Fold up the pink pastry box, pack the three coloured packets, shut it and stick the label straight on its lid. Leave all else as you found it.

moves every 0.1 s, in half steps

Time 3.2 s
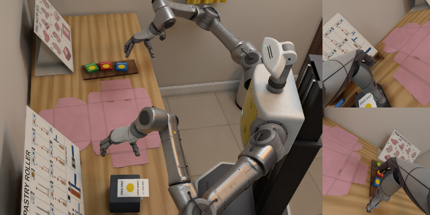C545 R493775615500600500400500507104t509490633i525612635m507613635r489613631e576753671 L482779473500600500600500493104t509510633i525388635m506387635r489387631e548767402

R503498499 L503498499
R503496499 L503496499
R502488501e496492499 L503488499e497492501
R502478501e496482499 L502480501e497482501
R503468499e496474499 L502470501e499474504
R503462499e496466499 L503462499e499466502
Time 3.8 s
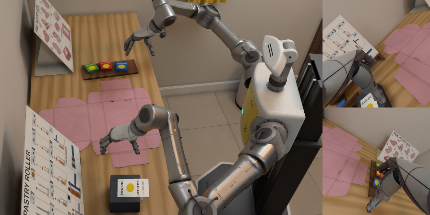C545 R493771615500600500400500507104t509490633i525612635m507613635r489613631e576749671 L482775473500600500600500493104t509510633i525388635m506387635r489387631e548764402

R503454499e496456499 L503454499e499458502
R503448499e496452499 L503448499e497452503
R502440501e495450496 L503440499e497448503
R502442501e495452496 L501442498e497450503
R503448499e495456496 L500448500e497454503
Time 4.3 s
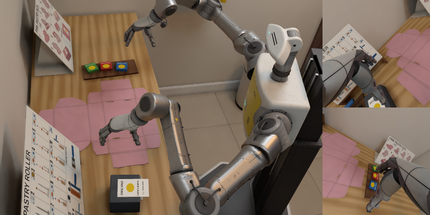C545 R493757615500600500400500507104t509490633i525612635m507613635r489613631e576737671 L482761473500600500600500493104t509510633i525388635m506387635r489387631e547751402

R503458499e494462498 L502458501e497460503
R500454500e496460499 L503454499e497458503
R502458501e496460499 L503458499e499462502
R503454499e496458499 L503452499e497458503
R503456499e496458499 L504454501e497458503
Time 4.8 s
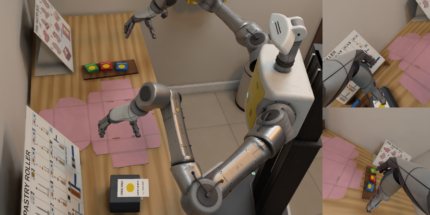C545 R493747615500600500400500507104t509490633i525612635m507613635r489613631e576725671 L482751473500600500600500493104t509510633i525388635m506387635r489387631e547739402

R503454499e496458499 L502454501e497456501
R503460499e496462499 L503460499e499462502
R503456499e496460499 L503458499e499462502
R503450499e494456498 L503452499e497456503
R503448499e496454499 L503450499e497454503
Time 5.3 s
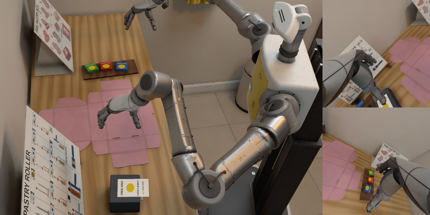C545 R493735615500600500400500507104t509490633i525612635m507613635r489613631e576714671 L482739473500600500600500493104t509510633i525388635m506387635r489387631e547728402

R503452499e496456499 L503452499e497456503
R502454501e496458499 L503454499e497456501
R502458501e496464499 L503458499e497462503
R503460499e496464499 L503460499e497464503
R503460499e496464499 L502460501e497464503
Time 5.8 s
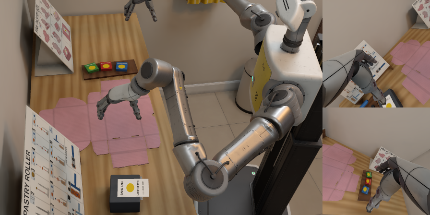C545 R493724615500600500400500507104t509490633i525612635m507613635r489613631e576703671 L482727473500600500600500493104t509510633i525388635m506387635r489387631e547717402

R503460499e494464498 L502460501e497462503
R503454499e494460498 L503454499e497458503
R503452499e494456498 L503452499e497456501
R503456499e496460499 L503456499e497458501
R503464499e496466499 L503464499e497466503
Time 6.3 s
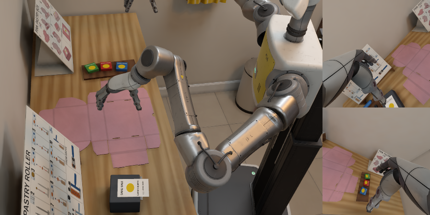C545 R493713615500600500400500507104t509490633i525612635m507613635r489613631e576692671 L482717473500600500600500493104t509510633i525388635m506387635r489387631e547706402

R502472501e498472499 L503472499e499472502
R502482501e498480499 L502482501e499482502
hold
hold
R503496499 L503498499
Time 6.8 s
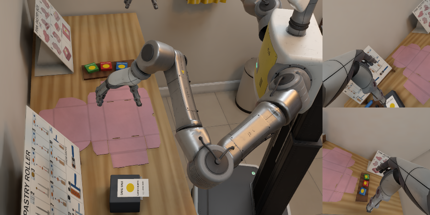C545 R493709615500600500400500507104t509490633i525612635m507613635r489613631e577687671 L482713473500600500600500493104t509510633i525388635m506387635r489387631e548701402

hold
hold
B500499501
B501492506
B504479515
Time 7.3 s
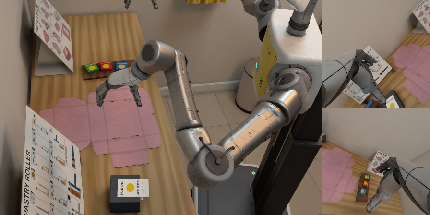C545 R492709614500600500400500506104t509490633i525612635m507613635r489613631e576687672 L482713473500600500600500494104t509510633i525388635m506387635r489387631e548701402

B507465525
B509454534
B511445541
B513439545
B513437547
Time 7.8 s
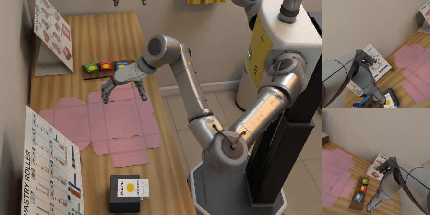C545 R479709620500600500400500494104t509490633i525612635m507613635r489613631e554687687 L486712479500600500600500506104t509510633i525388635m506387635r489387631e561701416

B512439546
B511444542
B510452535
B507463527
B504476518
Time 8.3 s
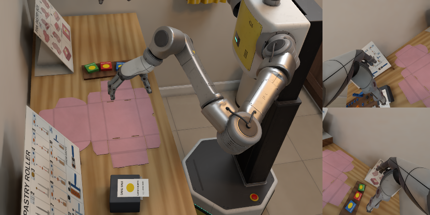C545 R462709625500600500402500480104t509490633i525612635m507613635r489613631e528687700 L489712485500600500598500520104t509510633i525388635m506387635r489387631e573701433

hold
hold
hold
hold
hold
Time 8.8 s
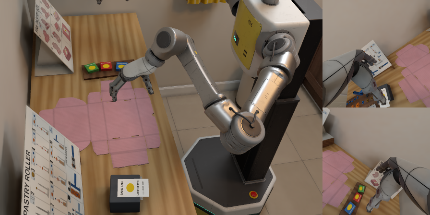C545 R462708623500600500402500479104t509490633i525612635m507613635r489613631e526687701 L491713484500600500598500521104t509510633i525388635m506387635r489387631e574701435

hold
hold
hold
hold
hold
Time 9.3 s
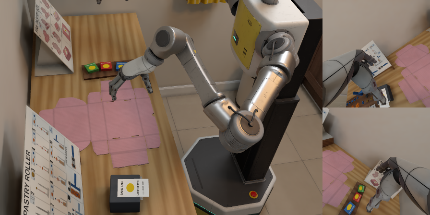C545 R461709624500600500402500479104t509490633i525612635m507613635r489613631e526687701 L490713485500600500598500521104t509510633i525388635m506387635r489387631e574701435

hold
R503500499
R503502492496500501500
R504506482488500498500
R505512468480502495500e498510499
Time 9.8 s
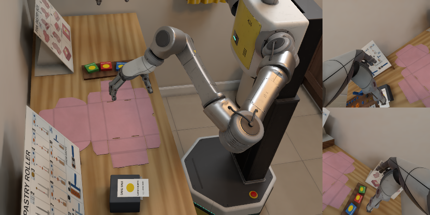C545 R461710622501600496402500479104t509490633i525612635m507613635r489613631e526688701 L490713485500600500598500521104t509510633i525388635m506387635r489387631e574701435

R505518455472504494500e498512499
R507520443465506492500e498518499
R511522434455506488500e498528499
R514520424447508483500e497530501
R518516419438512478500e500534500
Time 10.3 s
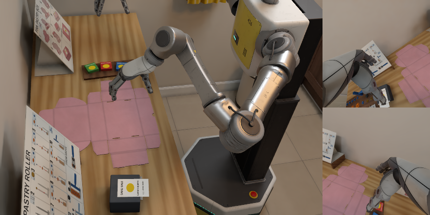C545 R463715605509593463401503483104t509490633i525612635m506613635r489613631e526692701 L490713485500600500598500521104t509510633i525388635m506387635r489387631e574701435

R519510417429518473500e502538501
R518502419423522466500e504540501
R517492423415524457500e507542505
R513482433410528447500e509546505
R510474448404532434500e508552501
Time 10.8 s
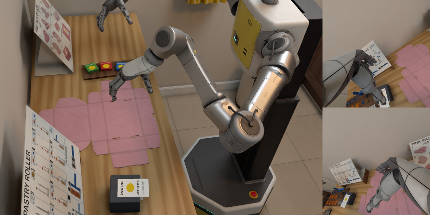C545 R467712583519542411405529493104t509490633i525612635m506613635r489613631e527701702 L490713485500600500598500521104t509510633i525388635m506387635r489387631e574701435

R506466466396536421500e516556508
R504462489394536405500e522562510
R505464510397532396500e526558511
R505474523408526395500e526554509
R499484527420520397500
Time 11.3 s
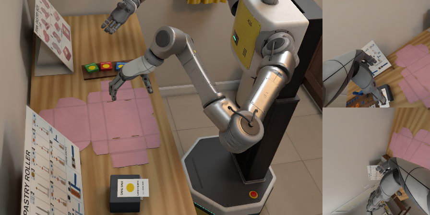C545 R467700580485453413449579466104t509490633i525612635m506613635r489613631e533713705 L490713485500600500598500521104t509510633i525388635m506387635r489387631e574701435

R487494530424518397500
R471508534425522395500e515554495
R450526540426528391500e510556489
R433552546425536387500e504562478
R427576551425542382500e500566470
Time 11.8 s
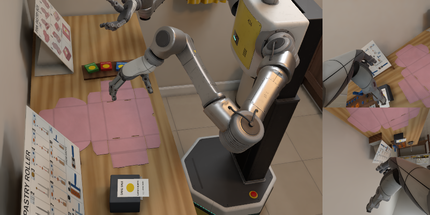C545 R456703591426451454505564423104t509490633i525612635m506613635r489613631e537725704 L490713485500600500598500521104t509510633i525388635m506387635r489387631e574701435

R434600549426548379500e495568460
R450620540429550377500
R475632527433552379500e492566451
R502634511441548384500e493564447
R529626497449544391500e493558447
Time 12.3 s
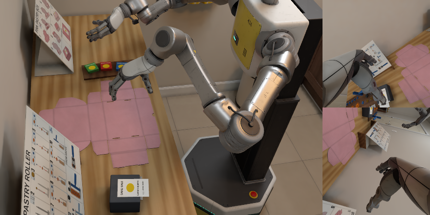C545 R442736603408539500498495400104t509490633i525612635m506613635r489613631e536742694 L490713485500600500598500521104t509510633i525388635m506387635r489387631e574701435

R548612489458538398500e495550449
R559594483466532410500e496542456
R563574478475526421500e495534460
R561556477482522432500e496528464
R556540479486516444500e496522469
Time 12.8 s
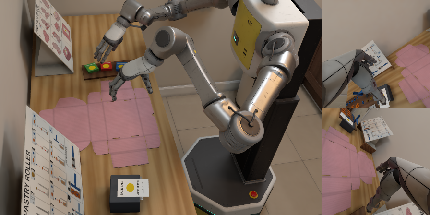C545 R457764599467594498457483411104t509490633i525612635m506613635r489613631e536753684 L490713485500600500598500521104t509510633i525388635m506387635r489387631e574701435

R546526484490512456500e498516476
R533516490494508470500e498510482
R521508495497504484500e498506489
R509502499500500494500
hold
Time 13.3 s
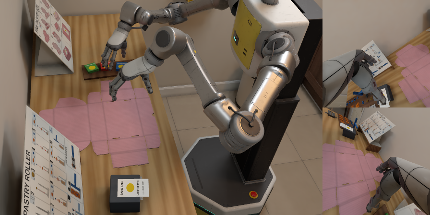C545 R467770595495600493446491416104t509490633i525612635m506613635r489613631e537755680 L490713485500600500598500521104t509510633i525388635m506387635r489387631e574701435

R502498501500500500500
hold
R502498501
Li499500500m500507500r500502500
Li496500500m499528494r499521500
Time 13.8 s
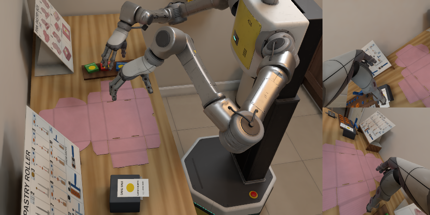C545 R467770595495600493446491416104t509490633i525612635m506613635r489613631e536755680 L490713485500600500598500521104t509510633i524388635m506392635r489388631e574701435

Li493500500m499554474r499555485
Li493500500m500555451r500563458
Lr501544444
Lr502516457
Lm501502492
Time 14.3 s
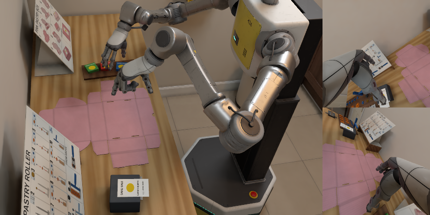C545 R467770595495600493446491416104t509490633i525612635m506613635r489613631e536755680 L490713485500600500598500521074t509510633i517388634m506453586r489457575e574701435

Lm501501494r501500494
Lm500500495
Lm500500497
Ri499500500m500496500
Ri497500500m499475496r499483501
Ri494500500m499446477r499454491
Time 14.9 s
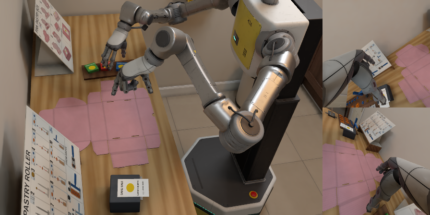C545 R467770595495600493446491416102t509490633i524612635m506605635r488609632e536755680 L490713485500600500598500521074t509510633i517388634m507453580r490457572e574701435

Ri493500499m500443458r500434460
Rm501465454r501450443
Rm501487472r502479452
Rm501497489
Rm500498494
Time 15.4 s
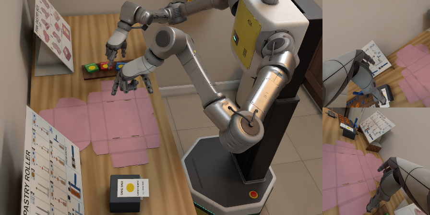C545 R467770595495600493446491416074t509490633i517612634m506548585r489543573e536755680 L490713485500600500598500521074t509510633i517388634m507453580r490457572e574701435

hold
hold
Rm500500499
R494504498t501504501i500492502 L502506507500502500500t501496501i500507502
R467524486497498501500t501507501i499489502 L498540525500510500500t501493501i499510502
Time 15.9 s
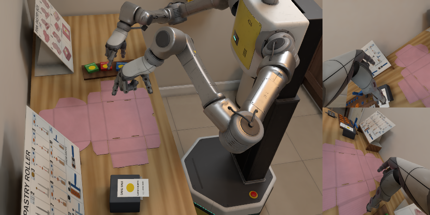C545 R466771595495600493446491416069t509492634i517608635m506547581r490543572e536755680 L490714486500600500598500520070t509508634i517391635m507453580r490457572e574702435

R439544474495494502500t502510500i500487501 L493574544500520500500t502490501i500513501
R425556467495492502500t502510500i500489500 L490592554500524500500t502490500i500511500
R421558466497494503500t502510500i500490496 L491594556499526502500t502491500i500509498
R423556466496494505500t502510497i500490493 L495594557501526503500t502491497i500509494
R428556470494494506500t503510493i500490490 L495592557502524501500t502490494i500509491
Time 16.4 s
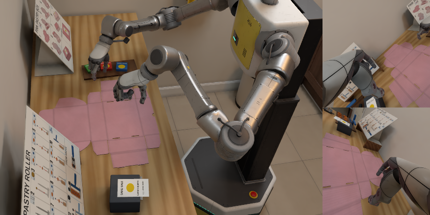C545 R448785587495599489451488414045t511507634i516590632m506547580r490543572e529755668 L487735498500600500600500500047t511494634i516408634m507453580r490457572e572716438

R437566480t503510490i500495494 L493592557502524501500t502490491i500509490
R450580493496496505500t502507493i500496495 L491592556499524502500t503490491i500504495
R467590510t501504495i500497497 L493592557499526502500t501496495i500503497
R484586520t501502497 L493592557502526501500t501498497
R497554516 L493592557502524501500
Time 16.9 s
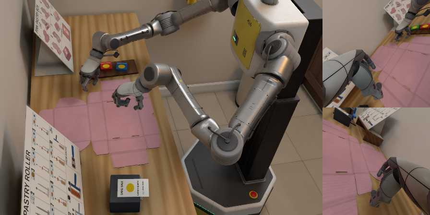C545 R436805586494599486454485412030t514518623i517582623m506547580r490543572e526756658 L485760513500600500597500478031t514482623i517418624m507453580r490457572e570731445

R502518507t500500501i500499500 L491592554501524503500t500498499
Rt499502503i500496499m500500499r500500498 L491592554501524503500t499499502i500503499r500500499
Rt500501500i500500501m500501500r500500499 L491592554501524503500t500495501i501507498m500500497r500500497
L492594552501522503500t499500500i500501500m499500500r499500500e492540535
Rt500501498r500500501 L493596544499520502500t500500499i499497501m500500501
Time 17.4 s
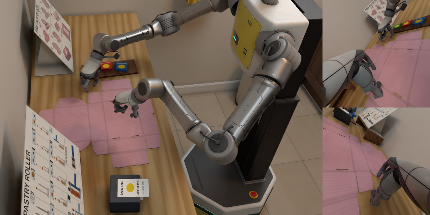C545 R436808587493599486454484413029t514519623i517581624m506547580r490543571e526757658 L482784527499600500591501457025t515479623i517423622m507453579r490457570e569744454

Ri500501500 L495600532500516500500t500501499i499496501r500500502
Rm500499500 L499602521502510501500
L502600507
L503592499
L503570499
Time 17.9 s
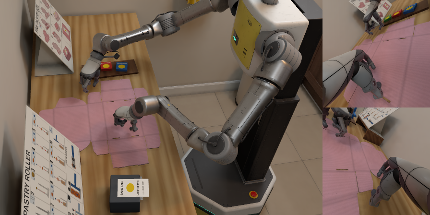C545 R436808587493599486454484413028t515520622i517582624m506547580r490544572e526757658 L481812532500600501587500450028t515480623i516419623m507453580r489457572e571755462

L501544498
L501520498
L503512497
Lt500500501i500499501
hold
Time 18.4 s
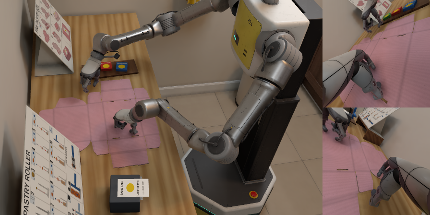C545 R436808587493599486454484413028t515520622i517582624m506547580r490544572e526757658 L481815532499600501587501450028t515480621i517419623m507453580r489457572e572757464

R501502498
R501516498
R501530496 Lt500500502i500498502
R500536494
R501534492
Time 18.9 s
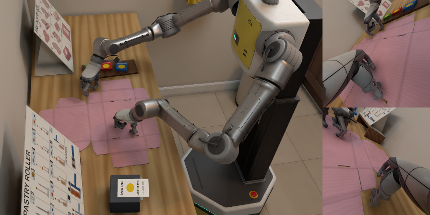C545 R436814586493599486454484413028t515520622i517582624m506547580r490544572e526758655 L481815532499600501587502450028t515480622i517419623m507453580r489457572e572757464

R503520484
R505506480498500499500 Lt500500502i499498502
R505498487491500497500
R504490495480500495500t500501502
R504484499474500495500 Lt500500502i500497501
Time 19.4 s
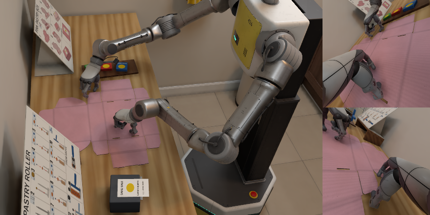C545 R436814584495597478454478414032t514516623i517582624m506547580r490544572e526758654 L481815532499600501587501450028t515481622i517420624m507453580r489457572e572757464

R503480499470502494500t501504501 Li499496501
R502480501468502493500
R503478499467500492500t501507499
R503476497465500492500 Li499496501
R503474492467500492500t502509499
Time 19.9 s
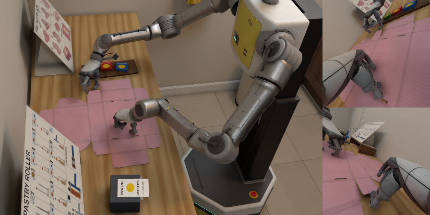C545 R436808584500588452452458423032t514516623i517582624m506547580r490544572e527759655 L481815532499600501587501450029t515480622i516419623m507453580r489457572e572757464

R505474485470500494500t502509499 Li499496501
R507472479477500494500t502509499
R505472479484502497500t500502499
R505470479488500498500t500497500
R508472471t499496500
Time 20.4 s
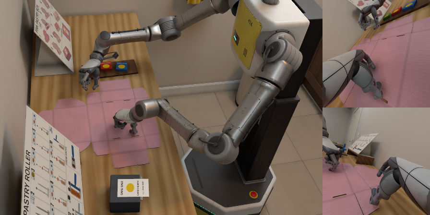C545 R437801579503579439450448430025t515523622i517582624m506547580r490544572e528760653 L481815532499600501587501450029t515480622i516417623m507453580r489457572e572757464

R509476463498500499500
R510482453504500501500
R510490446508500501500t500499500
R510498442512500502500
R511504445511502504500 Li500498501
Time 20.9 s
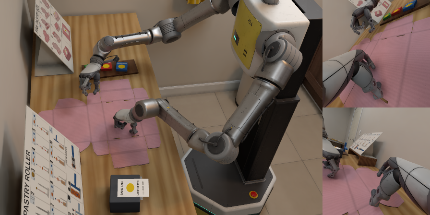C545 R440798565503582443451452428028t515520622i517582624m506547580r490544572e528761649 L481815532499600501587501450029t515480622i516418623m507453580r489457572e572757464

R512514447513500505500
R514524450516500503500
R510532455518500504500 Li500499501
R509534463516500503500
R505522480511500504500 Lt500501501
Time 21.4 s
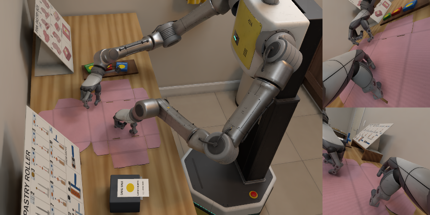C545 R442806554500589455452460422028t515520622i517582624m506547580r490544572e527762642 L481815532499600501587501450029t515480622i516418623m507453580r489457572e572757464

R503506492
hold
Lt500501502
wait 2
R502474511506500502500
R507434528514500503500
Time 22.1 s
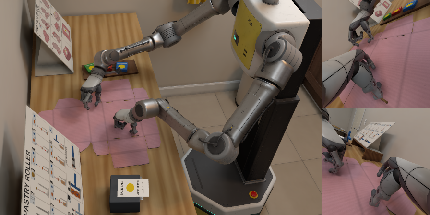C545 R442805555499590457453462421028t515520622i517582624m506547580r490544572e527762642 L481815532499600501587501450029t515480622i517418623m507453580r489457572e572757464

R522420546520500505500
R542438561518500502500 Li499499501
R559466572515500501500
R570486578512500502500
R576500580510500501500
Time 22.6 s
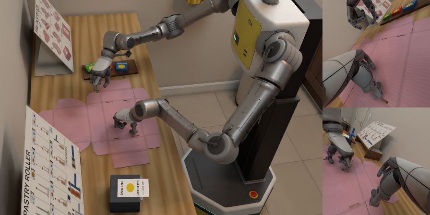C545 R453791571495595470453472416028t515520622i517582624m506547580r490544572e533763662 L481815532499600501587501450029t515481622i516418623m507453580r489457572e572757464

R576504578511500500500 Lt500500502
R578512574511498500500
R581520571511498500500
R582536563511498500500
R581552552510500501500
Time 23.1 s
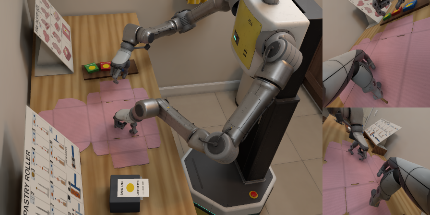C545 R471794589494597478454478414028t515520622i517582624m506547580r490544572e550766681 L481815532499600501587501450029t515480622i516418624m507453580r489457572e572757464

R581564541510500501500 Li500500501
R578568536511498500500
R558550527509498499500
R528524512
hold
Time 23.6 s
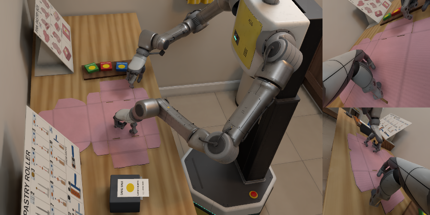C545 R489808598493599486454484413028t515520622i517582624m506547580r490544572e566770688 L481815532499600501587501450029t515480622i516418624m507453580r489457572e572757464

R501500498500500500500
hold
Lt500500501
R498508499 L503516497
R497522497 L503518497
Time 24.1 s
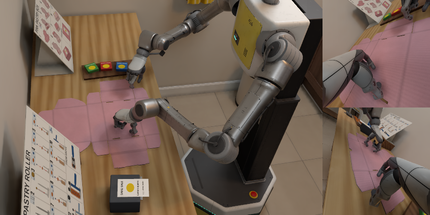C545 R489809598493599486454484413028t515520622i517582624m506547580r490544572e566770688 L481815532499600501587501450029t515481622i516418624m507453580r489457572e572757464

R498532495500498500500 L503520497i500499500
R498534493
R500526489500498500500 Lt500499502
R503510480
R504502482494500498500t500500501
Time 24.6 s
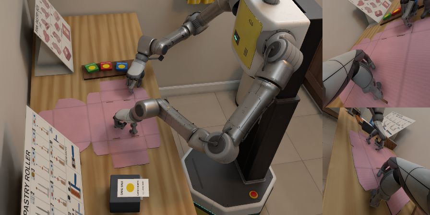C545 R489815596493599486455484412029t515520621i517582624m506547580r490544572e565772685 L481815532499600501587501450029t515481622i516418623m507453580r489457572e572757464

R503494491484500497500
R503488499477500494500
R502484501472500494500t501504501 Lt500498503i499499502
R501480503470500494500e510492519
R501478503467500492500
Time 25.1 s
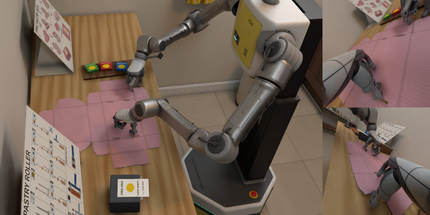C545 R489812595497595468455470416031t514517623i517582624m506547580r490544572e567770689 L481815532499600501587501450029t514481622i516419623m507453580r489457572e571757464

R500478500467500492500t501505500
R501478498467502491500t501506499
R501476492471502492500
R502474488475500493500t501507499 Lt500497502
R505474480480500495500t501507499
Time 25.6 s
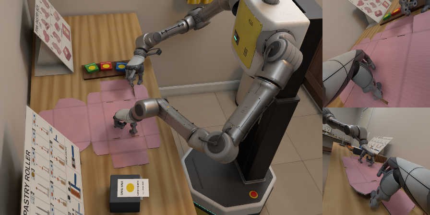C545 R489805594503583444452452427031t514517622i517582624m506547580r490544572e568768692 L481815532499600500587501450029t514481622i516419624m507453580r489457572e571757464

R506474472486500497500 Li499498501
R508474465490500499500t501508500
R509478457 Lt500496502
R512482453502500501500
R515488450506500500500 Li499498501
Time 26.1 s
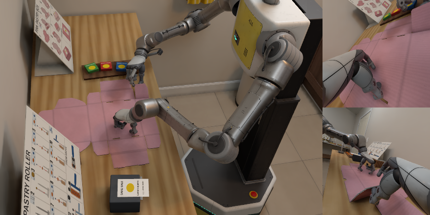C545 R491799585504579439452448430024t515524622i517582624m506547580r490544572e567770689 L481815532499600501587501450029t515481622i516418624m507453580r489457572e571757464

R517494447510500501500t500499500
R516502442509500503500
R514510443511502504500t500498500
R512520447513502505500t500498500
R511528451518500504500t500498501
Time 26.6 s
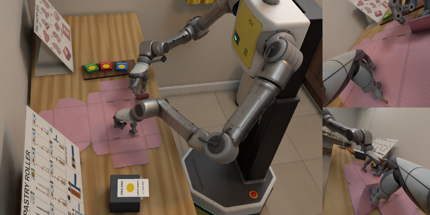C545 R495800572502585447452454425026t515522622i517582624m506547580r490544572e567776679 L481815532499600501587501450029t515480622i516418624m507453580r489457572e571756464

R511536457520500505500t500498501 Lt500497501
R506530470513500505500t500498501
R503514486506500502500t500498500
R501504498t500498500 Lt500496502
hold
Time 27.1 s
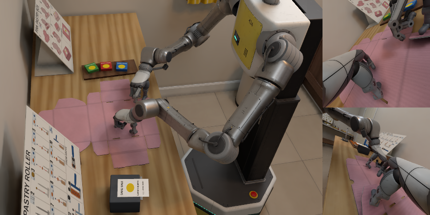C545 R496806566500589455453461421028t515520622i517582624m506547580r490544572e567779671 L481815532499600501586501450029t515481622i516418623m507453580r489457572e571757464

hold
Rt500499500
R497492503502500501500
R489458513509500503500
R477428524518500504500
R454428528520500505500
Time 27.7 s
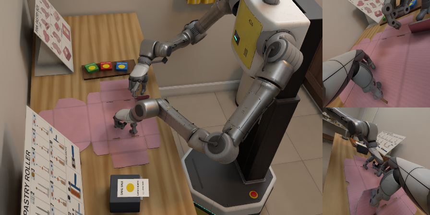C545 R494798569499592461454465418029t514519622i517582624m506547580r490544572e563777673 L481815532499600501586501450029t515480622i516418623m507453580r489457572e571756464

R431448527518500504500t500501500e426462499
R412472522516500503500
R403492517512500502500
R399500515512500502500
R398500517509500503500
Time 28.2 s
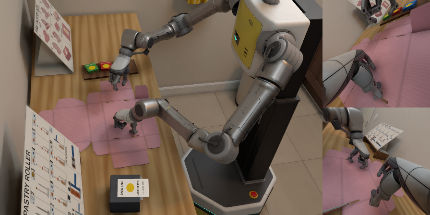C545 R469792575496597475455476414029t515520622i517582624m506547580r490544572e543767671 L481815532499600501586501450029t515480622i516418623m507453580r489457572e571756464

R399500515509502503500
R401502516509502503500
R401502516511500504500 Lt501496501i500499500
R403506517511500504500
R410524519509500503500
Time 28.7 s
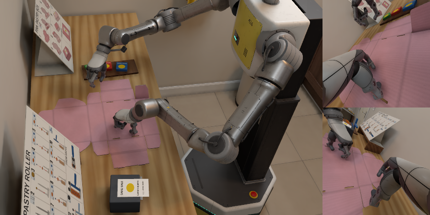C545 R446793580494598482456482412029t515520622i517582624m506547580r490544572e527755664 L481815532499600501587501450029t515480622i517418623m507453580r489457572e571756464

R426546523508502503500
R456572529 Li499499501
R480580527
R496556518501500503500 Li499500502
Lt500496502
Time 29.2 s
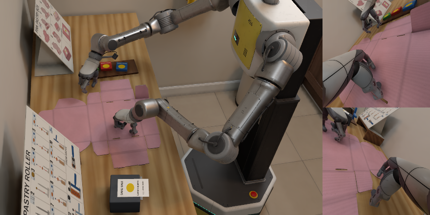C545 R435808586494599485455484412029t515520622i517582624m506547580r490544572e523754657 L481815532499600501587501450029t515481622i516418623m507453580r489457572e572756464

hold
hold
Re501506490
Re507516479
Re513526469
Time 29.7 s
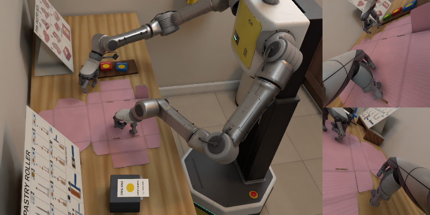C545 R435808586493599486456484412029t515520622i517582624m506547580r490544572e524756656 L481815532499600501587501450029t515481622i516418623m507453580r489457572e572757464

Re513528462
hold
Re504508482
Lt501495502
hold
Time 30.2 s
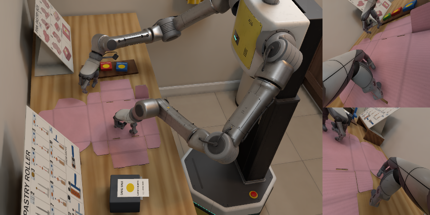C545 R435808586493599486456484412029t515520622i517582624m506547580r490544572e527760651 L481815532499600501587501450029t515480622i516418624m507453580r489457572e572757464

R500500500
hold
R500506500
R501520498
R501532496
R504534495
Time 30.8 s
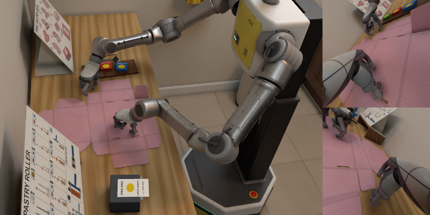C545 R435812585493599486456484412029t515520622i517582624m506547580r490544572e527761649 L481815532499600501587501450029t515480622i516418624m507453580r489457572e572756464

R503528491
R506516483 Li500499501
R507504481496502499500
R504496489486502497500
R501490496479500495500
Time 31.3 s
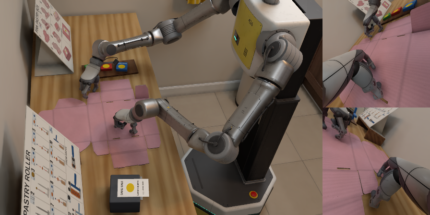C545 R436814583494598481455480413031t514517622i517582624m506547580r490544572e528761648 L481815532499600501587501450029t515480622i516418624m507453580r489457572e572756464

R502484501473500493500
R502480501470500494500t501503500
R502480501467502492500t501504500
R502480501467502492500t501505500
R503476497467500492500
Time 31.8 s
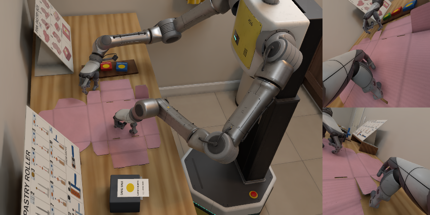C545 R436809583499590456453461421031t514517623i517582624m506547580r490544572e528761649 L481815532499600501587501450029t515480622i517418624m507453580r489457572e572756464

R503474492468500493500t501506499
R503474486473500493500t501506499
R505474480479500495500t501507499
R507474473484500497500 Lt501495501
R510474465489500496500t501507500
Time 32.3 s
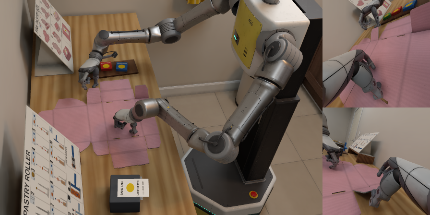C545 R437801580503580440452449429027t515521621i517582624m506547580r490544572e528761649 L481815532499600500587501450029t515480622i516418624m507453580r489457572e572756464

R510478459
R510480455498502499500
R509484450504500501500t500501501
R511492445508500503500t500499501
R510500442511500504500 Li499500500
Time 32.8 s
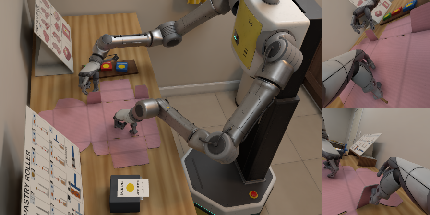C545 R439798567503581442451450428025t515523622i517582624m506547580r490544572e529763645 L481815532499600501587501450029t515480622i516418623m507453580r489457572e572757464

R512510443511500504500t500498500
R512518447514500503500t500498500
R512526453516502503500t500498500
R511534457518502504500t500498500 Li500501501
R509532467515500505500
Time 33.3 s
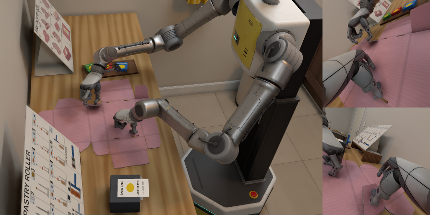C545 R442804554501588453453459422028t515520622i517582624m506547580r490544572e529764637 L481815532499600501587501450029t515480622i516418623m507453580r489457572e572756464

R504518482t500498500
hold
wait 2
Li500501501
R501502503
hold
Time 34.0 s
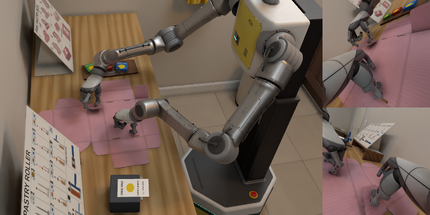C545 R442806553500589455453460421029t515519622i517582624m506547580r490544572e529764636 L481815532499600501587501450029t515480622i516418623m507453580r489457572e572757464

R499502502 Li500502501
hold
hold
hold
R503460516510500501500t500500499
R507424534518500504500 Li500502501
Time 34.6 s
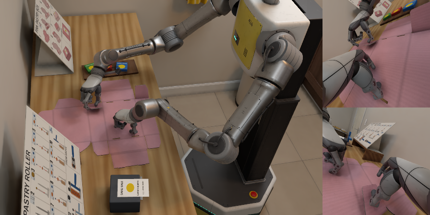C545 R442804554499590457453462420029t515519622i517582624m506547580r490544572e529764637 L481815532499600501587501450029t515481622i516418623m507453580r489457572e572757464

R515422558521500505500t500501500
R524448576520500503500
R528474588516500502500
R532494596514500503500
R535502599512500502500
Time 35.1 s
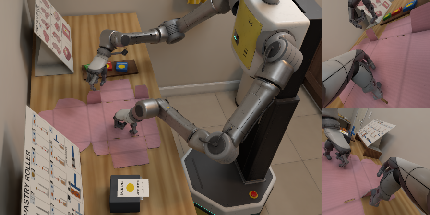C545 R448792575495596473454473415028t515520622i517582624m506547580r490544572e533765655 L481815532499600501587501450029t515481622i516418623m507453580r489457572e572757464

R534504601513498500500
R535504599513498500500
R533508599514500503500
R529524593512500502500 Lt501495501
R523544585511498500500
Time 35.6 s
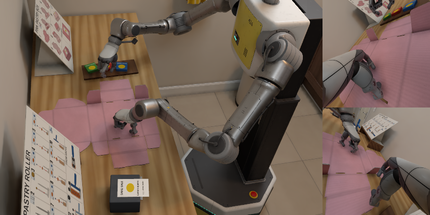C545 R457794600492598483455482413028t515520622i517582624m506547580r490544572e544765675 L481815532499600501587501450029t515480622i516418623m507453580r489457572e572757464

R512570563
R500582542503500499500
R496558522
R497522508
hold
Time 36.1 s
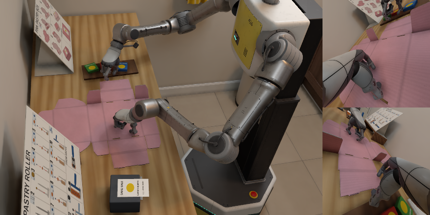C545 R458809611493599486455484412028t515520622i517582624m506547580r490544572e548766678 L481815532499600501587501450029t515481622i516419623m507453580r489457572e572757464

hold
Li500501501
hold
R501498498
R501498496
hold
Li500500501
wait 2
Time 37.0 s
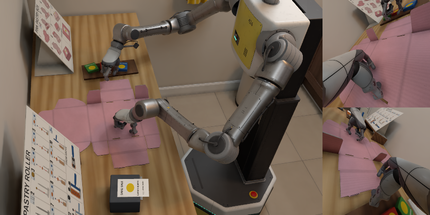C545 R458808610493599486455484412028t515520622i517582624m506547580r490544572e548767678 L481815532499600501587502450029t515480622i516419623m507453580r489457572e572757464

R499514496
R500528494
R501534492
R501532492
R503520486
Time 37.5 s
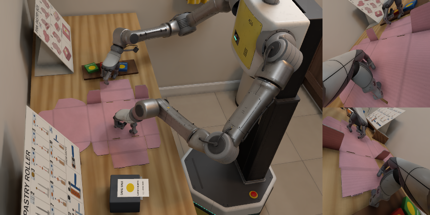C545 R458814609493599486455484412029t515519622i517582624m506547580r490544572e549768676 L481815532499600501587502450029t515480622i516418623m507453580r489457572e572757464

R505514485
R501504490490500499500
R501494496478500496500 Li499501501
R503488499472500494500t501504500
R502484501468500493500t501506500
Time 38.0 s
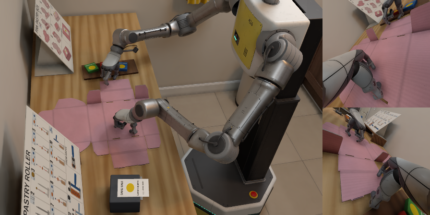C545 R458813607495597477455477414033t514516623i517582624m506547580r490544572e549768676 L481815532499600501587501450029t515480622i516419623m507453580r489457572e572757464

R502482501467500492500t501507499
R502480501465500492500
R501478496465500492500t502508499 Li499499502
R503476491467500492500t502509499
R505476485470500494500t502510499
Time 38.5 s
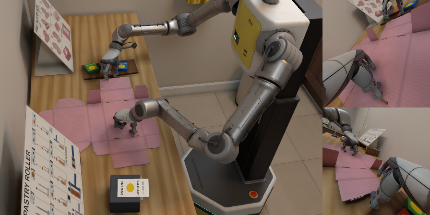C545 R458808608501588452453458422033t514515623i517582624m506547580r490544572e550769676 L481815532499600501587502450028t515480622i517419623m507453580r489457572e572757464

R505476480477500494500t502511499
R507474473480500495500t502512499
R508474465486502497500t502513499 Li499498501
R512478455t502513500
R512482449494502498500t502511501 Li499497501
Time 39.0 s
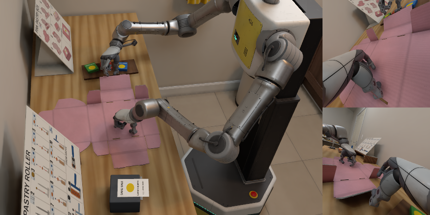C545 R459800603504580440451449429025t515523619i517582624m506547580r490544572e550770675 L481815532498600501587502450027t515479622i516419623m507453580r489457572e572757464

R510476446
R510466448t500501503 Lt500497501
R510458448499500502500t499497503 Lt500498502
R512456447t499495502
R513460445501500503500t499493501
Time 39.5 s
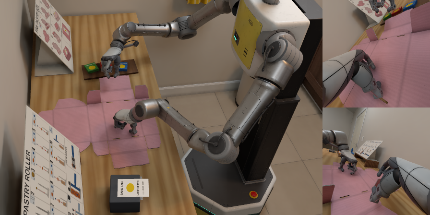C545 R462791590504579439451448429021t516527622i517582624m506547580r490544572e550771672 L481815532499600501587502450027t515479622i516418623m507453580r489457572e572757464

R516470444504500501500t499493500
R515482440504500501500 Lt500499502i499498502
R516494436506500502500
R516506436508500503500
R513516439508502503500e498516457
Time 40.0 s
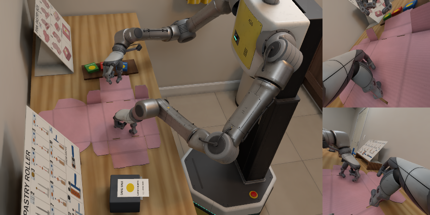C545 R465787576503582443452451427028t515520622i517582624m506547580r490544572e548772666 L481815532499600501587502450027t515479622i516419623m507453580r489457572e572757464

R512526441508500503500e501518456
R514532450510500501500 Lt500500502
R509522469 Li499497502
hold
Lt500500501
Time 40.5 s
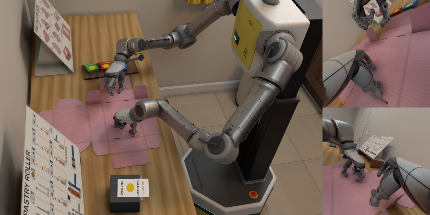C545 R468793564502585448452455424028t515520622i517582624m506547580r490544572e548775659 L481815532499600501587502450027t515479622i516419623m507453580r489457572e572757464

Lt500501501
hold
Li499496502
hold
R499502502
hold
Lt500501502i499495502
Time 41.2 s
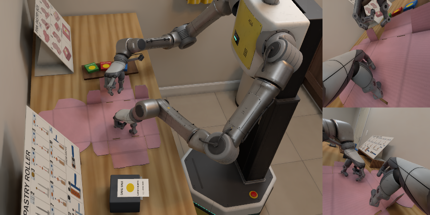C545 R468793565502585448452455424028t515520622i517582624m506547580r490544572e548775659 L481815532498600501587502450028t515480622i517419623m507453580r489457572e572757464

hold
hold
R500468506506500502500
R498436512513500505500
R497418514516500503500
R499422510516500503500 Li499494501
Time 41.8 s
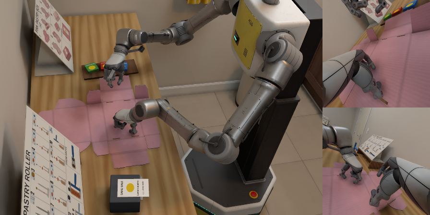C545 R468781567500590455453461421028t515520622i517582624m506547580r490544572e544772661 L481815532498600501587502450028t515479622i517419623m507453580r489457572e572757464

R499434508520502503500 Lt500502501
R503448503525504500500 L503512497t500502502
R510478495530506498500 L500482489500500500500
R517506487533508497500 L492452474
R521518484533510497500 L471450450502504505500t500501500i500500501
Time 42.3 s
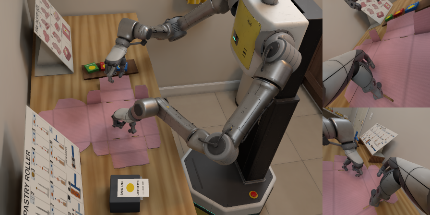C545 R469775567499598479449481416028t515520622i517582624m506547580r490544572e535766660 L479809528498600501586502450032t514481623i516413624m507453580r489457572e572755461

R521520484532512499500 L456472432504508508500i500504499
R518538485530510500500 L447490422506508508500t500499499i501505499
R515560488524508498500e503510467 L444498419506508508500
R508582494513504498500e521522478 L444500419506508508500
R504594499 L445500421506508508500
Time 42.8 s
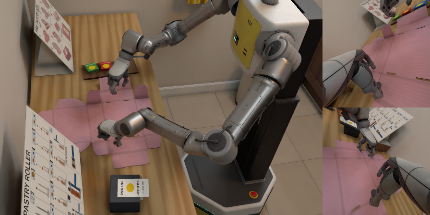C545 R472787565500600499443499418028t515520622i517582624m506547580r490544572e535767653 L466808510492600506582510444029t515480622i517418624m507453580r489457572e568743455

R504600501 L445500421506506508500
R504600501 L449498427504506508500
R502592501 L468498453502504505500
R503582499
R504562501
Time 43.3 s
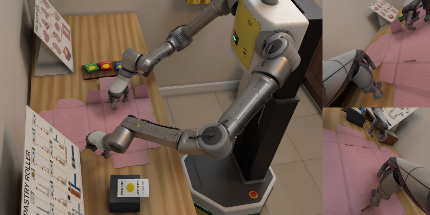C545 R473813565500600499443499418028t515520622i517582624m506547580r490544572e543774652 L456808496488599510579516441029t515480622i517418624m507453580r489457572e562736454

R503542503
R501520503
hold
R501518503
hold
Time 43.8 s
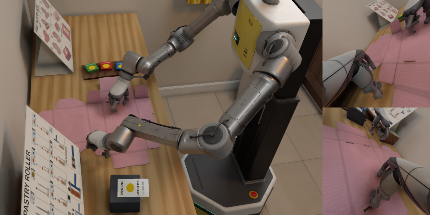C545 R473815565499600498443498418029t515519621i517581623m506547580r490544572e544774652 L456808496488599509579516441029t515480622i517418624m507453580r489457572e562736455

R503518503t500501502
L499498502e505522510
Le512546521
Rt500502503i499501502 Le517560531
Le515562537
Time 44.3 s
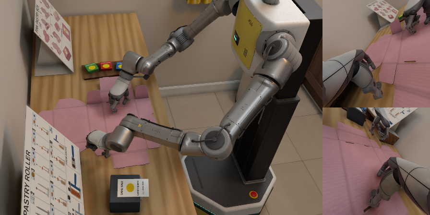C545 R473815565499600498443498418029t515519621i517581623m506547580r490544572e544774652 L456808496488599510579516441029t515480622i517418624m507453580r489457572e564744458

Le513560543
Rt500502503 Le509556548
Le507552553
Le503550558
Le499538551
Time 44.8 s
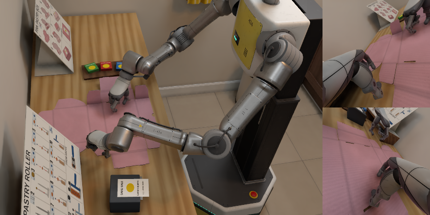C545 R473815565499600499443498418028t515520622i516581623m506547580r490544572e544774651 L456808496488599510579516441029t515480622i517418624m507453580r489457572e567758470

hold
L500500500
hold
hold
R501520503500500500500 L499502502
L499512504
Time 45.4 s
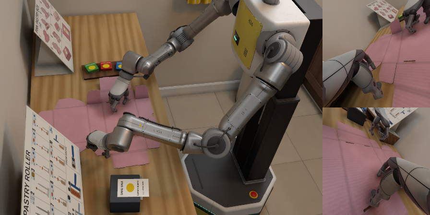C545 R473815565499600499443499418028t515520622i516581623m506547580r490544572e544774651 L456808496488599509579516441029t515480622i517418624m507453580r489457572e568761473

L499526504
Ri499502501 L499534504
L498534506
L497520514
L496506522
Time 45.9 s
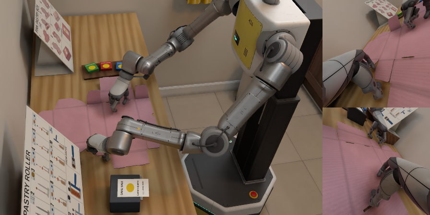C545 R473815565499600499443499418028t515520622i516581623m506547580r490544572e544774651 L456815497488599509579516441029t515480622i517418624m507453580r489457572e567762476

L497498516509500503500
L499490504520500505500
Rt500502503 L503486499525500507500
L501482498527500507500
L501480498532500507500
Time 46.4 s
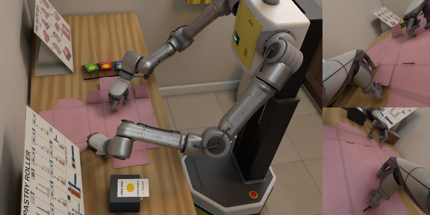C545 R473815565499600499443499418028t515519622i516581623m506547580r490544572e544774651 L455813499484596522578526443031t514483623i517418624m507453580r489457572e568762475

L500478500533500508500t501496499
L499478502533500508500
L498478506532500507500t501495499
L499476510528500506500t501494500
Rt500502502 L497474516522500504500t501493500
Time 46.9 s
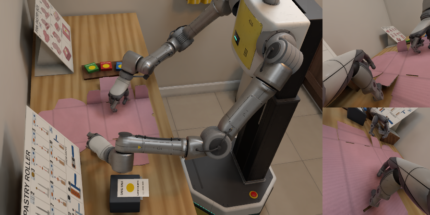C545 R473815565499600499443499418028t515520622i516581624m506547580r490544572e544774651 L455806499478585548576546453032t514484622i517418624m507453580r489457572e568762475

Ri499503501 L496474524516500503500t501492500
L492474533512498502500
L492478542508498501500t501493500
L490484547t501495501
L487492555498500499500t500498502
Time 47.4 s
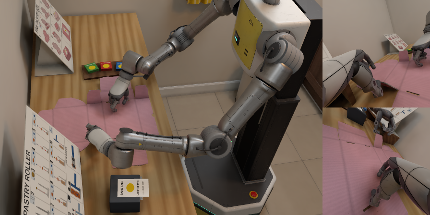C545 R473815565499600499443499418028t515520622i516582624m506547580r490544572e544774651 L454797506477579557575552459023t516475620i517418624m507453580r489457572e568763476

L483500560492500499500t500501503
L482510564490500499500t499505504
L483506560490500499500t499504502
L487514555486500497500t499504501
Rt500501502i500501501 L488524551484500498500
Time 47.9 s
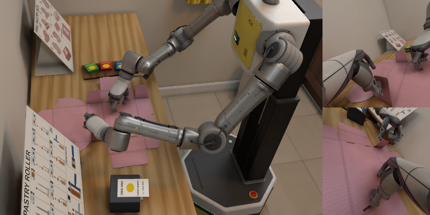C545 R473815565499600499443499418028t515520622i516582623m506547580r490544572e544774651 L450799520479584550576546454027t515478623i517418624m507453580r489457572e565764483

L490532547482498498500t500503500
L492536540482498496500t500502499
L496524524t500502499
L497510508496500501500
Rt500501502
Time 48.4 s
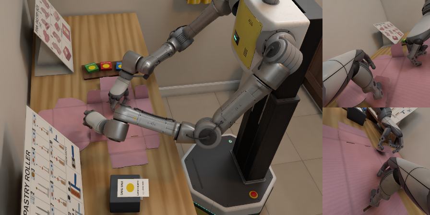C545 R472815565499600499443499418028t515520622i516582623m506547580r490544572e544774651 L448806528480589540577540450030t514481622i517418624m507453580r489457572e562765488

L500500500
L503494499498500499500
R504520501 L511460487491500497500
L522426474482500496500t500499500
L549424464480500495500
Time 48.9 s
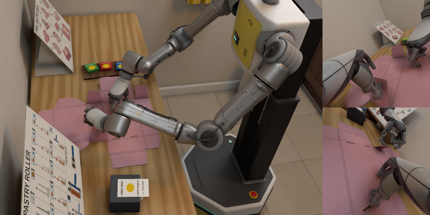C545 R472815565499600499443499418028t515520622i516582623m506547580r490544572e544774651 L449800526481591536577536448030t514482622i517418624m507453580r489457572e564764484

L573448462483500494500
L591476460487500495500
Rt500500502 L599494461491500497500
L603504462491502497500
L602506464491502495500
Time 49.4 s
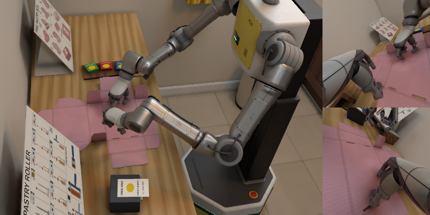C545 R473815565499600499443499418028t515520622i516582623m506547580r490544572e544774651 L473791515483596522578527444029t515481622i517418624m507453580r489457572e583769470

L603514466491502495500e586516467
Ri500501501 L603524473491500495500
L597542483491500497500
L592558492489502496500
L589566500489502494500
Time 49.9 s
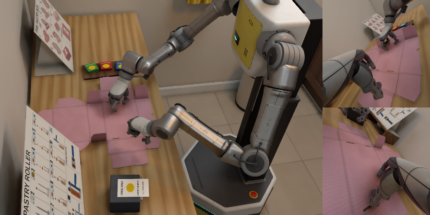C545 R472815565499600499443499418028t515520622i516582623m506547580r490544572e544774651 L498800508485598513579520442029t515481622i517418624m507453580r489457572e606774465

L582564501491500495500
L551540501494500498500
L519516500
Ri500500501
hold
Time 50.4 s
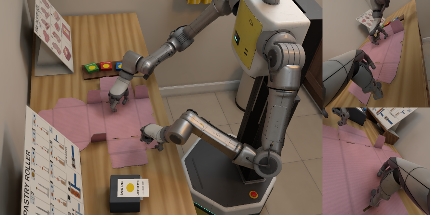C545 R472815565499600499443499418028t515520622i516582623m506547580r490544572e544774651 L510808508487599509579516441029t515481622i517418624m507453580r489457572e618776465

L499502502
L497514501
L495526502500502500500
L494534504
L494532506500502500500
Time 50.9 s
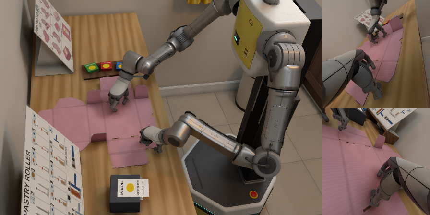C545 R472815565499600499443499418028t515520622i516582623m506547580r490544572e544774651 L509813509487599509578516440029t515481622i517418624m507453580r489457572e617776466

L493520513
L495506520
L497498516510500501500e500508511
L500490506520500505500
L502486501525500507500t500498501
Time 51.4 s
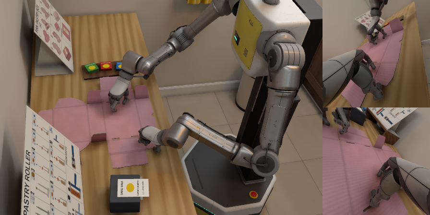C545 R472815565499600499443499418029t515519622i516581623m506547580r490544572e544774651 L508814511486598515578520441031t514483622i517418624m507453580r489457572e617777468

L501482498528500506500
Ri500501500 L501480498532500507500t501496500
L501478498533500508500t501495499
L500478500533500508500t501494499
Rt500501502i500501501 L499476504533498508500t501493499
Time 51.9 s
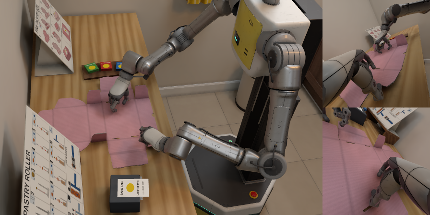C545 R472815565499600499443499418029t515519622i516582623m506547580r490544572e544774651 L508808511481589541576540448032t514484623i517418624m507453580r489457572e621774463

L497476509528498506500
L497476516522500504500t502491499
L496474524518500504500
L493474532514500503500t502490499
Rt500502502 L490478541t502490500
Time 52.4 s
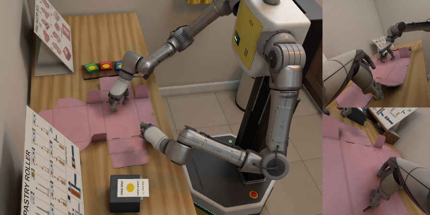C545 R472815565499600499443499418029t515519622i516581623m506547580r490544572e544774651 L508801514478580556574551457030t515482621i517418624m507453580r489457572e622774463

L487484548
L488492557497500501500
L488500564492500499500t500500503
L488508564490498499500t499505504e481528546
L487506561489498500500t499506503
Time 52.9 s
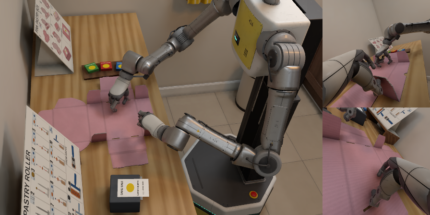C545 R472815565499600499443499418029t515520622i517582623m506547580r490544572e544774651 L505798527479582554575549455022t516474622i517418624m507453580r489457572e617779470

L491512556487500500500t499506502
L490522552484500497500t499506501
Ri499501502 L490532547482500496500
L490536539482500498500t500503500
Rt500502502 L494524523
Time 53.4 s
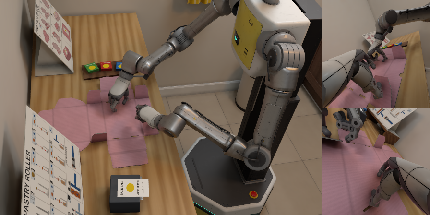C545 R472815565499600499443499418029t515520622i516582623m506547580r490544572e544774651 L502805539481589542576541449029t514481623i517418624m507453580r489457572e612783480

L499510508496498499500
L502502501498498499500
Lt500500499
L500500500
L499494497t500500499
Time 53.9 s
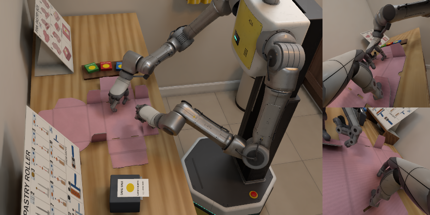C545 R472815565499600499443498418028t515520622i516582624m506547580r490544572e544774651 L502806540481590540576539449030t514482622i517418624m507453580r489457572e612784482

L497460484492500497500
L492428468482500496500t500499500
L483426445479500495500e454472456
L475446426480500495500e455464448
Ri500501501 L469472413484502497500e463460442
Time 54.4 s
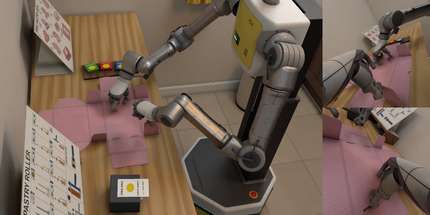C545 R472815565499600499443498418028t515520622i516582624m506547580r490544572e544774651 L499793529483595528578530444029t515481622i517418624m507453580r489457572e605779474

L466492405486502497500
L464502403486500497500
L464502403486500497500
L464502403486500497500
L466506403486500497500
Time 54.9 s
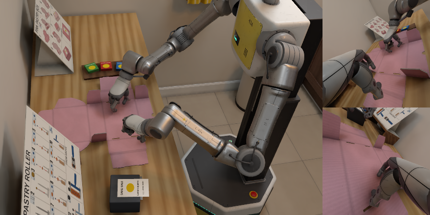C545 R472815565499600499443498418028t515520622i516582624m506547580r490544572e544774651 L490792504486598516578521440029t515481622i517418624m507453580r489457572e598768460

Rt500503502 L471522409488498498500
L476540417491498497500
L488568437494500498500
L499580460e506514513
L504560482e509518516
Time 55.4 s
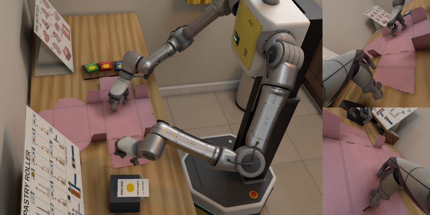C545 R472815565499600499443499418028t515520622i516582624m506547580r490544572e544774652 L486805484488599510578516439029t515481622i517418624m507453580r489457572e596764456

hold
Rt500503501i499502500
hold
hold
hold
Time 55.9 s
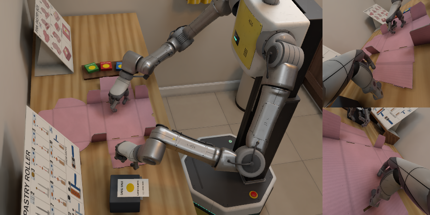C545 R473815565499600499443499418028t515520621i516582623m506547580r490544572e544774652 L486808484488599510578516440029t515481622i517418624m507453580r489457572e597765457

L499514502
L501528504
Ri499501502 L500536506
L499532508
L497520514
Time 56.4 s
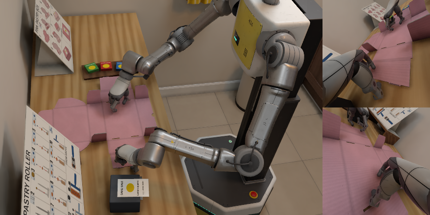C545 R473815565499600499443498418028t515520622i516582623m506547580r490544572e544774652 L486815485488599510578516440029t515481621i517418624m507453580r489457572e597767459

L497506520
Ri499501502 L498498518509498503500
L499490508520498505500
L502486501526500505500t500499501
L501482498528500506500t500498501
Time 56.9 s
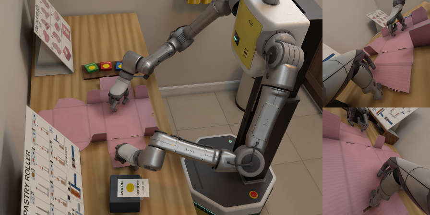C545 R472815565499600499443498418029t515519622i516581623m506547580r490544572e544774652 L485813487485596522578525442031t514482623i517418624m507453580r489457572e597768460

L501480498532500507500t501497500
L501478498533500508500
Ri500501501 L502478501533500508500t501496499
Rt501504501 L501478504532500507500t501495499
Ri500502501 L499478510528500506500
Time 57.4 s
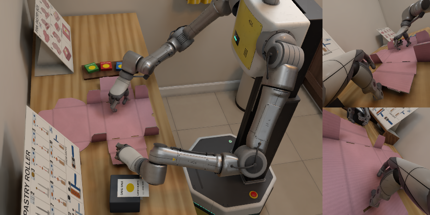C545 R472815565499600499443498418029t515519622i516581623m506547580r490544572e544774652 L485806487479585548575545452031t514483622i517418624m507453580r489457572e599768460

Rt501504502 L497476514524500504500t501494500
L496476522518500504500
L494476530512498502500t501493500
Rt501505502 L492478540
L490480545t501493500
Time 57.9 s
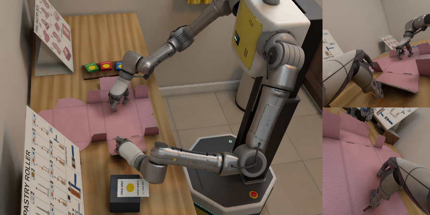C545 R473815565499600499443499418028t515520622i517582623m506547580r490544572e544774652 L484800493477579557574552458027t515479622i517418624m507453580r489457572e599769462

L488476551502500501500
L486466550
L488458551
L490458554500500500500t501496500
L488464557498500499500
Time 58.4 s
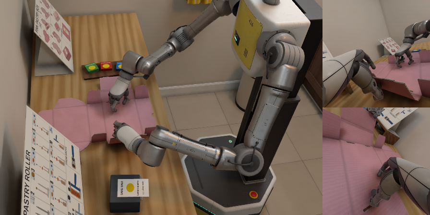C545 R473815565499600499443499418028t515520622i517582623m506547580r490544572e544774652 L481791503477579557574552457031t514482622i517418624m507453580r489457572e597770463

L486472563496500499500
Rt500504502i499501502 L486484569497498497500t501492500
L485496573497498497500t502491500m500501501
Rt500503501 L485514571494498498500
L485528567492500497500t501492499
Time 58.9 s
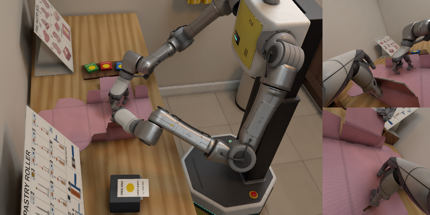C545 R473815565499600499443498418028t515520622i516582624m506547580r490544572e544774651 L478787521478583551575548454027t515478623i517418624m507452579r490457571e591771467

L487536561492500497500t501495499m500502502
L490540554492498497500
L494530534t501498499
Ri499501501 Lt500499499
Lr499500500
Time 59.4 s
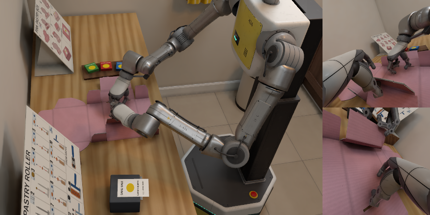C545 R473815565499600498443498418028t515520622i516582624m506547580r490544572e544774652 L476792530479585548575545453025t515477622i517418624m507453580r489457572e588774474

L501504498t500500499
L501498498498500499500
L502472494492500497500t500501500
L504444489489500496500
L503426486487500495500r501500500
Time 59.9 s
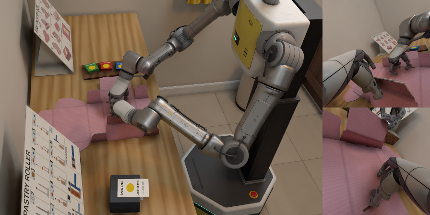C545 R472815565499600499443498418028t515520622i516582624m506547580r490544572e544774652 L476785528480588543576541450029t515480622i517418624m507454581r489457572e587772472

Ri500501501 L502422488484500497500
L503432492479498493500t500499500m500499500
R504512501 L506450500476496489500m500499499e462474493
R503476503 L507480509473492486500t500501500
R501432504 L509506518472490484500
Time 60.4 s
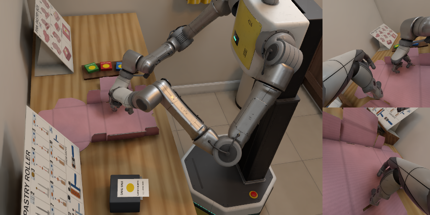C545 R473812565500600499443499418026t515522623i516583624m506547580r490544572e544774652 L477773527487596523581524447028t515479622i517418624m507453580r489457572e579765468

R500394506t500499500i500499500 L512516521470490483500
R499390515t500497499i500499499 L513520524472490484500
R490418541497496501500 L512538521474490484500
R476450574494492504500 L507560515479492488500
R468480597492492504500 L505582510487496493500
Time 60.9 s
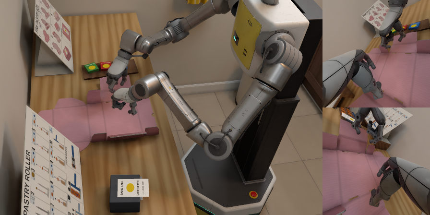C545 R469792576497600496446495416028t515520622i516582624m506547580r490544572e538768661 L480784530499600501587502451028t515480622i517418624m507453580r489457572e572765474

R467496605490492505500 L504594508
R466502607490490505500 L504600501
R467506605490490505500 L502598501
R468522597492492506500e517480553 L502592501
R471544587492494504500e521490537 L502584501
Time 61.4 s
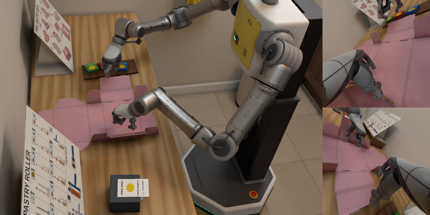C545 R460795602493599487453486413028t515520622i516582624m506547580r490544572e543762680 L480809531500600500587500451028t515480622i517418624m507453580r489457572e579771478

R480568567495496502500e517502517 L503564499
R488582545 L503542499
R499558521 L503520499
R500522506502500501500 Lt500500501
hold
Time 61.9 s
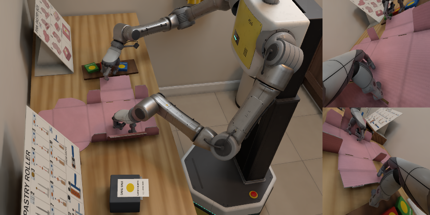C545 R458808611493599486455484412028t515520622i516582624m506547580r490544572e547763683 L480815531498600501587502451029t515480621i517419622m507453580r489457572e581773480

R499500497 Lt500500502i500499502
hold
Lt500500503
R501498496
R501496496 Li499498502
hold
Li499497502
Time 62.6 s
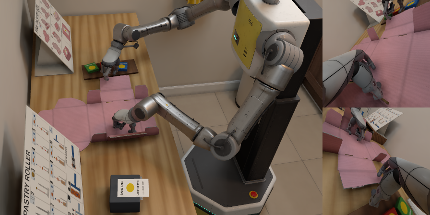C545 R458808610493599486454484412028t515520622i516582624m506547580r490544572e547763682 L480815531499600501587502451028t515480622i517419623m507453580r490457572e580773480

Lt500500503
hold
R501504496492500497500
R502510494479500495500 Li499496502
R503512491467500492500
R503508484465500492500
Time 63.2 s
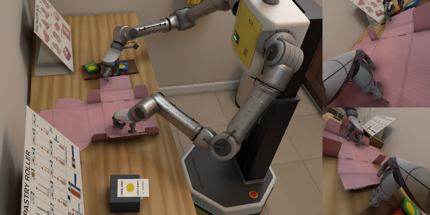C545 R458810609496596473454474415028t515520622i516582624m506547580r490544572e548764682 L480815531499600500587501451028t515480622i517419624m507453580r489457572e580773480

R504500478468500493500 Li499496501
R505494474472500494500
R508486471472500494500 Li499495501
R507474473473500493500
R505464474475500493500
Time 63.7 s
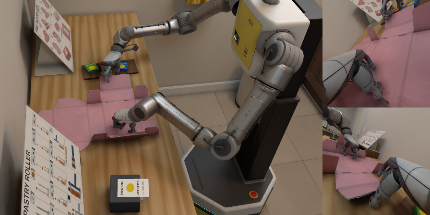C545 R460807601501586449452456424029t515519622i516582624m506547580r490544572e550767678 L480815531499600500587501451028t515480622i516419623m507453580r490457572e580773480

R506460472479500495500
R507456468484500497500 Lt499501502
R508452465490500499500
R510450459494500498500
R512452453 Lt499502502i499495501
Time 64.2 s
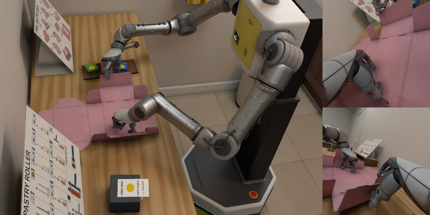C545 R462794592504579439450448430031t514517622i516582624m506547580r490544572e550768677 L480815531499600500587501451028t515480622i516419623m507453580r489457572e580773480

R512456449500500500500t501504500
R511462445502500501500t501504500
R512472441504500501500
R514484437506500502500t501504500
R514496435508500503500
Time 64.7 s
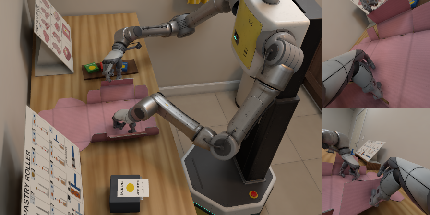C545 R465786577503581441451450429027t515521622i516582624m506547580r490544572e547768673 L480815531499600500587501451028t515480622i516418623m507453580r490457572e580773480

R514510437509500503500
R515522440509500503500t500501500
R514532443509502503500t500499500
R511530457508502503500 Li499496502
R505518480t499496501
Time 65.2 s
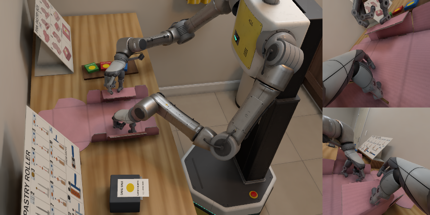C545 R468792564501585448452455425024t515524621i516582624m506547580r490544572e546772664 L480815531499600500587501451028t515480622i516418623m507453580r489457572e580773480

R501508496500500500500t499495501
Rt499494501 Lt499503503
Rt499493501
R500488506504500501500t500502501i500496500
R500456511510500501500t501504501i501495500 Lt499503502
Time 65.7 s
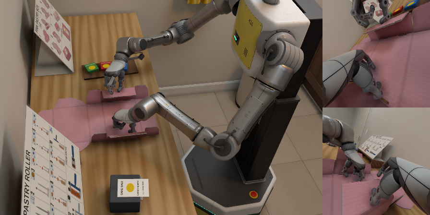C545 R468790565501587450452457424023t515524622i517580624m506547580r490544572e545771664 L480815531499600500587501451028t515480622i516418624m507453580r490457572e580773480

R501428515514500503500i501495500
R501416515513500505500i501495500 Lt499503502
R512426519517494506500t500504499i500496499m500500499r500500499
R533448527521482507500t501509498i501491498m500500497r500500497
R553478536523470508500t500499500i500499500m500501500r499500500e484464545 L503506497
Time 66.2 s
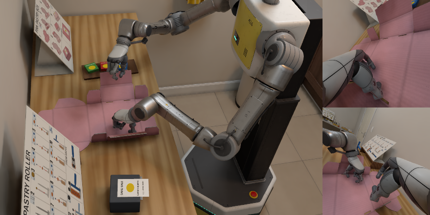C545 R472773571499593464460467415010t517532621i518571622m507547578r490544570e538763670 L480815531499600501587501451028t515480622i516418624m507453580r490457572e580773480

R569508544520460509500t500497501m500500501r500500501e498470552 L503480497
R581526546520454509500e507472553 L504454499498502499500t499504502
R588532546521452507500m500500501 L504432506498506499500t500501499i500501499
R585536543521456507500 L508424513496516494500t501498498i501503498
R576546537517460506500 L510420520493530489500i501504499
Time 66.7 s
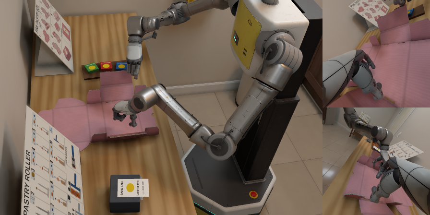C545 R492781583500598482498482402016t516528622i518573623m507547580r490544571e540757684 L481801533502600498583497444031t514481623i516417624m507453580r490457572e576769477

R560556528511470504500 L510420525490540486500
R539564516506486500500 L509422529488544485500i500501500
R521552507503496499500 L508436524489534488500
R512526502 L506464513496518492500
hold
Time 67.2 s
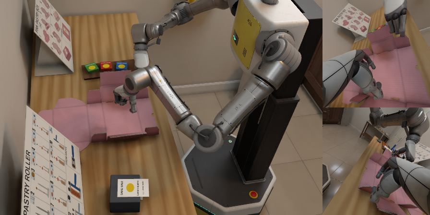C545 R499792586501599486508486401016t516528622i518573623m507547580r490544571e546758687 L483787538508599489565486425029t515481622i517418624m507453580r490457572e562757474

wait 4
R502500501
hold
hold
hold
Lt500500501i500499502m500500501
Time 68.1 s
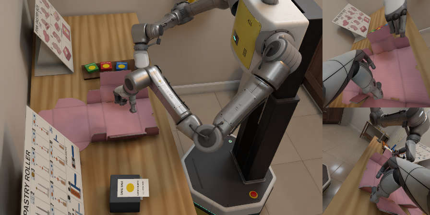C545 R499792586501599486508486401016t516528622i518573623m507547580r490544571e546758687 L483787538509599489564486425029t515481622i517418624m507453580r490457572e562756474

Lt499505506i501492507m499499512r500501505
Lt496515511i502481511m498489534r499498528
Lt495525510i507475509m499459550r498477552
Lt496522504m500444541r496438552
Lt498513500i506493501m501453519r500439531
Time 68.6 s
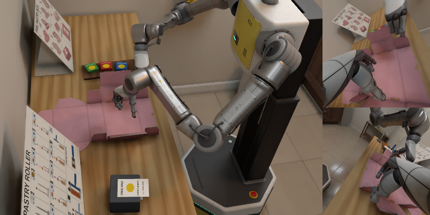C545 R499792586501599486508486401016t516528622i518573623m507547580r490544571e546758687 L483787538509599489564486425083t510504635i522391636m505418632r487434625e562756474

Lt499506499i503496500m501476503r502459507
Lm501486500r502483498
Lr501490499
Lt500501500
R503506499t501504500i500497500 L503516499r500497500
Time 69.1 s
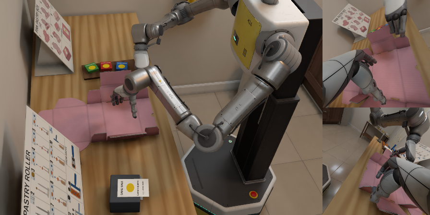C545 R499793586501599486508486401016t516528622i518573623m507547580r490544571e546758687 L483787538509599489564486425104t509510633i525389635m507388636r489387632e562756474

R502520501t501505500i500496500 L503548499
R502530501t501505500i500495500 L502574501
R502534501t501505500i501495500 L503582499
R503532499t501505500i501495500 L503576499
R503532499t501505500i501495500 L503566499
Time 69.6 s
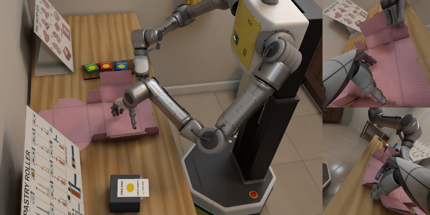C545 R499800587502599486507486401006t517535622i519567624m507547580r490544571e548761686 L483804538510599489564486425104t509510633i525389635m507387636r489387631e566762477

R503524499t501505500i500495500 L503550499
R502512501t501505500i500495500 L503538499
Rt501505500i500495500 L504528499
R501502498t501505500i501495500
R499502497t501505500i501495500 L504522495m500497501
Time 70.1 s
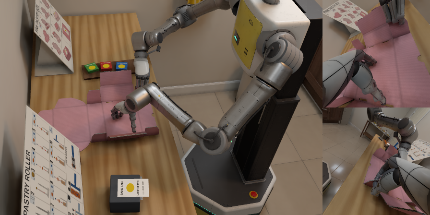C545 R500803587501599486508486401000t518542623i519560624m507547580r490544571e549762686 L483811538506599491565490424104t509510633i525389635m506390634r489387631e569765478

Rt500501500i500495500 Lm500496502
Rt501507497i501493496m500500499r500500499 Li500498499
R500502500t502514493i503487491m500500497r500500497 Lm499495502
Rt502521489i504482487m500500496 Li499497499m499494502
Rt502520490r500500497
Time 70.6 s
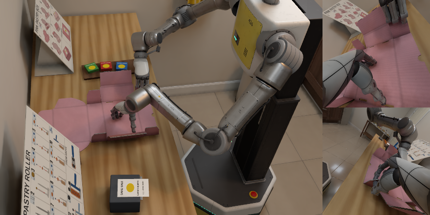C545 R500804587501599486507486401000t519544621i522558623m507547577r490544569e549762686 L482811538505600492565491424104t509510633i525389635m507390634r489387631e569765478

R495494496502500501500t502519491i499483489m500500497r500500497 Li500495498m499492502
R480486491504500501500t502519491m500500497r500500497 Li500498499m499492502
R469482487506500500500t503519491m500500497r500500497 Li501500500m499492502
R462482487506500500500t502519491m500500497r500500497 Lm499492502
R461484484506500502500t502519491m500500497r500501497
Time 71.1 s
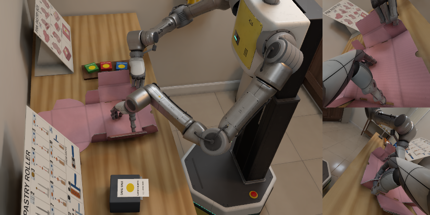C545 R494801584501599490508490401000t519544622i521558623m507547572r490544564e543760682 L482810538505600492565491424104t509510633i525389635m505387635r489387631e569765478

R462486482506500502500t503519491m500500497r500501497 Lm500493501
R460492482506500502500t503519491m500500497 Lm501494501
R458500481504500501500t503520491m500501498r499501498
R457508483504502501500t503520491m500501498 Lm502495501
R459516483506502500500t503520491m500501499r500502499
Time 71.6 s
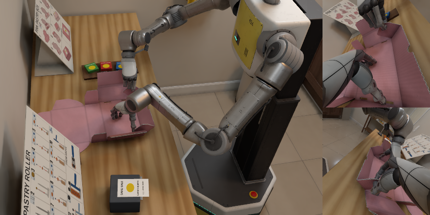C545 R484799581500600495508494400000t519544621i521558623m507548568r489545561e535757675 L482810538504600492565491425104t509510633i525389635m505386636r489387631e569765478

R460524486 Lm502496501
R464530489506500502500
R467534491506500502500 Lm502497500
R471538492506502500500
R480536495
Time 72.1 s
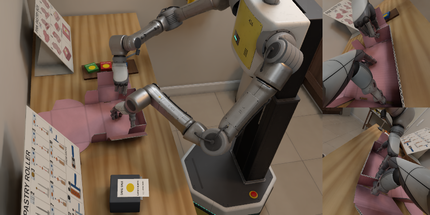C545 R475804578501600500508500400000t519544621i521558623m507548568r489547560e529755667 L482811538504600493565491425104t509510633i525389635m506386635r489387631e569765478

R492530497 Lm502497501
R502524501 Lm502497502
hold
R508516503502500501500 Lm502498502
hold
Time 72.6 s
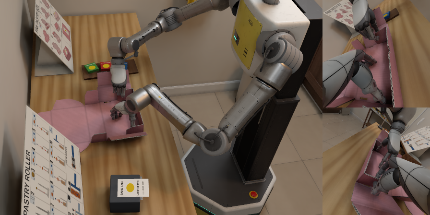C545 R474806578500600500508500400000t519544621i521558623m507548568r489547560e528756666 L482811538504600493565491425104t509509633i525389635m506386635r489387631e569765478

hold
R508512501t502510496i501491495
R508508501t500500501i500499500
R506506502t500499500i500501500 Lm502499502
R501498503t500499500
R491472501t500499499i500501500
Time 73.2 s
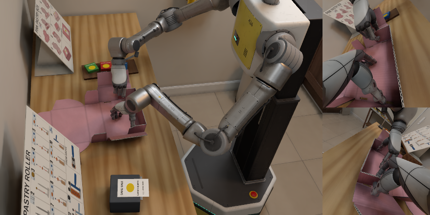C545 R474806578500600500508500400000t518542622i521559623m507548568r489547560e528756666 L482811538504600493565491425104t509510633i525389635m506386635r489387631e569765478

R482448498i500501500
R467440497497500501500t499495500i499506500m500500501e476478489
R455444495494500504500t498491500i498510500m500499506r500498505
R438464491490500509500t498489501i498512501r500497507 Lm502500502
R420480487488500515500t498491501i498509501m500500507r500497507
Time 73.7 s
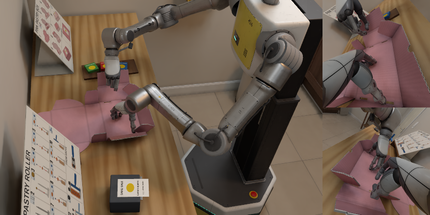C545 R464793577497600496508497400008t517534622i519569623m507547573r489545564e523750664 L482810538505600492565491425104t509510633i525389635m506386635r489387631e569765478

R412492486486498516500m500500506r500499506
R409496487484498516500m500500505
R409498487483500517500m500500504r500500503
R415498487485500518500t500499500m500500502 Lm502500501
R448500492492500512500
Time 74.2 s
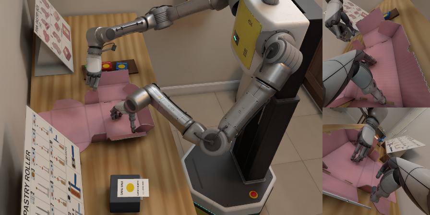C545 R441792573483597483511485402016t516528622i518573624m507547580r489543571e516746653 L482810538504600492565491425104t509510633i525389635m506387635r489387631e569765478

Lm502501501
Lm502501502
hold
R500502500t500502500i500498500
R496514499t501505500i500495500
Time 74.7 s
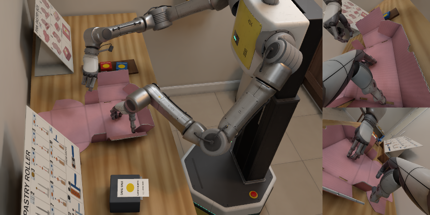C545 R438792572481597482511484402016t516528622i518573624m507547580r489543571e515746651 L482811538505600492565491425104t509510633i525389635m506386635r489387631e569765478

R494526498500498500500t501505500i500495500
R492534497500496500500t501505500i501495500
R493534495500496500500t501505500i501495500 Lm502502503
R493534495500496500500t501505500i501495500
R494532498t501505500i500495500
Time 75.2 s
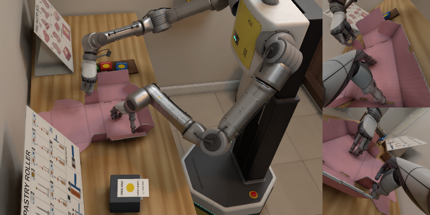C545 R436800571482597481514483402004t517536622i519566624m507547580r489543571e515746645 L482810538505600492565491425104t509510633i525389635m506387635r489387631e569765478

R498520499t501505500i500495500 L509522499
R502506501t501505500i500495500 Lm503502502
Rt501505500i501494500
R502500501t501505500i501494500
R502502501t500502499i500497498
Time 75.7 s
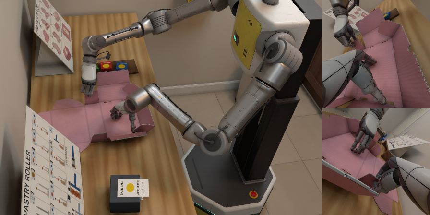C545 R436803571482597481514483402000t518542623i519559625m507547580r489543571e515746644 L482810538504600493565491425104t509510633i525389635m506387635r489387631e569765478

R504502501t501509496i502491494m500500498r500500498
Rt502516492i503485490m500500496r500500497 Lm503503502
Rt502520490i504482488r500500497
R504500501t502519491m500500497r500500497
R506500502t502518491i503482489m500500497r500500497 Lm502503502
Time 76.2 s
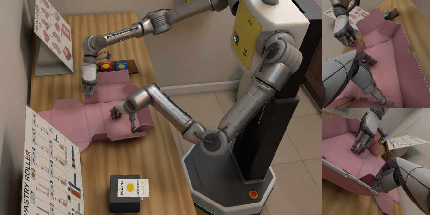C545 R436803571482597481514483402000t519544621i520558623m507547576r489543568e515747644 L482810538504600493565492425104t509510633i525389635m507387635r489387631e569765478

R516492502502500501500t502518491m500500497r500500497
R529484502506500502500t502518491m500500497r500500497
R537482504506500500500t502518492m500500497r500501497
R539484503504500499500t502518492m500500497r500501497
R541486504504502499500t502519491m500500497
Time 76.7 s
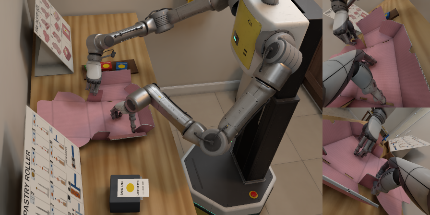C545 R442801572481597485514487402000t519544622i520557624m507547571r489544563e518749651 L482811538504600493565492424104t509510633i525389635m509388635r489387631e570765478

R544490503504500499500t502519491m500500497r500501498 Lm499501502
R544496503506500500500t502519490m500501498
R544504503t502519490m500501498r500501499 Lm498500502
R542510502504500499500t502519491r499502499
R541518504505500498500t502519491 Lm497500502
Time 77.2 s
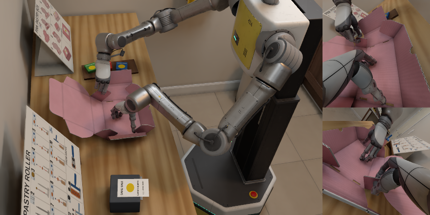C545 R451799574480597489513491401000t519544621i520558624m507548568r489546561e523753659 L482811538505600493565491424104t509510633i525389635m509388635r489387631e569765478

R539524503507500498500t502519491
R538528505t502519491 Lm497500502
R536532506505500498500t502519492
R530536504505500498500t502519492 Lm498499502
R518538502504500499500t502519492 Lm498499502
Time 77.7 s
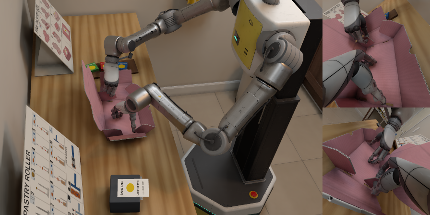C545 R461804575480598494512496401000t519544621i520557623m507548567r488547560e528757663 L483810539505600493564491424104t509510633i525389635m507388635r489387631e569765478

R506536500t502519492
R500528500t502519492
Rt503519491i503483490 Lm498500501
Rt503519491
Rt502519491
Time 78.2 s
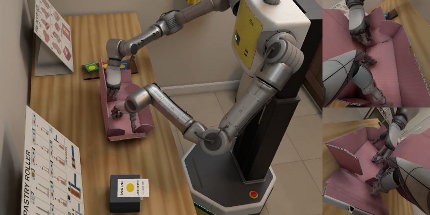C545 R462808576479598495512497401000t518543621i520557622m507548567r488547560e529759663 L483811538505600493564491424104t509510633i525389635m507387635r489387631e569765478

Rt502520492 L504516495t501496501i500501500m499503501r500502500
Rt502520492 L504496495t501493501i500504500m500506501r500505500
Rt502520492 L504472495t502490501i500506500m500510501r500508500
Rt502520492 L503450499t502490500i500506499m501514501r500510500
Rt502520492 L504436501t502490500m500511500r500511500
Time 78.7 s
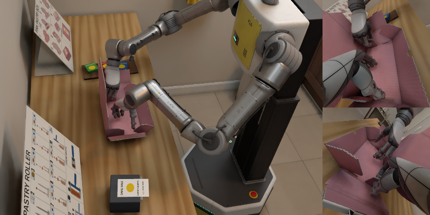C545 R461808575479598495512497401000t518543622i520557622m507548567r488547560e529758663 L483804538508599490564487425084t511498634i525399636m507398636r489397631e567763477

Rt502520491 L508436501t502491500i500505499m500511500r500511500
Rt502520491 L509438499499502497500t502490500i500507500m500511500r500511500
Rt502520491 L511444493500506500500t502490500i500510500m500511500r500511500
Rt502520491 L515450486504512501500t502490500i500511500m500511500r500511500
Rt502520491 L523460476506518502500t502491500i500511500m500511500r500511500
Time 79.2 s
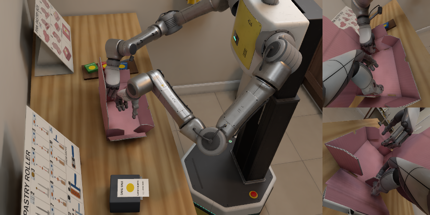C545 R461808575479598495512497401000t518543622i520557622m507548567r488547560e529758663 L486791536507599490561488422057t513484634i525410636m506413636r489413631e565758472

Rt502520491 L528470468506522502500t501491500i500510500m500511500r500511500
Rt502520491 L532480465508526503500t501491500i500510500m500505500r500505500
Rt502520491 L534484463508528503500t500498500i500506500m500505500r500505500
Rt502520491 L535486461508528503500t500497500i500506500m500504500r500504500
Rt502520491 L535488461508528501500t500499500i500502500m500501500e529488466
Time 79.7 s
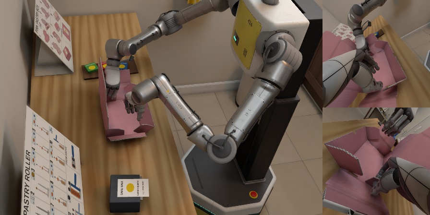C545 R461808575479598495512497401000t518543622i520557622m507548567r488547560e529758663 L494784527502600495540495408035t514475634i525424636m506426636r489425632e572754461

Rt502520491 L535488461510528501500t501490498i500506499m500503499
Rt502520491 L532490465508526503500t500499500i500502500m500501500
Rt502520491 L521496478506518502500t500496499i500503499m500502499
Rt502520491 L510504491t499503501i500499500m500499500
Rt502520491 L503508499m500499500
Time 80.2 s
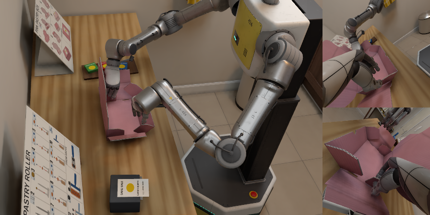C545 R461808575479598495512497401000t518543622i520557622m507548567r488547560e529758663 L500783521499600500525500403029t515471634i525427635m506427635r489426631e577752455

Rt501520491 L500508500
Rt501520491
Rt501520491
Rt501520491 L501500503
Rt501520491
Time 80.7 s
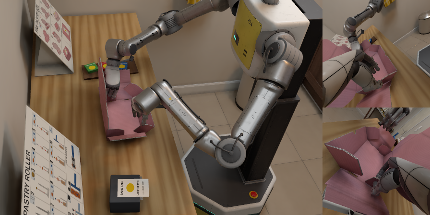C545 R461808575479598495512497401000t518543622i520557622m507548567r488547560e529758663 L500784521500600500525500403031t515473634i525426635m506426635r489426631e578752455

Rt501520491i504483489
Rt501520491
Rt501520491 L500508500
Rt501520491 L499522502
Rt501520491 L499534502498498499500
Rt501520491 L499538504
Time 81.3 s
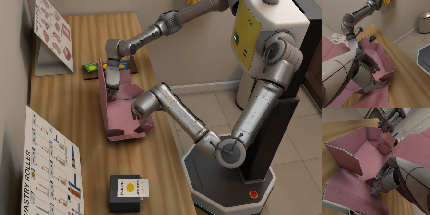C545 R461808575479598495512497401000t518543621i520557622m507548567r488547560e529758663 L499789521500600500526499403031t515473634i525426635m506426635r489426631e578754456

Rt501520492 L499536504
Rt501520492 L501536504
Rt501520491 L501528503
Rt501519491 L499514502
Rt501519491
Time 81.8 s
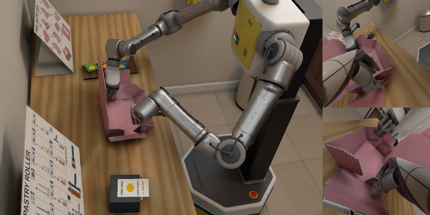C545 R461808575479598495512497401000t518543621i520557622m507548567r488547560e529758663 L499796522500600499526499403031t515473634i525426635m506426635r489426631e579757458

Rt501520492
Rt501520492
Rt501520492
Rt501519491
Rt501519491
Rt501520491 L502498501
Rt501520492
Rt501520492
Rt501519492
Rt501519491 Lt501492500i500506500m500495500r500507500
Rt501519491 Lt502486499i500512496r499512496
Rt500520492 Lt502485499i500512496r499512496
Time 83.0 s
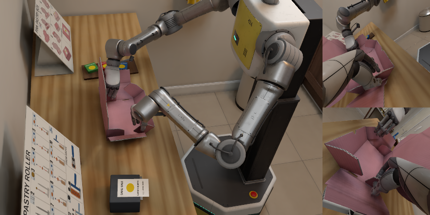C545 R461808575479598495512497401000t518543621i520557622m507548567r488547560e529758663 L499796522500600499526499403019t516463634i525435633m506422635r488435629e579757458

Rt500520492 Lt503485498i499512496r499511495
Rt500520492 Li498511495r500511495
Rt500519491 Lt501492498i498511495r501511494
Rt500519491 Lt502489497i498511495r501510494
Rt500519492 Lt503484494r501510493
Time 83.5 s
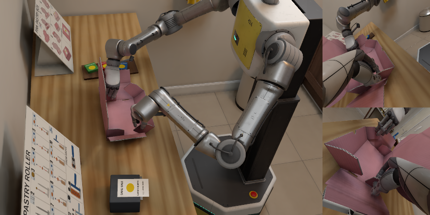C545 R461808575479598495512497401000t518543621i520557622m507548567r488547560e529758663 L499796522500600499526499403009t517456634i524441631m506421635r489452621e579757458

Rt500520492 Lt504480492r500509493
Rt500520492 Lt504479491r501509493
Rt500519491 Lt505477490r500507493
Rt500519491 Lt505477489r500505494
Rt500520491
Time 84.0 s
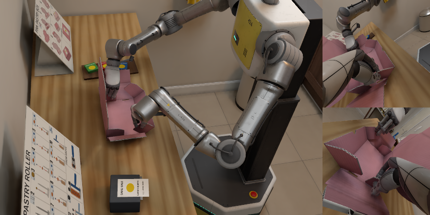C545 R461808575479598495512497401000t518543621i520557622m507548567r488547560e529758662 L499796522500600499526499404007t518452633i524438632m506421635r489463610e579757458

Rt500520492
Rt500520492
Rt500519492 L496502499
Rt500519491 L487504495501500498500
Rt500519491 L479508493501500496500
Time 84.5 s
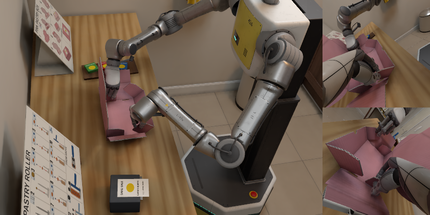C545 R461808575479598495512497401000t518543621i520557622m507548567r488547560e529758662 L497796521501600500526500404006t518451632i524438632m506421635r489464609e579756458

Rt500520491 L475510491502500494500
Rt500520492 L475512493502500494500
Rt500520492 L474514495501500496500
Rt500519491 L475516498499500496500
Rt500519491 L477518500500500494500
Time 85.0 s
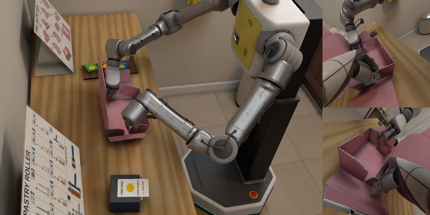C545 R461808575479598495512497401000t518543621i520557622m507548567r488547560e529758662 L491799520507600502527500404006t518451632i524437632m506421635r489464609e572755461

Rt500520491 L478518501500500494500
Rt500519492 L483520500500500494500
Rt500519492 L485520499
Rt500520491 L487520500501502496500
Rt500520491 L492520499501502496500
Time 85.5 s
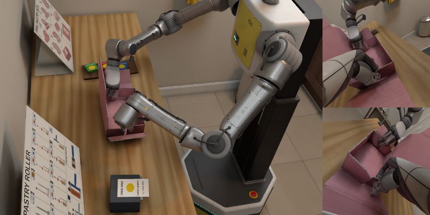C545 R461808575479598495512497401000t519543621i520557622m507548567r488547560e529758662 L486803520512599503526500404005t519450632i524437632m506421635r489464609e567754465

Rt500520491 L494520500
Rt500519491 L496520499498500499500
Rt499519491 L498522499499500497500t500502500r500499497
Rt499519491 L497522497t499503501r501497499
Rt499519491 L498522495t499503501r501495500
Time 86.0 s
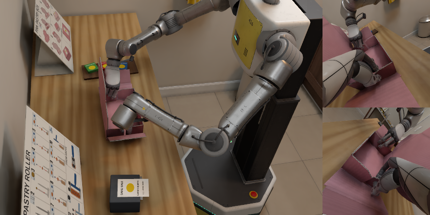C545 R462808575479598495512497401000t519543621i520557622m507548567r488547560e529758662 L486804521512599503526500403009t518456633i523442631m506421635r489467602e565754467

Rt499519491 Lt501497500r501494501
Rt499519491 Lt502490497r499494501
Rt499519491 Lt503483495r498494504
Rt499519491
R502508501t499511496i502490495
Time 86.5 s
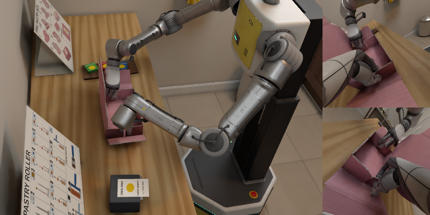C545 R462808575479598495512497401000t519543621i520557622m507548567r488547560e529758662 L485805520512599503526500404009t517456634i523443630m506421635r489464598e565754467

R502504501t500501500i500499500 Lt502490496r500501502
R501500498t500499500i500501500 Lt503488494r501503501
R501498498 Lr502503500
R505480498t500499500i500501500 Lt503483492r502502502
R513448498t500499500 Lt505478490r501498505
R521424501t499495500i499504500 Lr499494509
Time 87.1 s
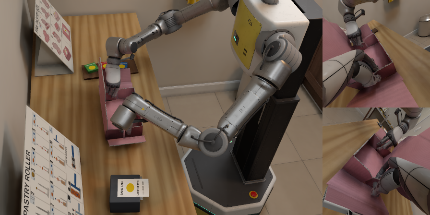C545 R463803575480598495512497401000t518541622i519559623m507548567r488547560e528757664 L485805520512599503526499403008t518456633i523443630m506421635r491470595e565754467

R521416507501500498500t499490500i499509500m500499506r500498505
R517420523502498494500t498488500i498512500r501497507
R508426549502496488500i499511501m500500506r501497507
R499434574503494484500m500500507r500499506
R494442589505492480500
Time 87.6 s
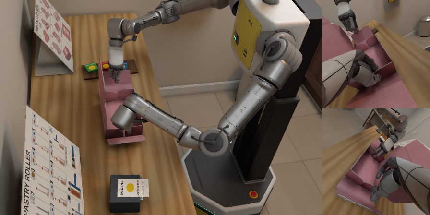C545 R466785582484599496513498401015t516529622i518572623m507548574r489544567e526748674 L485805520512599503526500404008t518454633i524441630m506421635r490468598e565754467

R491448597507492479500m500500505r500500503
R491448599507492479500
R494456578504494482500
R497476544
hold
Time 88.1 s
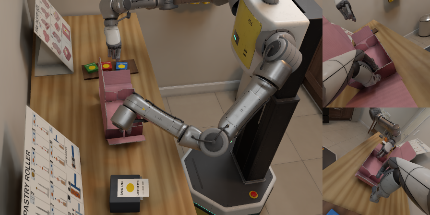C545 R465773605499600499519499402016t516528622i518574624m507547580r489544571e524737683 L485805520512599503526500404007t518454633i524441630m506421635r490468598e565754467

hold
hold
hold
hold
Rt499497503i499504504m499499504r500500501
Rt497488509i500515510m499500519r500498512
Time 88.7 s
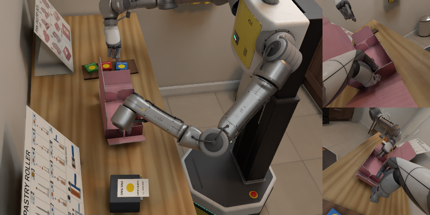C545 R465773606500600500519500402019t516526624i517577626m507547583r489543572e524737683 L485805520512599503526500404007t518454633i524441630m506421635r490468598e565754467

Rt495474513i504528512m498521543r499508538
Rt494468508i507528507m500556549r497545557
Rt496475502i506521501m501556533r499563546
Ri504510499m502538511r501557521
Rt499494499i502505499m501519501r501530502
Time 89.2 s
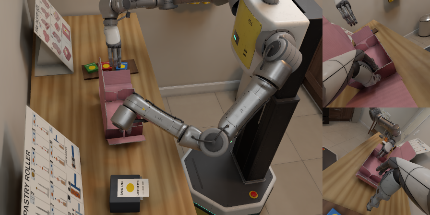C545 R465773606500600500519500402100t509492634i524612635m507604635r488605633e524737683 L485805520512599503526500404007t518454633i524441630m506421635r490468598e565754467

Rm500511500r501513498
Rt500501500i501500500m500498500r500503498
R499504502t501506501i500496501m500490500r500496499 L503514497
R497512508t501509501i500492501m500489500r500492500 L503516497
R497516509t502510501i500490500m500491500r500490500
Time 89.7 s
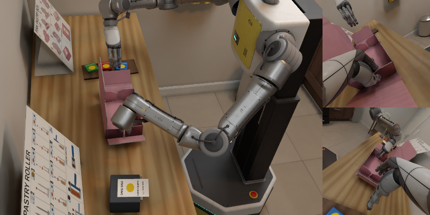C545 R465774607500600500519500402091t510496634i525605636m507601636r489605631e524737683 L485805520512599503526500404007t518454633i524441630m506421635r490468598e565754467

R497516509i500490499m500491499r500489500 L503518497
R497514509i500491499m500489500r500489500
R497514509t500502498i500491500m500489500r500489500 Lr499496506
R495516509t501505499i500490500m500495500r500489500 Lr498494508
R495516509t501508500i500490500m500495500r500495500
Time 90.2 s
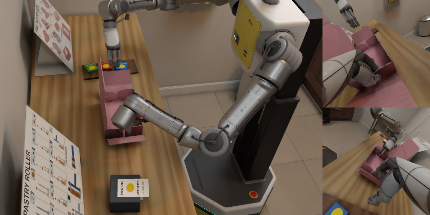C545 R464778609500600499519499402069t511504634i525591635m507587635r489589631e525738684 L485805520511599503526500404007t518454632i524441631m506421635r489468597e565754467

R497514509t502510500i500495500r500495500
R497514509t502511500i500496500m500497500
R497514508t500506500i500496500m500498500 Lr501493508
R497514508t500499500i500499500m500499500
R497514509t500501500i500499500
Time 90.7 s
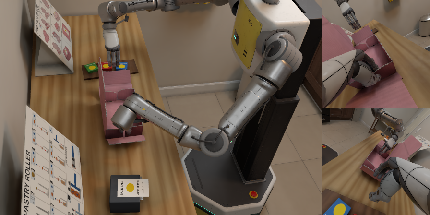C545 R463782612500600499519500402052t513515634i525583635m507583635r489584631e526739684 L485805520511599503527500404007t518454632i524441631m506421635r489468598e565754467

R497514509t500505500i500498500m500499500
R498510506t501514498i499493499m500497499
Rt500501500i500501500m500501500
Ri500503500
Rt499494501
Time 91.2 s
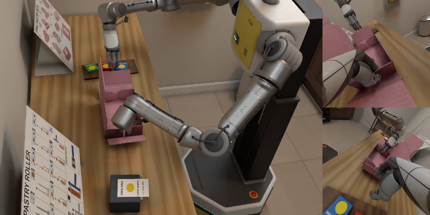C545 R463784613500600499519500402048t513519634i525583635m507584635r489584631e527740684 L485805520511599503527500404007t518454632i524441631m506421635r489467598e565754467

R501502498
R501518496
R505536491500502500500
R509528475501504498500
R511504462
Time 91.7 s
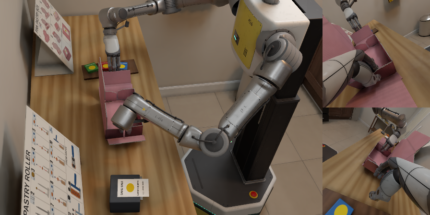C545 R464789610501600500518499402050t513518634i525584635m507584635r489584631e528743683 L485805520511599503527500404007t518454632i524441631m506421635r489467598e565754467

R511486451
R513480445
R514482443
R512488443
R512490443
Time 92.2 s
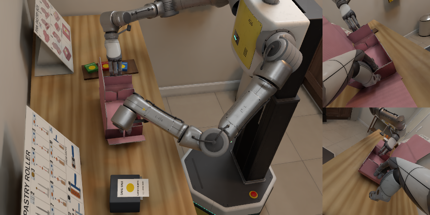C545 R467785596501600500518500402050t513518634i525584635m507584635r489584631e525744677 L485805520511599503527500404007t518454632i524441631m506421635r489467598e565754467

R512492443
R510496446
R509502450
R508508454499500502500
R507512456
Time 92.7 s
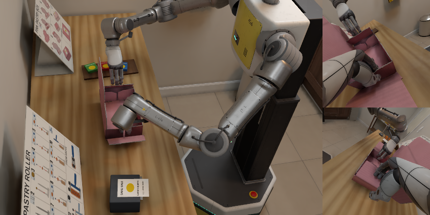C545 R469786583500600500518500402050t513518634i525584635m507583635r489584631e522746670 L485805520511599503527500404007t518454632i524441631m506421635r489467598e565754467

R506518460
R504526463
R503532467
R502534469
R502538475i500504501
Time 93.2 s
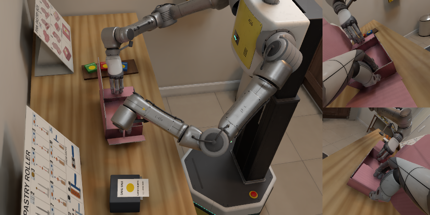C545 R470792575500600499518499402048t513518634i525581635m506583635r489584631e521749663 L485805520511599503526500404007t518454632i524441631m506421635r489467599e565754467

R500542483
R498546495i500503501
R497546503i500501500m500502501
R498530506i500499500
R499512504
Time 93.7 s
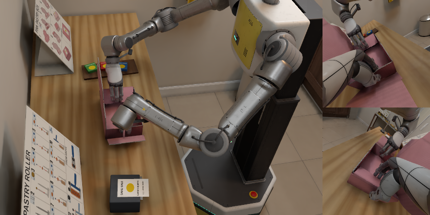C545 R470802574500600499518499402051t513518634i525585636m507584635r489584631e523753660 L485805520511599503526500404007t518454632i524441631m506421635r489466599e565754467

hold
R500502500
Rt500502500i500498500r500499500
R499504502t501505500i500494500r500495500
R499506504t501505500
R499508504t501505500i500499500r500495500
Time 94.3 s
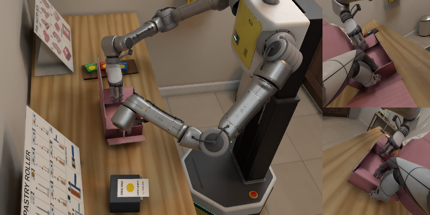C545 R470802574500600499518499402046t514521634i525582636m507585636r489581631e523753660 L485805520511599503526500404007t518454632i524441631m506421635r489466599e565754467

R498508506t501504500i500500499r500495500
R498508506t501504500r500495500
R498508506t501504500r500499500
R498508506t501504500r500500499
R498508506t501504500
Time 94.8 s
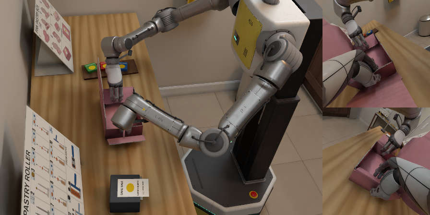C545 R469804575500600499518499402040t515527634i525582635m506585636r489579631e524753660 L485805520511599503526500404007t518454632i524441631m506421635r489466599e565754467

R498510506t501503500
R499510504t501503500i500500501r500500501
R499510504t501503500
R498510506
R497508508496500499500t500502500i500500499
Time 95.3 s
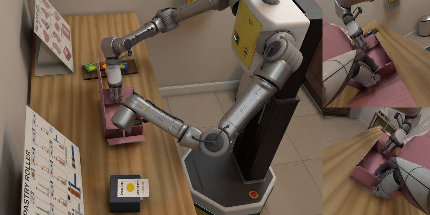C545 R469806577500600499518499402036t516532634i525583636m507585636r489581632e524754661 L485805520511599503526500404007t518454632i524441631m506421635r489466599e565754467

R497506508490500499500t500502500r500500499
R497504508486500497500t500502500
R497504509484502497500t500502500
R499504510484502497500t500502500i500500501r499500500
R499504510484500497500t500502500
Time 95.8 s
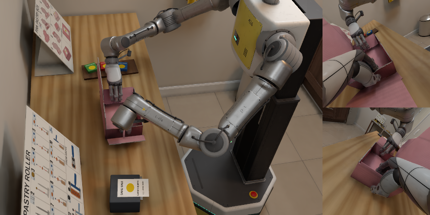C545 R469807578502599489517489402035t516535634i525585635m507586636r489583631e527756663 L485805520511599503526500404007t518454632i524441631m506421635r489466599e565754467

R497502508t500502500r500499500
R499500504496500499500t500502500i500499499m500499499r500499500
Rt500502500r500499500
Rt500502500r500499500
R499500497508502501500t500502500i499500500m500499500
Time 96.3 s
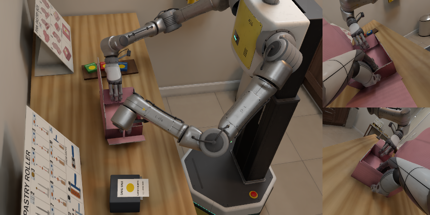C545 R468807579503598483518483403033t516538634i525586635m507587635r488586632e528756664 L485805520511599503526500404007t518454632i524441631m506421635r489466599e565754467

R500502494518500504500t500502500m500499500r500499500
R501504490524500504500t500502500m500499500
R501504490524500504500t500502500
R500504494516500503500t500502500
R501502498t500501499i500498500
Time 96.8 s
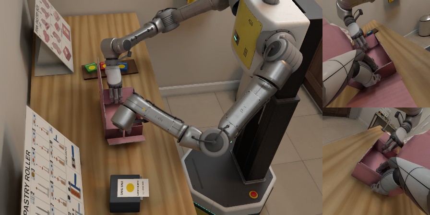C545 R468807578500600499518499402031t517540634i524587635m507587635r488585632e525754661 L485805520511599503526500404007t518454632i524441631m506421635r489466599e565754467

Rt501512495i500492499m500496499r500498499
R500502500t502522490i500486498m500492498r500496499
Rt503526488i499483497m500491498r500495499
Rt502524490i499485498
Rt502523490r500496500
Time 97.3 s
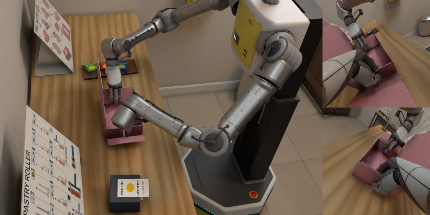C545 R468808578500600500518500402024t518543632i525583635m507584635r488583631e525754661 L485805520511599503526500404007t518454632i524441631m506421635r489466599e565754467

Rt502522490r500496500
Ri500493500m500494500r500494500
Ri502494501m500494502r500495502
Rr499488497
hold
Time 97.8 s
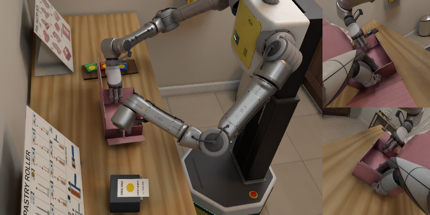C545 R468808578500600500518500402022t518544633i527582637m507582637r488580632e525754661 L485805520511599503526500404007t518454632i524441631m506421635r489466599e565754467

hold
Ri500495500r500492498
hold
Ri500494500
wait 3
L505514498t502489496i499506498r500499502
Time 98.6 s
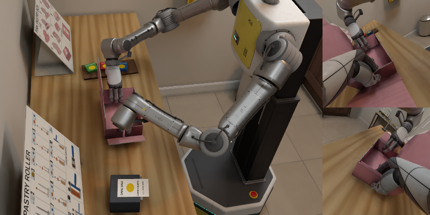C545 R468808578500600500518500402022t518544633i527581637m507582637r487580631e525754661 L485805520511599503526500404007t518454632i524441631m506421635r489466599e565754467

L505506498t500499500i500501500r500499500
L506484500t500501500i500499500m500499500
L508458503r500498501
L509436505t500500499i500499500m500498500
L511432506i500499500m500498500r500498501
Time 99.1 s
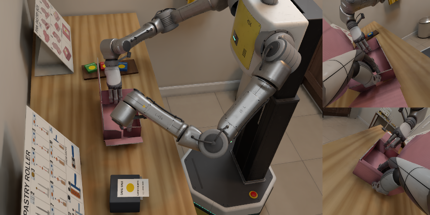C545 R468808577500600500518500402019t518547632i527581637m507582637r487579631e525754661 L486798520513599503526499404011t518456633i524439631m506420635r489465599e565752465

L510432508t498510501i501491503m500496500r500488514
L506438506t497515501i501489503m500498500r500480524
L503462503t498514501i501490503r500476523
L502486501m500502500r500478515
Li500498501r500486507
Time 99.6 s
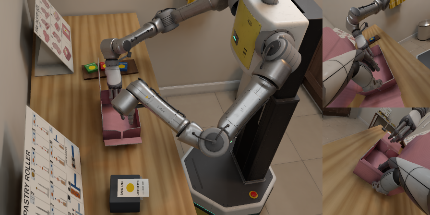C545 R468808577500600500518500402018t518548631i527582637m507582637r487579631e525754661 L487786522513599503526499404033t515471634i525427635m507417635r489439626e564748462

Lm500503500r500488505
Lm500503500r500492503
Lm500503500
L511498512499490502500t499506500i500494500m500496500r500492501
L527496533496470505500t498510500i500491500m500492500r500490501
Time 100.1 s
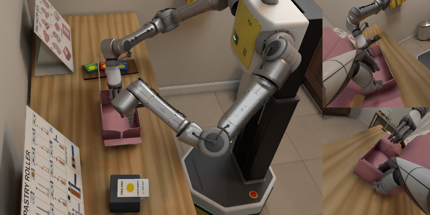C545 R468808577500600500518500402018t518548631i527582637m507582637r487579631e525754661 L487786522513599503529499404034t515473634i525426635m506421635r489425631e564748462

L540494550493456508500t498512500i500488500m500489500r500488500
L546492556495452509500t498512500i500489500m500489500r500489500
L543492558497452509500t498511500i500489500m500489500r500489500e543556524
L541496557495452509500t498511500i500489500m500489500r500489500
L539496558495452509500t498511500i500489500m500489500r500489500
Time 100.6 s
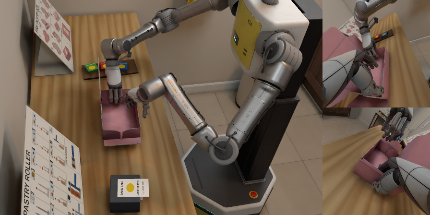C545 R468808577500600500518500402017t518548631i527582637m507582637r487579631e525754661 L497785536505600502565498424070t512491634i525407635m507403635r489407631e576761465

L538494560495452507500t498511500i500489500m500489500r500489500
L529496568496452505500t498511500i500490500m500489500r500489500
L513500577496452505500t498511500i500489500m500491500r500490500
L500502589497452503500t499508499i500493500m500495500r500492500
L490502594497450501500i500496500
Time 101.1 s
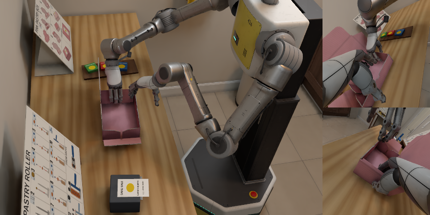C545 R468808577500600500518500402017t518548631i527582637m507582637r487579631e525754661 L502784554500600501592500460104t509508633i525389635m507388635r489390632e577774485

L486504599498450499500e454510613
L486504599498452499500e437484588
L484506598498452499500m500501500e424464571
L484508594497452501500e431464582
L486514576499464502500e461480580
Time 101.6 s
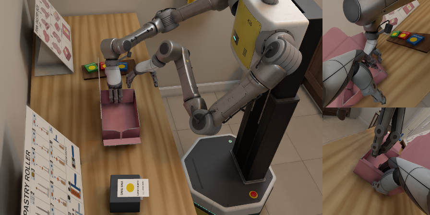C545 R468808578500600500518500402017t518549631i527582637m507582637r487579631e525754661 L498786579501600500600499504104t509509633i525390636m507388635r489388632e562770510

L492526548499480502500e488496551
L495526520
L499514504
hold
hold
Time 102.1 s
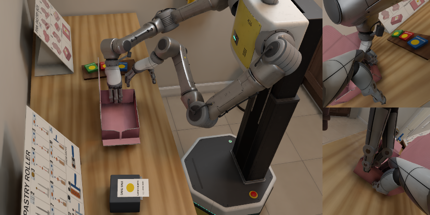C545 R468808578500600500518500402017t519549631i527582637m507582637r487579631e525754661 L496790586500600499599500513104t509509633i525390636m507388635r489388632e561770516

hold
hold
L503498497
hold
L503498497
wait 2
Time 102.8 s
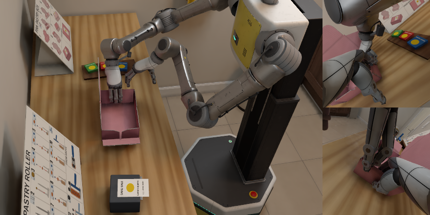C545 R468808578500600500518500402017t519549631i527582637m507582637r487579631e525754661 L496790586500600499599500512104t509509633i525390636m507388635r489388632e561770516

Rt498492502i498489498m500495498r501500500 L505504491502504501500
Rt498495502i497486497m500493498 L507510486502508501500
Rt499502499i497484496m500493497r501499500 L507514481500510500500
Rt501511496m500497499 L505514480500508500500
Rt501513495i499491498 L505510487
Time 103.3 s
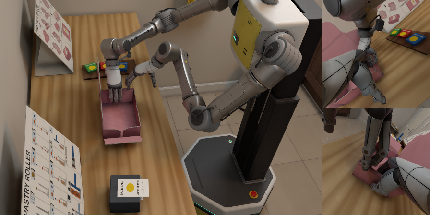C545 R468808578500600500518500402017t517541633i525574636m507576635r488578631e525754661 L497793583500600500600500506104t509509633i525390636m507388635r489388632e563771511

Rt501513495r500499500 L504508489
Rt501512496 L503510491
Rt501511496 L502512488499500497500
Rt501511496r500499500 L502514488m497501501
Rt501511496 L503518486
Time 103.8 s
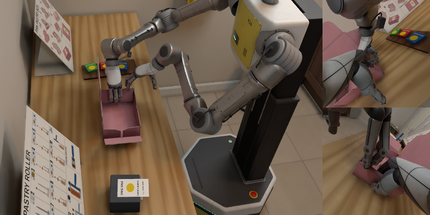C545 R468808578500600500518500402016t517543633i525575636m507576635r488577631e525754661 L497793581498600500600502505104t509509633i525390636m509388634r489388632e564772509

Rt501511495i500492498 L503520486
Rt500511496i500493499m500497499r500499500 L503520486m495501502
Rt500511496i500493499 L502520488m495502502
Rt500510496 Lm494502503
Rt500510496r500499500
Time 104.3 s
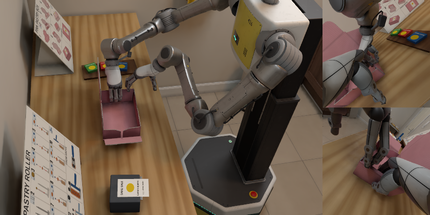C545 R468808578500600500518500402010t518546632i525571636m507573634r488576631e525754661 L497794580496600500600504505104t509509633i525390636m508387634r489388632e565772507

Rt500510496m500499500 Lm495503503
Rt499509497
Rt499509496r500499500 Lm496504502
Rt499509496
Rt499509496i500496499m500499500
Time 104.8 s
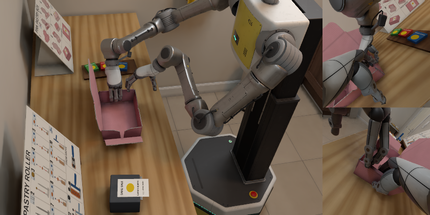C545 R468808578500600500518500402007t518548631i525570635m507572634r488574631e525754661 L497794580496600500600504505104t509509633i525390636m506387635r489388632e565772507

Rt499509496r500499500 Lm496504503
Rt499509496i500497499 Lm497504503
Rt499509496 L503518492
Rt498508497 L502524494501496490500
Rt498507497 L499530496501494490500m497505502
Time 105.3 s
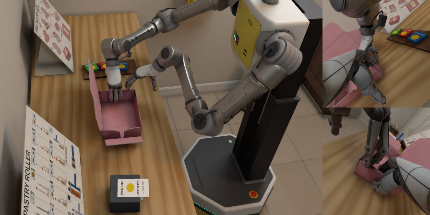C545 R468808578500600500518500402007t518548631i526570635m507572634r488573631e525754661 L497794580495600500600505505104t509509633i525390636m506388635r489388632e565773507

Rt498507497 L499534496500494489500
Rt498507497 L499538496498494487500
Rt498507497 L499542497501494485500
Rt498507497 L499544497m498503504
Rt498507497 L500544494500496483500m500503504
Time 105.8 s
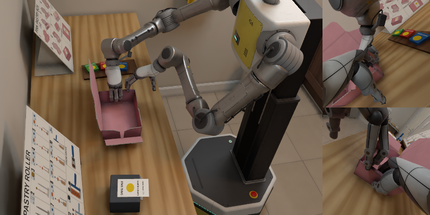C545 R469808578499600500518500402007t518547631i526570635m507571634r488573631e524754661 L496795581492600500599508509104t509509633i525390636m504389633r489388632e566773509

Rt498507497m500501500
Rt498507497 Lm501502505
Rt498507497
Rt498507497
Rt498507497 Lm501501506
Rt498507497
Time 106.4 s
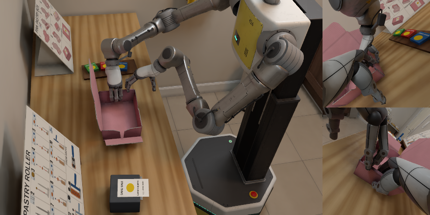C545 R469808578499600500518500402008t518547631i526569635m507572634r488573631e524754660 L496796581491600499599509510104t509509633i525390636m505389634r489388632e566773509

Rt498507497
Rt498507497
Rt499511496m500499500 Lm501500505
Rt500520490i499494499m500496499r500498500 L499544496
Rt501525487i499491498m499495499r500497500
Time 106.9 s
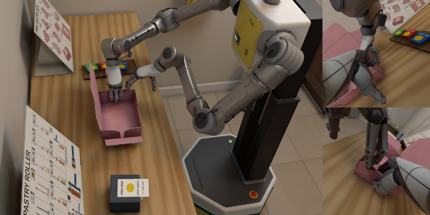C545 R469808578499600500518500402005t518549631i526569635m507571634r488572631e524754660 L496795581490599499599510510104t509509633i525390636m505390636r489388632e566773509

Rt501524487i498490498 Lm502499504
Rt501523487r500497500 L500546494m502499503
Rt500523488i499490497 Lm502498503
Rt500523488m500496499r500497499 Lm502498503
Rt500524488r500497499 L498546495
Rt500524487 Lm502498503
Rt500524487
Rt500524487 Lm503498503
Rt499520490i499492498 Lm503497503
Rt499516492i499495499m500498499r500498500
Rt498514494i499496499m500499499r500499500 L499546496
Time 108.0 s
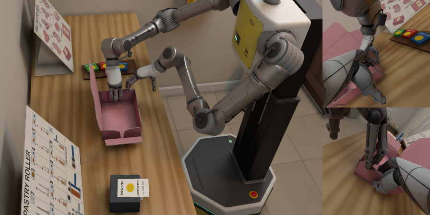C545 R469808578499600500518500402005t518549631i526569636m506570634r488570631e524754660 L496795581490599499599510511104t509509633i525390636m506389635r489388632e566773509

Rt498512495
Rt498510496m500499500r500498499 Lm502497503
Rt498509496i500496499
Rt498509496
Rt498512494r500499500 Lm502497503
Rt500522489i499492498m500497499
Rt501525487i498490497m500496498r500498500
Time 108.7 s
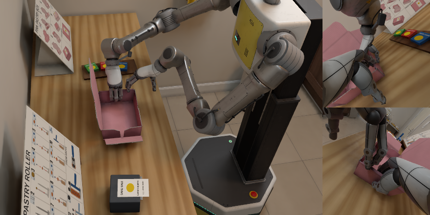C545 R469808578499600500518500402006t518548632i526569636m506570634r488570631e524754660 L497796581490599499599510511104t509509633i525390636m507388635r489388632e566774509

Rt501525487r500497499 L498546495m502497503
Rt500525487
Rt500525487
Rt500525487
Rt500524487i499490497 L498544495
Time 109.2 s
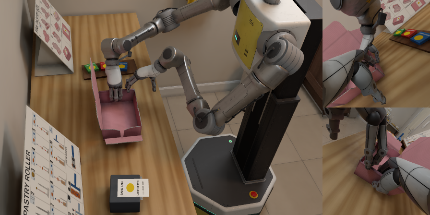C545 R469808578499600500518500402005t519549631i525569636m506570634r488570631e524754661 L496796581490599499599510511104t509509633i525390636m507388635r489388632e566774509

Rt500524487
Rt500524487 Lm501496503
Rt500524487
Rt499520490i499492498 Lm500496503
Rt498517492i499494499m500498499r500498499
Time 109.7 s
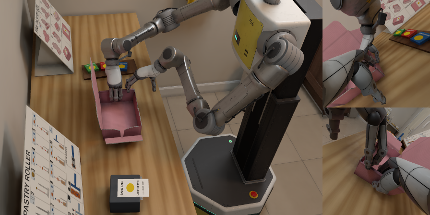C545 R468808578499600500518500402005t519549631i526569636m506570634r488570631e524754660 L496796581490600499599510510104t509509633i525390636m507389635r489388632e566774509

Rt498514494i499495499
Rt498512495m500499500
Rt498510496r500499500
Rt498509496i500496499
Rt498509497
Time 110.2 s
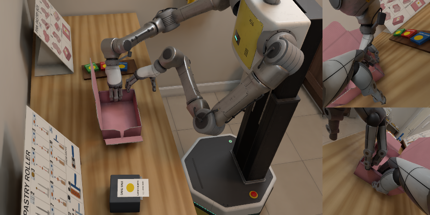C545 R468808578499600500518500402006t518547632i526569636m506570634r488570631e524754660 L496796581490600499599510510104t509509633i525390636m507388635r489388632e566774509

Rt499513495r500498500 L498538495t501495501i500499500m500501503r500501500
Rt500522489i499492497m500497498r500497499 L498516493t501492501i500503500m500506501r500505500
Rt501525486i498490496m500495498 L498490493t502490501i500506500m500510501r500508500e482486504
Rt501526486i498489497r500496499 L499464491502502482500t502490500i500509500m500513501r500510500e475482504
Rt500525487r500497499 L503442486502506488500t502489500i500509500m500513501r500510500e475480498
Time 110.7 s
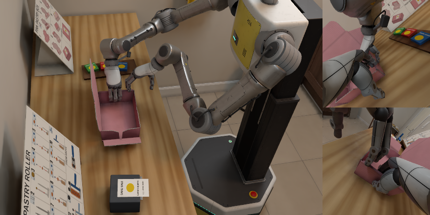C545 R468808578500600500518500402004t519550631i525570636m506570634r488570631e524754661 L496793580497600499599503510086t511498634i525397636m507397635r489396632e564772509

Rt500524488 L508440460503516492500t502489500i500510500m500510500r500511500e478474454
Rt500524487i499487496m500494498 L509450431501528496500t502489500i500510500m500510500r500511500e487468411
Rt500524487 L507462407499536497500t501495500i500510500m500511500r500511500e503470384
R503502497t500524487 L507468401501540498500t501496500i500510500m500510500r500505500e517470381
R503504499t500524487 L508470399501542498500t500497500i500503500m500505500r500505500
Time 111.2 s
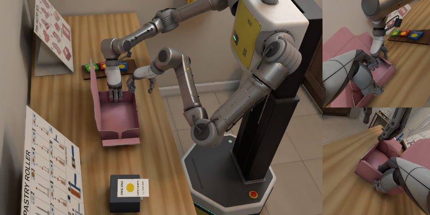C545 R468808577500600500518500402004t519550631i526570636m507570634r488570631e525754661 L497780560500600500598500481056t513485634i525414636m507414636r489412632e563765488

Rt500524487 L508470399500542500500i500504499m500503499r500503500
Rt500524487 L508472399500540500500t500501500i500502500r500503500
Rt500524487 L506474398500540500500t500496500i500505500m500503500
Rt500524487i498487497 L504478398501542498500t500499500i500501500m500501500
R502504501t500524487 L499484396501542498500t500497500i500502500
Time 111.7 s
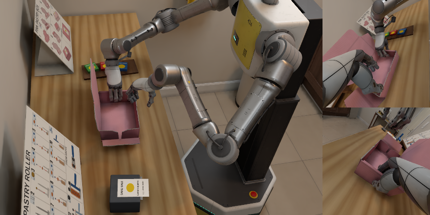C545 R468808577500600499518499402004t519550631i526570636m507570634r488570631e525754661 L499774537500600499586500449049t513482634i525418636m507417635r489415632e572753459

Rt500524487 L492494395501542498500t500499500i500499500m500499500
Rt500524486 L488504396502540501500t500499500
Rt499524486 L483508397502540501500t500501500
Rt499524486 L483512397500540500500t500501500
Rt499524487 L483512398500540500500
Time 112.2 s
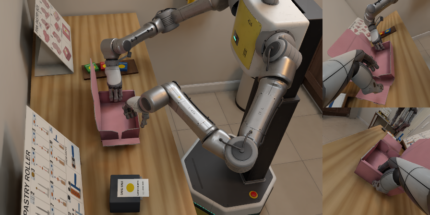C545 R468808577500600499518499402004t519550631i526570637m507570634r488570631e525754661 L495776508500600500559500419050t513482634i525417636m507416635r489415632e581736441

Rt499524487i498488496 L483512398500540500500
Rt499524487 L483510398500540500500
Rt499524486 L484514401501540498500
R502504501t499524487i498488497 L484518407500536500500
Rt499524487 L486528419498530499500
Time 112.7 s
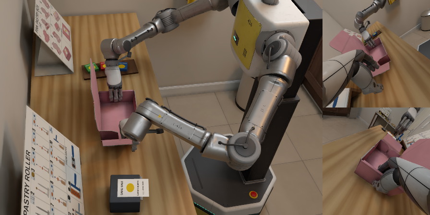C545 R468808577500600499518500402004t519550631i526570636m507570634r488570631e525754661 L491779485499600501530501405050t513482634i525417636m507416635r489415632e580728438

Rt499524487 L490544444498518499500
Rt499524487 L492552468498508499500
Rt499524487 L498538487
Rt499524486
Rt499524486
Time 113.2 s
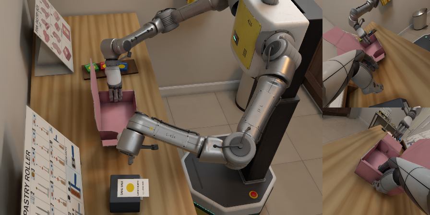C545 R468808577500600499518500402004t519550631i526570636m507570634r488570631e525754661 L489788476500600500522500402050t513482634i525417636m507416635r489415632e578730440

Rt499524486 L501498503
Rt499524487
Rt499524487
Rt499524487 L501498504
Rt499524486
Rt499524486 L499498504
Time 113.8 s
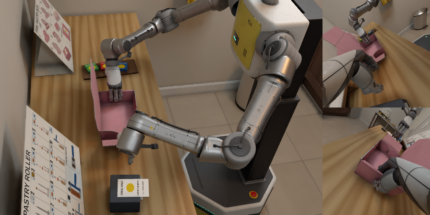C545 R468808577500600499518500402004t519550631i526570636m507570634r488570631e525754661 L489788476500600500522500402050t513482634i525417636m507416635r489415632e577730440

Rt498524486
Rt498524486
Rt498524487
Rt498524487 L497510501500502500500
Rt498524487 L487528502500504500500
Rt498524486i499488497 L481528512500506500500
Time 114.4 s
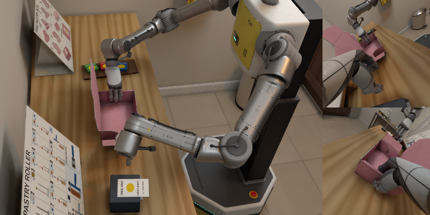C545 R468808577500600499518500402004t519550631i526570636m507570634r488570631e525754661 L487792476500600500520500402050t513482634i525417636m507416635r489415632e575731442

Rt498524486 L482508528
Rt498525486 L487484542
Rt498524486 L492470548
Rt498524487 L493470550
Rt498524487 L493474555
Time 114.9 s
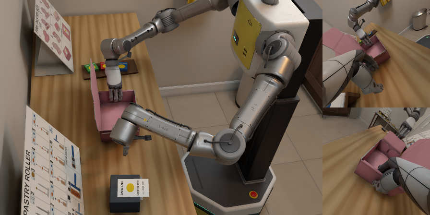C545 R468808577500600499518499402004t519550631i527570636m507570634r488570631e525754661 L484787487500600500519500402050t513482634i525417636m507417635r489415632e571732445

Rt498524487r500496499 L493478557m499499500
Rt498524486 L493482557
Rt498524486 L492484559
Rt498524486 L492488559500502500500
Rt498524487 L493494557m500499501
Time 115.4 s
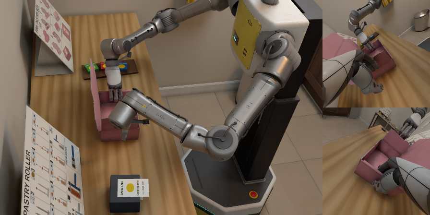C545 R468808577500600499518500402004t519550631i527570636m507570634r488570631e525754661 L481784502500600500518500402050t513482634i525417636m506417635r489415632e566733449

Rt498524487 L493500555
Rt498524487m499493498 L493506549
Rt498524487 L492512546m501499500
Rt498524487 L492518542m501498500
Rt498525486 L493524538
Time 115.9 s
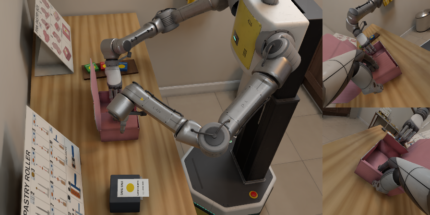C545 R468808577500600499518500402004t519550631i527570636m506570634r488570631e525754661 L479787514500600500518500402049t513482634i525417636m507418636r489415632e561736455

Rt498525486 L492528533
Rt498525486 L493532532m500497500
Rt497525486 L493536527i500497500
Rt497525486 L495542521i500496500e490514522
Rt497525486 L497544509i500496500
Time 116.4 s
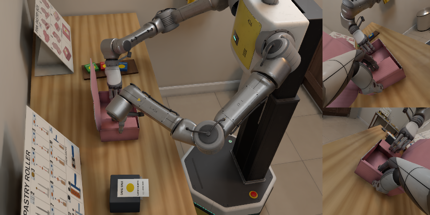C545 R468808577500600499518499402004t519550631i527570636m506570634r488570631e525754661 L477796521500600500518500402050t513482634i525416635m507416635r489415632e558740461

Rt497525486 L500544500i500499500
Rt497525486 L502536494
Rt497525486 L502518494i500501500
Rt497525486 Lm500501500
Rt497525486
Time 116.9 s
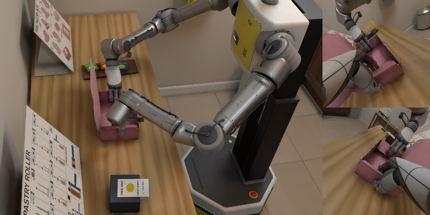C545 R468808577500600499518499402004t519550631i527570636m506570634r488570631e525754661 L477802520500600500518500402052t513482634i525416635m507414635r489415632e559742462

Rt497525486
Rt497525486 Lm499502500
Rt497525486 L501500498t501497500i501500500m499500500r500504500
Rt497525486 L501502496t501495500r500505500
Rt497525486m500493498 L501506496i500499500r500505500
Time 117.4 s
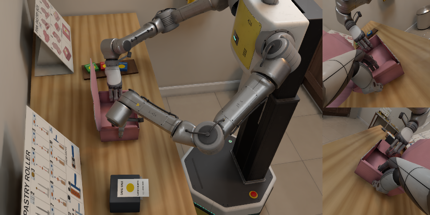C545 R468808577500600499518499402004t519550631i527570636m506570634r488570631e525754661 L477802519500600500518500402049t514479634i525416635m506414635r489419632e559742462

Rt497525486 L501508496t501496500r500502500
Rt497525487 L501508496t501496500m501500500r500501500
Rt497525487 L502506494
Rt497525487 L502506494t500497500
Rt497524486 L502508494t500497500
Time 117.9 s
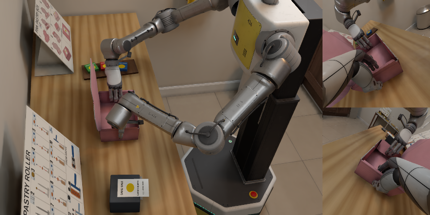C545 R468808577500600499518499402004t519550631i527570636m506570634r488570631e525754661 L477804518500600500518500402044t514474634i525415635m507414635r489419632e559743462

Rt497524486 L502508494
Rt497524486 L502508494t500497500
Rt497524486 L501506496t500497500
Rt497524487 L503506497
Rt497524487 L504506495502500501500t500497500
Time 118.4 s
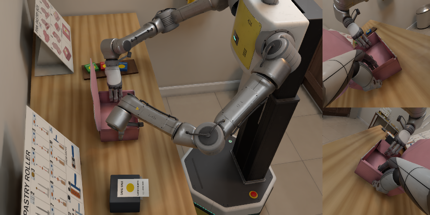C545 R468808577500600499518499402004t519550631i527570636m506570634r488570631e525754661 L477806517500600500518500402040t515470634i525415635m507414635r489419632e559743463

Rt497524487 L503504492508498501500
Rt497524486 L501502490514498503500t500498500
Rt497524486 L503502491516500503500t500498500r500501500
Rt496524487 L503502491516500503500t500498500
Rt496524487 L503502491516500503500r500501499
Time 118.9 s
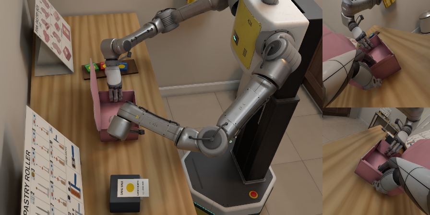C545 R468808577500600499518499402004t519550631i527570636m506570634r488570631e525754661 L477807516497599513518513403037t516467634i525415635m507414635r489416632e563746462

Rt496524487 L501502492512500502500t500498500
Rt496524487 L502500494r500502499
Rt496524487 Lr500501500
Rt496524487 Lt500498500
Rt496524486 L501498503496500499500r500501500
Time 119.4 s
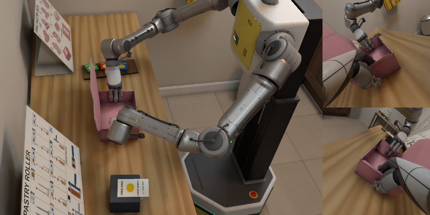C545 R468808577500600499518499402004t519550631i527570636m506570634r488570631e525754661 L477807515497599516518517403035t516465634i525414635m507413635r489414632e564747462

Rt496524486 L500500506486500497500t500498500
Rt496524487 L499502508478500496500t500498500
Rt496524487 L500502511476500496500
Rt496524487 L501500509482500498500t500498500
Rt496524487 L501500504490500499500
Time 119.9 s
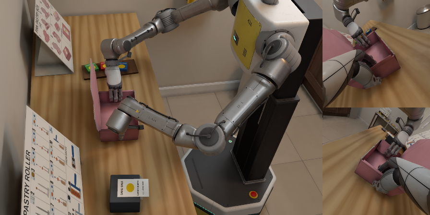C545 R468808577500600499518499402004t519550631i527570636m506570634r488570631e525754661 L477808516500600500518500402032t516462634i525414635m507413635r489415632e560744463

Rt496524487 Lt500498500
Rt496524486m500493497
Rt496524486 Lt500498500
Rt496524487
Rt496524487 Lt500498500
Rt497514494i499493499m500496499r500498499
R502498501t500501500i500499500m500499500r500499500 Lt500498500
R504482501t500499500i500501500m500501500r500501500 Lt500494498i500505500m500503500r500502500
R506450500 Lt501483493i499512499m499506499r500503499
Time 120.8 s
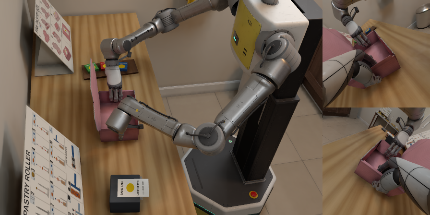C545 R469807577500600500518500402007t518548632i527572637m506571634r488570631e525754661 L477808516500600500518500402028t517459634i525415635m507414635r489415632e560744463

R511422498t500500499i500501500m500501500r500501500 Lt503474487i499517497m499509498r500505499
R515414495500502500500i500501500m500501500r500502500 Lt502476488r500505499
R524424487501512498500t500497499i500504499m500504500r500505500 Lt502478489i499514497m500508498
R540442476501528498500t497485501i499506499m500509501r500508500 Lt501481491r500505500
R554462466500542500500t496476501i499507499m500512501r500511500 Lt501481492
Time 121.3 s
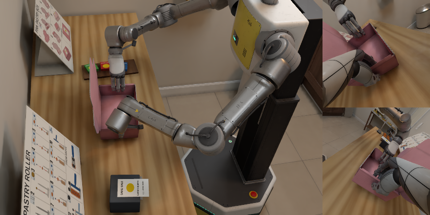C545 R473789575500600500508500400019t517540632i526575636m506576634r488576631e524750666 L477808516500600500518500402015t519451631i525422635m507420634r489420631e560744463

R562480463500548500500t495471501i499508500m500513501r500512500 Lt500482492r500504500
R565488461500550500500t496473499i499509500m500513501r500512500 Lt500483492i499511498r500505499
R565492459498552499500t496477498i499510500m500512500r500511500 L502498501500498500500t500483492i499512498m500505499r500506499
R565492459500552500500t499492500i499510500m500512500r500511500 Lt499485493i499514497m500505499r500505499
R563492459500552500500t500499501i500511500m500511500r500511500 Lt499485494
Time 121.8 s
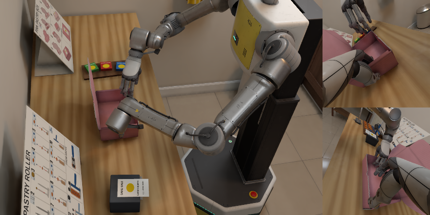C545 R488785566500600500468500405072t511503632i525588636m506594635r488592631e533763663 L477808516500600500518500402011t519449630i525422635m507422634r489423631e560744463

R558494450500550500500t500500502i500511500m500511500r500511500 L502498501t499485493m500505499
R550496437500550500500t499495501i500511500m500511500r501510500 Lt499484493i499514496
R538500422502552501500t499491500i500510500m500510500r501508500 Lt498484493m500505499r500504499
R530502409502552501500t498490500i500509500r500507500 Lt498484493
R525504400502552501500t499492499i500508499r500506500e497502382 Lt498484493
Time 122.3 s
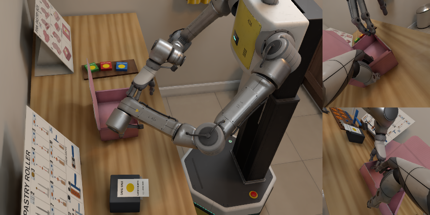C545 R500784550501600499428500431095t510497634i525606636m506611636r489608631e541774639 L477808516500600500519500402010t519449631i525423635m507422634r489423631e560744463

R523504398502550501500i500504499e470474394 Lt498484492i499514496m500505498
R521506399501550503500e458458396 Lt498484492
R520506401499550502500t500499500e484466384 Lt497484492
R517512415499542502500e509482395 Lt497484493m500505499
R511524445500524500500r500499500 Lt497484493
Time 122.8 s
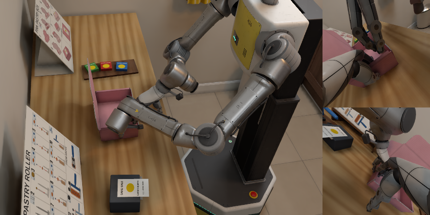C545 R505786521500600500404500472104t509490633i525607636m506613636r489613631e537768611 L477808516500600500519500402010t519449631i525423635m507423634r489423631e560744463

R502528475500510500500 Lt497484493
R499516496 Lt497484492i499515496r500504499
Rm500499500 Lt496484492m500506498
Lt496484492
Lt496484493
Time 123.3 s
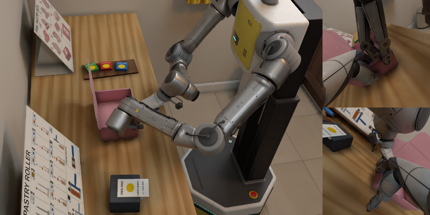C545 R505790518500600500403500477103t509491633i525607636m506612636r489612631e539768607 L477808516500600500519500402010t519449631i525423635m507423634r489424631e560744463

Lt496485493
Lt495485493
R501498504 Lt495485493
Lt495485493
Lt495485493
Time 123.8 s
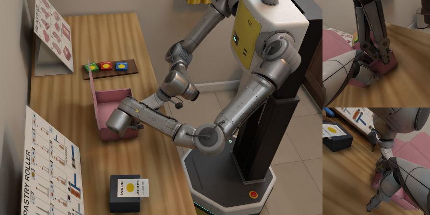C545 R505790518500600500403500477103t509491633i525607636m506612636r489612631e539768608 L477808516500600500519500402010t519449632i525424635m507423634r489424631e560744463

Lt495485493
Lt494485493
Lt494487495i499512497m500504499
R501502509500496500500 Lt494491496i499510498m500503499
R500508519500494500500 Lt494493497i499509498m500502499r500503500
R498512523500492500500 Lt495494498i499507499m500501500r500502500
R498512525500492500500 Lt495494498i499506499
R500510519 Lt496494498i500505499
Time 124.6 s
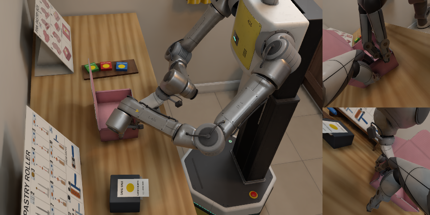C545 R505793522500600500404500471103t509491633i525607636m506612636r489612631e539769613 L477808516500600500519500402012t518452633i525424635m507423635r489425631e560744463

R500510513 Lt496493498
R499512508500500500500 Lt496494498
R499516510 Lt496494498
R498520512m498499500 Lt496494498
R498522512m497498501 Lt496494498
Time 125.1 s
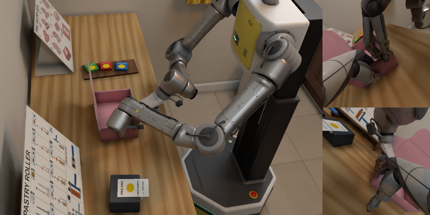C545 R504794523498600499405498470104t509491633i525607636m510613634r489612631e539770616 L477808516500600500519500402012t518451633i525424635m507423635r489425631e560744463

R498528512 Lt496494498i499505499
R499528510m496497502 Lt496496498i499506499
R500534513m495497502 Lt496495498i499507499
R498538512 Lt496495498
R496538511m494495504 Lt496495498
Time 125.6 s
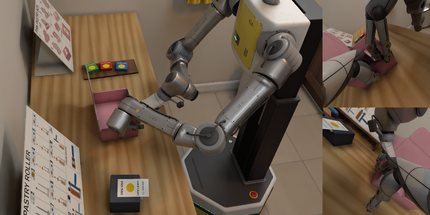C545 R505796524495600498405494469104t509491633i525607636m509615632r489612631e540771617 L477808516500600500519500402011t519450633i525423635m507423635r489426631e560744463

Lt496495498
Rm493494505 Lt496495498
Rm493493506 Lt496495498
Rm492493506 Lt496495498
Lt496495498
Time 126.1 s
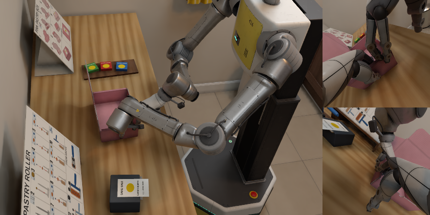C545 R505796523492600497405492469104t509491633i525607636m508614634r489612631e540772618 L477808516500600500519500402011t519450633i525424635m507423635r489426631e559744463

Rm492493505 Lt496495498
Rm493492505 Lt496496498
Rm493492505 Lt496496498
R495524513507502481500m493492505e494494500 Lt496496498
R495508513507498481500 Lt496495499i500506499
R493496513506498483500m493491504 Lt496495499
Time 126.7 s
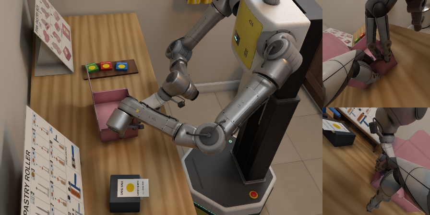C545 R505795524494600498406493466103t509491633i525607636m507613637r489612631e539770618 L477808516500600500519500402010t519450633i525424635m507424635r489426631e559744464

R496486511503498484500m493492502 Lt496496499
R500478513502498488500m495494501 Lt496497498i500508498m500502500
R500474517m496497500 Lt496497498
R502482513m497499498 Lt496496498
Rm501503497 Lt496494498i500506499
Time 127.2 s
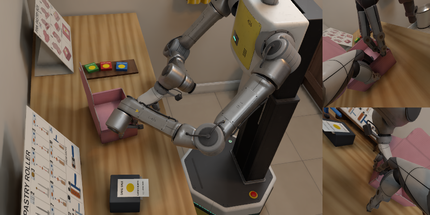C545 R504791526500600500407500464100t509491633i525607636m501607639r487612631e537769619 L477808516500600500519500402010t518450633i525425635m507425635r489426631e560744463

Rm503504497 Lt496494498
Rm503505498 Lt496494498i499505499
Rm502503499 Lt496494498
R503504499m503501500 Lt496494498
R504510495 Lt496493498
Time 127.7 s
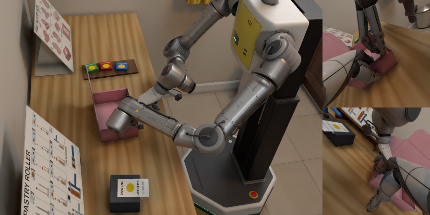C545 R504791526500600500407500464103t509491633i525607636m505611636r489612631e537769619 L477808516500600500519500402010t518450633i525425635m507425635r489426631e560744463

R504516495 Lt496493498
R503516499 Lt496493498m500501500
R501514503 Lt496493497i500506499
R501520504 Lt496493497m500502500
R501524504 Lt496493497m500502499
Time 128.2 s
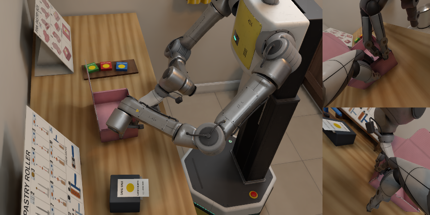C545 R504793525499600499407499465103t509491633i525607636m506611635r489612631e538770619 L477808516500600500519500402009t518450634i525425635m507425635r489426631e560744463

R501528504m500501501 Lt496493497
R501534504 Lt496492497
R501536504m501501502 Lt496492497
R499540504 Lt496492497
R499540504m502501503e499500504 Lt496492497
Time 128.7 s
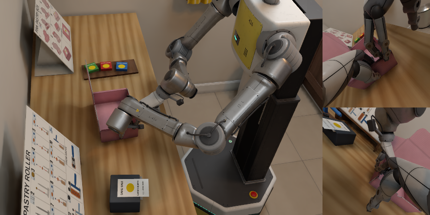C545 R504796525495600498407494465103t509491633i525607636m505611633r489612631e539771620 L477808516500600500519500402007t518450634i525427635m507427634r489426631e560744463

R501540504m502501504 Lt496492497
Lt496491496
Rm502501505 Lt496491496
Lt496491496
Rm503501506 Lt496491497
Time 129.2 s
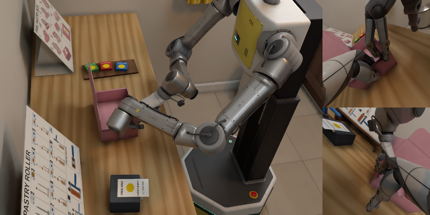C545 R504796525492600497407492465103t509491633i525607636m506612633r489612631e539771621 L477808516500600500519500402007t518450634i525428635m507427634r489426631e560744463

Lt496491497
Lt496491496
Rm501501505 Lt496490496i500502499
Lt496490496
Rt500503501m500499503r500498500 Lt497492497
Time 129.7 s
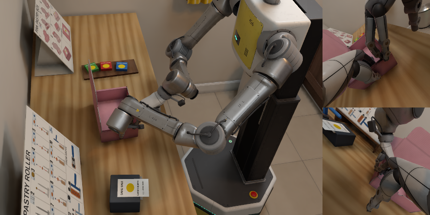C545 R504796525492600496407491465103t509491633i525607636m508612636r489612631e539771621 L477808516500600500519500402008t518451634i525428634m507427634r489426631e559744463

Rt501506500i500500499m499495500r500495500 Lt499497499i500501500
R496538505t501509500i500497499m499491500r500492500 L499498504t500501500i500500501
R495512507t502510500i500494499m499488501r500490500 Li500499500m500499500r500499500
R498482512509498482500t501504500m499490503r500495500 L500492500m500498500r500498500
R496456524505494485500t501504500i500494499m500490503r500495500 L503468499t500501500i500498500
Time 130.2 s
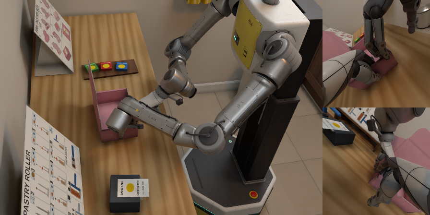C545 R503795526495600498407494465088t511501634i524601636m507609633r489602631e538770620 L477808516500600500519500402010t518453634i525427635m507427634r489426631e560744463

R494440540503492491500t501503500i500497500r500496500e463474527 L504438499t500503500i500497500m500497500r500497500
R491446569502486494500i500497500m500495500e458472564 L506422500t499508500i500493501m500493501r500494500
R482464593501480496500t500506500i500498500m500498500e469478595 L508422496500498500500t498515500i500490500m500490501r500490501
R475478606501478498500t500501500i501500500e482484612 L519434483502486501500t497521500i499488500m500488501r500488501
R472482609501478498500t500501500m500499500e488480617 L533448467503472503500t497521500i499488500m500487500r500488500
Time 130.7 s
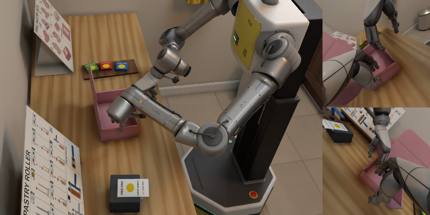C545 R500785541500600500411500454075t511507634i524596636m506598635r489598631e531766639 L478792515499600500520500402030t516463634i526418635m507417635r489416631e562738456

R467484605501478498500t500498500i501500500e492474618 L544468454505462504500t497518500i500488500m500488500r500489500
R462486601500478500500e495468615 L550480450507456505500t498514500i500489500m500488500r500489500
R449494597500480500500m500499500e497462605 L552488448509454505500t498512500i500489500m500489500r500489500e593506446
R438500591500482500500i499500500 L552488448509454505500t498511499i500490500m500489500r500489500
R430504585500482500500 L552490448507454505500t499508500i500494500m500494500r500494500
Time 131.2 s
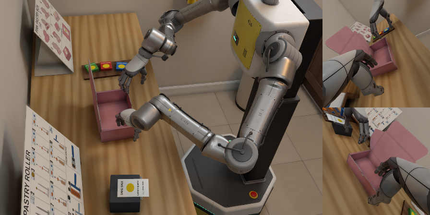C545 R488782569500600500423500436075t511505634i525597636m506597635r489598631e530757667 L490784502494600505557507418078t512491634i525398635m507396635r489396632e585738440

R425506582500484500500 L554490449507454505500i500498500m500498500r500498500
R423508581500484500500 L554488449507454505500i500501500m499502500r500502500
R425506580500484500500 L554488449506454506500i500502500
R425506580500484500500 L552490448506454506500i500503500m500503500r500503500
R427506576500484500500 L551492450507456505500i500503500m500503500r500503500
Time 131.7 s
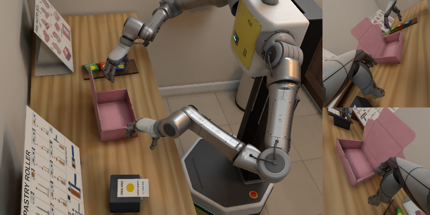C545 R468784590500600500434501425075t511505634i524597636m506597635r489598631e530745684 L503780488486599507584515448083t511495634i525397635m506396635r489396632e610741434

R452504551 L534494465505470504500i500503500m500503500r500503500
R482500521 Li500503500m500503500r500503500
R499500504499500502500 L503502499i500503500m500503500r500503500
Li500503500m500503500r500503500
Lm500503500r500503500
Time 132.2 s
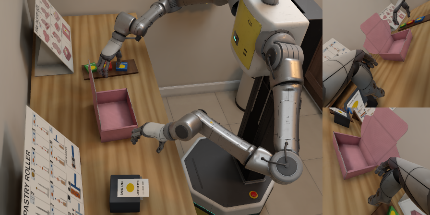C545 R461785596500600500438500422075t511505634i524597636m506597635r489598631e529741687 L507780484484598507590518460078t511495634i525402635m506401635r489401631e618743435

hold
Lm500502500
R503500499
L503500499
hold
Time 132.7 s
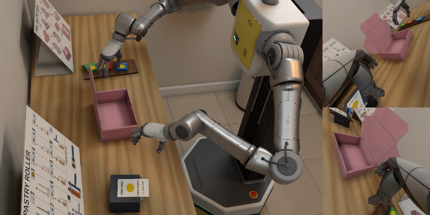C545 R461785596500600500437500422075t511505634i524597636m506597635r489598631e529741687 L507780484484598507590518460076t511495634i525403635m506403635r489403631e618743435

R504498501
hold
hold
R511508540500480500500
R523516580500460500500
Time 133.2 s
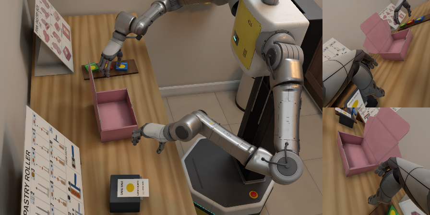C545 R462785598500600500441500419075t511505634i524597636m506597635r489598631e530740689 L507780484484598507590518460076t511495634i525403635m506403635r489403631e618742435

R527518603500450500500
R527518603498450499500
R526518600499450497500
R528520601501452498500
R528520601501450498500
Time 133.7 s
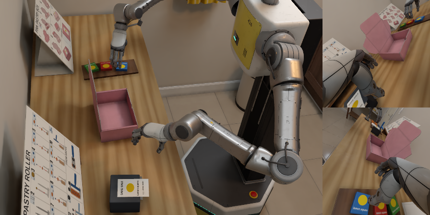C545 R469791624499600500482500402075t511505634i524597636m506597635r489598631e538727705 L507780484484598507590518460076t511495634i525403635m506403635r489403631e618742435

R526518594501454498500
R517508559499470497500
R509502522
hold
hold
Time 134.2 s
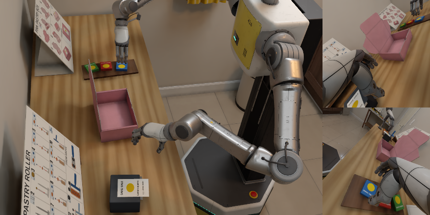C545 R472793637500600499504499400075t511505634i524597636m506597635r489598631e540724708 L507780484484598507590518460076t511495634i525403635m506403635r489403631e618742435

hold
hold
R498526499
R497552497
R497562497
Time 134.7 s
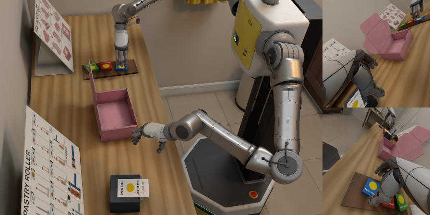C545 R472800637501600500504500400075t511505634i524597636m506597635r489598631e540727706 L507780484484598507590518460076t511495634i525403635m506403635r489403631e618743435

R501556498
R503544499501498503500
R504530501
R502514501
R502504501
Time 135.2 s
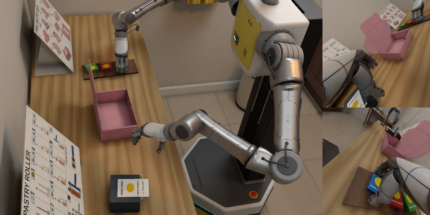C545 R472809637500600500505500400075t511505634i524597636m506597635r489598631e540733703 L507780484484598507590518460076t511495634i525403635m506403635r489403631e618743435

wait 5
R500496500
hold
hold
hold
Rt501504500i500497500m500497500r500496500
Rt501505500i500496500m500495500r500495500
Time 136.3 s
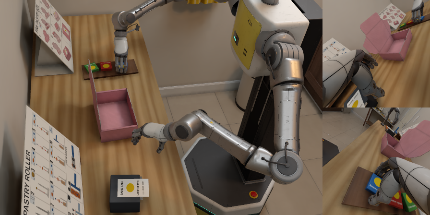C545 R471809636500600500505500400075t511505634i524597636m506597635r489598631e539733703 L507780484484598507590518460076t511495634i525403635m506403635r489403631e618743435

Rt501505500i500496500m500495500r500495500
Rt501505500i500496500m500495500r500495500
Rt501505500i500496500m500495500r500495500
Ri500496500m500495500r500495500
Rt501504500i500496500m500495500r500495500
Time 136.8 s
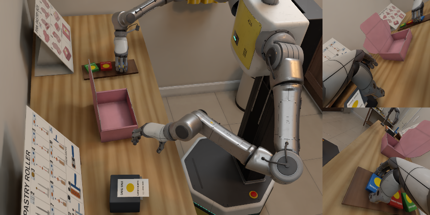C545 R471809636500600500505500400059t513514634i524589636m506588635r489589631e539733703 L507780484484598507590518460076t511495634i525403635m506403635r489403631e618743435

Rt501504500i500495500m500495500r500495500
Rt500499500i500495500m500499500r500495500
Ri500495500m500501500r499500500
Rt500504500i500499500m500499500r499500500
Rt501512499i500498499m500497499
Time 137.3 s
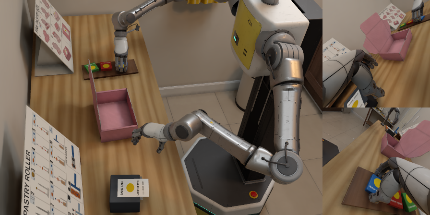C545 R471809636500600500505500400057t512512634i524584636m506586636r489585631e539733703 L507780484484598507590518460076t511495634i525403635m506403635r489403631e618743435

Rt501517498i500495499m500495499r500498500
Rt501516498i500493499m500495499
Rt501515498i500491499m500494499
Rt501515498
Rt501515498
Rt501515498
Rt501515498
R502478501t501515498
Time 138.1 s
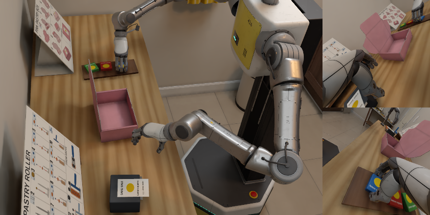C545 R471809636500600500505500400054t513516634i525585635m507585635r488585631e539733703 L507780484484598507590518460076t511495634i525403635m506403635r489403631e618743435

R502440501t501515498
R501412498500502500500t501515498
R502404494t501515498
R500412477498512499500t501515498i499492499e493456513
R495426449498526499500t501515498
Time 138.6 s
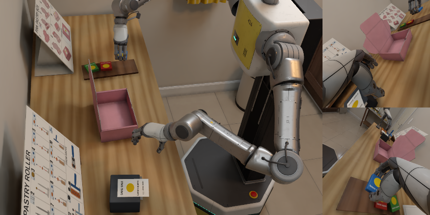C545 R471788633500600500498500400053t513516634i525585635m507585635r488585631e539723707 L507780484484598507590518460076t511495634i525403635m506403635r489403631e618742435

R492454427501538498500t501515498
R491478410500546500500t501515498
R490496401500552500500t501515498
R490500397499552502500t501515498r501497500
R490500397499552502500t501515498
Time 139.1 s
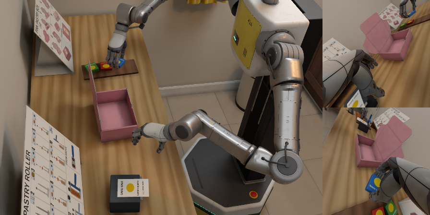C545 R468784609501600501457501410053t513516634i525585635m507585635r489585632e534727701 L507780484484598507590518460076t511495634i525403635m506403635r489403631e618742435

R492500397499552504500t501515498
R494500396499550504500t501515498r500497499
R497502393499548502500t501515498
R503504391499542502500t501515498
R509506391499536502500t501515498
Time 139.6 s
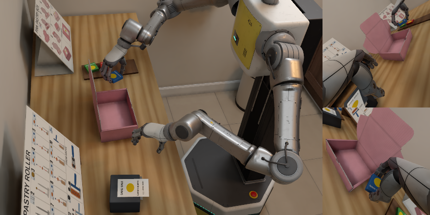C545 R466784582501600500424501435053t513515634i525585635m507585635r489585631e527745679 L507780484484598507590518460076t511495634i525403635m506403635r489403631e618742435

R515508391501530503500t501515498r500498500
R516508393501526503500t501515498
R519508392501524503500t501515498
R519508392501524503500t501515498
R519508392500524500500t501515498
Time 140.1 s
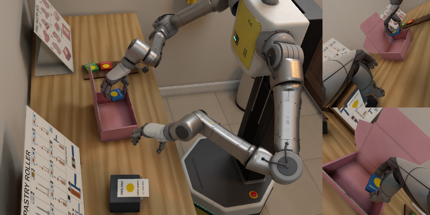C545 R470786556500600500412500453053t513516634i525585635m507585635r489585631e523756650 L507780484484598507590518460076t511495634i525403635m506403635r489403631e618742435

R518508394500524500500t501515498
R520506395502524501500t501515498
R521506393501524503500t501515498e505496377
R517506417499518502500t501515498e506492405
R508502458499510502500t501515498
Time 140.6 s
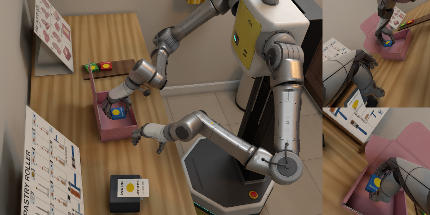C545 R474788529500600500404500473053t513516634i525585635m507585635r489585631e524757620 L507780483484598507590518460076t511495634i525403635m506403635r489403631e618742435

Rt501515498
Rt501515498
Rt501515498
Rt501515498
R502502501t501515498
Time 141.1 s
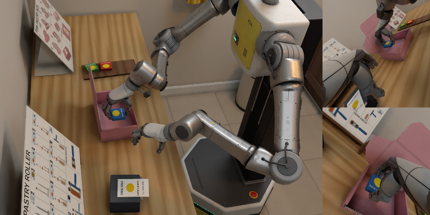C545 R474788528500600500403500474053t513516634i525585635m507585635r489585631e524757619 L507780484484598507590518460076t511495634i525403635m506403635r489403631e618742435

R500524500500504500500t501515498
R499548502500510500500t501515498
R499562502t501515498
R501564503500504500500t501515498
R501562503t501515498
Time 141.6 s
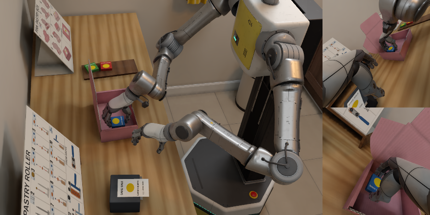C545 R473802528500600501402501479053t513516634i525585635m507585635r489585631e528761617 L507780484484598507590518460076t511495634i525403635m506403635r489403631e618742435

R503558503t501515498e511512500
R503544503t501515498
R501528503t501515498
R501512503t501515498
Rt501515498
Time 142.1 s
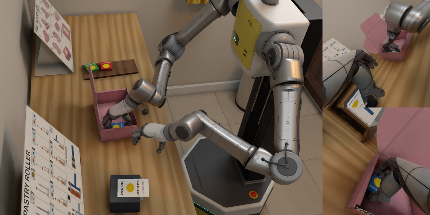C545 R474811528500600500402500479053t513516634i525585635m507585635r489585631e530763617 L507780484484598507590518460076t511495634i525403635m506403635r489403631e618743435

Rt501515498
Rt501515498
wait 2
Rt501508500i500496500m500497500r500499500
Rt500499500i500499500m500499500r500499500
Ri500501500m500501500r500501500
hold
Rt500501500i500502500m500502500r500502500
Rt500499500r500502500
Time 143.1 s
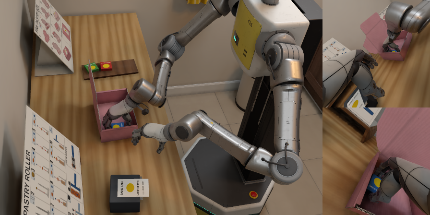C545 R474811528500600500402500479057t513513634i525587635m507587636r489587631e530763618 L507780484484598507590518460076t511495634i525403635m506403635r489403631e618743435

Rt499496500i500505500m500505500r500505500
Rt499492500i500508500m500508500r500509500
Ri500509500m500509500r500509500
hold
hold
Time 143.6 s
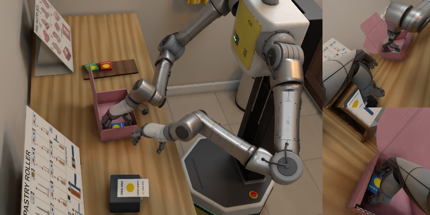C545 R474811528500600500402500479075t511506634i525597635m507597636r489597631e530763618 L507780484484598507590518460076t511495634i525403635m506403635r489403631e618743435

hold
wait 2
R502478501500498500500
R502442501500496500500
R501414504500494500500
R500404506500492500500e469470508
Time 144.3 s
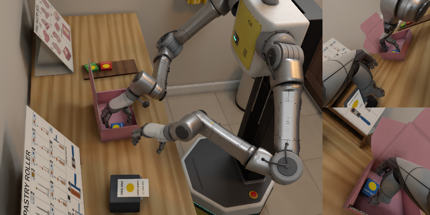C545 R474799529500600500403500476075t511506634i525597635m507597636r489597631e528761618 L507780484484598507590518460076t511495634i525403635m506403635r489403631e618743435

R497418527500488500500e468472529
R491440561500478500500e472482567
R489464592500472500500e481490602
R487480608501468498500e488490617
R486490612501468498500e493484621
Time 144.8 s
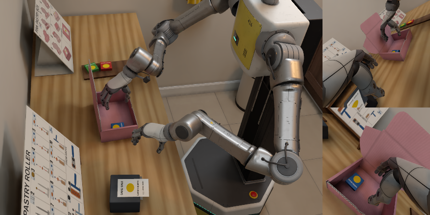C545 R471787544499600500409499458075t511506634i525597635m507597636r489597631e522757638 L507780484484598507590518460076t511495634i525403635m506403635r489403631e618742435

R487494610501468498500
R487492610501466498500
R486492612500466500500
R486492612498466499500
R484496611499466497500
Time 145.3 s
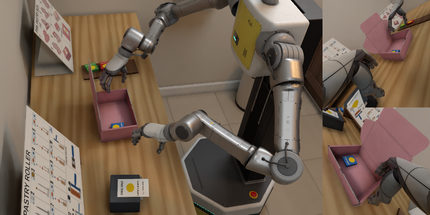C545 R467786575499600500428499430075t511506634i525597635m507597636r489597631e524750668 L507780484484598507590518460076t511495634i525403635m506403635r489403631e619742435

R482498610501462498500
R480504610501458498500
R477508608500454500500
R473512607498452499500
R471514606499450497500
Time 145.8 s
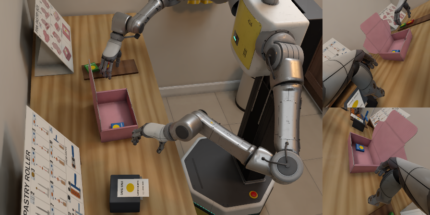C545 R461788602500600500461500408075t511506634i525597635m507597636r489597631e527733690 L507780484484598507590518460076t511495634i525403635m506403635r489403631e619742435

R470514608501448498500
R471512606500448500500
R472512605500448500500
R472512603501448498500
R472514603501448498500
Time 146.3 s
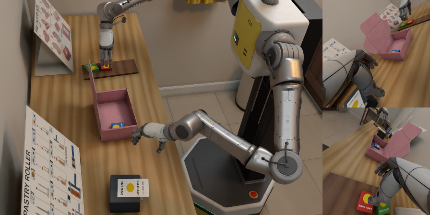C545 R454792626499600500502500400075t511506634i525597635m507597636r489597631e526725693 L507780484484598507590518460076t511495634i525403635m506403635r489403631e618742435

R480512580499460497500
R492504542501480498500
hold
hold
hold
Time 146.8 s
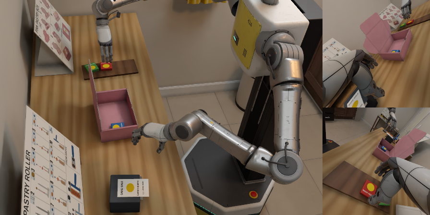C545 R452793637500600500521500402075t511506634i525597635m507597636r489597631e523725690 L507780484484598507590518460076t511495634i525403635m506403635r489403631e619742435

R499524497500502500500
R497550497500504500500
R501562498
R503556499
R504544501
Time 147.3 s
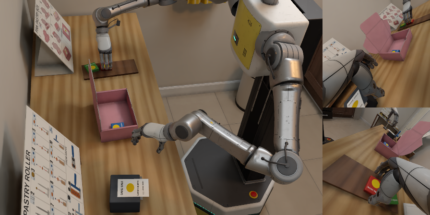C545 R451806636501600500519500402075t511506634i525597635m507597636r489597631e522731686 L507780484484598507590518460076t511495634i525403635m506403635r489403631e618742435

R502530501
R502514501
hold
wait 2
Rt501505500i500496500m500497500r500497500
Rt501506500i500495500m500495500r500495500
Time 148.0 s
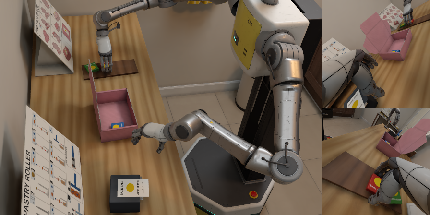C545 R451809636500600500519500402075t511506634i525597635m507597636r489597631e522733684 L507780484484598507590518460076t511495634i525403635m506403635r489403631e619742435

Rt501506500i500495500r500495500
Rt501505500i500495500m500495500r500495500
Rt501505500i500495500m500495500r500495500
Ri500495500m500495500r500495500
Rt501504500i500495500m500495500r500495500
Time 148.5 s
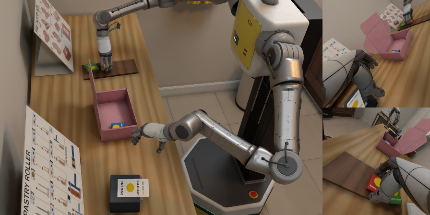C545 R451809636500600500519500402057t513515634i525588635m507588636r489588631e522733684 L507780484484598507590518460076t511495634i525403635m506403635r489403631e619742435

Rt501504500i500495500m500494499r500495500
Rt500499500i500500501m500498500r500495500
Rt500505500i500498500r500499500
Rt501512499i500496499m500499499r500499500
Rt501517498i499492499m500497499
Rt501515498
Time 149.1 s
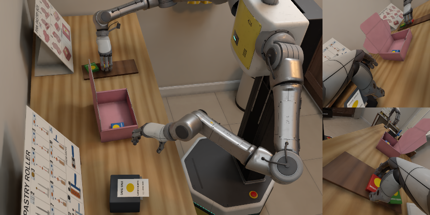C545 R451809636500600500519500402054t513516634i525586635m507586635r489586632e522733684 L507780484484598507590518460076t511495634i525403635m506403635r489403631e618742435

Rt501515498i499491499m500495499
Rt501515498
Rt501515498
Rt501515498
R502478501t501515498e497486503
R502442501t501515498e498470516
R503412499t501515498e500458525
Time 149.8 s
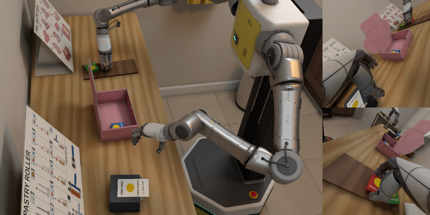C545 R451806636500600500519500402054t513516634i525585635m507586635r489586632e522730686 L507780484484598507590518460076t511495634i525403635m506403635r489403631e619742435

R504400495500504500500t500515498e499454527
R509410480500512500500t500515498
R513428456498526499500t500515498
R520452433498538499500t500515498
R524478419500548500500t500515498r500497499
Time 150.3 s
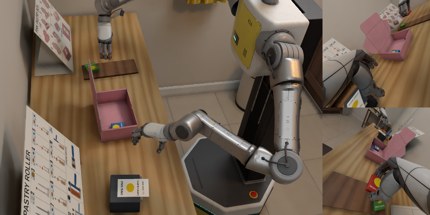C545 R453785630500600500506500400054t513516634i525585635m507586635r489586632e525721695 L507780484484598507590518460076t511495634i525403635m506403635r489403631e619742435

R529496411500552500500t500515498
R530502409497552501500t500515498
R530500409497552501500t500515498i500492499r500498500
R530500409497552501500t500515498
R529502406499552502500t500515498
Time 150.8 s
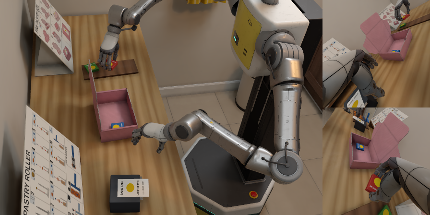C545 R460784605501600501456501410053t513516634i525585635m507586635r489586631e527726694 L507780484484598507590518460076t511495634i525403635m506403635r489403631e618742435

R528504404499552502500t500515498
R525504399499550502500t500515498
R522506395499548502500t500515498
R519508392499544502500t500515498
R515510391499542502500t500515498
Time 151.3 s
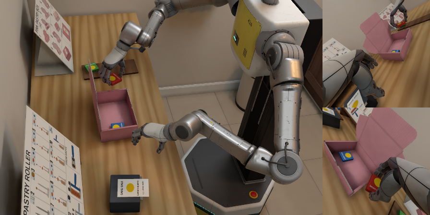C545 R466785578501600500422501437053t513516634i525585635m507586635r489586631e523744674 L507780484484598507590518460076t511495634i525403635m506403635r489403631e618742435

R515510393501540503500t500515498
R515510393501538503500t500515498
R513510390501538503500t500515498
R513510390502538501500t500515498e493520364
R513508415502528501500t500515498
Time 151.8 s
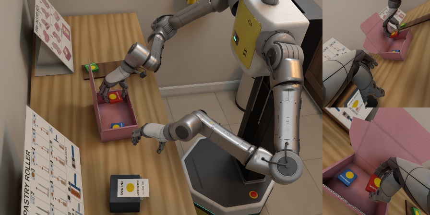C545 R469788550501600499405501468053t513516634i525585635m507586635r489586631e520754642 L507780484484598507590518460076t511495634i525403635m506403635r489403631e618742435

R506502458501514503500t500515498
R503500492t500515498
Rt500515498
Rt500515498
Rt500515498m500496500
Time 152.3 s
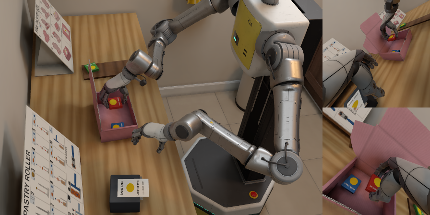C545 R469788545500600500404500474053t513516634i525585635m507586635r489586631e521755635 L507780484484598507590518460076t511495634i525403635m506403635r489403631e618743435

Rt500515498
R502500501t500515498
Rt500515498
Rt500515498
R501498503t500515498
Rt500515498
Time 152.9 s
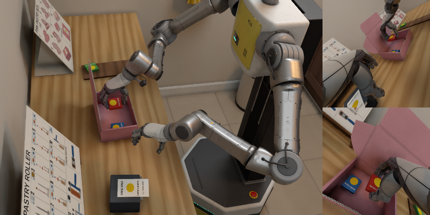C545 R469789544500600500404500473054t513516634i525585635m507586636r489586631e521755635 L507780484484598507590518460076t511495634i525403635m506403635r489403631e618742435

R501502503500502500500t500515498
R499524502500506500500t500515498
R499548502500510500500t500515498
R499560502t500515498
R501562503t500515498
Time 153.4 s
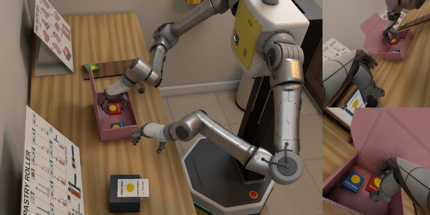C545 R469799544500600500402500478054t513516634i525585635m507586636r489586631e523758633 L507780484484598507590518460076t511495634i525403635m506403635r489403631e618742435

R503562503t500515498e516516497
R502558501t500515498e514514496
R501544503t500515498e510512495
R501530503t500515498e508508496
R501512503t500515498
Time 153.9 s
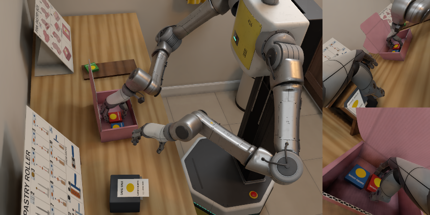C545 R469811544500600500402500478054t513516634i525585635m507586636r489586631e527762633 L507780484484598507590518460076t511495634i525403635m506403635r489403631e618742435

Rt500515498
Rt500515498r501498500
Rt500515498
Rt500515498
Rt500515498
Rt500515498
Rt500515498
R501498504t500515498
Rt500515498
Rt500515498
Rt500515498
Rt500508500i499496500m500498500r500499500
Rt500499500i500499500m500499500r500499500
Ri500501500m500501500r500501500
hold
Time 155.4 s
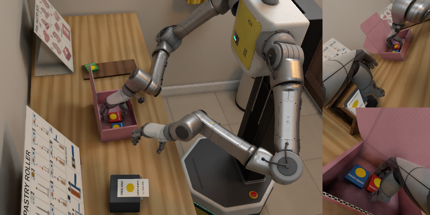C545 R469811545500600500402500478056t513514634i525586636m507586636r489586631e527762633 L507780484484598507590518460076t511495634i525403635m506403635r489403631e618742435

Rt500500499i500501500m500502500r500502500
Rt500499500i500502500m500502500r500502500
Rt499496500i500505500m500505500r500505500
Rt499493500i500508500m500507500r500508500
Rt499493500i500508500m500508500r500508500
Rt499495500
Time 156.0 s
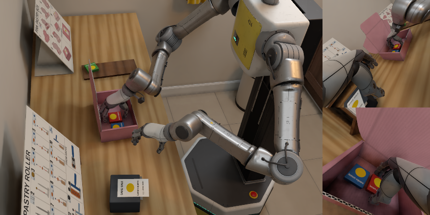C545 R469811545500600500402500478073t511507634i525595636m507596636r489596632e527762633 L507780484484598507590518460076t511495634i525403635m506403635r489403631e618742435

Rr499502500
hold
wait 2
R504478501
R504444501500498500500
R501416503500496500500
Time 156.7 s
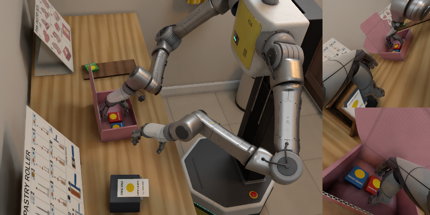C545 R469806545500600500403500478075t511505634i525596636m507597636r488597632e526761634 L507780484484598507590518460076t511495634i525403635m506403635r489403631e618742435

R501408504500494500500e469466508
R498420523500492500500
R494436553500492500500
R494458583501492498500
R493476599501492498500
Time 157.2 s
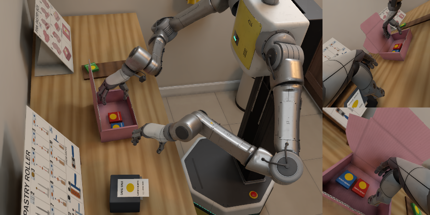C545 R468788554499600500404499472076t511505634i525596636m507597636r488597632e522755644 L507780484484598507590518460076t511495634i525403635m506403635r489403631e618742435

R491486605501492498500e508484598
R491490605500492500500e512480600
R487492604500492500500
R480496603501492498500
R469498599501492498500
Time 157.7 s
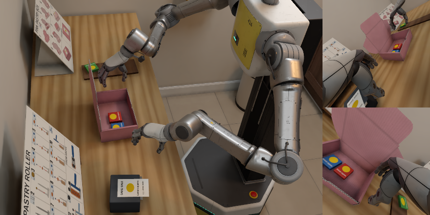C545 R464786580500600500407500464076t511505634i525596636m507597636r488597632e526751669 L507780484484598507590518460076t511495634i525403635m506403635r489403631e619742435

R460504596500492500500
R451508591500490500500
R445512589500490500500
R442512586498492499500e504464544
R443514584498492499500e502464537
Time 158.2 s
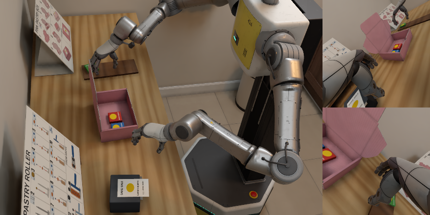C545 R451789604501600500410501457076t511505634i525596636m507597636r488597632e529743685 L507780484484598507590518460076t511495634i525403635m506403635r489403631e618742435

R442512586499492502500
R442512586499492502500
R443512584499492502500
R441512583500492500500
R456510565500494500500
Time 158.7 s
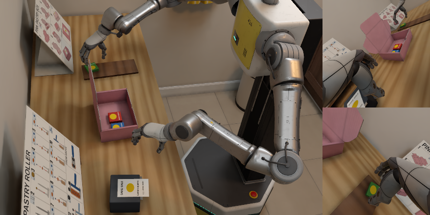C545 R436793626501600500414501449076t511505634i525596636m507597636r488597632e528734691 L507780484484598507590518460076t511495634i525403635m506403635r489403631e618742435

R478502533
R497498508
hold
hold
hold
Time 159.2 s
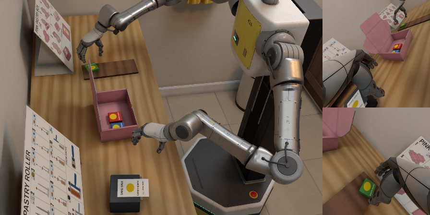C545 R433793630500600500414500448076t511505634i525596636m507597636r488597632e528733691 L507780484484598507590518460076t511495634i525403635m506403635r489403631e619742435

hold
R503500499
hold
hold
hold
R501524496
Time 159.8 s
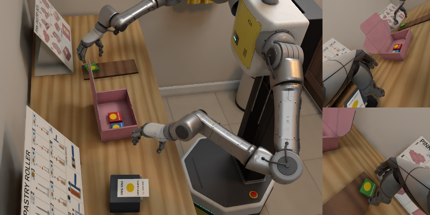C545 R433794630500600500414500448076t511505634i525596636m507597636r488597632e528733691 L507780484484598507590518460076t511495634i525403635m506403635r489403631e618742435

R501550492
R503562492
R501554498
R503542503
R504530501
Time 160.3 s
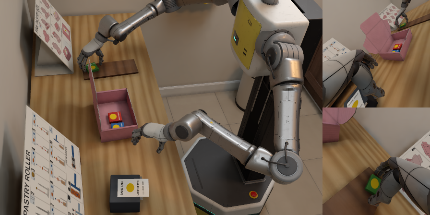C545 R433808628501600500414500448076t511505634i525596636m507597636r488597632e528740687 L507780484484598507590518460076t511495634i525403635m506403635r489403631e618742435

R504514501
R503504499
hold
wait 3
R501496503
hold
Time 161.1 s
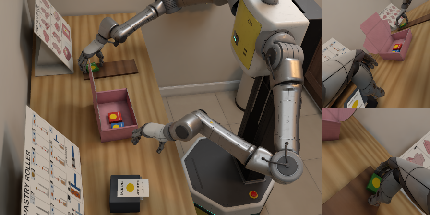C545 R433809628500600500414500448076t511505634i525596636m507597636r488597632e529741686 L507780484484598507590518460076t511495634i525403635m506403635r489403631e618742435

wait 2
Rt501504500i500497500m500497500r500497500
Rt501506500i500496500m500495500r500495500
Ri500495500
Rt501505500i500495500m500495500r500495500
Rt501505501i500495500m500495500r500495500
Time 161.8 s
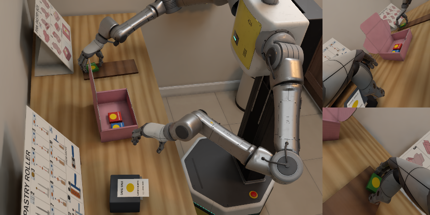C545 R433809629500600500414500448064t512511634i525591636m507592636r488592632e529741686 L507780484484598507590518460076t511495634i525403635m506403635r489403631e618742435

Ri500495500m500495500r500495500
Rt501504500i500495500m500494500r500495500
Ri500495500m500494500r500495500
Rt500498500i500495500m500498500r500495500
Rt500505499i499498499m500499499r500498500
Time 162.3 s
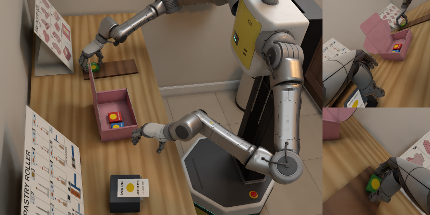C545 R433809629500600500414500448056t512513634i525585636m507585636r488585632e529741686 L507780484484598507590518460076t511495634i525403635m506403635r489403631e618742435

Rt501512499i499497499m500499499
Rt501518498i499495499m500496499r500499500
Rt501515498
Rt501515498i500492499m500494499r500498499
Rt501515498
Rt501515498
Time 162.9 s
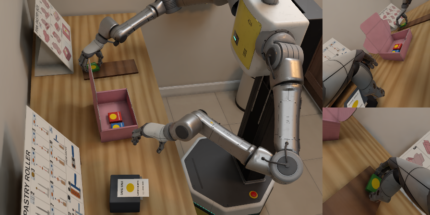C545 R433809629500600500414500448053t513516634i525585635m507585635r488586631e529741686 L507780484484598507590518460076t511495634i525403635m506403635r489403631e618742435

Rt501515498
R502476501t501515498
R502440501t501515498
R503412499t501515499
R506404494t500515499e488452521
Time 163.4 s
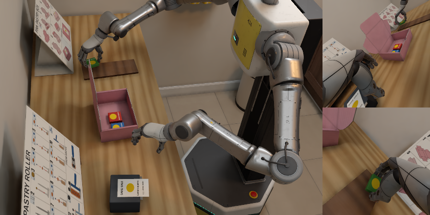C545 R433799628500600500414500449053t513516634i525585635m507585635r488586631e528737689 L507780484484598507590518460076t511495634i525403635m506403635r489403631e618742435

R518412479500502500500t500515498m499494499
R534426457500504500500t501515498
R552452436500508500500t501515498
R561476424501510498500t500515498
R568494416501510498500t500515498
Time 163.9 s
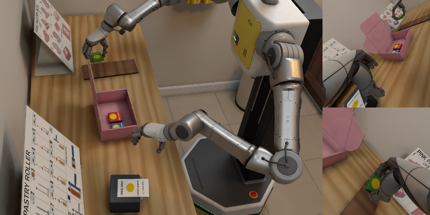C545 R442783616500600500412500453053t513515634i525585635m506585635r488586631e528734691 L507780484484598507590518460076t511495634i525403635m506403635r489403631e618742435

R569500412500510500500t500515498
R569502412500510500500t500515498
R567502413501510498500t500515498
R561504411501510498500t500515498
R552506406500510500500t500515498e480536429
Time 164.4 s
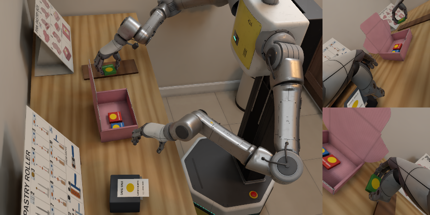C545 R458784596500600500408500461053t513515634i525585635m506585635r488586631e527745680 L507780484484598507590518460076t511495634i525403635m506403635r489403631e618742435

R538508399500512500500t500515498e477532415
R524510396500512500500t500515498m500494499e475530402
R514512395500510500500t500515498e477526396
R508514394500510500500t500515498e478522393
R506510417500508500500t500515498i499492500e486512414
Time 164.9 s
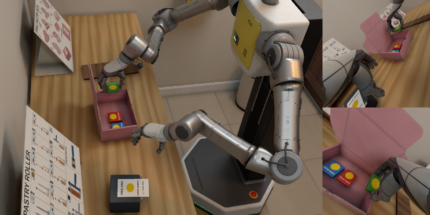C545 R465788566500600500404500472053t513515634i525585635m507585635r488586631e521752655 L507780484484598507590518460076t511495634i525403635m506403635r489403631e618742435

R504504459t500515498
Rt500515498
Rt500515498
Rt500515498i500492499
Rt500515498
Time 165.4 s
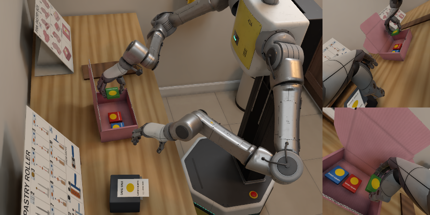C545 R465788561500600500404500474053t513515634i525585636m507585635r488586631e521753650 L507780484484598507590518460076t511495634i525403635m506403635r489403631e618742435

Rt499515498
Rt499515498e522532480
Rt499515498e546560461
Rt499515498e557570448
Rt499515498e559564440
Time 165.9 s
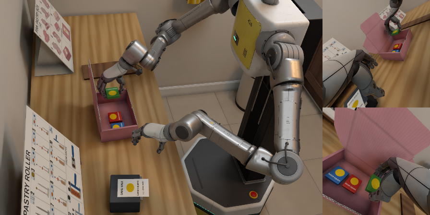C545 R465788560500600500404500473053t513515634i525584636m507585635r488585631e528762644 L507780484484598507590518460076t511495634i525403635m506403635r489403631e619742435

Rt499515498e559558434
Rt499515498e557548433
Rt499515498e537530454
Rt499515498
Rt499515498
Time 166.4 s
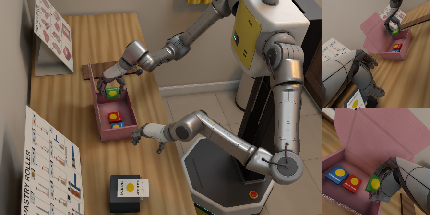C545 R465788560500600500404500473053t513515634i525584636m507585635r488585631e539773632 L507780483484598507590518460076t511495634i525403635m506403635r489403631e618743435

Rt499515498
Rt499515498
R501506503500502500500t499515498r500499500
R499530502500508500500t499515498e495496515
R500552500500510500500t499515498e498498516
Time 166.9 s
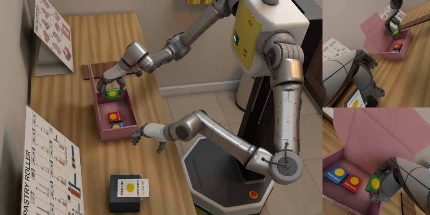C545 R465790561500600500403500475053t513515634i525584636m507585635r488586631e539772633 L507780484484598507590518460076t511495634i525403635m506403635r489403631e618742435

R499562502500508500500t499515498e509506512
R501562503t499515498
R501560503t499515498
R501554503t499515498
R504544501t499515498
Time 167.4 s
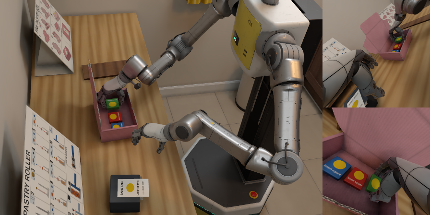C545 R464806561501600501402501479053t513515634i525584636m507585635r488586631e542775634 L507780484484598507590518460076t511495634i525403635m506403635r489403631e618742435

R504526501t499515498
R501510503t499515498
Rt499515498
Rt499515498
Rt498515498
Rt498515498
Rt499514498i500493499m500495499 Lt500501500i500501500m500501500
Rt499506500i500497500m500498500r500499500 Lt500498500i500505500m500504500r500504500
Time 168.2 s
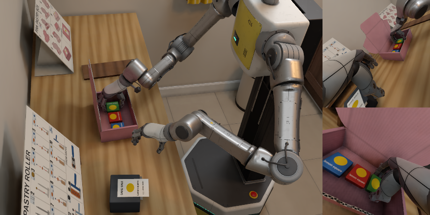C545 R465811561500600500402500479053t513515634i525584636m507585635r488586631e544776634 L507780484484598507590518460076t511495634i525403635m506403635r489403631e618742435

Rt500499500i500501500m500501500r500501500 Lt501494500i500508500m500508500r500507500
Lt502491500i500510500m500510500r500510500
Ri500501500m500501500 Lt502490500i500511500m500511500r500511500
Rt500499500i500501500m500501500r500502500 Lt502490500i500511500m500511500r500511500
Ri500502500m500502500r500503500 Lt502490500i500510500m500510500r500511500
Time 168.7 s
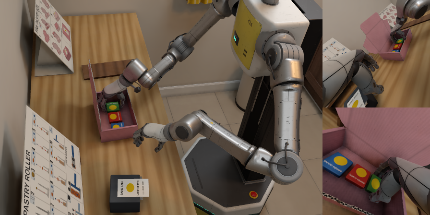C545 R465811561500600500402500479057t512513634i525586636m507587636r488587631e544776634 L507780484484598507590518460050t513484634i525418635m506418635r489417632e618742435

Rt499495500i500506500m500505500r500506500 Lt502490500i500505500m500505500r500505500
Rt499493500i500508500m500508500r500507500 Lt500500499i500501500m500501500r500504500
Rt499495500 Lt500492498i500506499m500503499
Lt500499500i500501500m500501500
Li500501500
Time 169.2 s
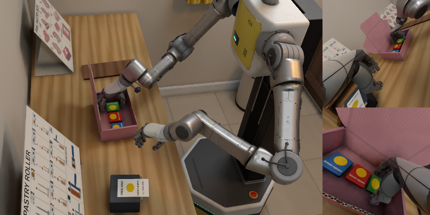C545 R465811561500600500402500479072t511507634i525594636m507595636r488595631e544776634 L507780484484598507590518460033t515474633i525426635m506425635r489424631e618742435

Lt500491499i499504499m500503500
Lt500500501i500499500m500500501
Lm500499500r500499500
R502474501499498502500 Lm500498500
R502438501499496502500 L501496503
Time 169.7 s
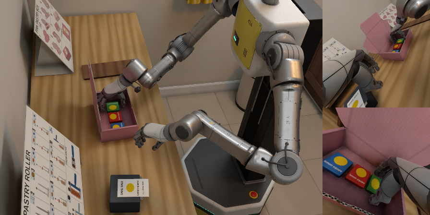C545 R465809561500600500402500479072t511507634i525594636m507595636r488595631e543776634 L507780484484598507590518460034t514474635i525425635m506424635r489423632e618742435

R501414503500492500500 L491474520499490502500
R501410503501490498500e464474504 L474442544501476504500r500501500
R503428510500480500500e467476520 L464422559499468508500
R505456517500464500500 L460414564499468508500
R508478520499450497500 L460414564499468508500
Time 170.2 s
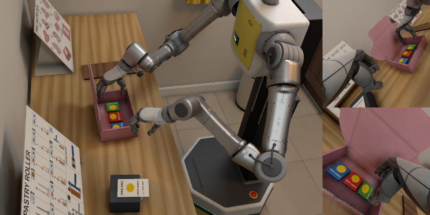C545 R465791562499600500407499463072t511507634i525594636m507595636r488595631e537771639 L500766493478598504595522478035t514475635i525424635m506424635r489424631e606751442

R509490522499446497500 L461414563499468508500
R509494522498446499500 L461416563500468511500
R509496522498448499500 L460416564499468510500
R509496522498448499500 L460416564499468508500
R509496522498446499500 L460416564499468508500
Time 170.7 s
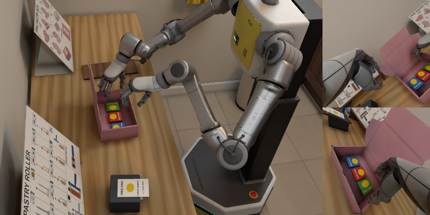C545 R467790567500600500434500425072t511507634i525594636m507595636r488595631e533765654 L489745509471596497595530507035t514475635i525424635m506424635r489424631e577754457

R507496522498446499500 L451426566499470508500
R507496522500446500500 L442438569500474506500
R509496522501446498500 L427462568499484504500
R510496520499446497500 L419484562499492502500
R510496520499448497500 L414500559
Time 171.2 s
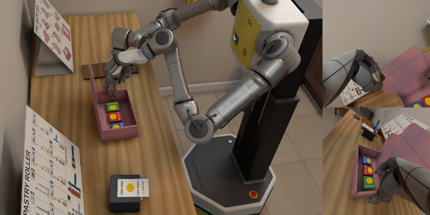C545 R469790572500600500477500403072t511507634i525594636m507595636r488595631e526755664 L472732525468594491591533525035t514475635i525424635m506424635r489424631e551746477

R508496520498448499500 L412506558499500502500e452472553
R510496520498446499500 L412508558e456470552
R510494519501446498500 L412510556e459470556
R508496513501462498500 L437506539
R504496506 L472502518
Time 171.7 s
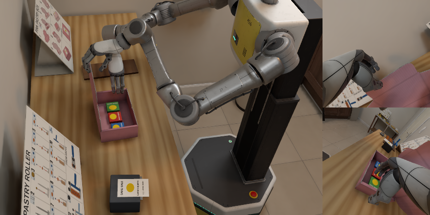C545 R471789577500600500521500402072t511507634i525594636m507595636r488595631e521747665 L450734540468594490591533525035t514475635i525424635m506424635r489424631e539738491

R503496499500496500500
R503496497
hold
hold
hold
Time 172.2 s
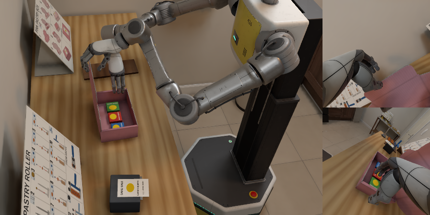C545 R471789577500600500523500403072t511507634i525594636m507595636r488595631e521747665 L449734540467594491591534525035t514475635i525424635m506424635r489424632e539739491

hold
R503498499 L503498497
hold
hold
hold
R503518499i500498500m500498500r500497500 L503516499t501496499i500501500m500502500r500503500
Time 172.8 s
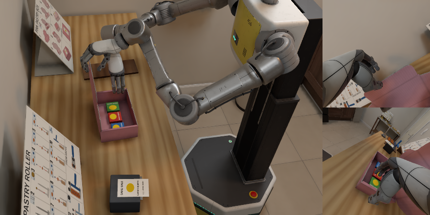C545 R471789577500600500523500403072t511507634i525594636m507595636r488595631e521747665 L449734540467594491591534524035t514475635i525424635m506424635r489424631e539739491

R503538499t501503500i500496500m500495500r500495500 L503532499t501493499i500504500m500505500r500505500
R502548501r500495500 L504542499t501494500r500505500
R502546501i500496500m500495500r500495500 L504540499i500504500m500505500r500506500
R503546499t501503500i500495500m500495500r500495500 L504540499t500497500i500504500m500505500r500506500
R503542499t501503500m500495500r500495500 L504534499t501496500i500504500m500505500r500506500
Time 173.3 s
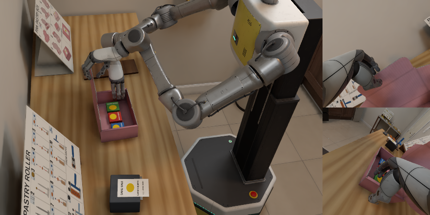C545 R471800577500600500523500403064t512509634i525590636m507589636r488589631e523751663 L450744540467594491591534524023t515468634i525429635m506430635r489431632e543744491

R503526499t501503500i500495500m500495500r500495500 L505524498t501496500i500504500m500505500r500506500
Rt501504500i500495500m500494500r500495500 Lt501496500i500504500m500505500r500506500
Rt501504500i500495500m500494500r500495500 L503498499499500502500t501496500i500504500m500505500r500506500
Rt501504500i500494500m500494500r500495500 Lt501496500i500504500m500505500r500506500
Rt501505500i500494500m500494500r500495500 Lt501496500i500504500m500505500r500506500
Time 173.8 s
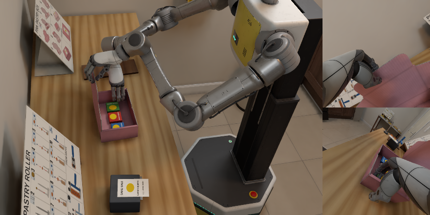C545 R471805577500600500523500403050t513515634i525582636m507580636r488581631e524752662 L450748540467594490591535524010t516462634i525435635m506438635r489440632e544746491

R502500501t501505500i500494500m500494500r500495500 L503498499501500503500t501496500i500504500m500505500
Rt501505500i500494500m500494500r500495500 Lt500501500i500504500m500505500r500501499
Rt501505500i500494500m500494500r500495500 Li500505500
Rt501505500i500494500m500494500r500495500 Li500505500m500501500
R503498499t501505500i500494500m500494500r500495500 L503500499499500502500t500499500i500505500
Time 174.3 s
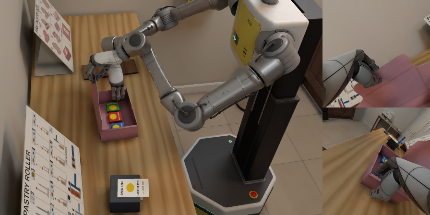C545 R471805577500600500523500403032t514523634i525571636m507570636r488572631e524752662 L450747540466593491590536524003t516462635i525442635m506444636r489443631e544746491

Rt501505500i500494500m500494500r500495500 Lt501488496i499504498m500503498r500502499
Rt501505500i500494500m500494500r500495500 Lt502477491i498508495m500507496r500503499
Rt501505500i500494500m500494500r500495500 Lt503470487i497513493m500509495r500504498
Rt501505500i500493499m500494499r500495500 L503496499499500502500t503472488r500505498
Rt501505500i500493499m500494499r500495500 Lt503473489
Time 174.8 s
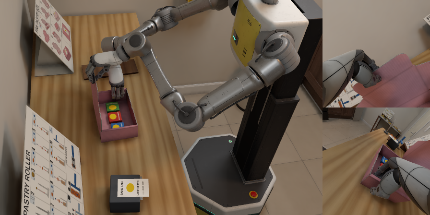C545 R471805577500600500523500403015t515530634i525562636m507561636r488564631e524752662 L450748540465593490590537524000t517458633i525444634m507444635r489443631e545747491

R503500499t501505500i499494500m500499500r500495500 L504496499499498504500t502474489
R503502499t501505500i499496500r500495500 L506500500496498518500t502474488m498509495e510508491
R503504499t500502500i499500500m500499500r500494500 L510502501491500531500t502474488
R503504499t501512496i499495497m500495498r500493500 L512506502491500537500t502474488r500505498
R504504499t502523492i498489495m499492497r500496498 L516508502491500537500t502474488
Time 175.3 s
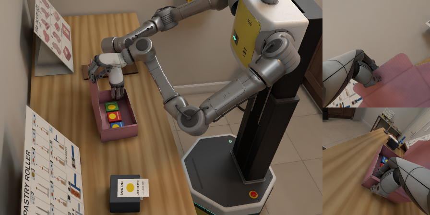C545 R471806577500600500523500403007t516534634i524556635m507558635r488558632e524752662 L450748540449585486582553522000t517458633i525444635m506444635r489443631e549750488

Rt503529488i497486493m499492496r501494497 L522512504490500539500t502474488
R502502501t503528488r501493497 L528518506489500538500t502474489r500506497e535532485
Rt503529489i498486494m500492496r500494498 L530526506490500539500t502475489m500510495e534532487
Rt503528489 L526536505490500539500t502475489e536532489
Rt503528489 L522544504491500537500t501475489e534530495
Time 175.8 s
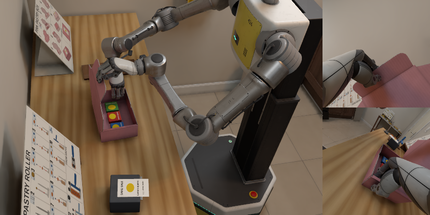C545 R471806577499600500523500403004t516536634i525555635m507557635r488558632e524753662 L456750542423561479559579516000t517457633i525443635m506443636r489442632e557759484

Rt503529489r501493497 L516552502490500535500t503475488m500510495r500505498e529526497
R502502501501500498500t503529488m499492496 L511558500490500535500t502476489r500505498e521520501
Rt503529488 L505554498491500533500t502476489
Rt503529488r500494497 L501536498495500521500t503475488i497514493r500503499
Rt503529489 L499518497499500508500t503474488i497513494
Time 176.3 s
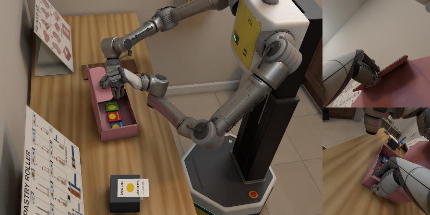C545 R471806577500600500523500403004t516536634i526555635m506557635r489557632e524752662 L459758542410535475534594508000t517457633i525443635m507442636r489443631e562763484

Rt503529488 L499510497t503473488
Rt503529488 Lt503473488
Rt503529488 L501510498t502480492i497510496m499508497r500502499
Rt503529488 L510516501502500494500t501493498i499504499m500503499r500501500
Rt503529488 L520524503503500492500t500501500i501500500m500501500r500500499
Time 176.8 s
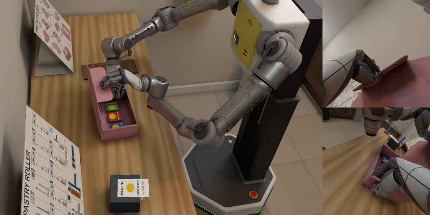C545 R471806577500600500523500403004t516536634i526555635m506557635r489557632e524752662 L460759543409533475532594508000t517457634i525442635m507441636r488442631e563763485

Rt503529488 L526528505503500492500m500500499r500499500
Rt503529488 L524528504503500491500t500500499i500501499
Rt503529488 L516530503505500480500t500499499m500503498
Rt503529488i495486493 L504534499508500471500t500500499i499501498m499503498r500499499
Rt503529488 L493536495509498467500t500502498i499498498m499500497r500492500e502506505
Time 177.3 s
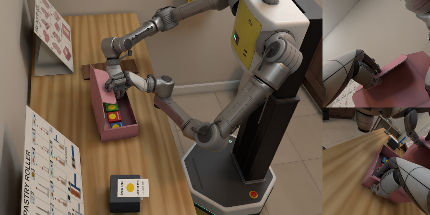C545 R471806577500600500523500403004t516536634i525555635m506557635r489557632e524752662 L465765544413543476542590511018t516466635i527435636m508429638r488437632e567767485

Rt503529488 L487536495509498467500t500504498i498494498m498500496r501493499
Rt503528489 L489524496506500477500t499509499i499489499m498498496r500490499
Rt503528489 Lt498509501i499489501m499493498r500491499
Rt503528489 Li500494501
Rt503528489 Lm499497500
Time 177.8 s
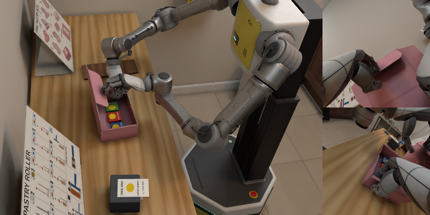C545 R471806577500600500524500403004t516536634i521555634m506557635r489557632e524753662 L463771544421557478555582515036t514474634i525423635m506423634r488424631e567767486

Rt502528489i500486494 Lm500499500
Rt502528489 Li499502500m500501501
Rt501522492i500489495m500494497r500496498 L505500498
Rt500507498i499496498m500498499r500498499 L526496492501500496500
Rt500499500i499500500m500501500r500501500 L549492488502500494500i499502500m501502501
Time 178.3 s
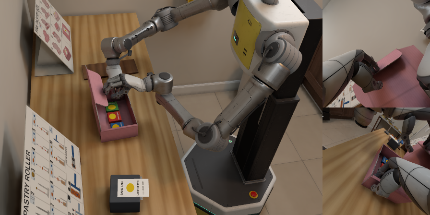C545 R471806577500600500524500403005t516535634i524555635m506557635r489558632e524753662 L465770543421558479556581515036t514475634i525424635m506422635r488423631e568768485

R503500499i499501500 L560488481505500493500i500501500
R502494501m500501500r500501500 L560486474507502492500i501500500m500503501e534504465
R501470503500504500500t500500499i499501500m500501500r500501500 L550480450517504487500i501499500m500501500e540490440
R500446506500506500500t500498500i499503500m500503500r500503500 L540474423528508482500i500499500e551478416
R499432508500508500500t499494500i499510500m500509500r500508500 L533470406535512480500m500499499e558466402
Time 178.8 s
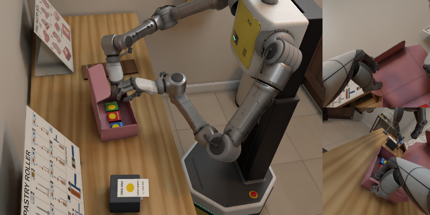C545 R471802578500600500522500402009t516533634i522558635m506559635r489560632e523751664 L478768535426566486563574521035t514475634i525424635m507425636r488423631e579767471

R498432512501510498500t499492500i501514500m500513500r500514499 L531470401536514481500e564456397
R491436520499522491500t499491500i502515500m500513500r500511498 L528470402536514481500e566444398
R483442530495534483500i502510500m500510500r500511499 L526472403536512481500e564432402
R480452538493542478500t500498500i502505500r500505500 L518474407537510479500e559424411
R478458539493546476500t500501500r500503501 L503476412539508480500e548420424
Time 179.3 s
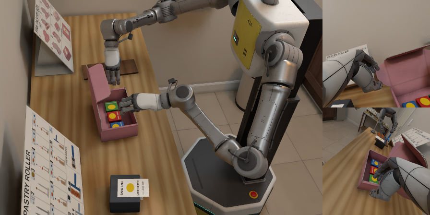C545 R468785584510599496498497400037t514523634i524576635m506576635r489577631e523746671 L485761509442578522580549534035t514475634i525424635m507424635r488423631e596752445

R478464539493548476500 L477484426540504478500
R477466541493548476500i500501500 L451490440540500478500
R479466541493546476500 L434496451542496477500
R479464541493546476500 L427498455540494476500
R478466539493548476500 L424498456540494478500
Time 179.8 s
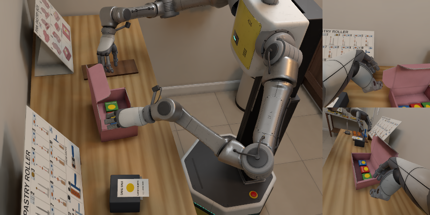C545 R462776593527595483456496410036t514525634i524577635m506577635r489577631e526745678 L473759494458575552587516547035t514475634i525424635m507424635r488423631e594737437

R477466536493548478500 L429498460537494479500
R471468522488546481500 L458498475524496487500e460468501
R466472511484548484500 L484498490
R461474501482548490500 L500500500498498499500
R459474496480548491500
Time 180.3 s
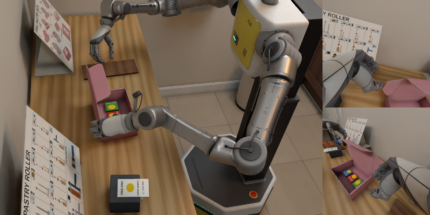C545 R455769597531587462424498435036t514525634i524577635m506577635r489577631e529746682 L463758489464568564587499550035t514475634i525424635m507424635r488423631e587730436

R456476493480548491500
R457480491480548491500 L502500501
R458478492480550491500
R459478490480550491500
R459476490481550493500
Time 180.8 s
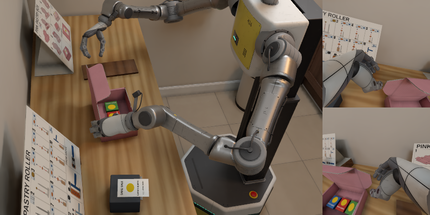C545 R442762595516576437404498474036t514525634i524577635m506577635r489577631e532753677 L463758489464569563586499550035t514475634i525424635m507424635r488423631e587731436

R464478489483546494500
R477486492489528496500
hold
hold
R502500501500502500500
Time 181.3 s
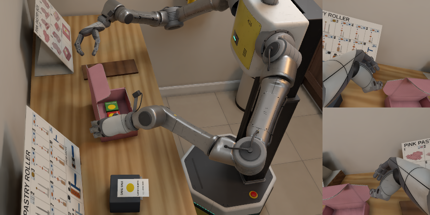C545 R435758593501568427400501499036t514525634i524577635m506577635r489577631e532757672 L464758489464569563586499551035t514475634i525424635m507424635r488423631e587731436

hold
hold
hold
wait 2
L503496503
hold
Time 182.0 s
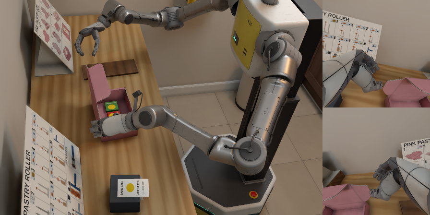C545 R435759593501568427400501500036t514525634i524577635m506577635r489577631e532757671 L464758489464569563586499550035t514475634i525424635m507424635r488423631e587731436

hold
hold
R506512483500498500500t500502500i500498500m500497500r500497500 L497514520t500497500i500504500m500503500r500503500
R508528465t501504500i500496500m500495500r500495500 L493530538500498500500t501495500i500505500m500504500r500504500
R507538456500498500500r500495500 L490538545i500505500m500504500r500504500
R506538458500498500500t500503500i500496500m500495500r500495500 L490536545500496500500t501496500i500505500m500504500r500504500
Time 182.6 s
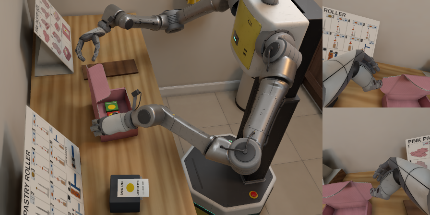C545 R436764587502568427400501499029t515528634i524574635m506573635r489573631e533760667 L462763495463569563586499551027t515471634i525428636m507427635r488427631e584737440

R508536458500496500500t500503500i500496500m500495500r500495500 L492536546t501497500i500505500m500504500r500504500
R510534461m500495500r500495500 L495534545500498500500t501497500i500505500m500504500r500504500
R507520475t500503500i500496500m500495500r500495500 L496520528500498500500t501497500i500506500m500504500r500504500
Rt500503500i500496500m500495500r500495500 Lt501497500i500506500m500504500r500504500
Rt500503500m500495500r500495500 Lt501496500i500506500m500504500r500504500
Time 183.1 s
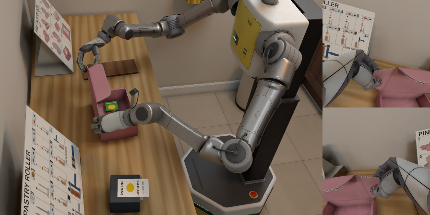C545 R437770579503568427400502497019t515532634i524568635m506565635r489566631e533763662 L460770503462569562585499553016t516466634i525437636m507433635r489433631e581745447

Rt500503500i500496500m500495500r500501500 L504498501i500506499m500504500r500504500
Rt501503500i500496500m500495500r500502500 Lt501496500i500506499m500504500r500504500
Rt501504501m500495500 Lt501497500i500505500m500504500r500504500
Ri500496500m500495499 Lt501496500m500505500r500504500
Rt501504500i500496500m500495499 Lt501496500m500505500r500504500
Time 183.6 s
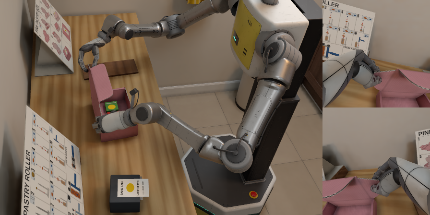C545 R437770579503568427400502497008t516536635i524562635m506558636r489566631e533763662 L460770503462569562585499553003t517461634i525444636m507440635r489439631e581745447

Rt501506500i500496500m500499500 L502498501m500505500r500504500
R504498501500502500500t500502500i500496500 L504498501500498500500t500496499i499504499m500501500r500506500
R510498501500514500500i500496500 L509498505500486500500t501485494i498510496m499503497r500507500
R518500502500528500500t501507498i500498499m500497499r500499500 L518498510500472500500t503474489i497515493m499506496r500505500
R525498500500536500500t502518494i499494497m500494497r500498499 L521498514500464500500t503471487i496515493m499508496r500505498e501550540
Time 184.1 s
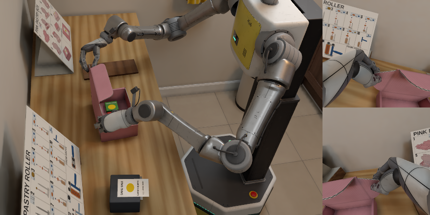C545 R438771579496569427400502507002t517539635i525556635m507558636r489566631e537767660 L462770504457569558579499561000t517459634i526447635m506442635r488445632e583750450

R528498499502538501500t503527489i498489494m499490495r500496499 L522498516500462500500t503471487r501506497e495548545
R527498497502538501500t503529487i497487494m499488494r500496499 L521498520500460500500t503472487i496515493r501507497e491546550
R528500493499538502500t503527488m499487493 L520498522500460500500t503472487i502518492r501505498
R532498488499538502500t503526488m499486493r500497499 L518498528499462502500t502473487
R537500485499538502500t502526488 L520500533501462503500t502473488i496516493
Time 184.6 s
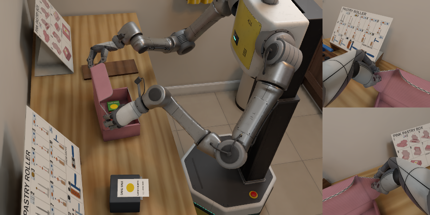C545 R444770580472569433408500539000t517543634i523556634m507558636r489562631e547777647 L466770507440569539554500584000t517458633i524446635m506443635r489445632e581761462

R539500480497538501500t502526488i499486493e533524444 L522500540501464504500t502473488
R541504479497536503500t502525488m500489494r500499500e523516464 L523502542501466504500t502474488r500504498
R541506479498528506500t502525489m500490495e520512486 L523506544499472508500t502473488
R543512481497520509500t502526489m500492496r500499500e521512501 L525510543499478510500t502473488
R543516481494516511500t501525488i499484493e520510509 L525514543498484512500t502473488i491516492
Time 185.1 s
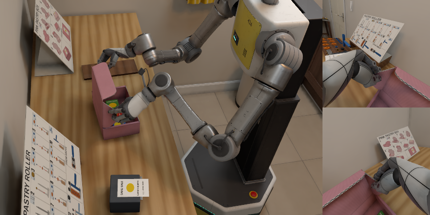C545 R452771576451566443423497564000t517543634i523558634m506556635r489560630e555782640 L472771514428566520528502596000t517458633i530446636m506444634r489447631e579771477

R543518479494514511500t501525489i499485494r500499500e520510509 L523518542498486512500t502473488r500502499
R543524479494510511500t501525489e528512506 L522524540498488512500t502473488i492518491m500505497
R538528482496508511500t501525489r500499500e530512511 L522530533497490514500t502475489m500504498
R536534487496504511500t501525489e535512516 L524534528497496514500t502475488
R533538490495500513500t501524489r500499500e540514518 L524538523495498513500t502475488m500503498
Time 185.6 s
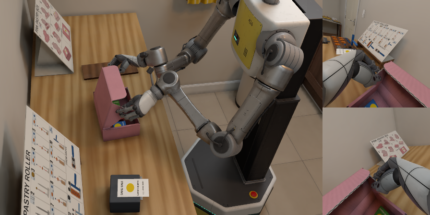C545 R462776575436556448433492574000t517543634i524560635m506557636r489559630e563785643 L478775521418556509516508598000t517457633i525440637m506444634r489449630e583777485

R530544494493500513500t500524489e545516516 L523544519495498513500t502475489i495523490
R525546494493500513500t503527487r500499500 L519546517497498514500t501476489i495524490
R522546493494500511500t503527487 L516546516498500512500t501475489m500503499e524510504
R519546494496500511500t503527487r500499500 L514544515498500512500t501475489e518508504
R518546496495498513500t503526488 L515544512495500513500t501475489i493525489
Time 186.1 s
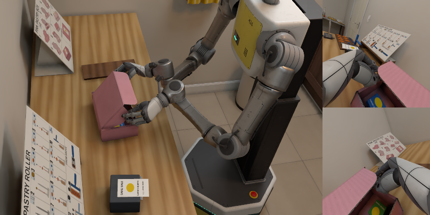C545 R467785576427545448437487577000t518544634i525561636m506557636r489558630e574788646 L484785523410544503509512599000t517458634i527440637m506445634r489449630e590780487

R518544498495496513500t503526488r500499500 L513542511495502513500t502475489m500502499
R512530496497496508500t503526488 L506528508t502475489
Rt503526487r500499500 L502514507t502475489
Rt503526487 Lt501475489r500501500
Rt503526487r500499500 L498504506499504497500t501475489
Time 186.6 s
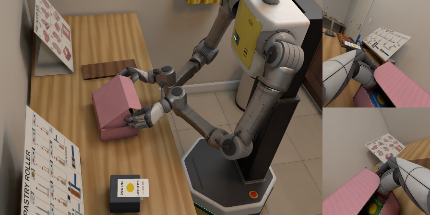C545 R469790577424538447439485577000t518544633i525561636m506557636r489557630e578789648 L486790524407538502508515599000t517458634i526440637m506445634r489449630e593782487

Rt502520492i498486495m500493497 Lt501475489
Rt501507498i499495499m500498499 Lt501475489
Rt500499500i499500500m500501500r500501500 Lt501475489
Ri500501500 Lt501475489i494525489m501501500
Rt500499500m500501500r500501500 Lt501475489
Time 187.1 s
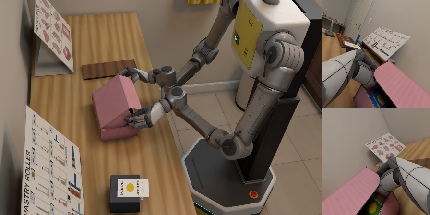C545 R470790576425538447438485577003t517542634i525564636m506558636r489558630e578789648 L486790524407538502508515598000t517458634i526440637m506444634r489449630e593782487

Rt500499500i500499499m500501500r500501500 Lt501475489
R499504497t500497500i499501499m500503500r500503500 Lt501475489i492526488
Rt499492500i499504499m500508500r500508500 Lt501475489
Rt498490500i499507498m500510499r500509500 Lt501475489
Ri500506499r500510501 Lt501475489
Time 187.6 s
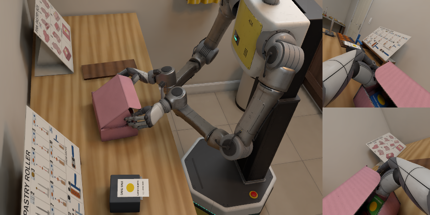C545 R470790575425539446437485576017t516535634i524570635m506566636r489564630e578789648 L486790524408538502508515599000t517458634i527441637m507444635r489450630e593782487

Rt499496500i500504499r499512502 Lt501475489i492526488
Rr499506501 Lt501475489
R503498503r500500501 Lt501475489m499500500
R519490513i500499500 Lt502474488i492527487
R534482525i500498501 Lt502474488
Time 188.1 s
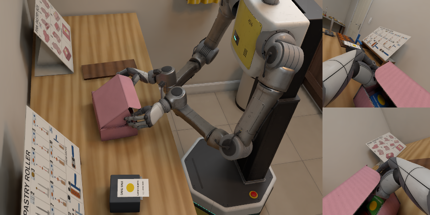C545 R470791576425539446437485576025t515531634i525574634m506570635r489572631e579789649 L486790524408538502508515599000t517458634i527441637m506444634r489450629e593782487

R542478532i500497501e529500532 Lt502474489
R539478529i500496500e525498530 Lt502475489
R524486517i500497500 Lt502475489
Lt502475489
R502498501 Lt502474489
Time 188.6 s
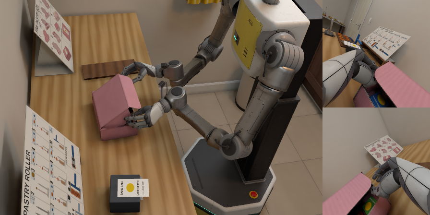C545 R478786582425539446437485576022t515531634i524570635m506570635r489571632e585789655 L486790524408538502508515599000t517458634i526441637m506444635r489450629e593782487

Lt502474489m501500500
R501496504503498499500t500497500i500503500m500503500r500503500 Lt502474489i493527487
R495484521515490493500t499494500i500506500m500507500r500506500 Lt502474488
R490468539531480485500t499491500i500509500m500510500r500509500 Lt502474488i493528486
R488458547538472482500t498490500i500511500m500511500r500510500e441464583 Lt502474488i493529485
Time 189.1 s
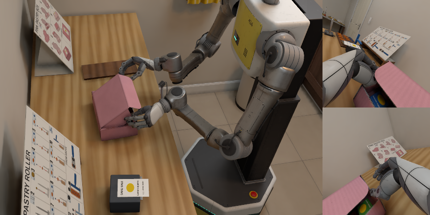C545 R477783586431549446431481570034t515526634i525575635m506576635r489576632e582787661 L486790524408538502509515599000t517458634i526441637m507444635r489450629e593782487

R488458547540470482500t498489500i500511500m500511500r500511500e426452589 Lt501474488i493528486
R488458547541472480500t498489500i500511500m500511500r500511500e421444585 Lt501474489i494527487
R489458543539472480500t498489500i500511500m500511500r500511500e418436577 Lt502474489m500499501
R493456527537472479500t499491500i500509500m500508500r500509500e410430562 Lt502474489
R495454507536470477500 Lt502474488i494529485
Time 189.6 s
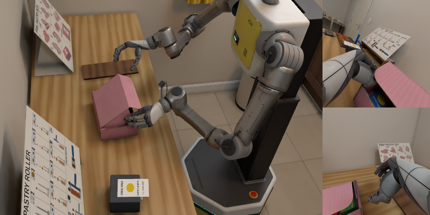C545 R475774597456576453412475541067t512509634i525593635m506593635r489593632e562772681 L486790524408538502509515598000t517458634i525441637m507443635r489450629e593782487

R500452481535468474500 Lt502475488i494528486m499507495r500498501
R503450463533468473500 Lt502475488
R504450453531468473500 Lt502474489i494527487m499504497r500499501
R505452449532468471500 Lt502474489i494528486m500502499
R503458437532466475500e395428444 Lt502474489
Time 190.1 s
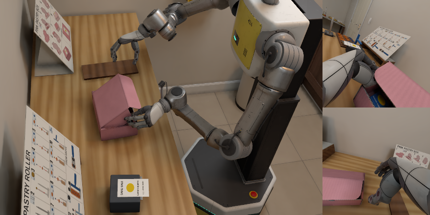C545 R477762587491596472400492505072t511507634i525595635m506595635r489596632e535755678 L485790524408538502508515598000t517459634i525442637m506446633r489451630e593782487

R499468425531466479500 Lt502474489
R496488409529468489500 Lt502474488i494529485
R494506396526468499500 Lt502474488
R490516390524470504500 Lt502474488m500501500
R490518397520472503500 Lt502474488
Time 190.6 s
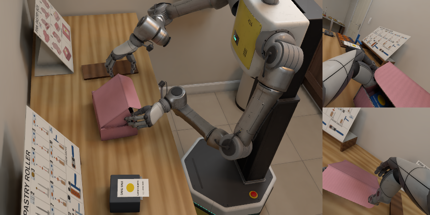C545 R475762566501600495402500479072t511507634i525595635m506595635r489596632e515744656 L485790524408538502509515598000t517459634i525442637m507446633r489451630e593782487

R495510435512482502500 Lt502474488
R500504477e491490482 Lt502474489
Lt502473488
Lt502473488
Lt502473488r500499501
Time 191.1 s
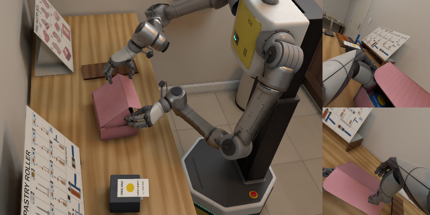C545 R474763558500600500404500471072t511507634i525595635m506595635r489596632e512741648 L485790524408538502509515598000t517459634i525443637m507446634r489451629e593782487

Lt502473488m499500500
R502508501 Lt502473488
R503524503 Lt502473488
R506536506500502500500 Lt501473488
R506540506 Lt501473488m501500500
R506540506 Lt501473488
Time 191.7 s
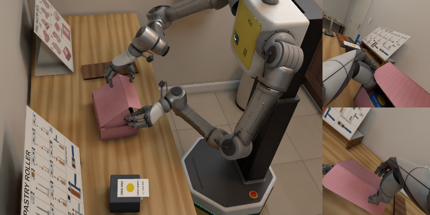C545 R475769558500600500404500472072t511507634i525595635m506595635r489596632e515745650 L485790524408538502509515598000t517459634i525443637m506446634r489451630e593782487

R506540506 Lt501473488
R504538506500502500500 Lt501473488
R501532503 Lt501473488m500499500
R496524499 Lt501473488
R494522498 Lt501473488r500499500
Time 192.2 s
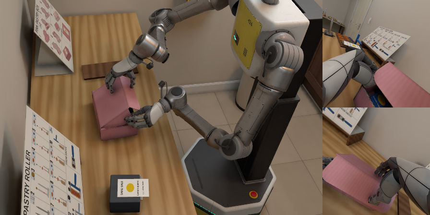C545 R475779559501600500404501472073t511506634i525595635m506595635r489596632e518749651 L486790524408538502509515598000t517459634i525443636m507445634r489451630e593782487

R492522499 Lt502474488i494527486m499505497r500498501
R490522499499500502500t500502500 Lt502474489
R492522499 Lt502474489r499497502
Rt501505500 Lt502473488m500501500
Ri500499500r500499500 Lt502473488i493527486r499497502
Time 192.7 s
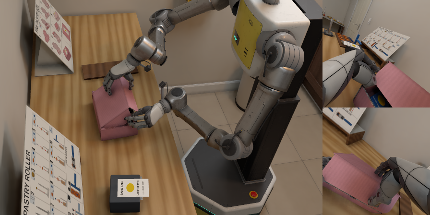C545 R473781558500600500404500472076t511503633i525595635m506596635r489596632e518749650 L486790524407537503509516598000t517460634i526443636m506447633r489452629e593781487

Rt501509501i500496500m500498500r500496500 Lt502473488
Rt501510501i500495500r500494500 Lt502473489
Rt501510501 Lt501486495i497514494r500499501
Rt501510501 Lt500500499i501500500m500500499r500499500
Rt501510501 Lt500501500i500499500m500499500
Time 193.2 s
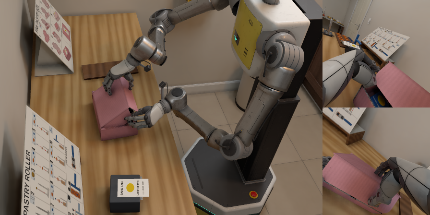C545 R473781558500600500404500472075t511503633i525594635m506595635r489591632e518749650 L486790524407537503509516598000t517461634i526442637m506447633r489452629e593781487

Rt501509501i500497501 Lr500498500
Rt501509501i500498501 Li499499500m500498501
Rt501508501i500498500 Lt500501499m500498500r500497501
Rt501510501 Lt499505499i500495499m500495500r500495500
Rt501511501i500497500 Lt498510499i500489499m500490501r499482502
Rt501511500 Lt498514500i499485498m500486502r499474503
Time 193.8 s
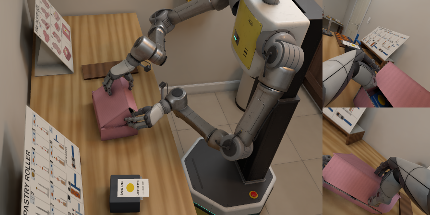C545 R473781558500600500404500472075t511503634i525593635m506595635r489590632e518749650 L486790524407537504510516598009t516463633i526436636m506441633r489449627e593781486

Rt501510500 Lt497515500i499491499m500488502r498476503
Rt500509500r500499500 Lt498512501i499497500r500490501
Rt500507501i500499500 Lm501497501r500499501
Rt500505501r500499500 L509490503i500501500r501502501
Rt500504501i500501500m500500501 L529482502
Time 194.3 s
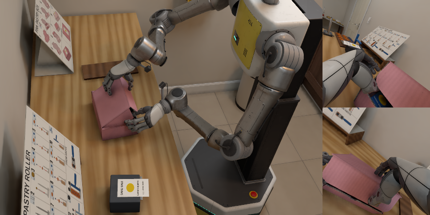C545 R473782559499600500404499472074t511504634i525592635m506595635r489590632e518750651 L486791524408539503510516598035t514478634i525428635m507428635r489427631e594782487

R500514500 L546476497t500499500r500501500e524504485
R496522499500500500500t500508500i500499500m500499500e500502500 L553474493499500496500t501497500e529500478
R492528497499500504500t500510500i500497500m500497500 L548474485495506490500t501495500
R492530499498500506500t501511500 L537476473490512481500t501495500
R496530501497502509500t500509500m500498500r500499500 L530480464483516475500t501495500
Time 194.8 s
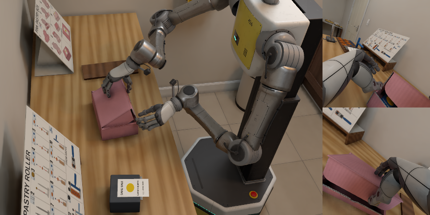C545 R471785558496600499404496472072t511505634i525592635m506595635r489589632e519751651 L498785521411545505515519597032t514476634i525428635m507428635r489428631e601781479

R502528501496502511500t500508500 L526480463481518474500t501496500e511470434
R508530503497500509500t500506500 L526482463481518474500t501496500e508464435
R511530504498500506500t499504500i500501500 L524482462482518472500t500498500e507462437
R509526503t499503500m500500501 L524482462480518472500e506460441
R505516504501500498500i500502500m500500501 L524482462480518472500e504458442
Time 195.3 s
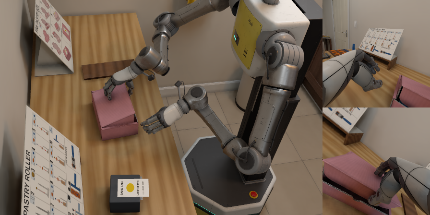C545 R472790558487599496405486473072t511505634i524592635m506595634r489589632e523756653 L505781511426567509537528589027t515471634i525428635m507428635r489428631e604772462

Rt500503500r500501500 L523482464481518474500e503454444
R499508502 L525480464481518474500e503450444
Rt500503501 L520484473484514479500e500458458
L511492487491506488500
hold
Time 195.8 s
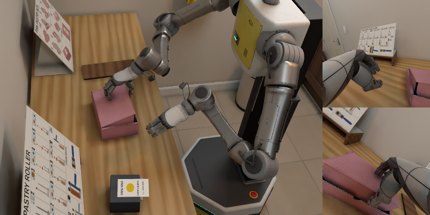C545 R472791558486599496405486473076t511502634i524593635m506595634r489590632e524756653 L511778504441580508553531579027t515471634i525428635m507428635r489428631e605761451

Rt501509500i500498500m501499501r500499500
Rt501515500i500496501m500498501 L499498502
Rt501521499i500492500m500495500r500498500
Rt501519499r500499500
Rt501514500i500494500r500498500 L497500501
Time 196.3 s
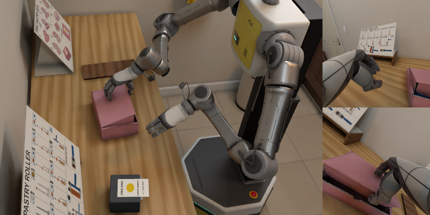C545 R472791558486599496405486473068t512509634i525592635m506594634r489588632e524756653 L511778503441581508553531579027t515471634i525428635m507428635r489428631e605762451

Rt500508500i500496500m500497501
Rt500504500i500497500r500499500
Rt500503500i500498500m500498501
Rt500502500i500499500
Rt500502500m500499501
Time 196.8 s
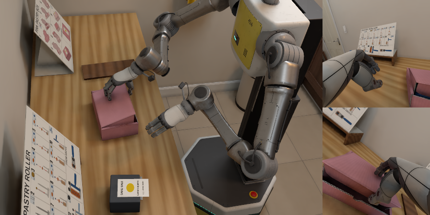C545 R472791558486599496405486473070t511507634i525592635m506594634r489588632e524756653 L510778503441581508553531579027t515471634i525428635m507428635r489428631e605762451

Rt500502500i500500501
Rr500500499
Rt500503500
Rt500505500i500499499
Rt501509500i500497499m500498500
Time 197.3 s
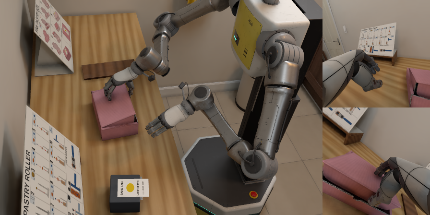C545 R472791558486599496405486473074t511504634i525593636m506595635r489588631e524756653 L510778503441581508553531579027t515471634i525428635m507428635r489428631e605762451

Rt501511500m500497500r500500501
R505504504t501510501m500498501
R518500510502498494500t500503501i500503501m500502501r500506501
R530496517t499493501i500508501m500509501r500513501
R539494522502498494500t498487499i500510500m500511500r500512500
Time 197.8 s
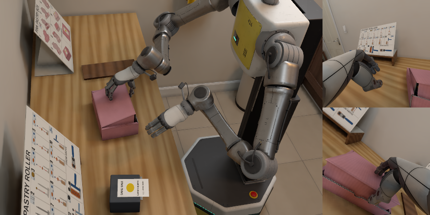C545 R475790559488599497405487472078t511505635i525598636m506600635r489594632e524756655 L510778503441581508553531579027t515471634i525428635m507428635r489428631e605762451

R537494522501498490500i500512499m500510500r500514499
R523500514505498480500t499494499i500510499m500505500r500510499e490486505
R509508505510498472500
R502514501512500466500r500502500 L500500500
R500514500509500469500i500498500m500496500 L503500497497504501500
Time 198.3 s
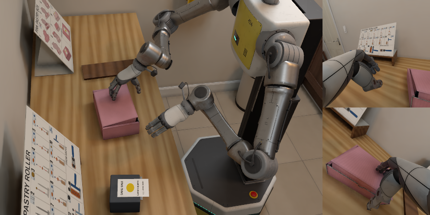C545 R481791562505600502405506470102t509494634i525612635m506612635r489609631e522754655 L510778503441581508553531579027t515471634i525428635m507428635r489428631e605762451

R499510502504500482500i500497501m500495501 L518502491486512504500
R504508501m500495501 L531504485476518507500
R506508502501500498500m500495501 L538504482472522507500
R504508501m500495501 L536506481472522507500
L535508480472522507500e536452460
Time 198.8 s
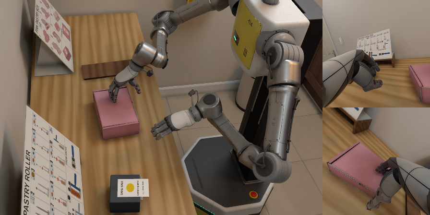C545 R481793562512599504405513471100t509494634i525609636m506610635r489609631e521753654 L517779499438579501562548562027t515471634i525428635m507428635r489428631e614754443

R501500504500498500500m500495501 L533508480472522507500
R492478512499488502500 L534508476472522507500
R483456517496478505500m500496501 L532510471474522508500
R476442521495470507500m500501500 L524512457476520507500
R474448519495466507500m500503500 L514514443481518506500e527430465
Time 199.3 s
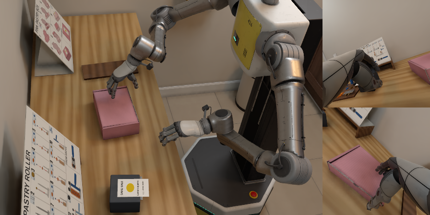C545 R477786565508600504410509458097t509494634i525609636m506605636r489609631e519748659 L524782491433574495568564536027t515471634i525428635m507428635r489428631e624740433

R467464514496460505500e482452538 L505516438487514508500e519434471
R465478509495454502500m500502500e484452535 L499516436491510507500e512446479
R465486509495452502500 L497516435492508506500
R465488509495454502500 L497514437490508505500
R467486510495454502500 L497514437490510505500
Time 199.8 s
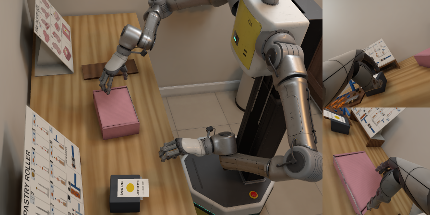C545 R468780567504600503433505425099t509493634i525609636m506608636r489609631e515737667 L524786474428569494567571522027t515471634i525428635m507428635r489428631e628726428

R465488509495452502500 L497516437492510506500
R465490509497452501500 L497516437492508506500
R465488509497454501500 L497514437491508507500e494478494
R465488509497454501500 L497514435491508507500
R468488508496452501500 L497514437492508506500
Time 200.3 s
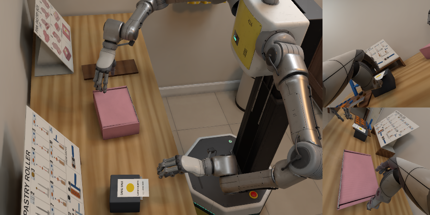C545 R459778569501600502471503404099t509493634i525609636m506608636r489609631e510725667 L522791457423564495563577511027t515471634i525428635m507428635r489428631e628720426

R466488507496452501500 L499516438490508505500
R470488506497458503500 L498512446492508504500
R483492505497476501500 L499506468495504502500
hold
hold
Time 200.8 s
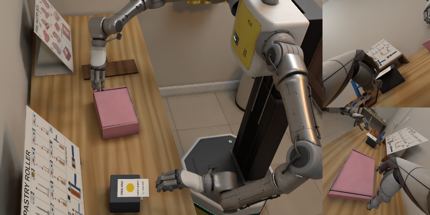C545 R453776569500600500499500400099t509493634i525609636m506608636r489609631e507721662 L521794446421561495561579504027t515471634i525428635m507428635r489428631e627718425

hold
hold
hold
R501498503 L503498503
R502498505
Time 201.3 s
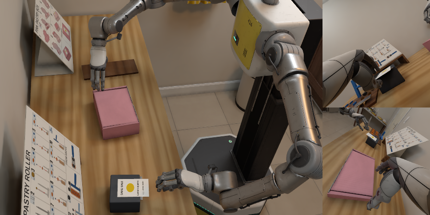C545 R453776569500600500498500400099t509493634i525609636m506608636r489609631e507721662 L522793446421562495561579504027t515471634i525428635m507428635r489428631e627718425

hold
hold
hold
L485508501
L468514501
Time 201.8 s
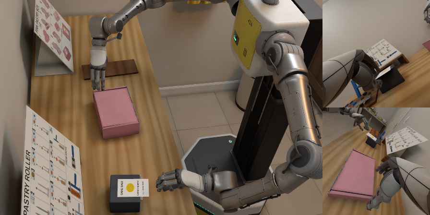C545 R453776570500600500498500400099t509493634i525609636m506608636r489609631e507721662 L521794446421562495561579504027t515471634i525428635m507428635r489428631e627719426

L460514501
L464508500
L468500501
L470498500
L470496500
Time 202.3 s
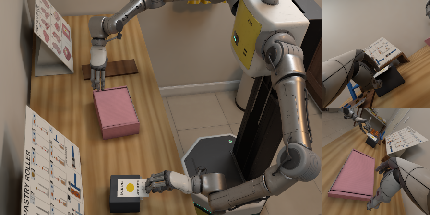C545 R453776570500600500498500400099t509493634i525609636m506608636r489609631e507721662 L511797446421561495561579504027t515471634i525428635m507428635r489428631e621724427

L473496499
L482498502
hold
hold
L502496501
L502496501
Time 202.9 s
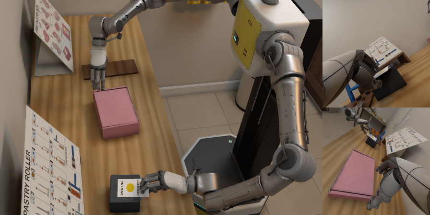C545 R453776570500600500498500400099t509493634i525609636m506608636r489609631e507721662 L507797446421562495561579504027t515471634i525428635m507428635r489428631e619726427

hold
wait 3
Lt500497500i500502500m500504500r500504500
L502496501t501496500i500504500m500505500r500505500
Lt501496500m500505500r500505500
Lt501496500i500504500m500505500r500505500
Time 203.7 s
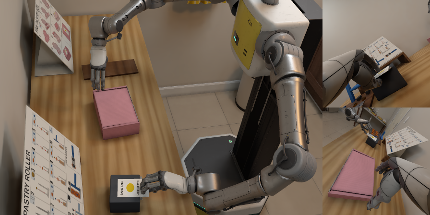C545 R453776570500600500498500400099t509493634i525609636m506608636r489609631e507721662 L507796445421562495561579504019t516467634i525431635m507433635r489432631e619725427

Lt501496500i500504500m500505500r500505500
Li500504500m500505500r500505500
Lt501496500i500504500m500506500r500506500
Li500504500m500506500r500506500
Lt501496500i500504500m500506499r500506500
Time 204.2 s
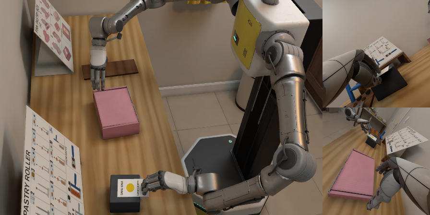C545 R453776570500600500498500400099t509493634i525609636m506608636r489609631e507721662 L507796445421562495561579504009t516463634i525436635m507440636r489439632e619725427

Lt500501500i500505500m500501499
Li500505500
Lt500501500i500505500
L501498503t500496499i500500499m499502499r500502500
Lt501492498i499502498m499503499
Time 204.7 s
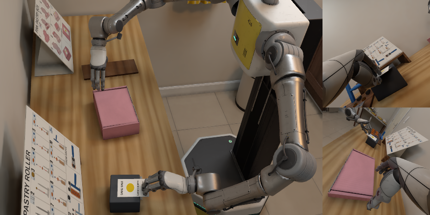C545 R453776570500600500498500400099t509493634i525609636m506608636r489609631e507721662 L507796445421561495561579504007t516464635i525442636m507441635r489444632e619725427

Lt501491498
Lt501491498m500503499r500502499
Lt501493498r500503499
Lt500494498i500503499m500504498
Lt500494498
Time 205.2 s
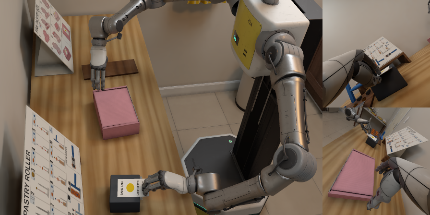C545 R453776570500600500498500400099t509493634i525609636m506608636r489609631e507721662 L507796445421561495561579503004t517461634i524442634m506441636r488445632e619725427

L501492503t500494498
L503476503t500493498
L505464504t500493498i499503499m500503499
L509456505t500494498i499503499r500503498e503468491
L509446503t500494498i499504499r500501499
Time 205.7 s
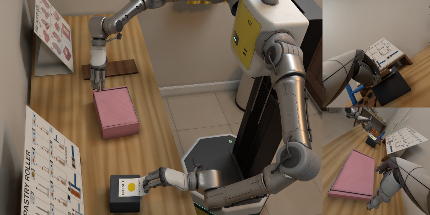C545 R453776570500600500498500400099t509493634i525609636m506608636r489609631e507721662 L507792445421562495562579504000t517457633i524444634m506443634r489447631e621721426

L508432503t499494498m500502499
L506426502t499495498
L506422502t499494498
L503424510t499494498
L500428525t499494498
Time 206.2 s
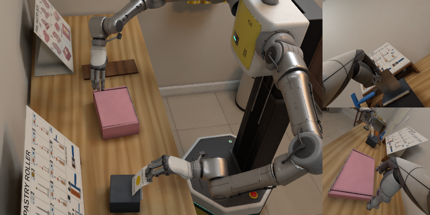C545 R453776570500600500498500400099t509493634i525609636m506608636r489609631e507721662 L509772446422562495562579504000t517457633i524444634m507443634r489448630e625707423

L490448552500498500500t499494498i500504498e492490499
L480476582499494502500t499494498e473534503
L472498603499492502500t498494498e461572509
L470506610500492500500t498494499e452588515
L470506610500492500500t498494498e445594523
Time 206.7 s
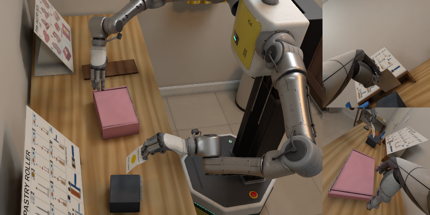C545 R453776570500600500498500400099t509493634i525609636m506608636r489609631e507721662 L504766463422562492562579506000t517457633i525445634m507443634r489448630e619715425

L472506609499494502500t498494498e438594531
L472506609499494502500t498494498m500503499e431592539
L470504608500492500500t498494498e426592548
L470504608500492500500t498494498e424592558
L472506609500492500500t498494498e421588568
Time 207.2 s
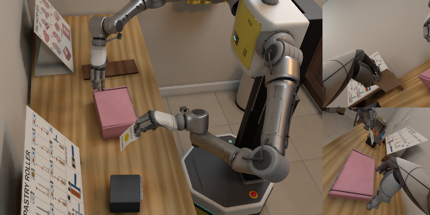C545 R453776570500600500498500400099t509493634i525609636m506608636r489609631e507721662 L495768494423562486561579511000t517457633i525444634m507443635r489448630e602739435

L472506609499492502500t498494498e420582576
L470504608499494502500t498494498e422576583
L470504608500494500500t498494498e426568590
L471504606500492500500t498494498e427560597
L472504609500492500500t498494498e430552603
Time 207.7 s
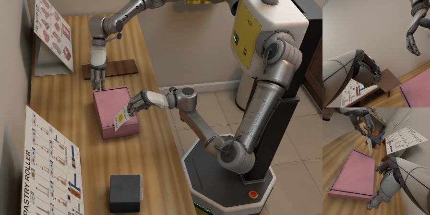C545 R453776570500600500498500400099t509493634i525609636m506608636r489609631e507721662 L487770521424561480560579515000t517457633i525444634m507443635r489448630e582758458

L471506606500494500500t498494498e434544604
L469506599500494500500t498494498e442534598
L471508587t498494498e452522589
L472510573t498494498e461514575
L470510566t497494498e464508566
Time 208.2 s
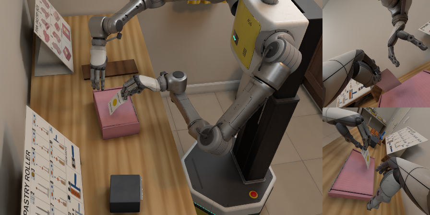C545 R453776570500600500498500400099t509493634i525609636m506608636r489609631e507721662 L479773546425561477559579518000t517457633i525444634m507443635r489448630e569767482

L477508547t497494498e474504548
L489502524t497494498e486500523
Lt497494498e496498505
Lt497495498
Lt497495498
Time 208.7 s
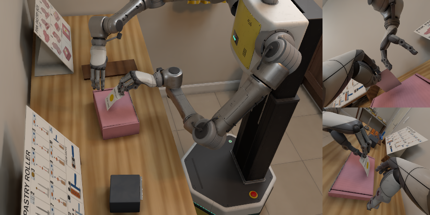C545 R453776570500600500498500400099t509493634i525609636m506608636r489609631e507721662 L476774552425561477559579518000t517457633i525444634m507443635r489448630e565767489

Lt497494498
Lt497494498i499504499
L503500497t497494498
Lt497494498
L503500497t497494498
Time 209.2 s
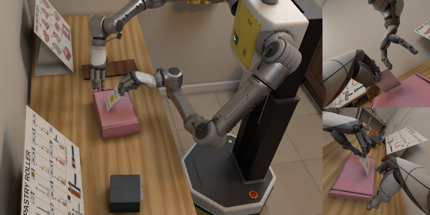C545 R453776570500600500498500400099t509493634i525609636m506608636r489609631e507721662 L476774552425562477559579518000t517457633i525445634m507444635r489448630e566767488

Lt497494498
Lt497494498
L503500499t497494498
L508516501t497494498
L513532505t497494498
L517540506t497494498
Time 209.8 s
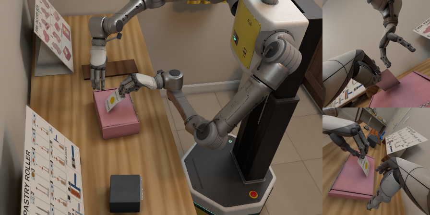C545 R453776570500600500498500400099t509493634i525609636m506608636r489609631e507721662 L477778552425561477559579518000t517458633i525445634m507444635r489448630e567769489

L516542503t497494498e511510506
L514542503t497494498e509508505
L510540501t497494498e508508507
L506538500t496494498e508508507
L504532499t496494498e506506506
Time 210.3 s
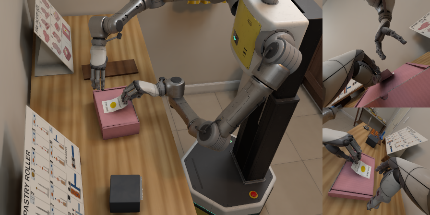C545 R453776570500600500498500400099t509493634i525609636m506608636r489609631e507721662 L479789553424561477559579517000t517458633i525445634m507444635r489448630e570771490

L503520499t496494498e502504505
Lt496494498
Lt496494498
Lt496494498
R504500495502498501500 Lt496494498
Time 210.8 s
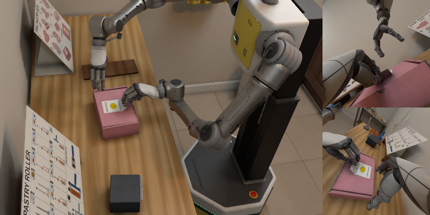C545 R453776570500600500498500400099t509493634i525609636m506608636r489609631e507721662 L480792553424561477559579517000t517458633i525445634m507444635r489447631e571772490

R513510481508492501500 L500498500500498500500t496494498
R525520466515486501500 L502498501500496500500t496494498
R530528458518482502500 Lt496494498
R531526460518482502500 L503500499500496500500t496494498r500501499
R522514474512488502500 L501498498500496500500t496494498
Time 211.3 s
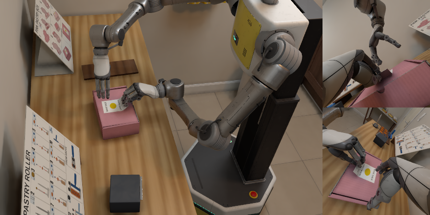C545 R458782563499599512510512401099t509494634i525609636m506608636r489609631e504721652 L480792553425562475559579519000t517458633i525445634m507444635r489447631e571773492

L500498500500496500500t496494498
Lt496494498
L502500501t496494498
Lt496494498
Lt496494498
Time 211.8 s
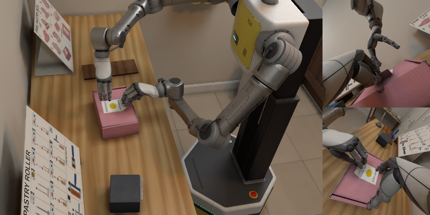C545 R459782562498599513512514402099t509494634i525609636m506608636r489609631e504721651 L479792553426562474558579520000t517458633i525445634m507444635r488447630e571773493

Lt496494498
Lt496494498
R503498499 Lt496494498
R503498497 Lt496494498
Lt496494498
Lt496494498
Lt496494498
Lt496494498
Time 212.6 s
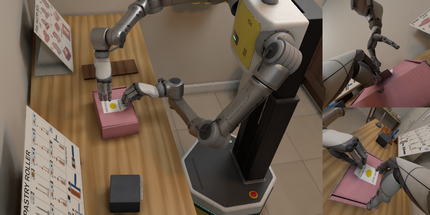C545 R459782562498599513512514402099t509494634i525609636m506608636r489609631e504721651 L479792553426562474558579520000t517458633i525445634m507444635r488447630e571773493

R502506501 Lt496494498
R500520500 Lt496494498
R500530500 Lt496494498
R501532498 Lt496494498
R503528499 Lt496494498
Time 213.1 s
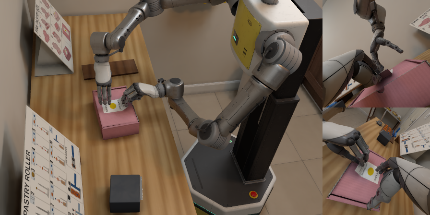C545 R459788562498599513512514402099t509494634i525609636m506608636r489609631e505724649 L479792553426562474558579520000t517458633i525445634m507444635r488447630e571773493

R503520499 Lt496494498
R502516501 Lt496494498
R502516501 Lt496494498
R503516499 Lt496494498
R503516499 Lt496494498r500502499
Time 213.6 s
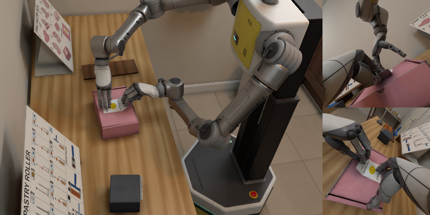C545 R459792561498599513512513402098t509494634i525609636m507607635r489609631e506727649 L480792553426562474558579520000t517458633i525445634m507444635r488447630e571773493

R502516501m500501500 Lt496494498m499502500
R504516501 Lt496494498
Rm500503501 Lt496493498
Lt496493498m500502499r500498501
Lt496493498
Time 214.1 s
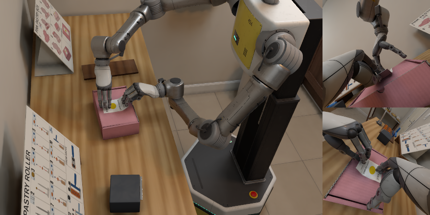C545 R459793561497599511512511401098t509494634i525609636m507607634r489609631e506728649 L480792553426562474558579520000t517458634i525445634m506444635r488447630e571773493

R501512503507500498500m500504502 L498498499t498497499i500502499m500501499r500499500
Rm499505502 L498494499t500501500i500501500m499500500r500501499
Rm499505502 L496494499i500499500m500499500
L496494499t500501500r500500499
R504514501507500498500m499506502 L497494497i500498500m500498500r500499500
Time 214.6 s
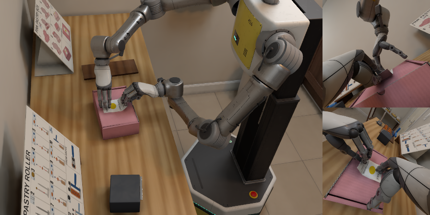C545 R458793561498599511512511401098t509494634i525609636m507607635r489609631e506728649 L479791553426562474558579520000t517460634i525444634m506443635r488447629e570773493

L497492497t500501500i500498500m500498500r500498500
L496494499502500494500t499505499i500494500m500495500r500495501
Rm499507501 L496496501505500485500t498511500i500489501m500489500r500488501
L496498501509498475500t497516500i500486501m500488500r500483501
L495498502510498472500t498515500m500490500e492496506
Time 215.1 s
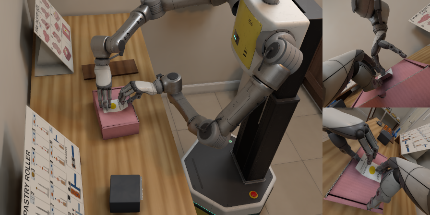C545 R459793561498599511512511401098t509494634i525609636m506607635r489609631e506728649 L478790553432569476566572523021t515470634i525433635m506433635r488435630e570772493

Rm499508501 L496500501510498472500t498511499r500492501
L501498503511500474500i500498500r500497501
L508498503511500474500t499504500
Rm499509501 L509498503510500472500
Rm498507500 L511498504508500477500t499503501
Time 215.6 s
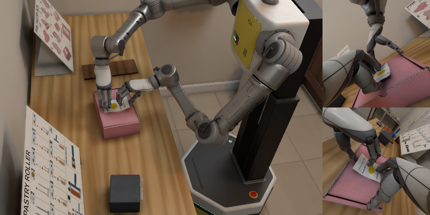C545 R459793561498599510513510401100t509494634i525609636m507610636r489609631e506728649 L478792553451586482581552529032t514476633i525428635m506428635r488427632e569772495

L517496506505500487500t499503501e497498503
L521496507503500492500t500500501e499500502
L518500504502500494500t501495500e501502503
Rm499504501 L512502502t501494500
Rm499503501 L506500500501500498500t501495500
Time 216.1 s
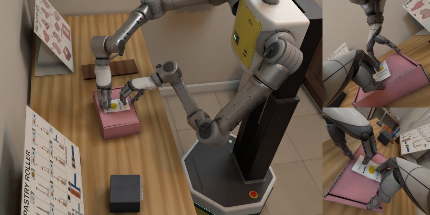C545 R459793562498599510513510401100t509494634i525609636m506611635r489609631e506728649 L483792555458590485585544530030t515474634i525428635m506428635r488427632e570773495

hold
Rm499502501
Lt500499500
hold
R502514501m499502502
Rm499501502 L498500499
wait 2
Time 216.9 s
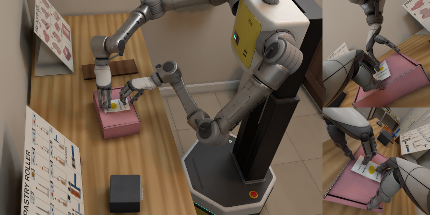C545 R459793561498599510513510401100t509494634i525609636m506610635r489609631e506728649 L482792555459590485585544530028t515472634i525428635m506428635r488427632e569773495

hold
R513514488509500499500m499501501 L520488503t499504500i500496500m501496500r500496500
R523512476509498499500 L540476501t499507500i500492500m501492500r500492500
R535512478m500503501e497498484 L559464478t498510500i500490500m500489500r500489500
R543510487 L568456452t498511500i500489500m500489500r500489500
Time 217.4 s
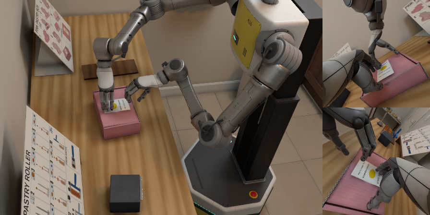C545 R461793558498599511513511401097t509494634i525609636m504603636r489609631e506728648 L489787554458590485585544530042t514478634i525420635m507420635r488420632e572774494

R547510500m502509501 L570456434t498511500i500489500m500489500r500489500e538498433
R550510509m503509501 L565462423499504502500t498511499i500489500m500489500r500489500e543492420
R548512515 L554470413498508506500t498511499i500489500m500489500r500489500e552482400
R547512517505498498500m504504500 L543478403497512509500t498511500i500489500m500489500r500489500e566470385
R547512517 L534484397495514513500t498511500i500489500m500489500r500489500e576452376
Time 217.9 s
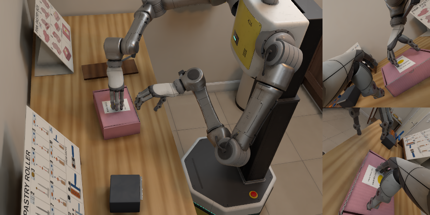C545 R472793560497599511513512401102t509494634i525609636m504614636r489609631e508729655 L504778534454588487584548525077t511495634i525403635m507403635r488402632e586771471

R542510519m505498500 L530490396495516513500t498511500i500489500m500489500r500489500e586438376
R524510530m505496501 L528490395495518513500m500492500e593426380
R505508540m504494501 L526490403498518512500i500496500e590420394
R495508545m502492502 L517494440499512508500e559444436
R488508545m500490502 L505498479499504504500
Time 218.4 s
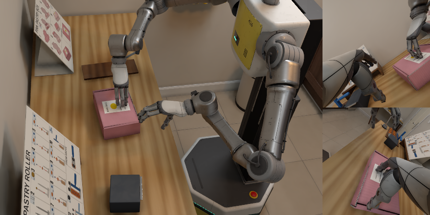C545 R476793567497599512514512402103t509494634i525609636m510616635r489609631e510729663 L510776510443582493581557511099t509506634i525391635m507391635r488391632e607754444

R478508537m499489502
R472508526m499488501
R464508511m498487501
R461506497m498490501
R459506490m498492502
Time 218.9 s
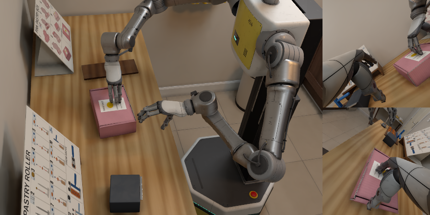C545 R469793570498599512514512402097t509494634i525609636m510605635r489609631e509728662 L510776510443582492581557511099t509506634i525391635m507391635r488391632e607754444

R459506490m497496502
R462506489m497500501
R467506486m497503501
R480508478m497505501
R496510475m496507501
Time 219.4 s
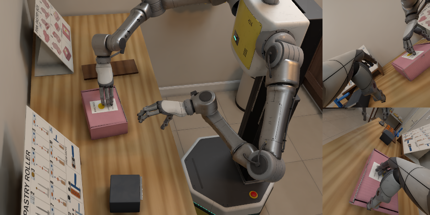C545 R460793565498599512514512402094t509493634i525609636m508598635r489609631e506727653 L510776510443582492581557511099t509506634i525391635m507391635r488391632e607754444

R504510482m496510501
R505504493m495514501
R506482502m496516500
R507456509502502501500m496518500
R513440530499508502500m500507499
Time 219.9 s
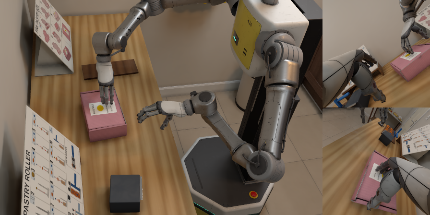C545 R461790565498599513514513402101t509494634i525609636m503613636r489609631e506725653 L509776510443582492581557511099t509506634i525391635m507391635r488391632e607754444

R520442558496514501500m503498500e511472576
R523456585492520499500m503495500e525480598
R524468600490524499500m502495500e540488609
R526476607490526499500e551488613
R527476605490526499500
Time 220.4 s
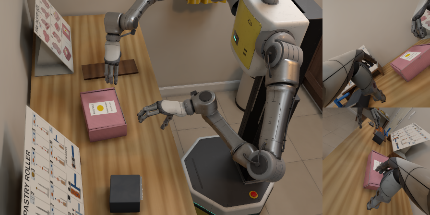C545 R467778588499600506493506400099t509494634i525609636m506609635r489609631e514720679 L509776510443582492581557511099t509506634i525391635m507391635r488391632e608754444

R527476605490526499500
R526478596490524499500
R519486562494516500500
R508494524
hold
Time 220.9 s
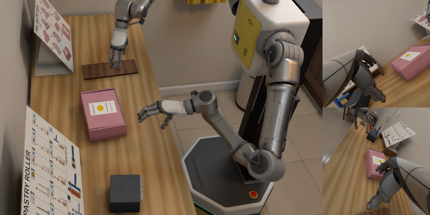C545 R471774603499600500479500402099t509494634i525609636m506609635r489609631e527716698 L510776510443582492581557511099t509506634i525391635m507391635r488391632e608754444

R499500497501500498500
hold
hold
hold
L504498501
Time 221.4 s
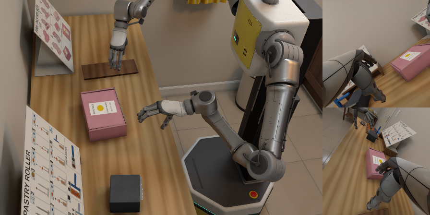C545 R471775603500600500479500402099t509494634i525609636m506609635r489609631e526716698 L510776510443582492581557511099t509506634i525391635m507391635r488391632e607754444

R502498501 L504498501
hold
hold
R478504467504490499500
R454510433508482501500
R440512411508476501500
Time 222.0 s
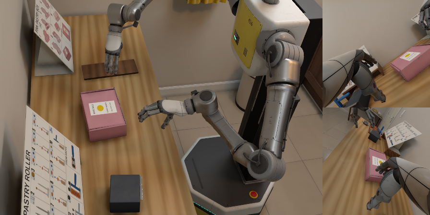C545 R465776595500600503488504401099t509494634i525609636m506609635r489609631e520718690 L510776511443582492581557511099t509506634i525391635m507391635r488391632e608754444

R441510409510476501500
R444508412510476501500
R445508415510478501500
R446514417508478501500
R450520421508480503500
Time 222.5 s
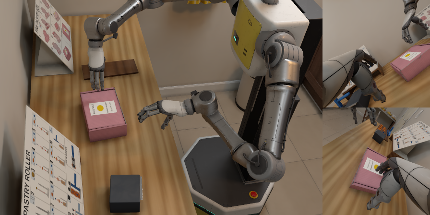C545 R449780573500599511509511401099t509494634i525609636m506609635r489609631e505719658 L510776510443582492581557511099t509506634i525391635m507391635r488391632e607754444

R463532436506486502500
R478542454503494503500
R490546473
R496542486
R499536496
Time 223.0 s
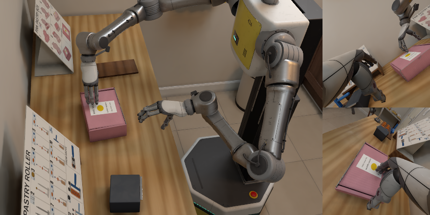C545 R444790564499599514513514402099t509494634i525609636m506609635r489609631e503723639 L510776510443582492581557511099t509506634i525391635m507391635r488391632e608754444

R504530501
R519518507e500506511
R533514514e502506530
R541512517
R543508517m503501501
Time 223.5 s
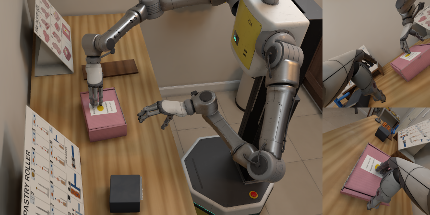C545 R449793564497599512512512401099t509494634i525609636m504609634r489609631e504725645 L510776510443582492581557511099t509506634i525391635m507391635r488391632e608754444

R539498516505498498500
R533482516m504500502
R523460514503500499500
R517444523501504498500m500499500
R518448551496510499500
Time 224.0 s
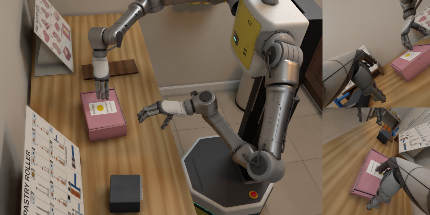C545 R456785569498599513511513401099t509494634i525609636m508609636r489609631e505722654 L510776510443582492581557511099t509506634i525391635m507391635r488391632e607754444

R523460578492518499500m498500499
R528472595492522499500
R531476600492524499500
R531478600490524499500e551484607
R529478597490524499500e554478600
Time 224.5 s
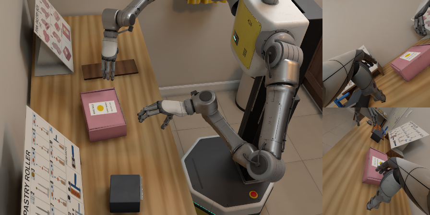C545 R463778593499600505491505401099t509494634i525609636m506609635r489609631e515719682 L510776511443582492581557511099t509506634i525391635m507391635r488391632e608754444

R527478597490524499500
R528480590492522499500
R518486557494514498500
R507494522
hold
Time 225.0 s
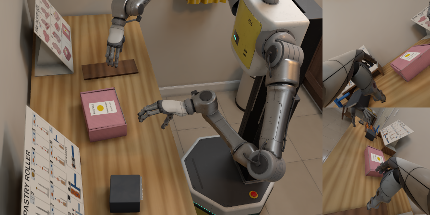C545 R467775608500600500478500402099t509494634i525609636m506609635r489609631e527714699 L510776511443582492581557511099t509506634i525391635m507391635r488391632e608754444

R501500496
hold
hold
hold
hold
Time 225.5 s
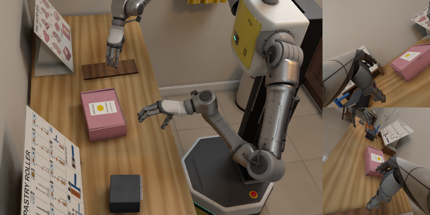C545 R467775608500600500478500402099t509494634i525609636m506609635r489609631e527714699 L510776511443582492581557511099t509506634i525391635m507391635r488391632e607754444

hold
hold
hold
hold
hold
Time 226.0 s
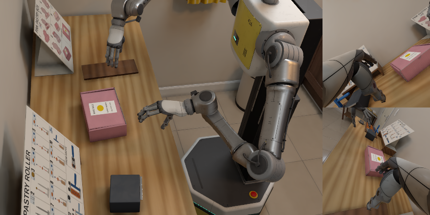C545 R467775608500600500478500402099t509494634i525609636m506609635r489609631e527714699 L510776511443582492581557511099t509506634i525391635m507391635r488391632e607754444

hold
hold
hold
hold
hold
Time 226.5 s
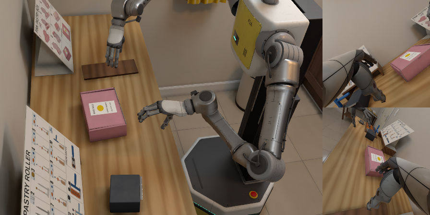C545 R467775608500600500478500402099t509494634i525609636m506609635r489609631e527714699 L510776511443582492581557511099t509506634i525391635m507391635r488391632e607754444

done
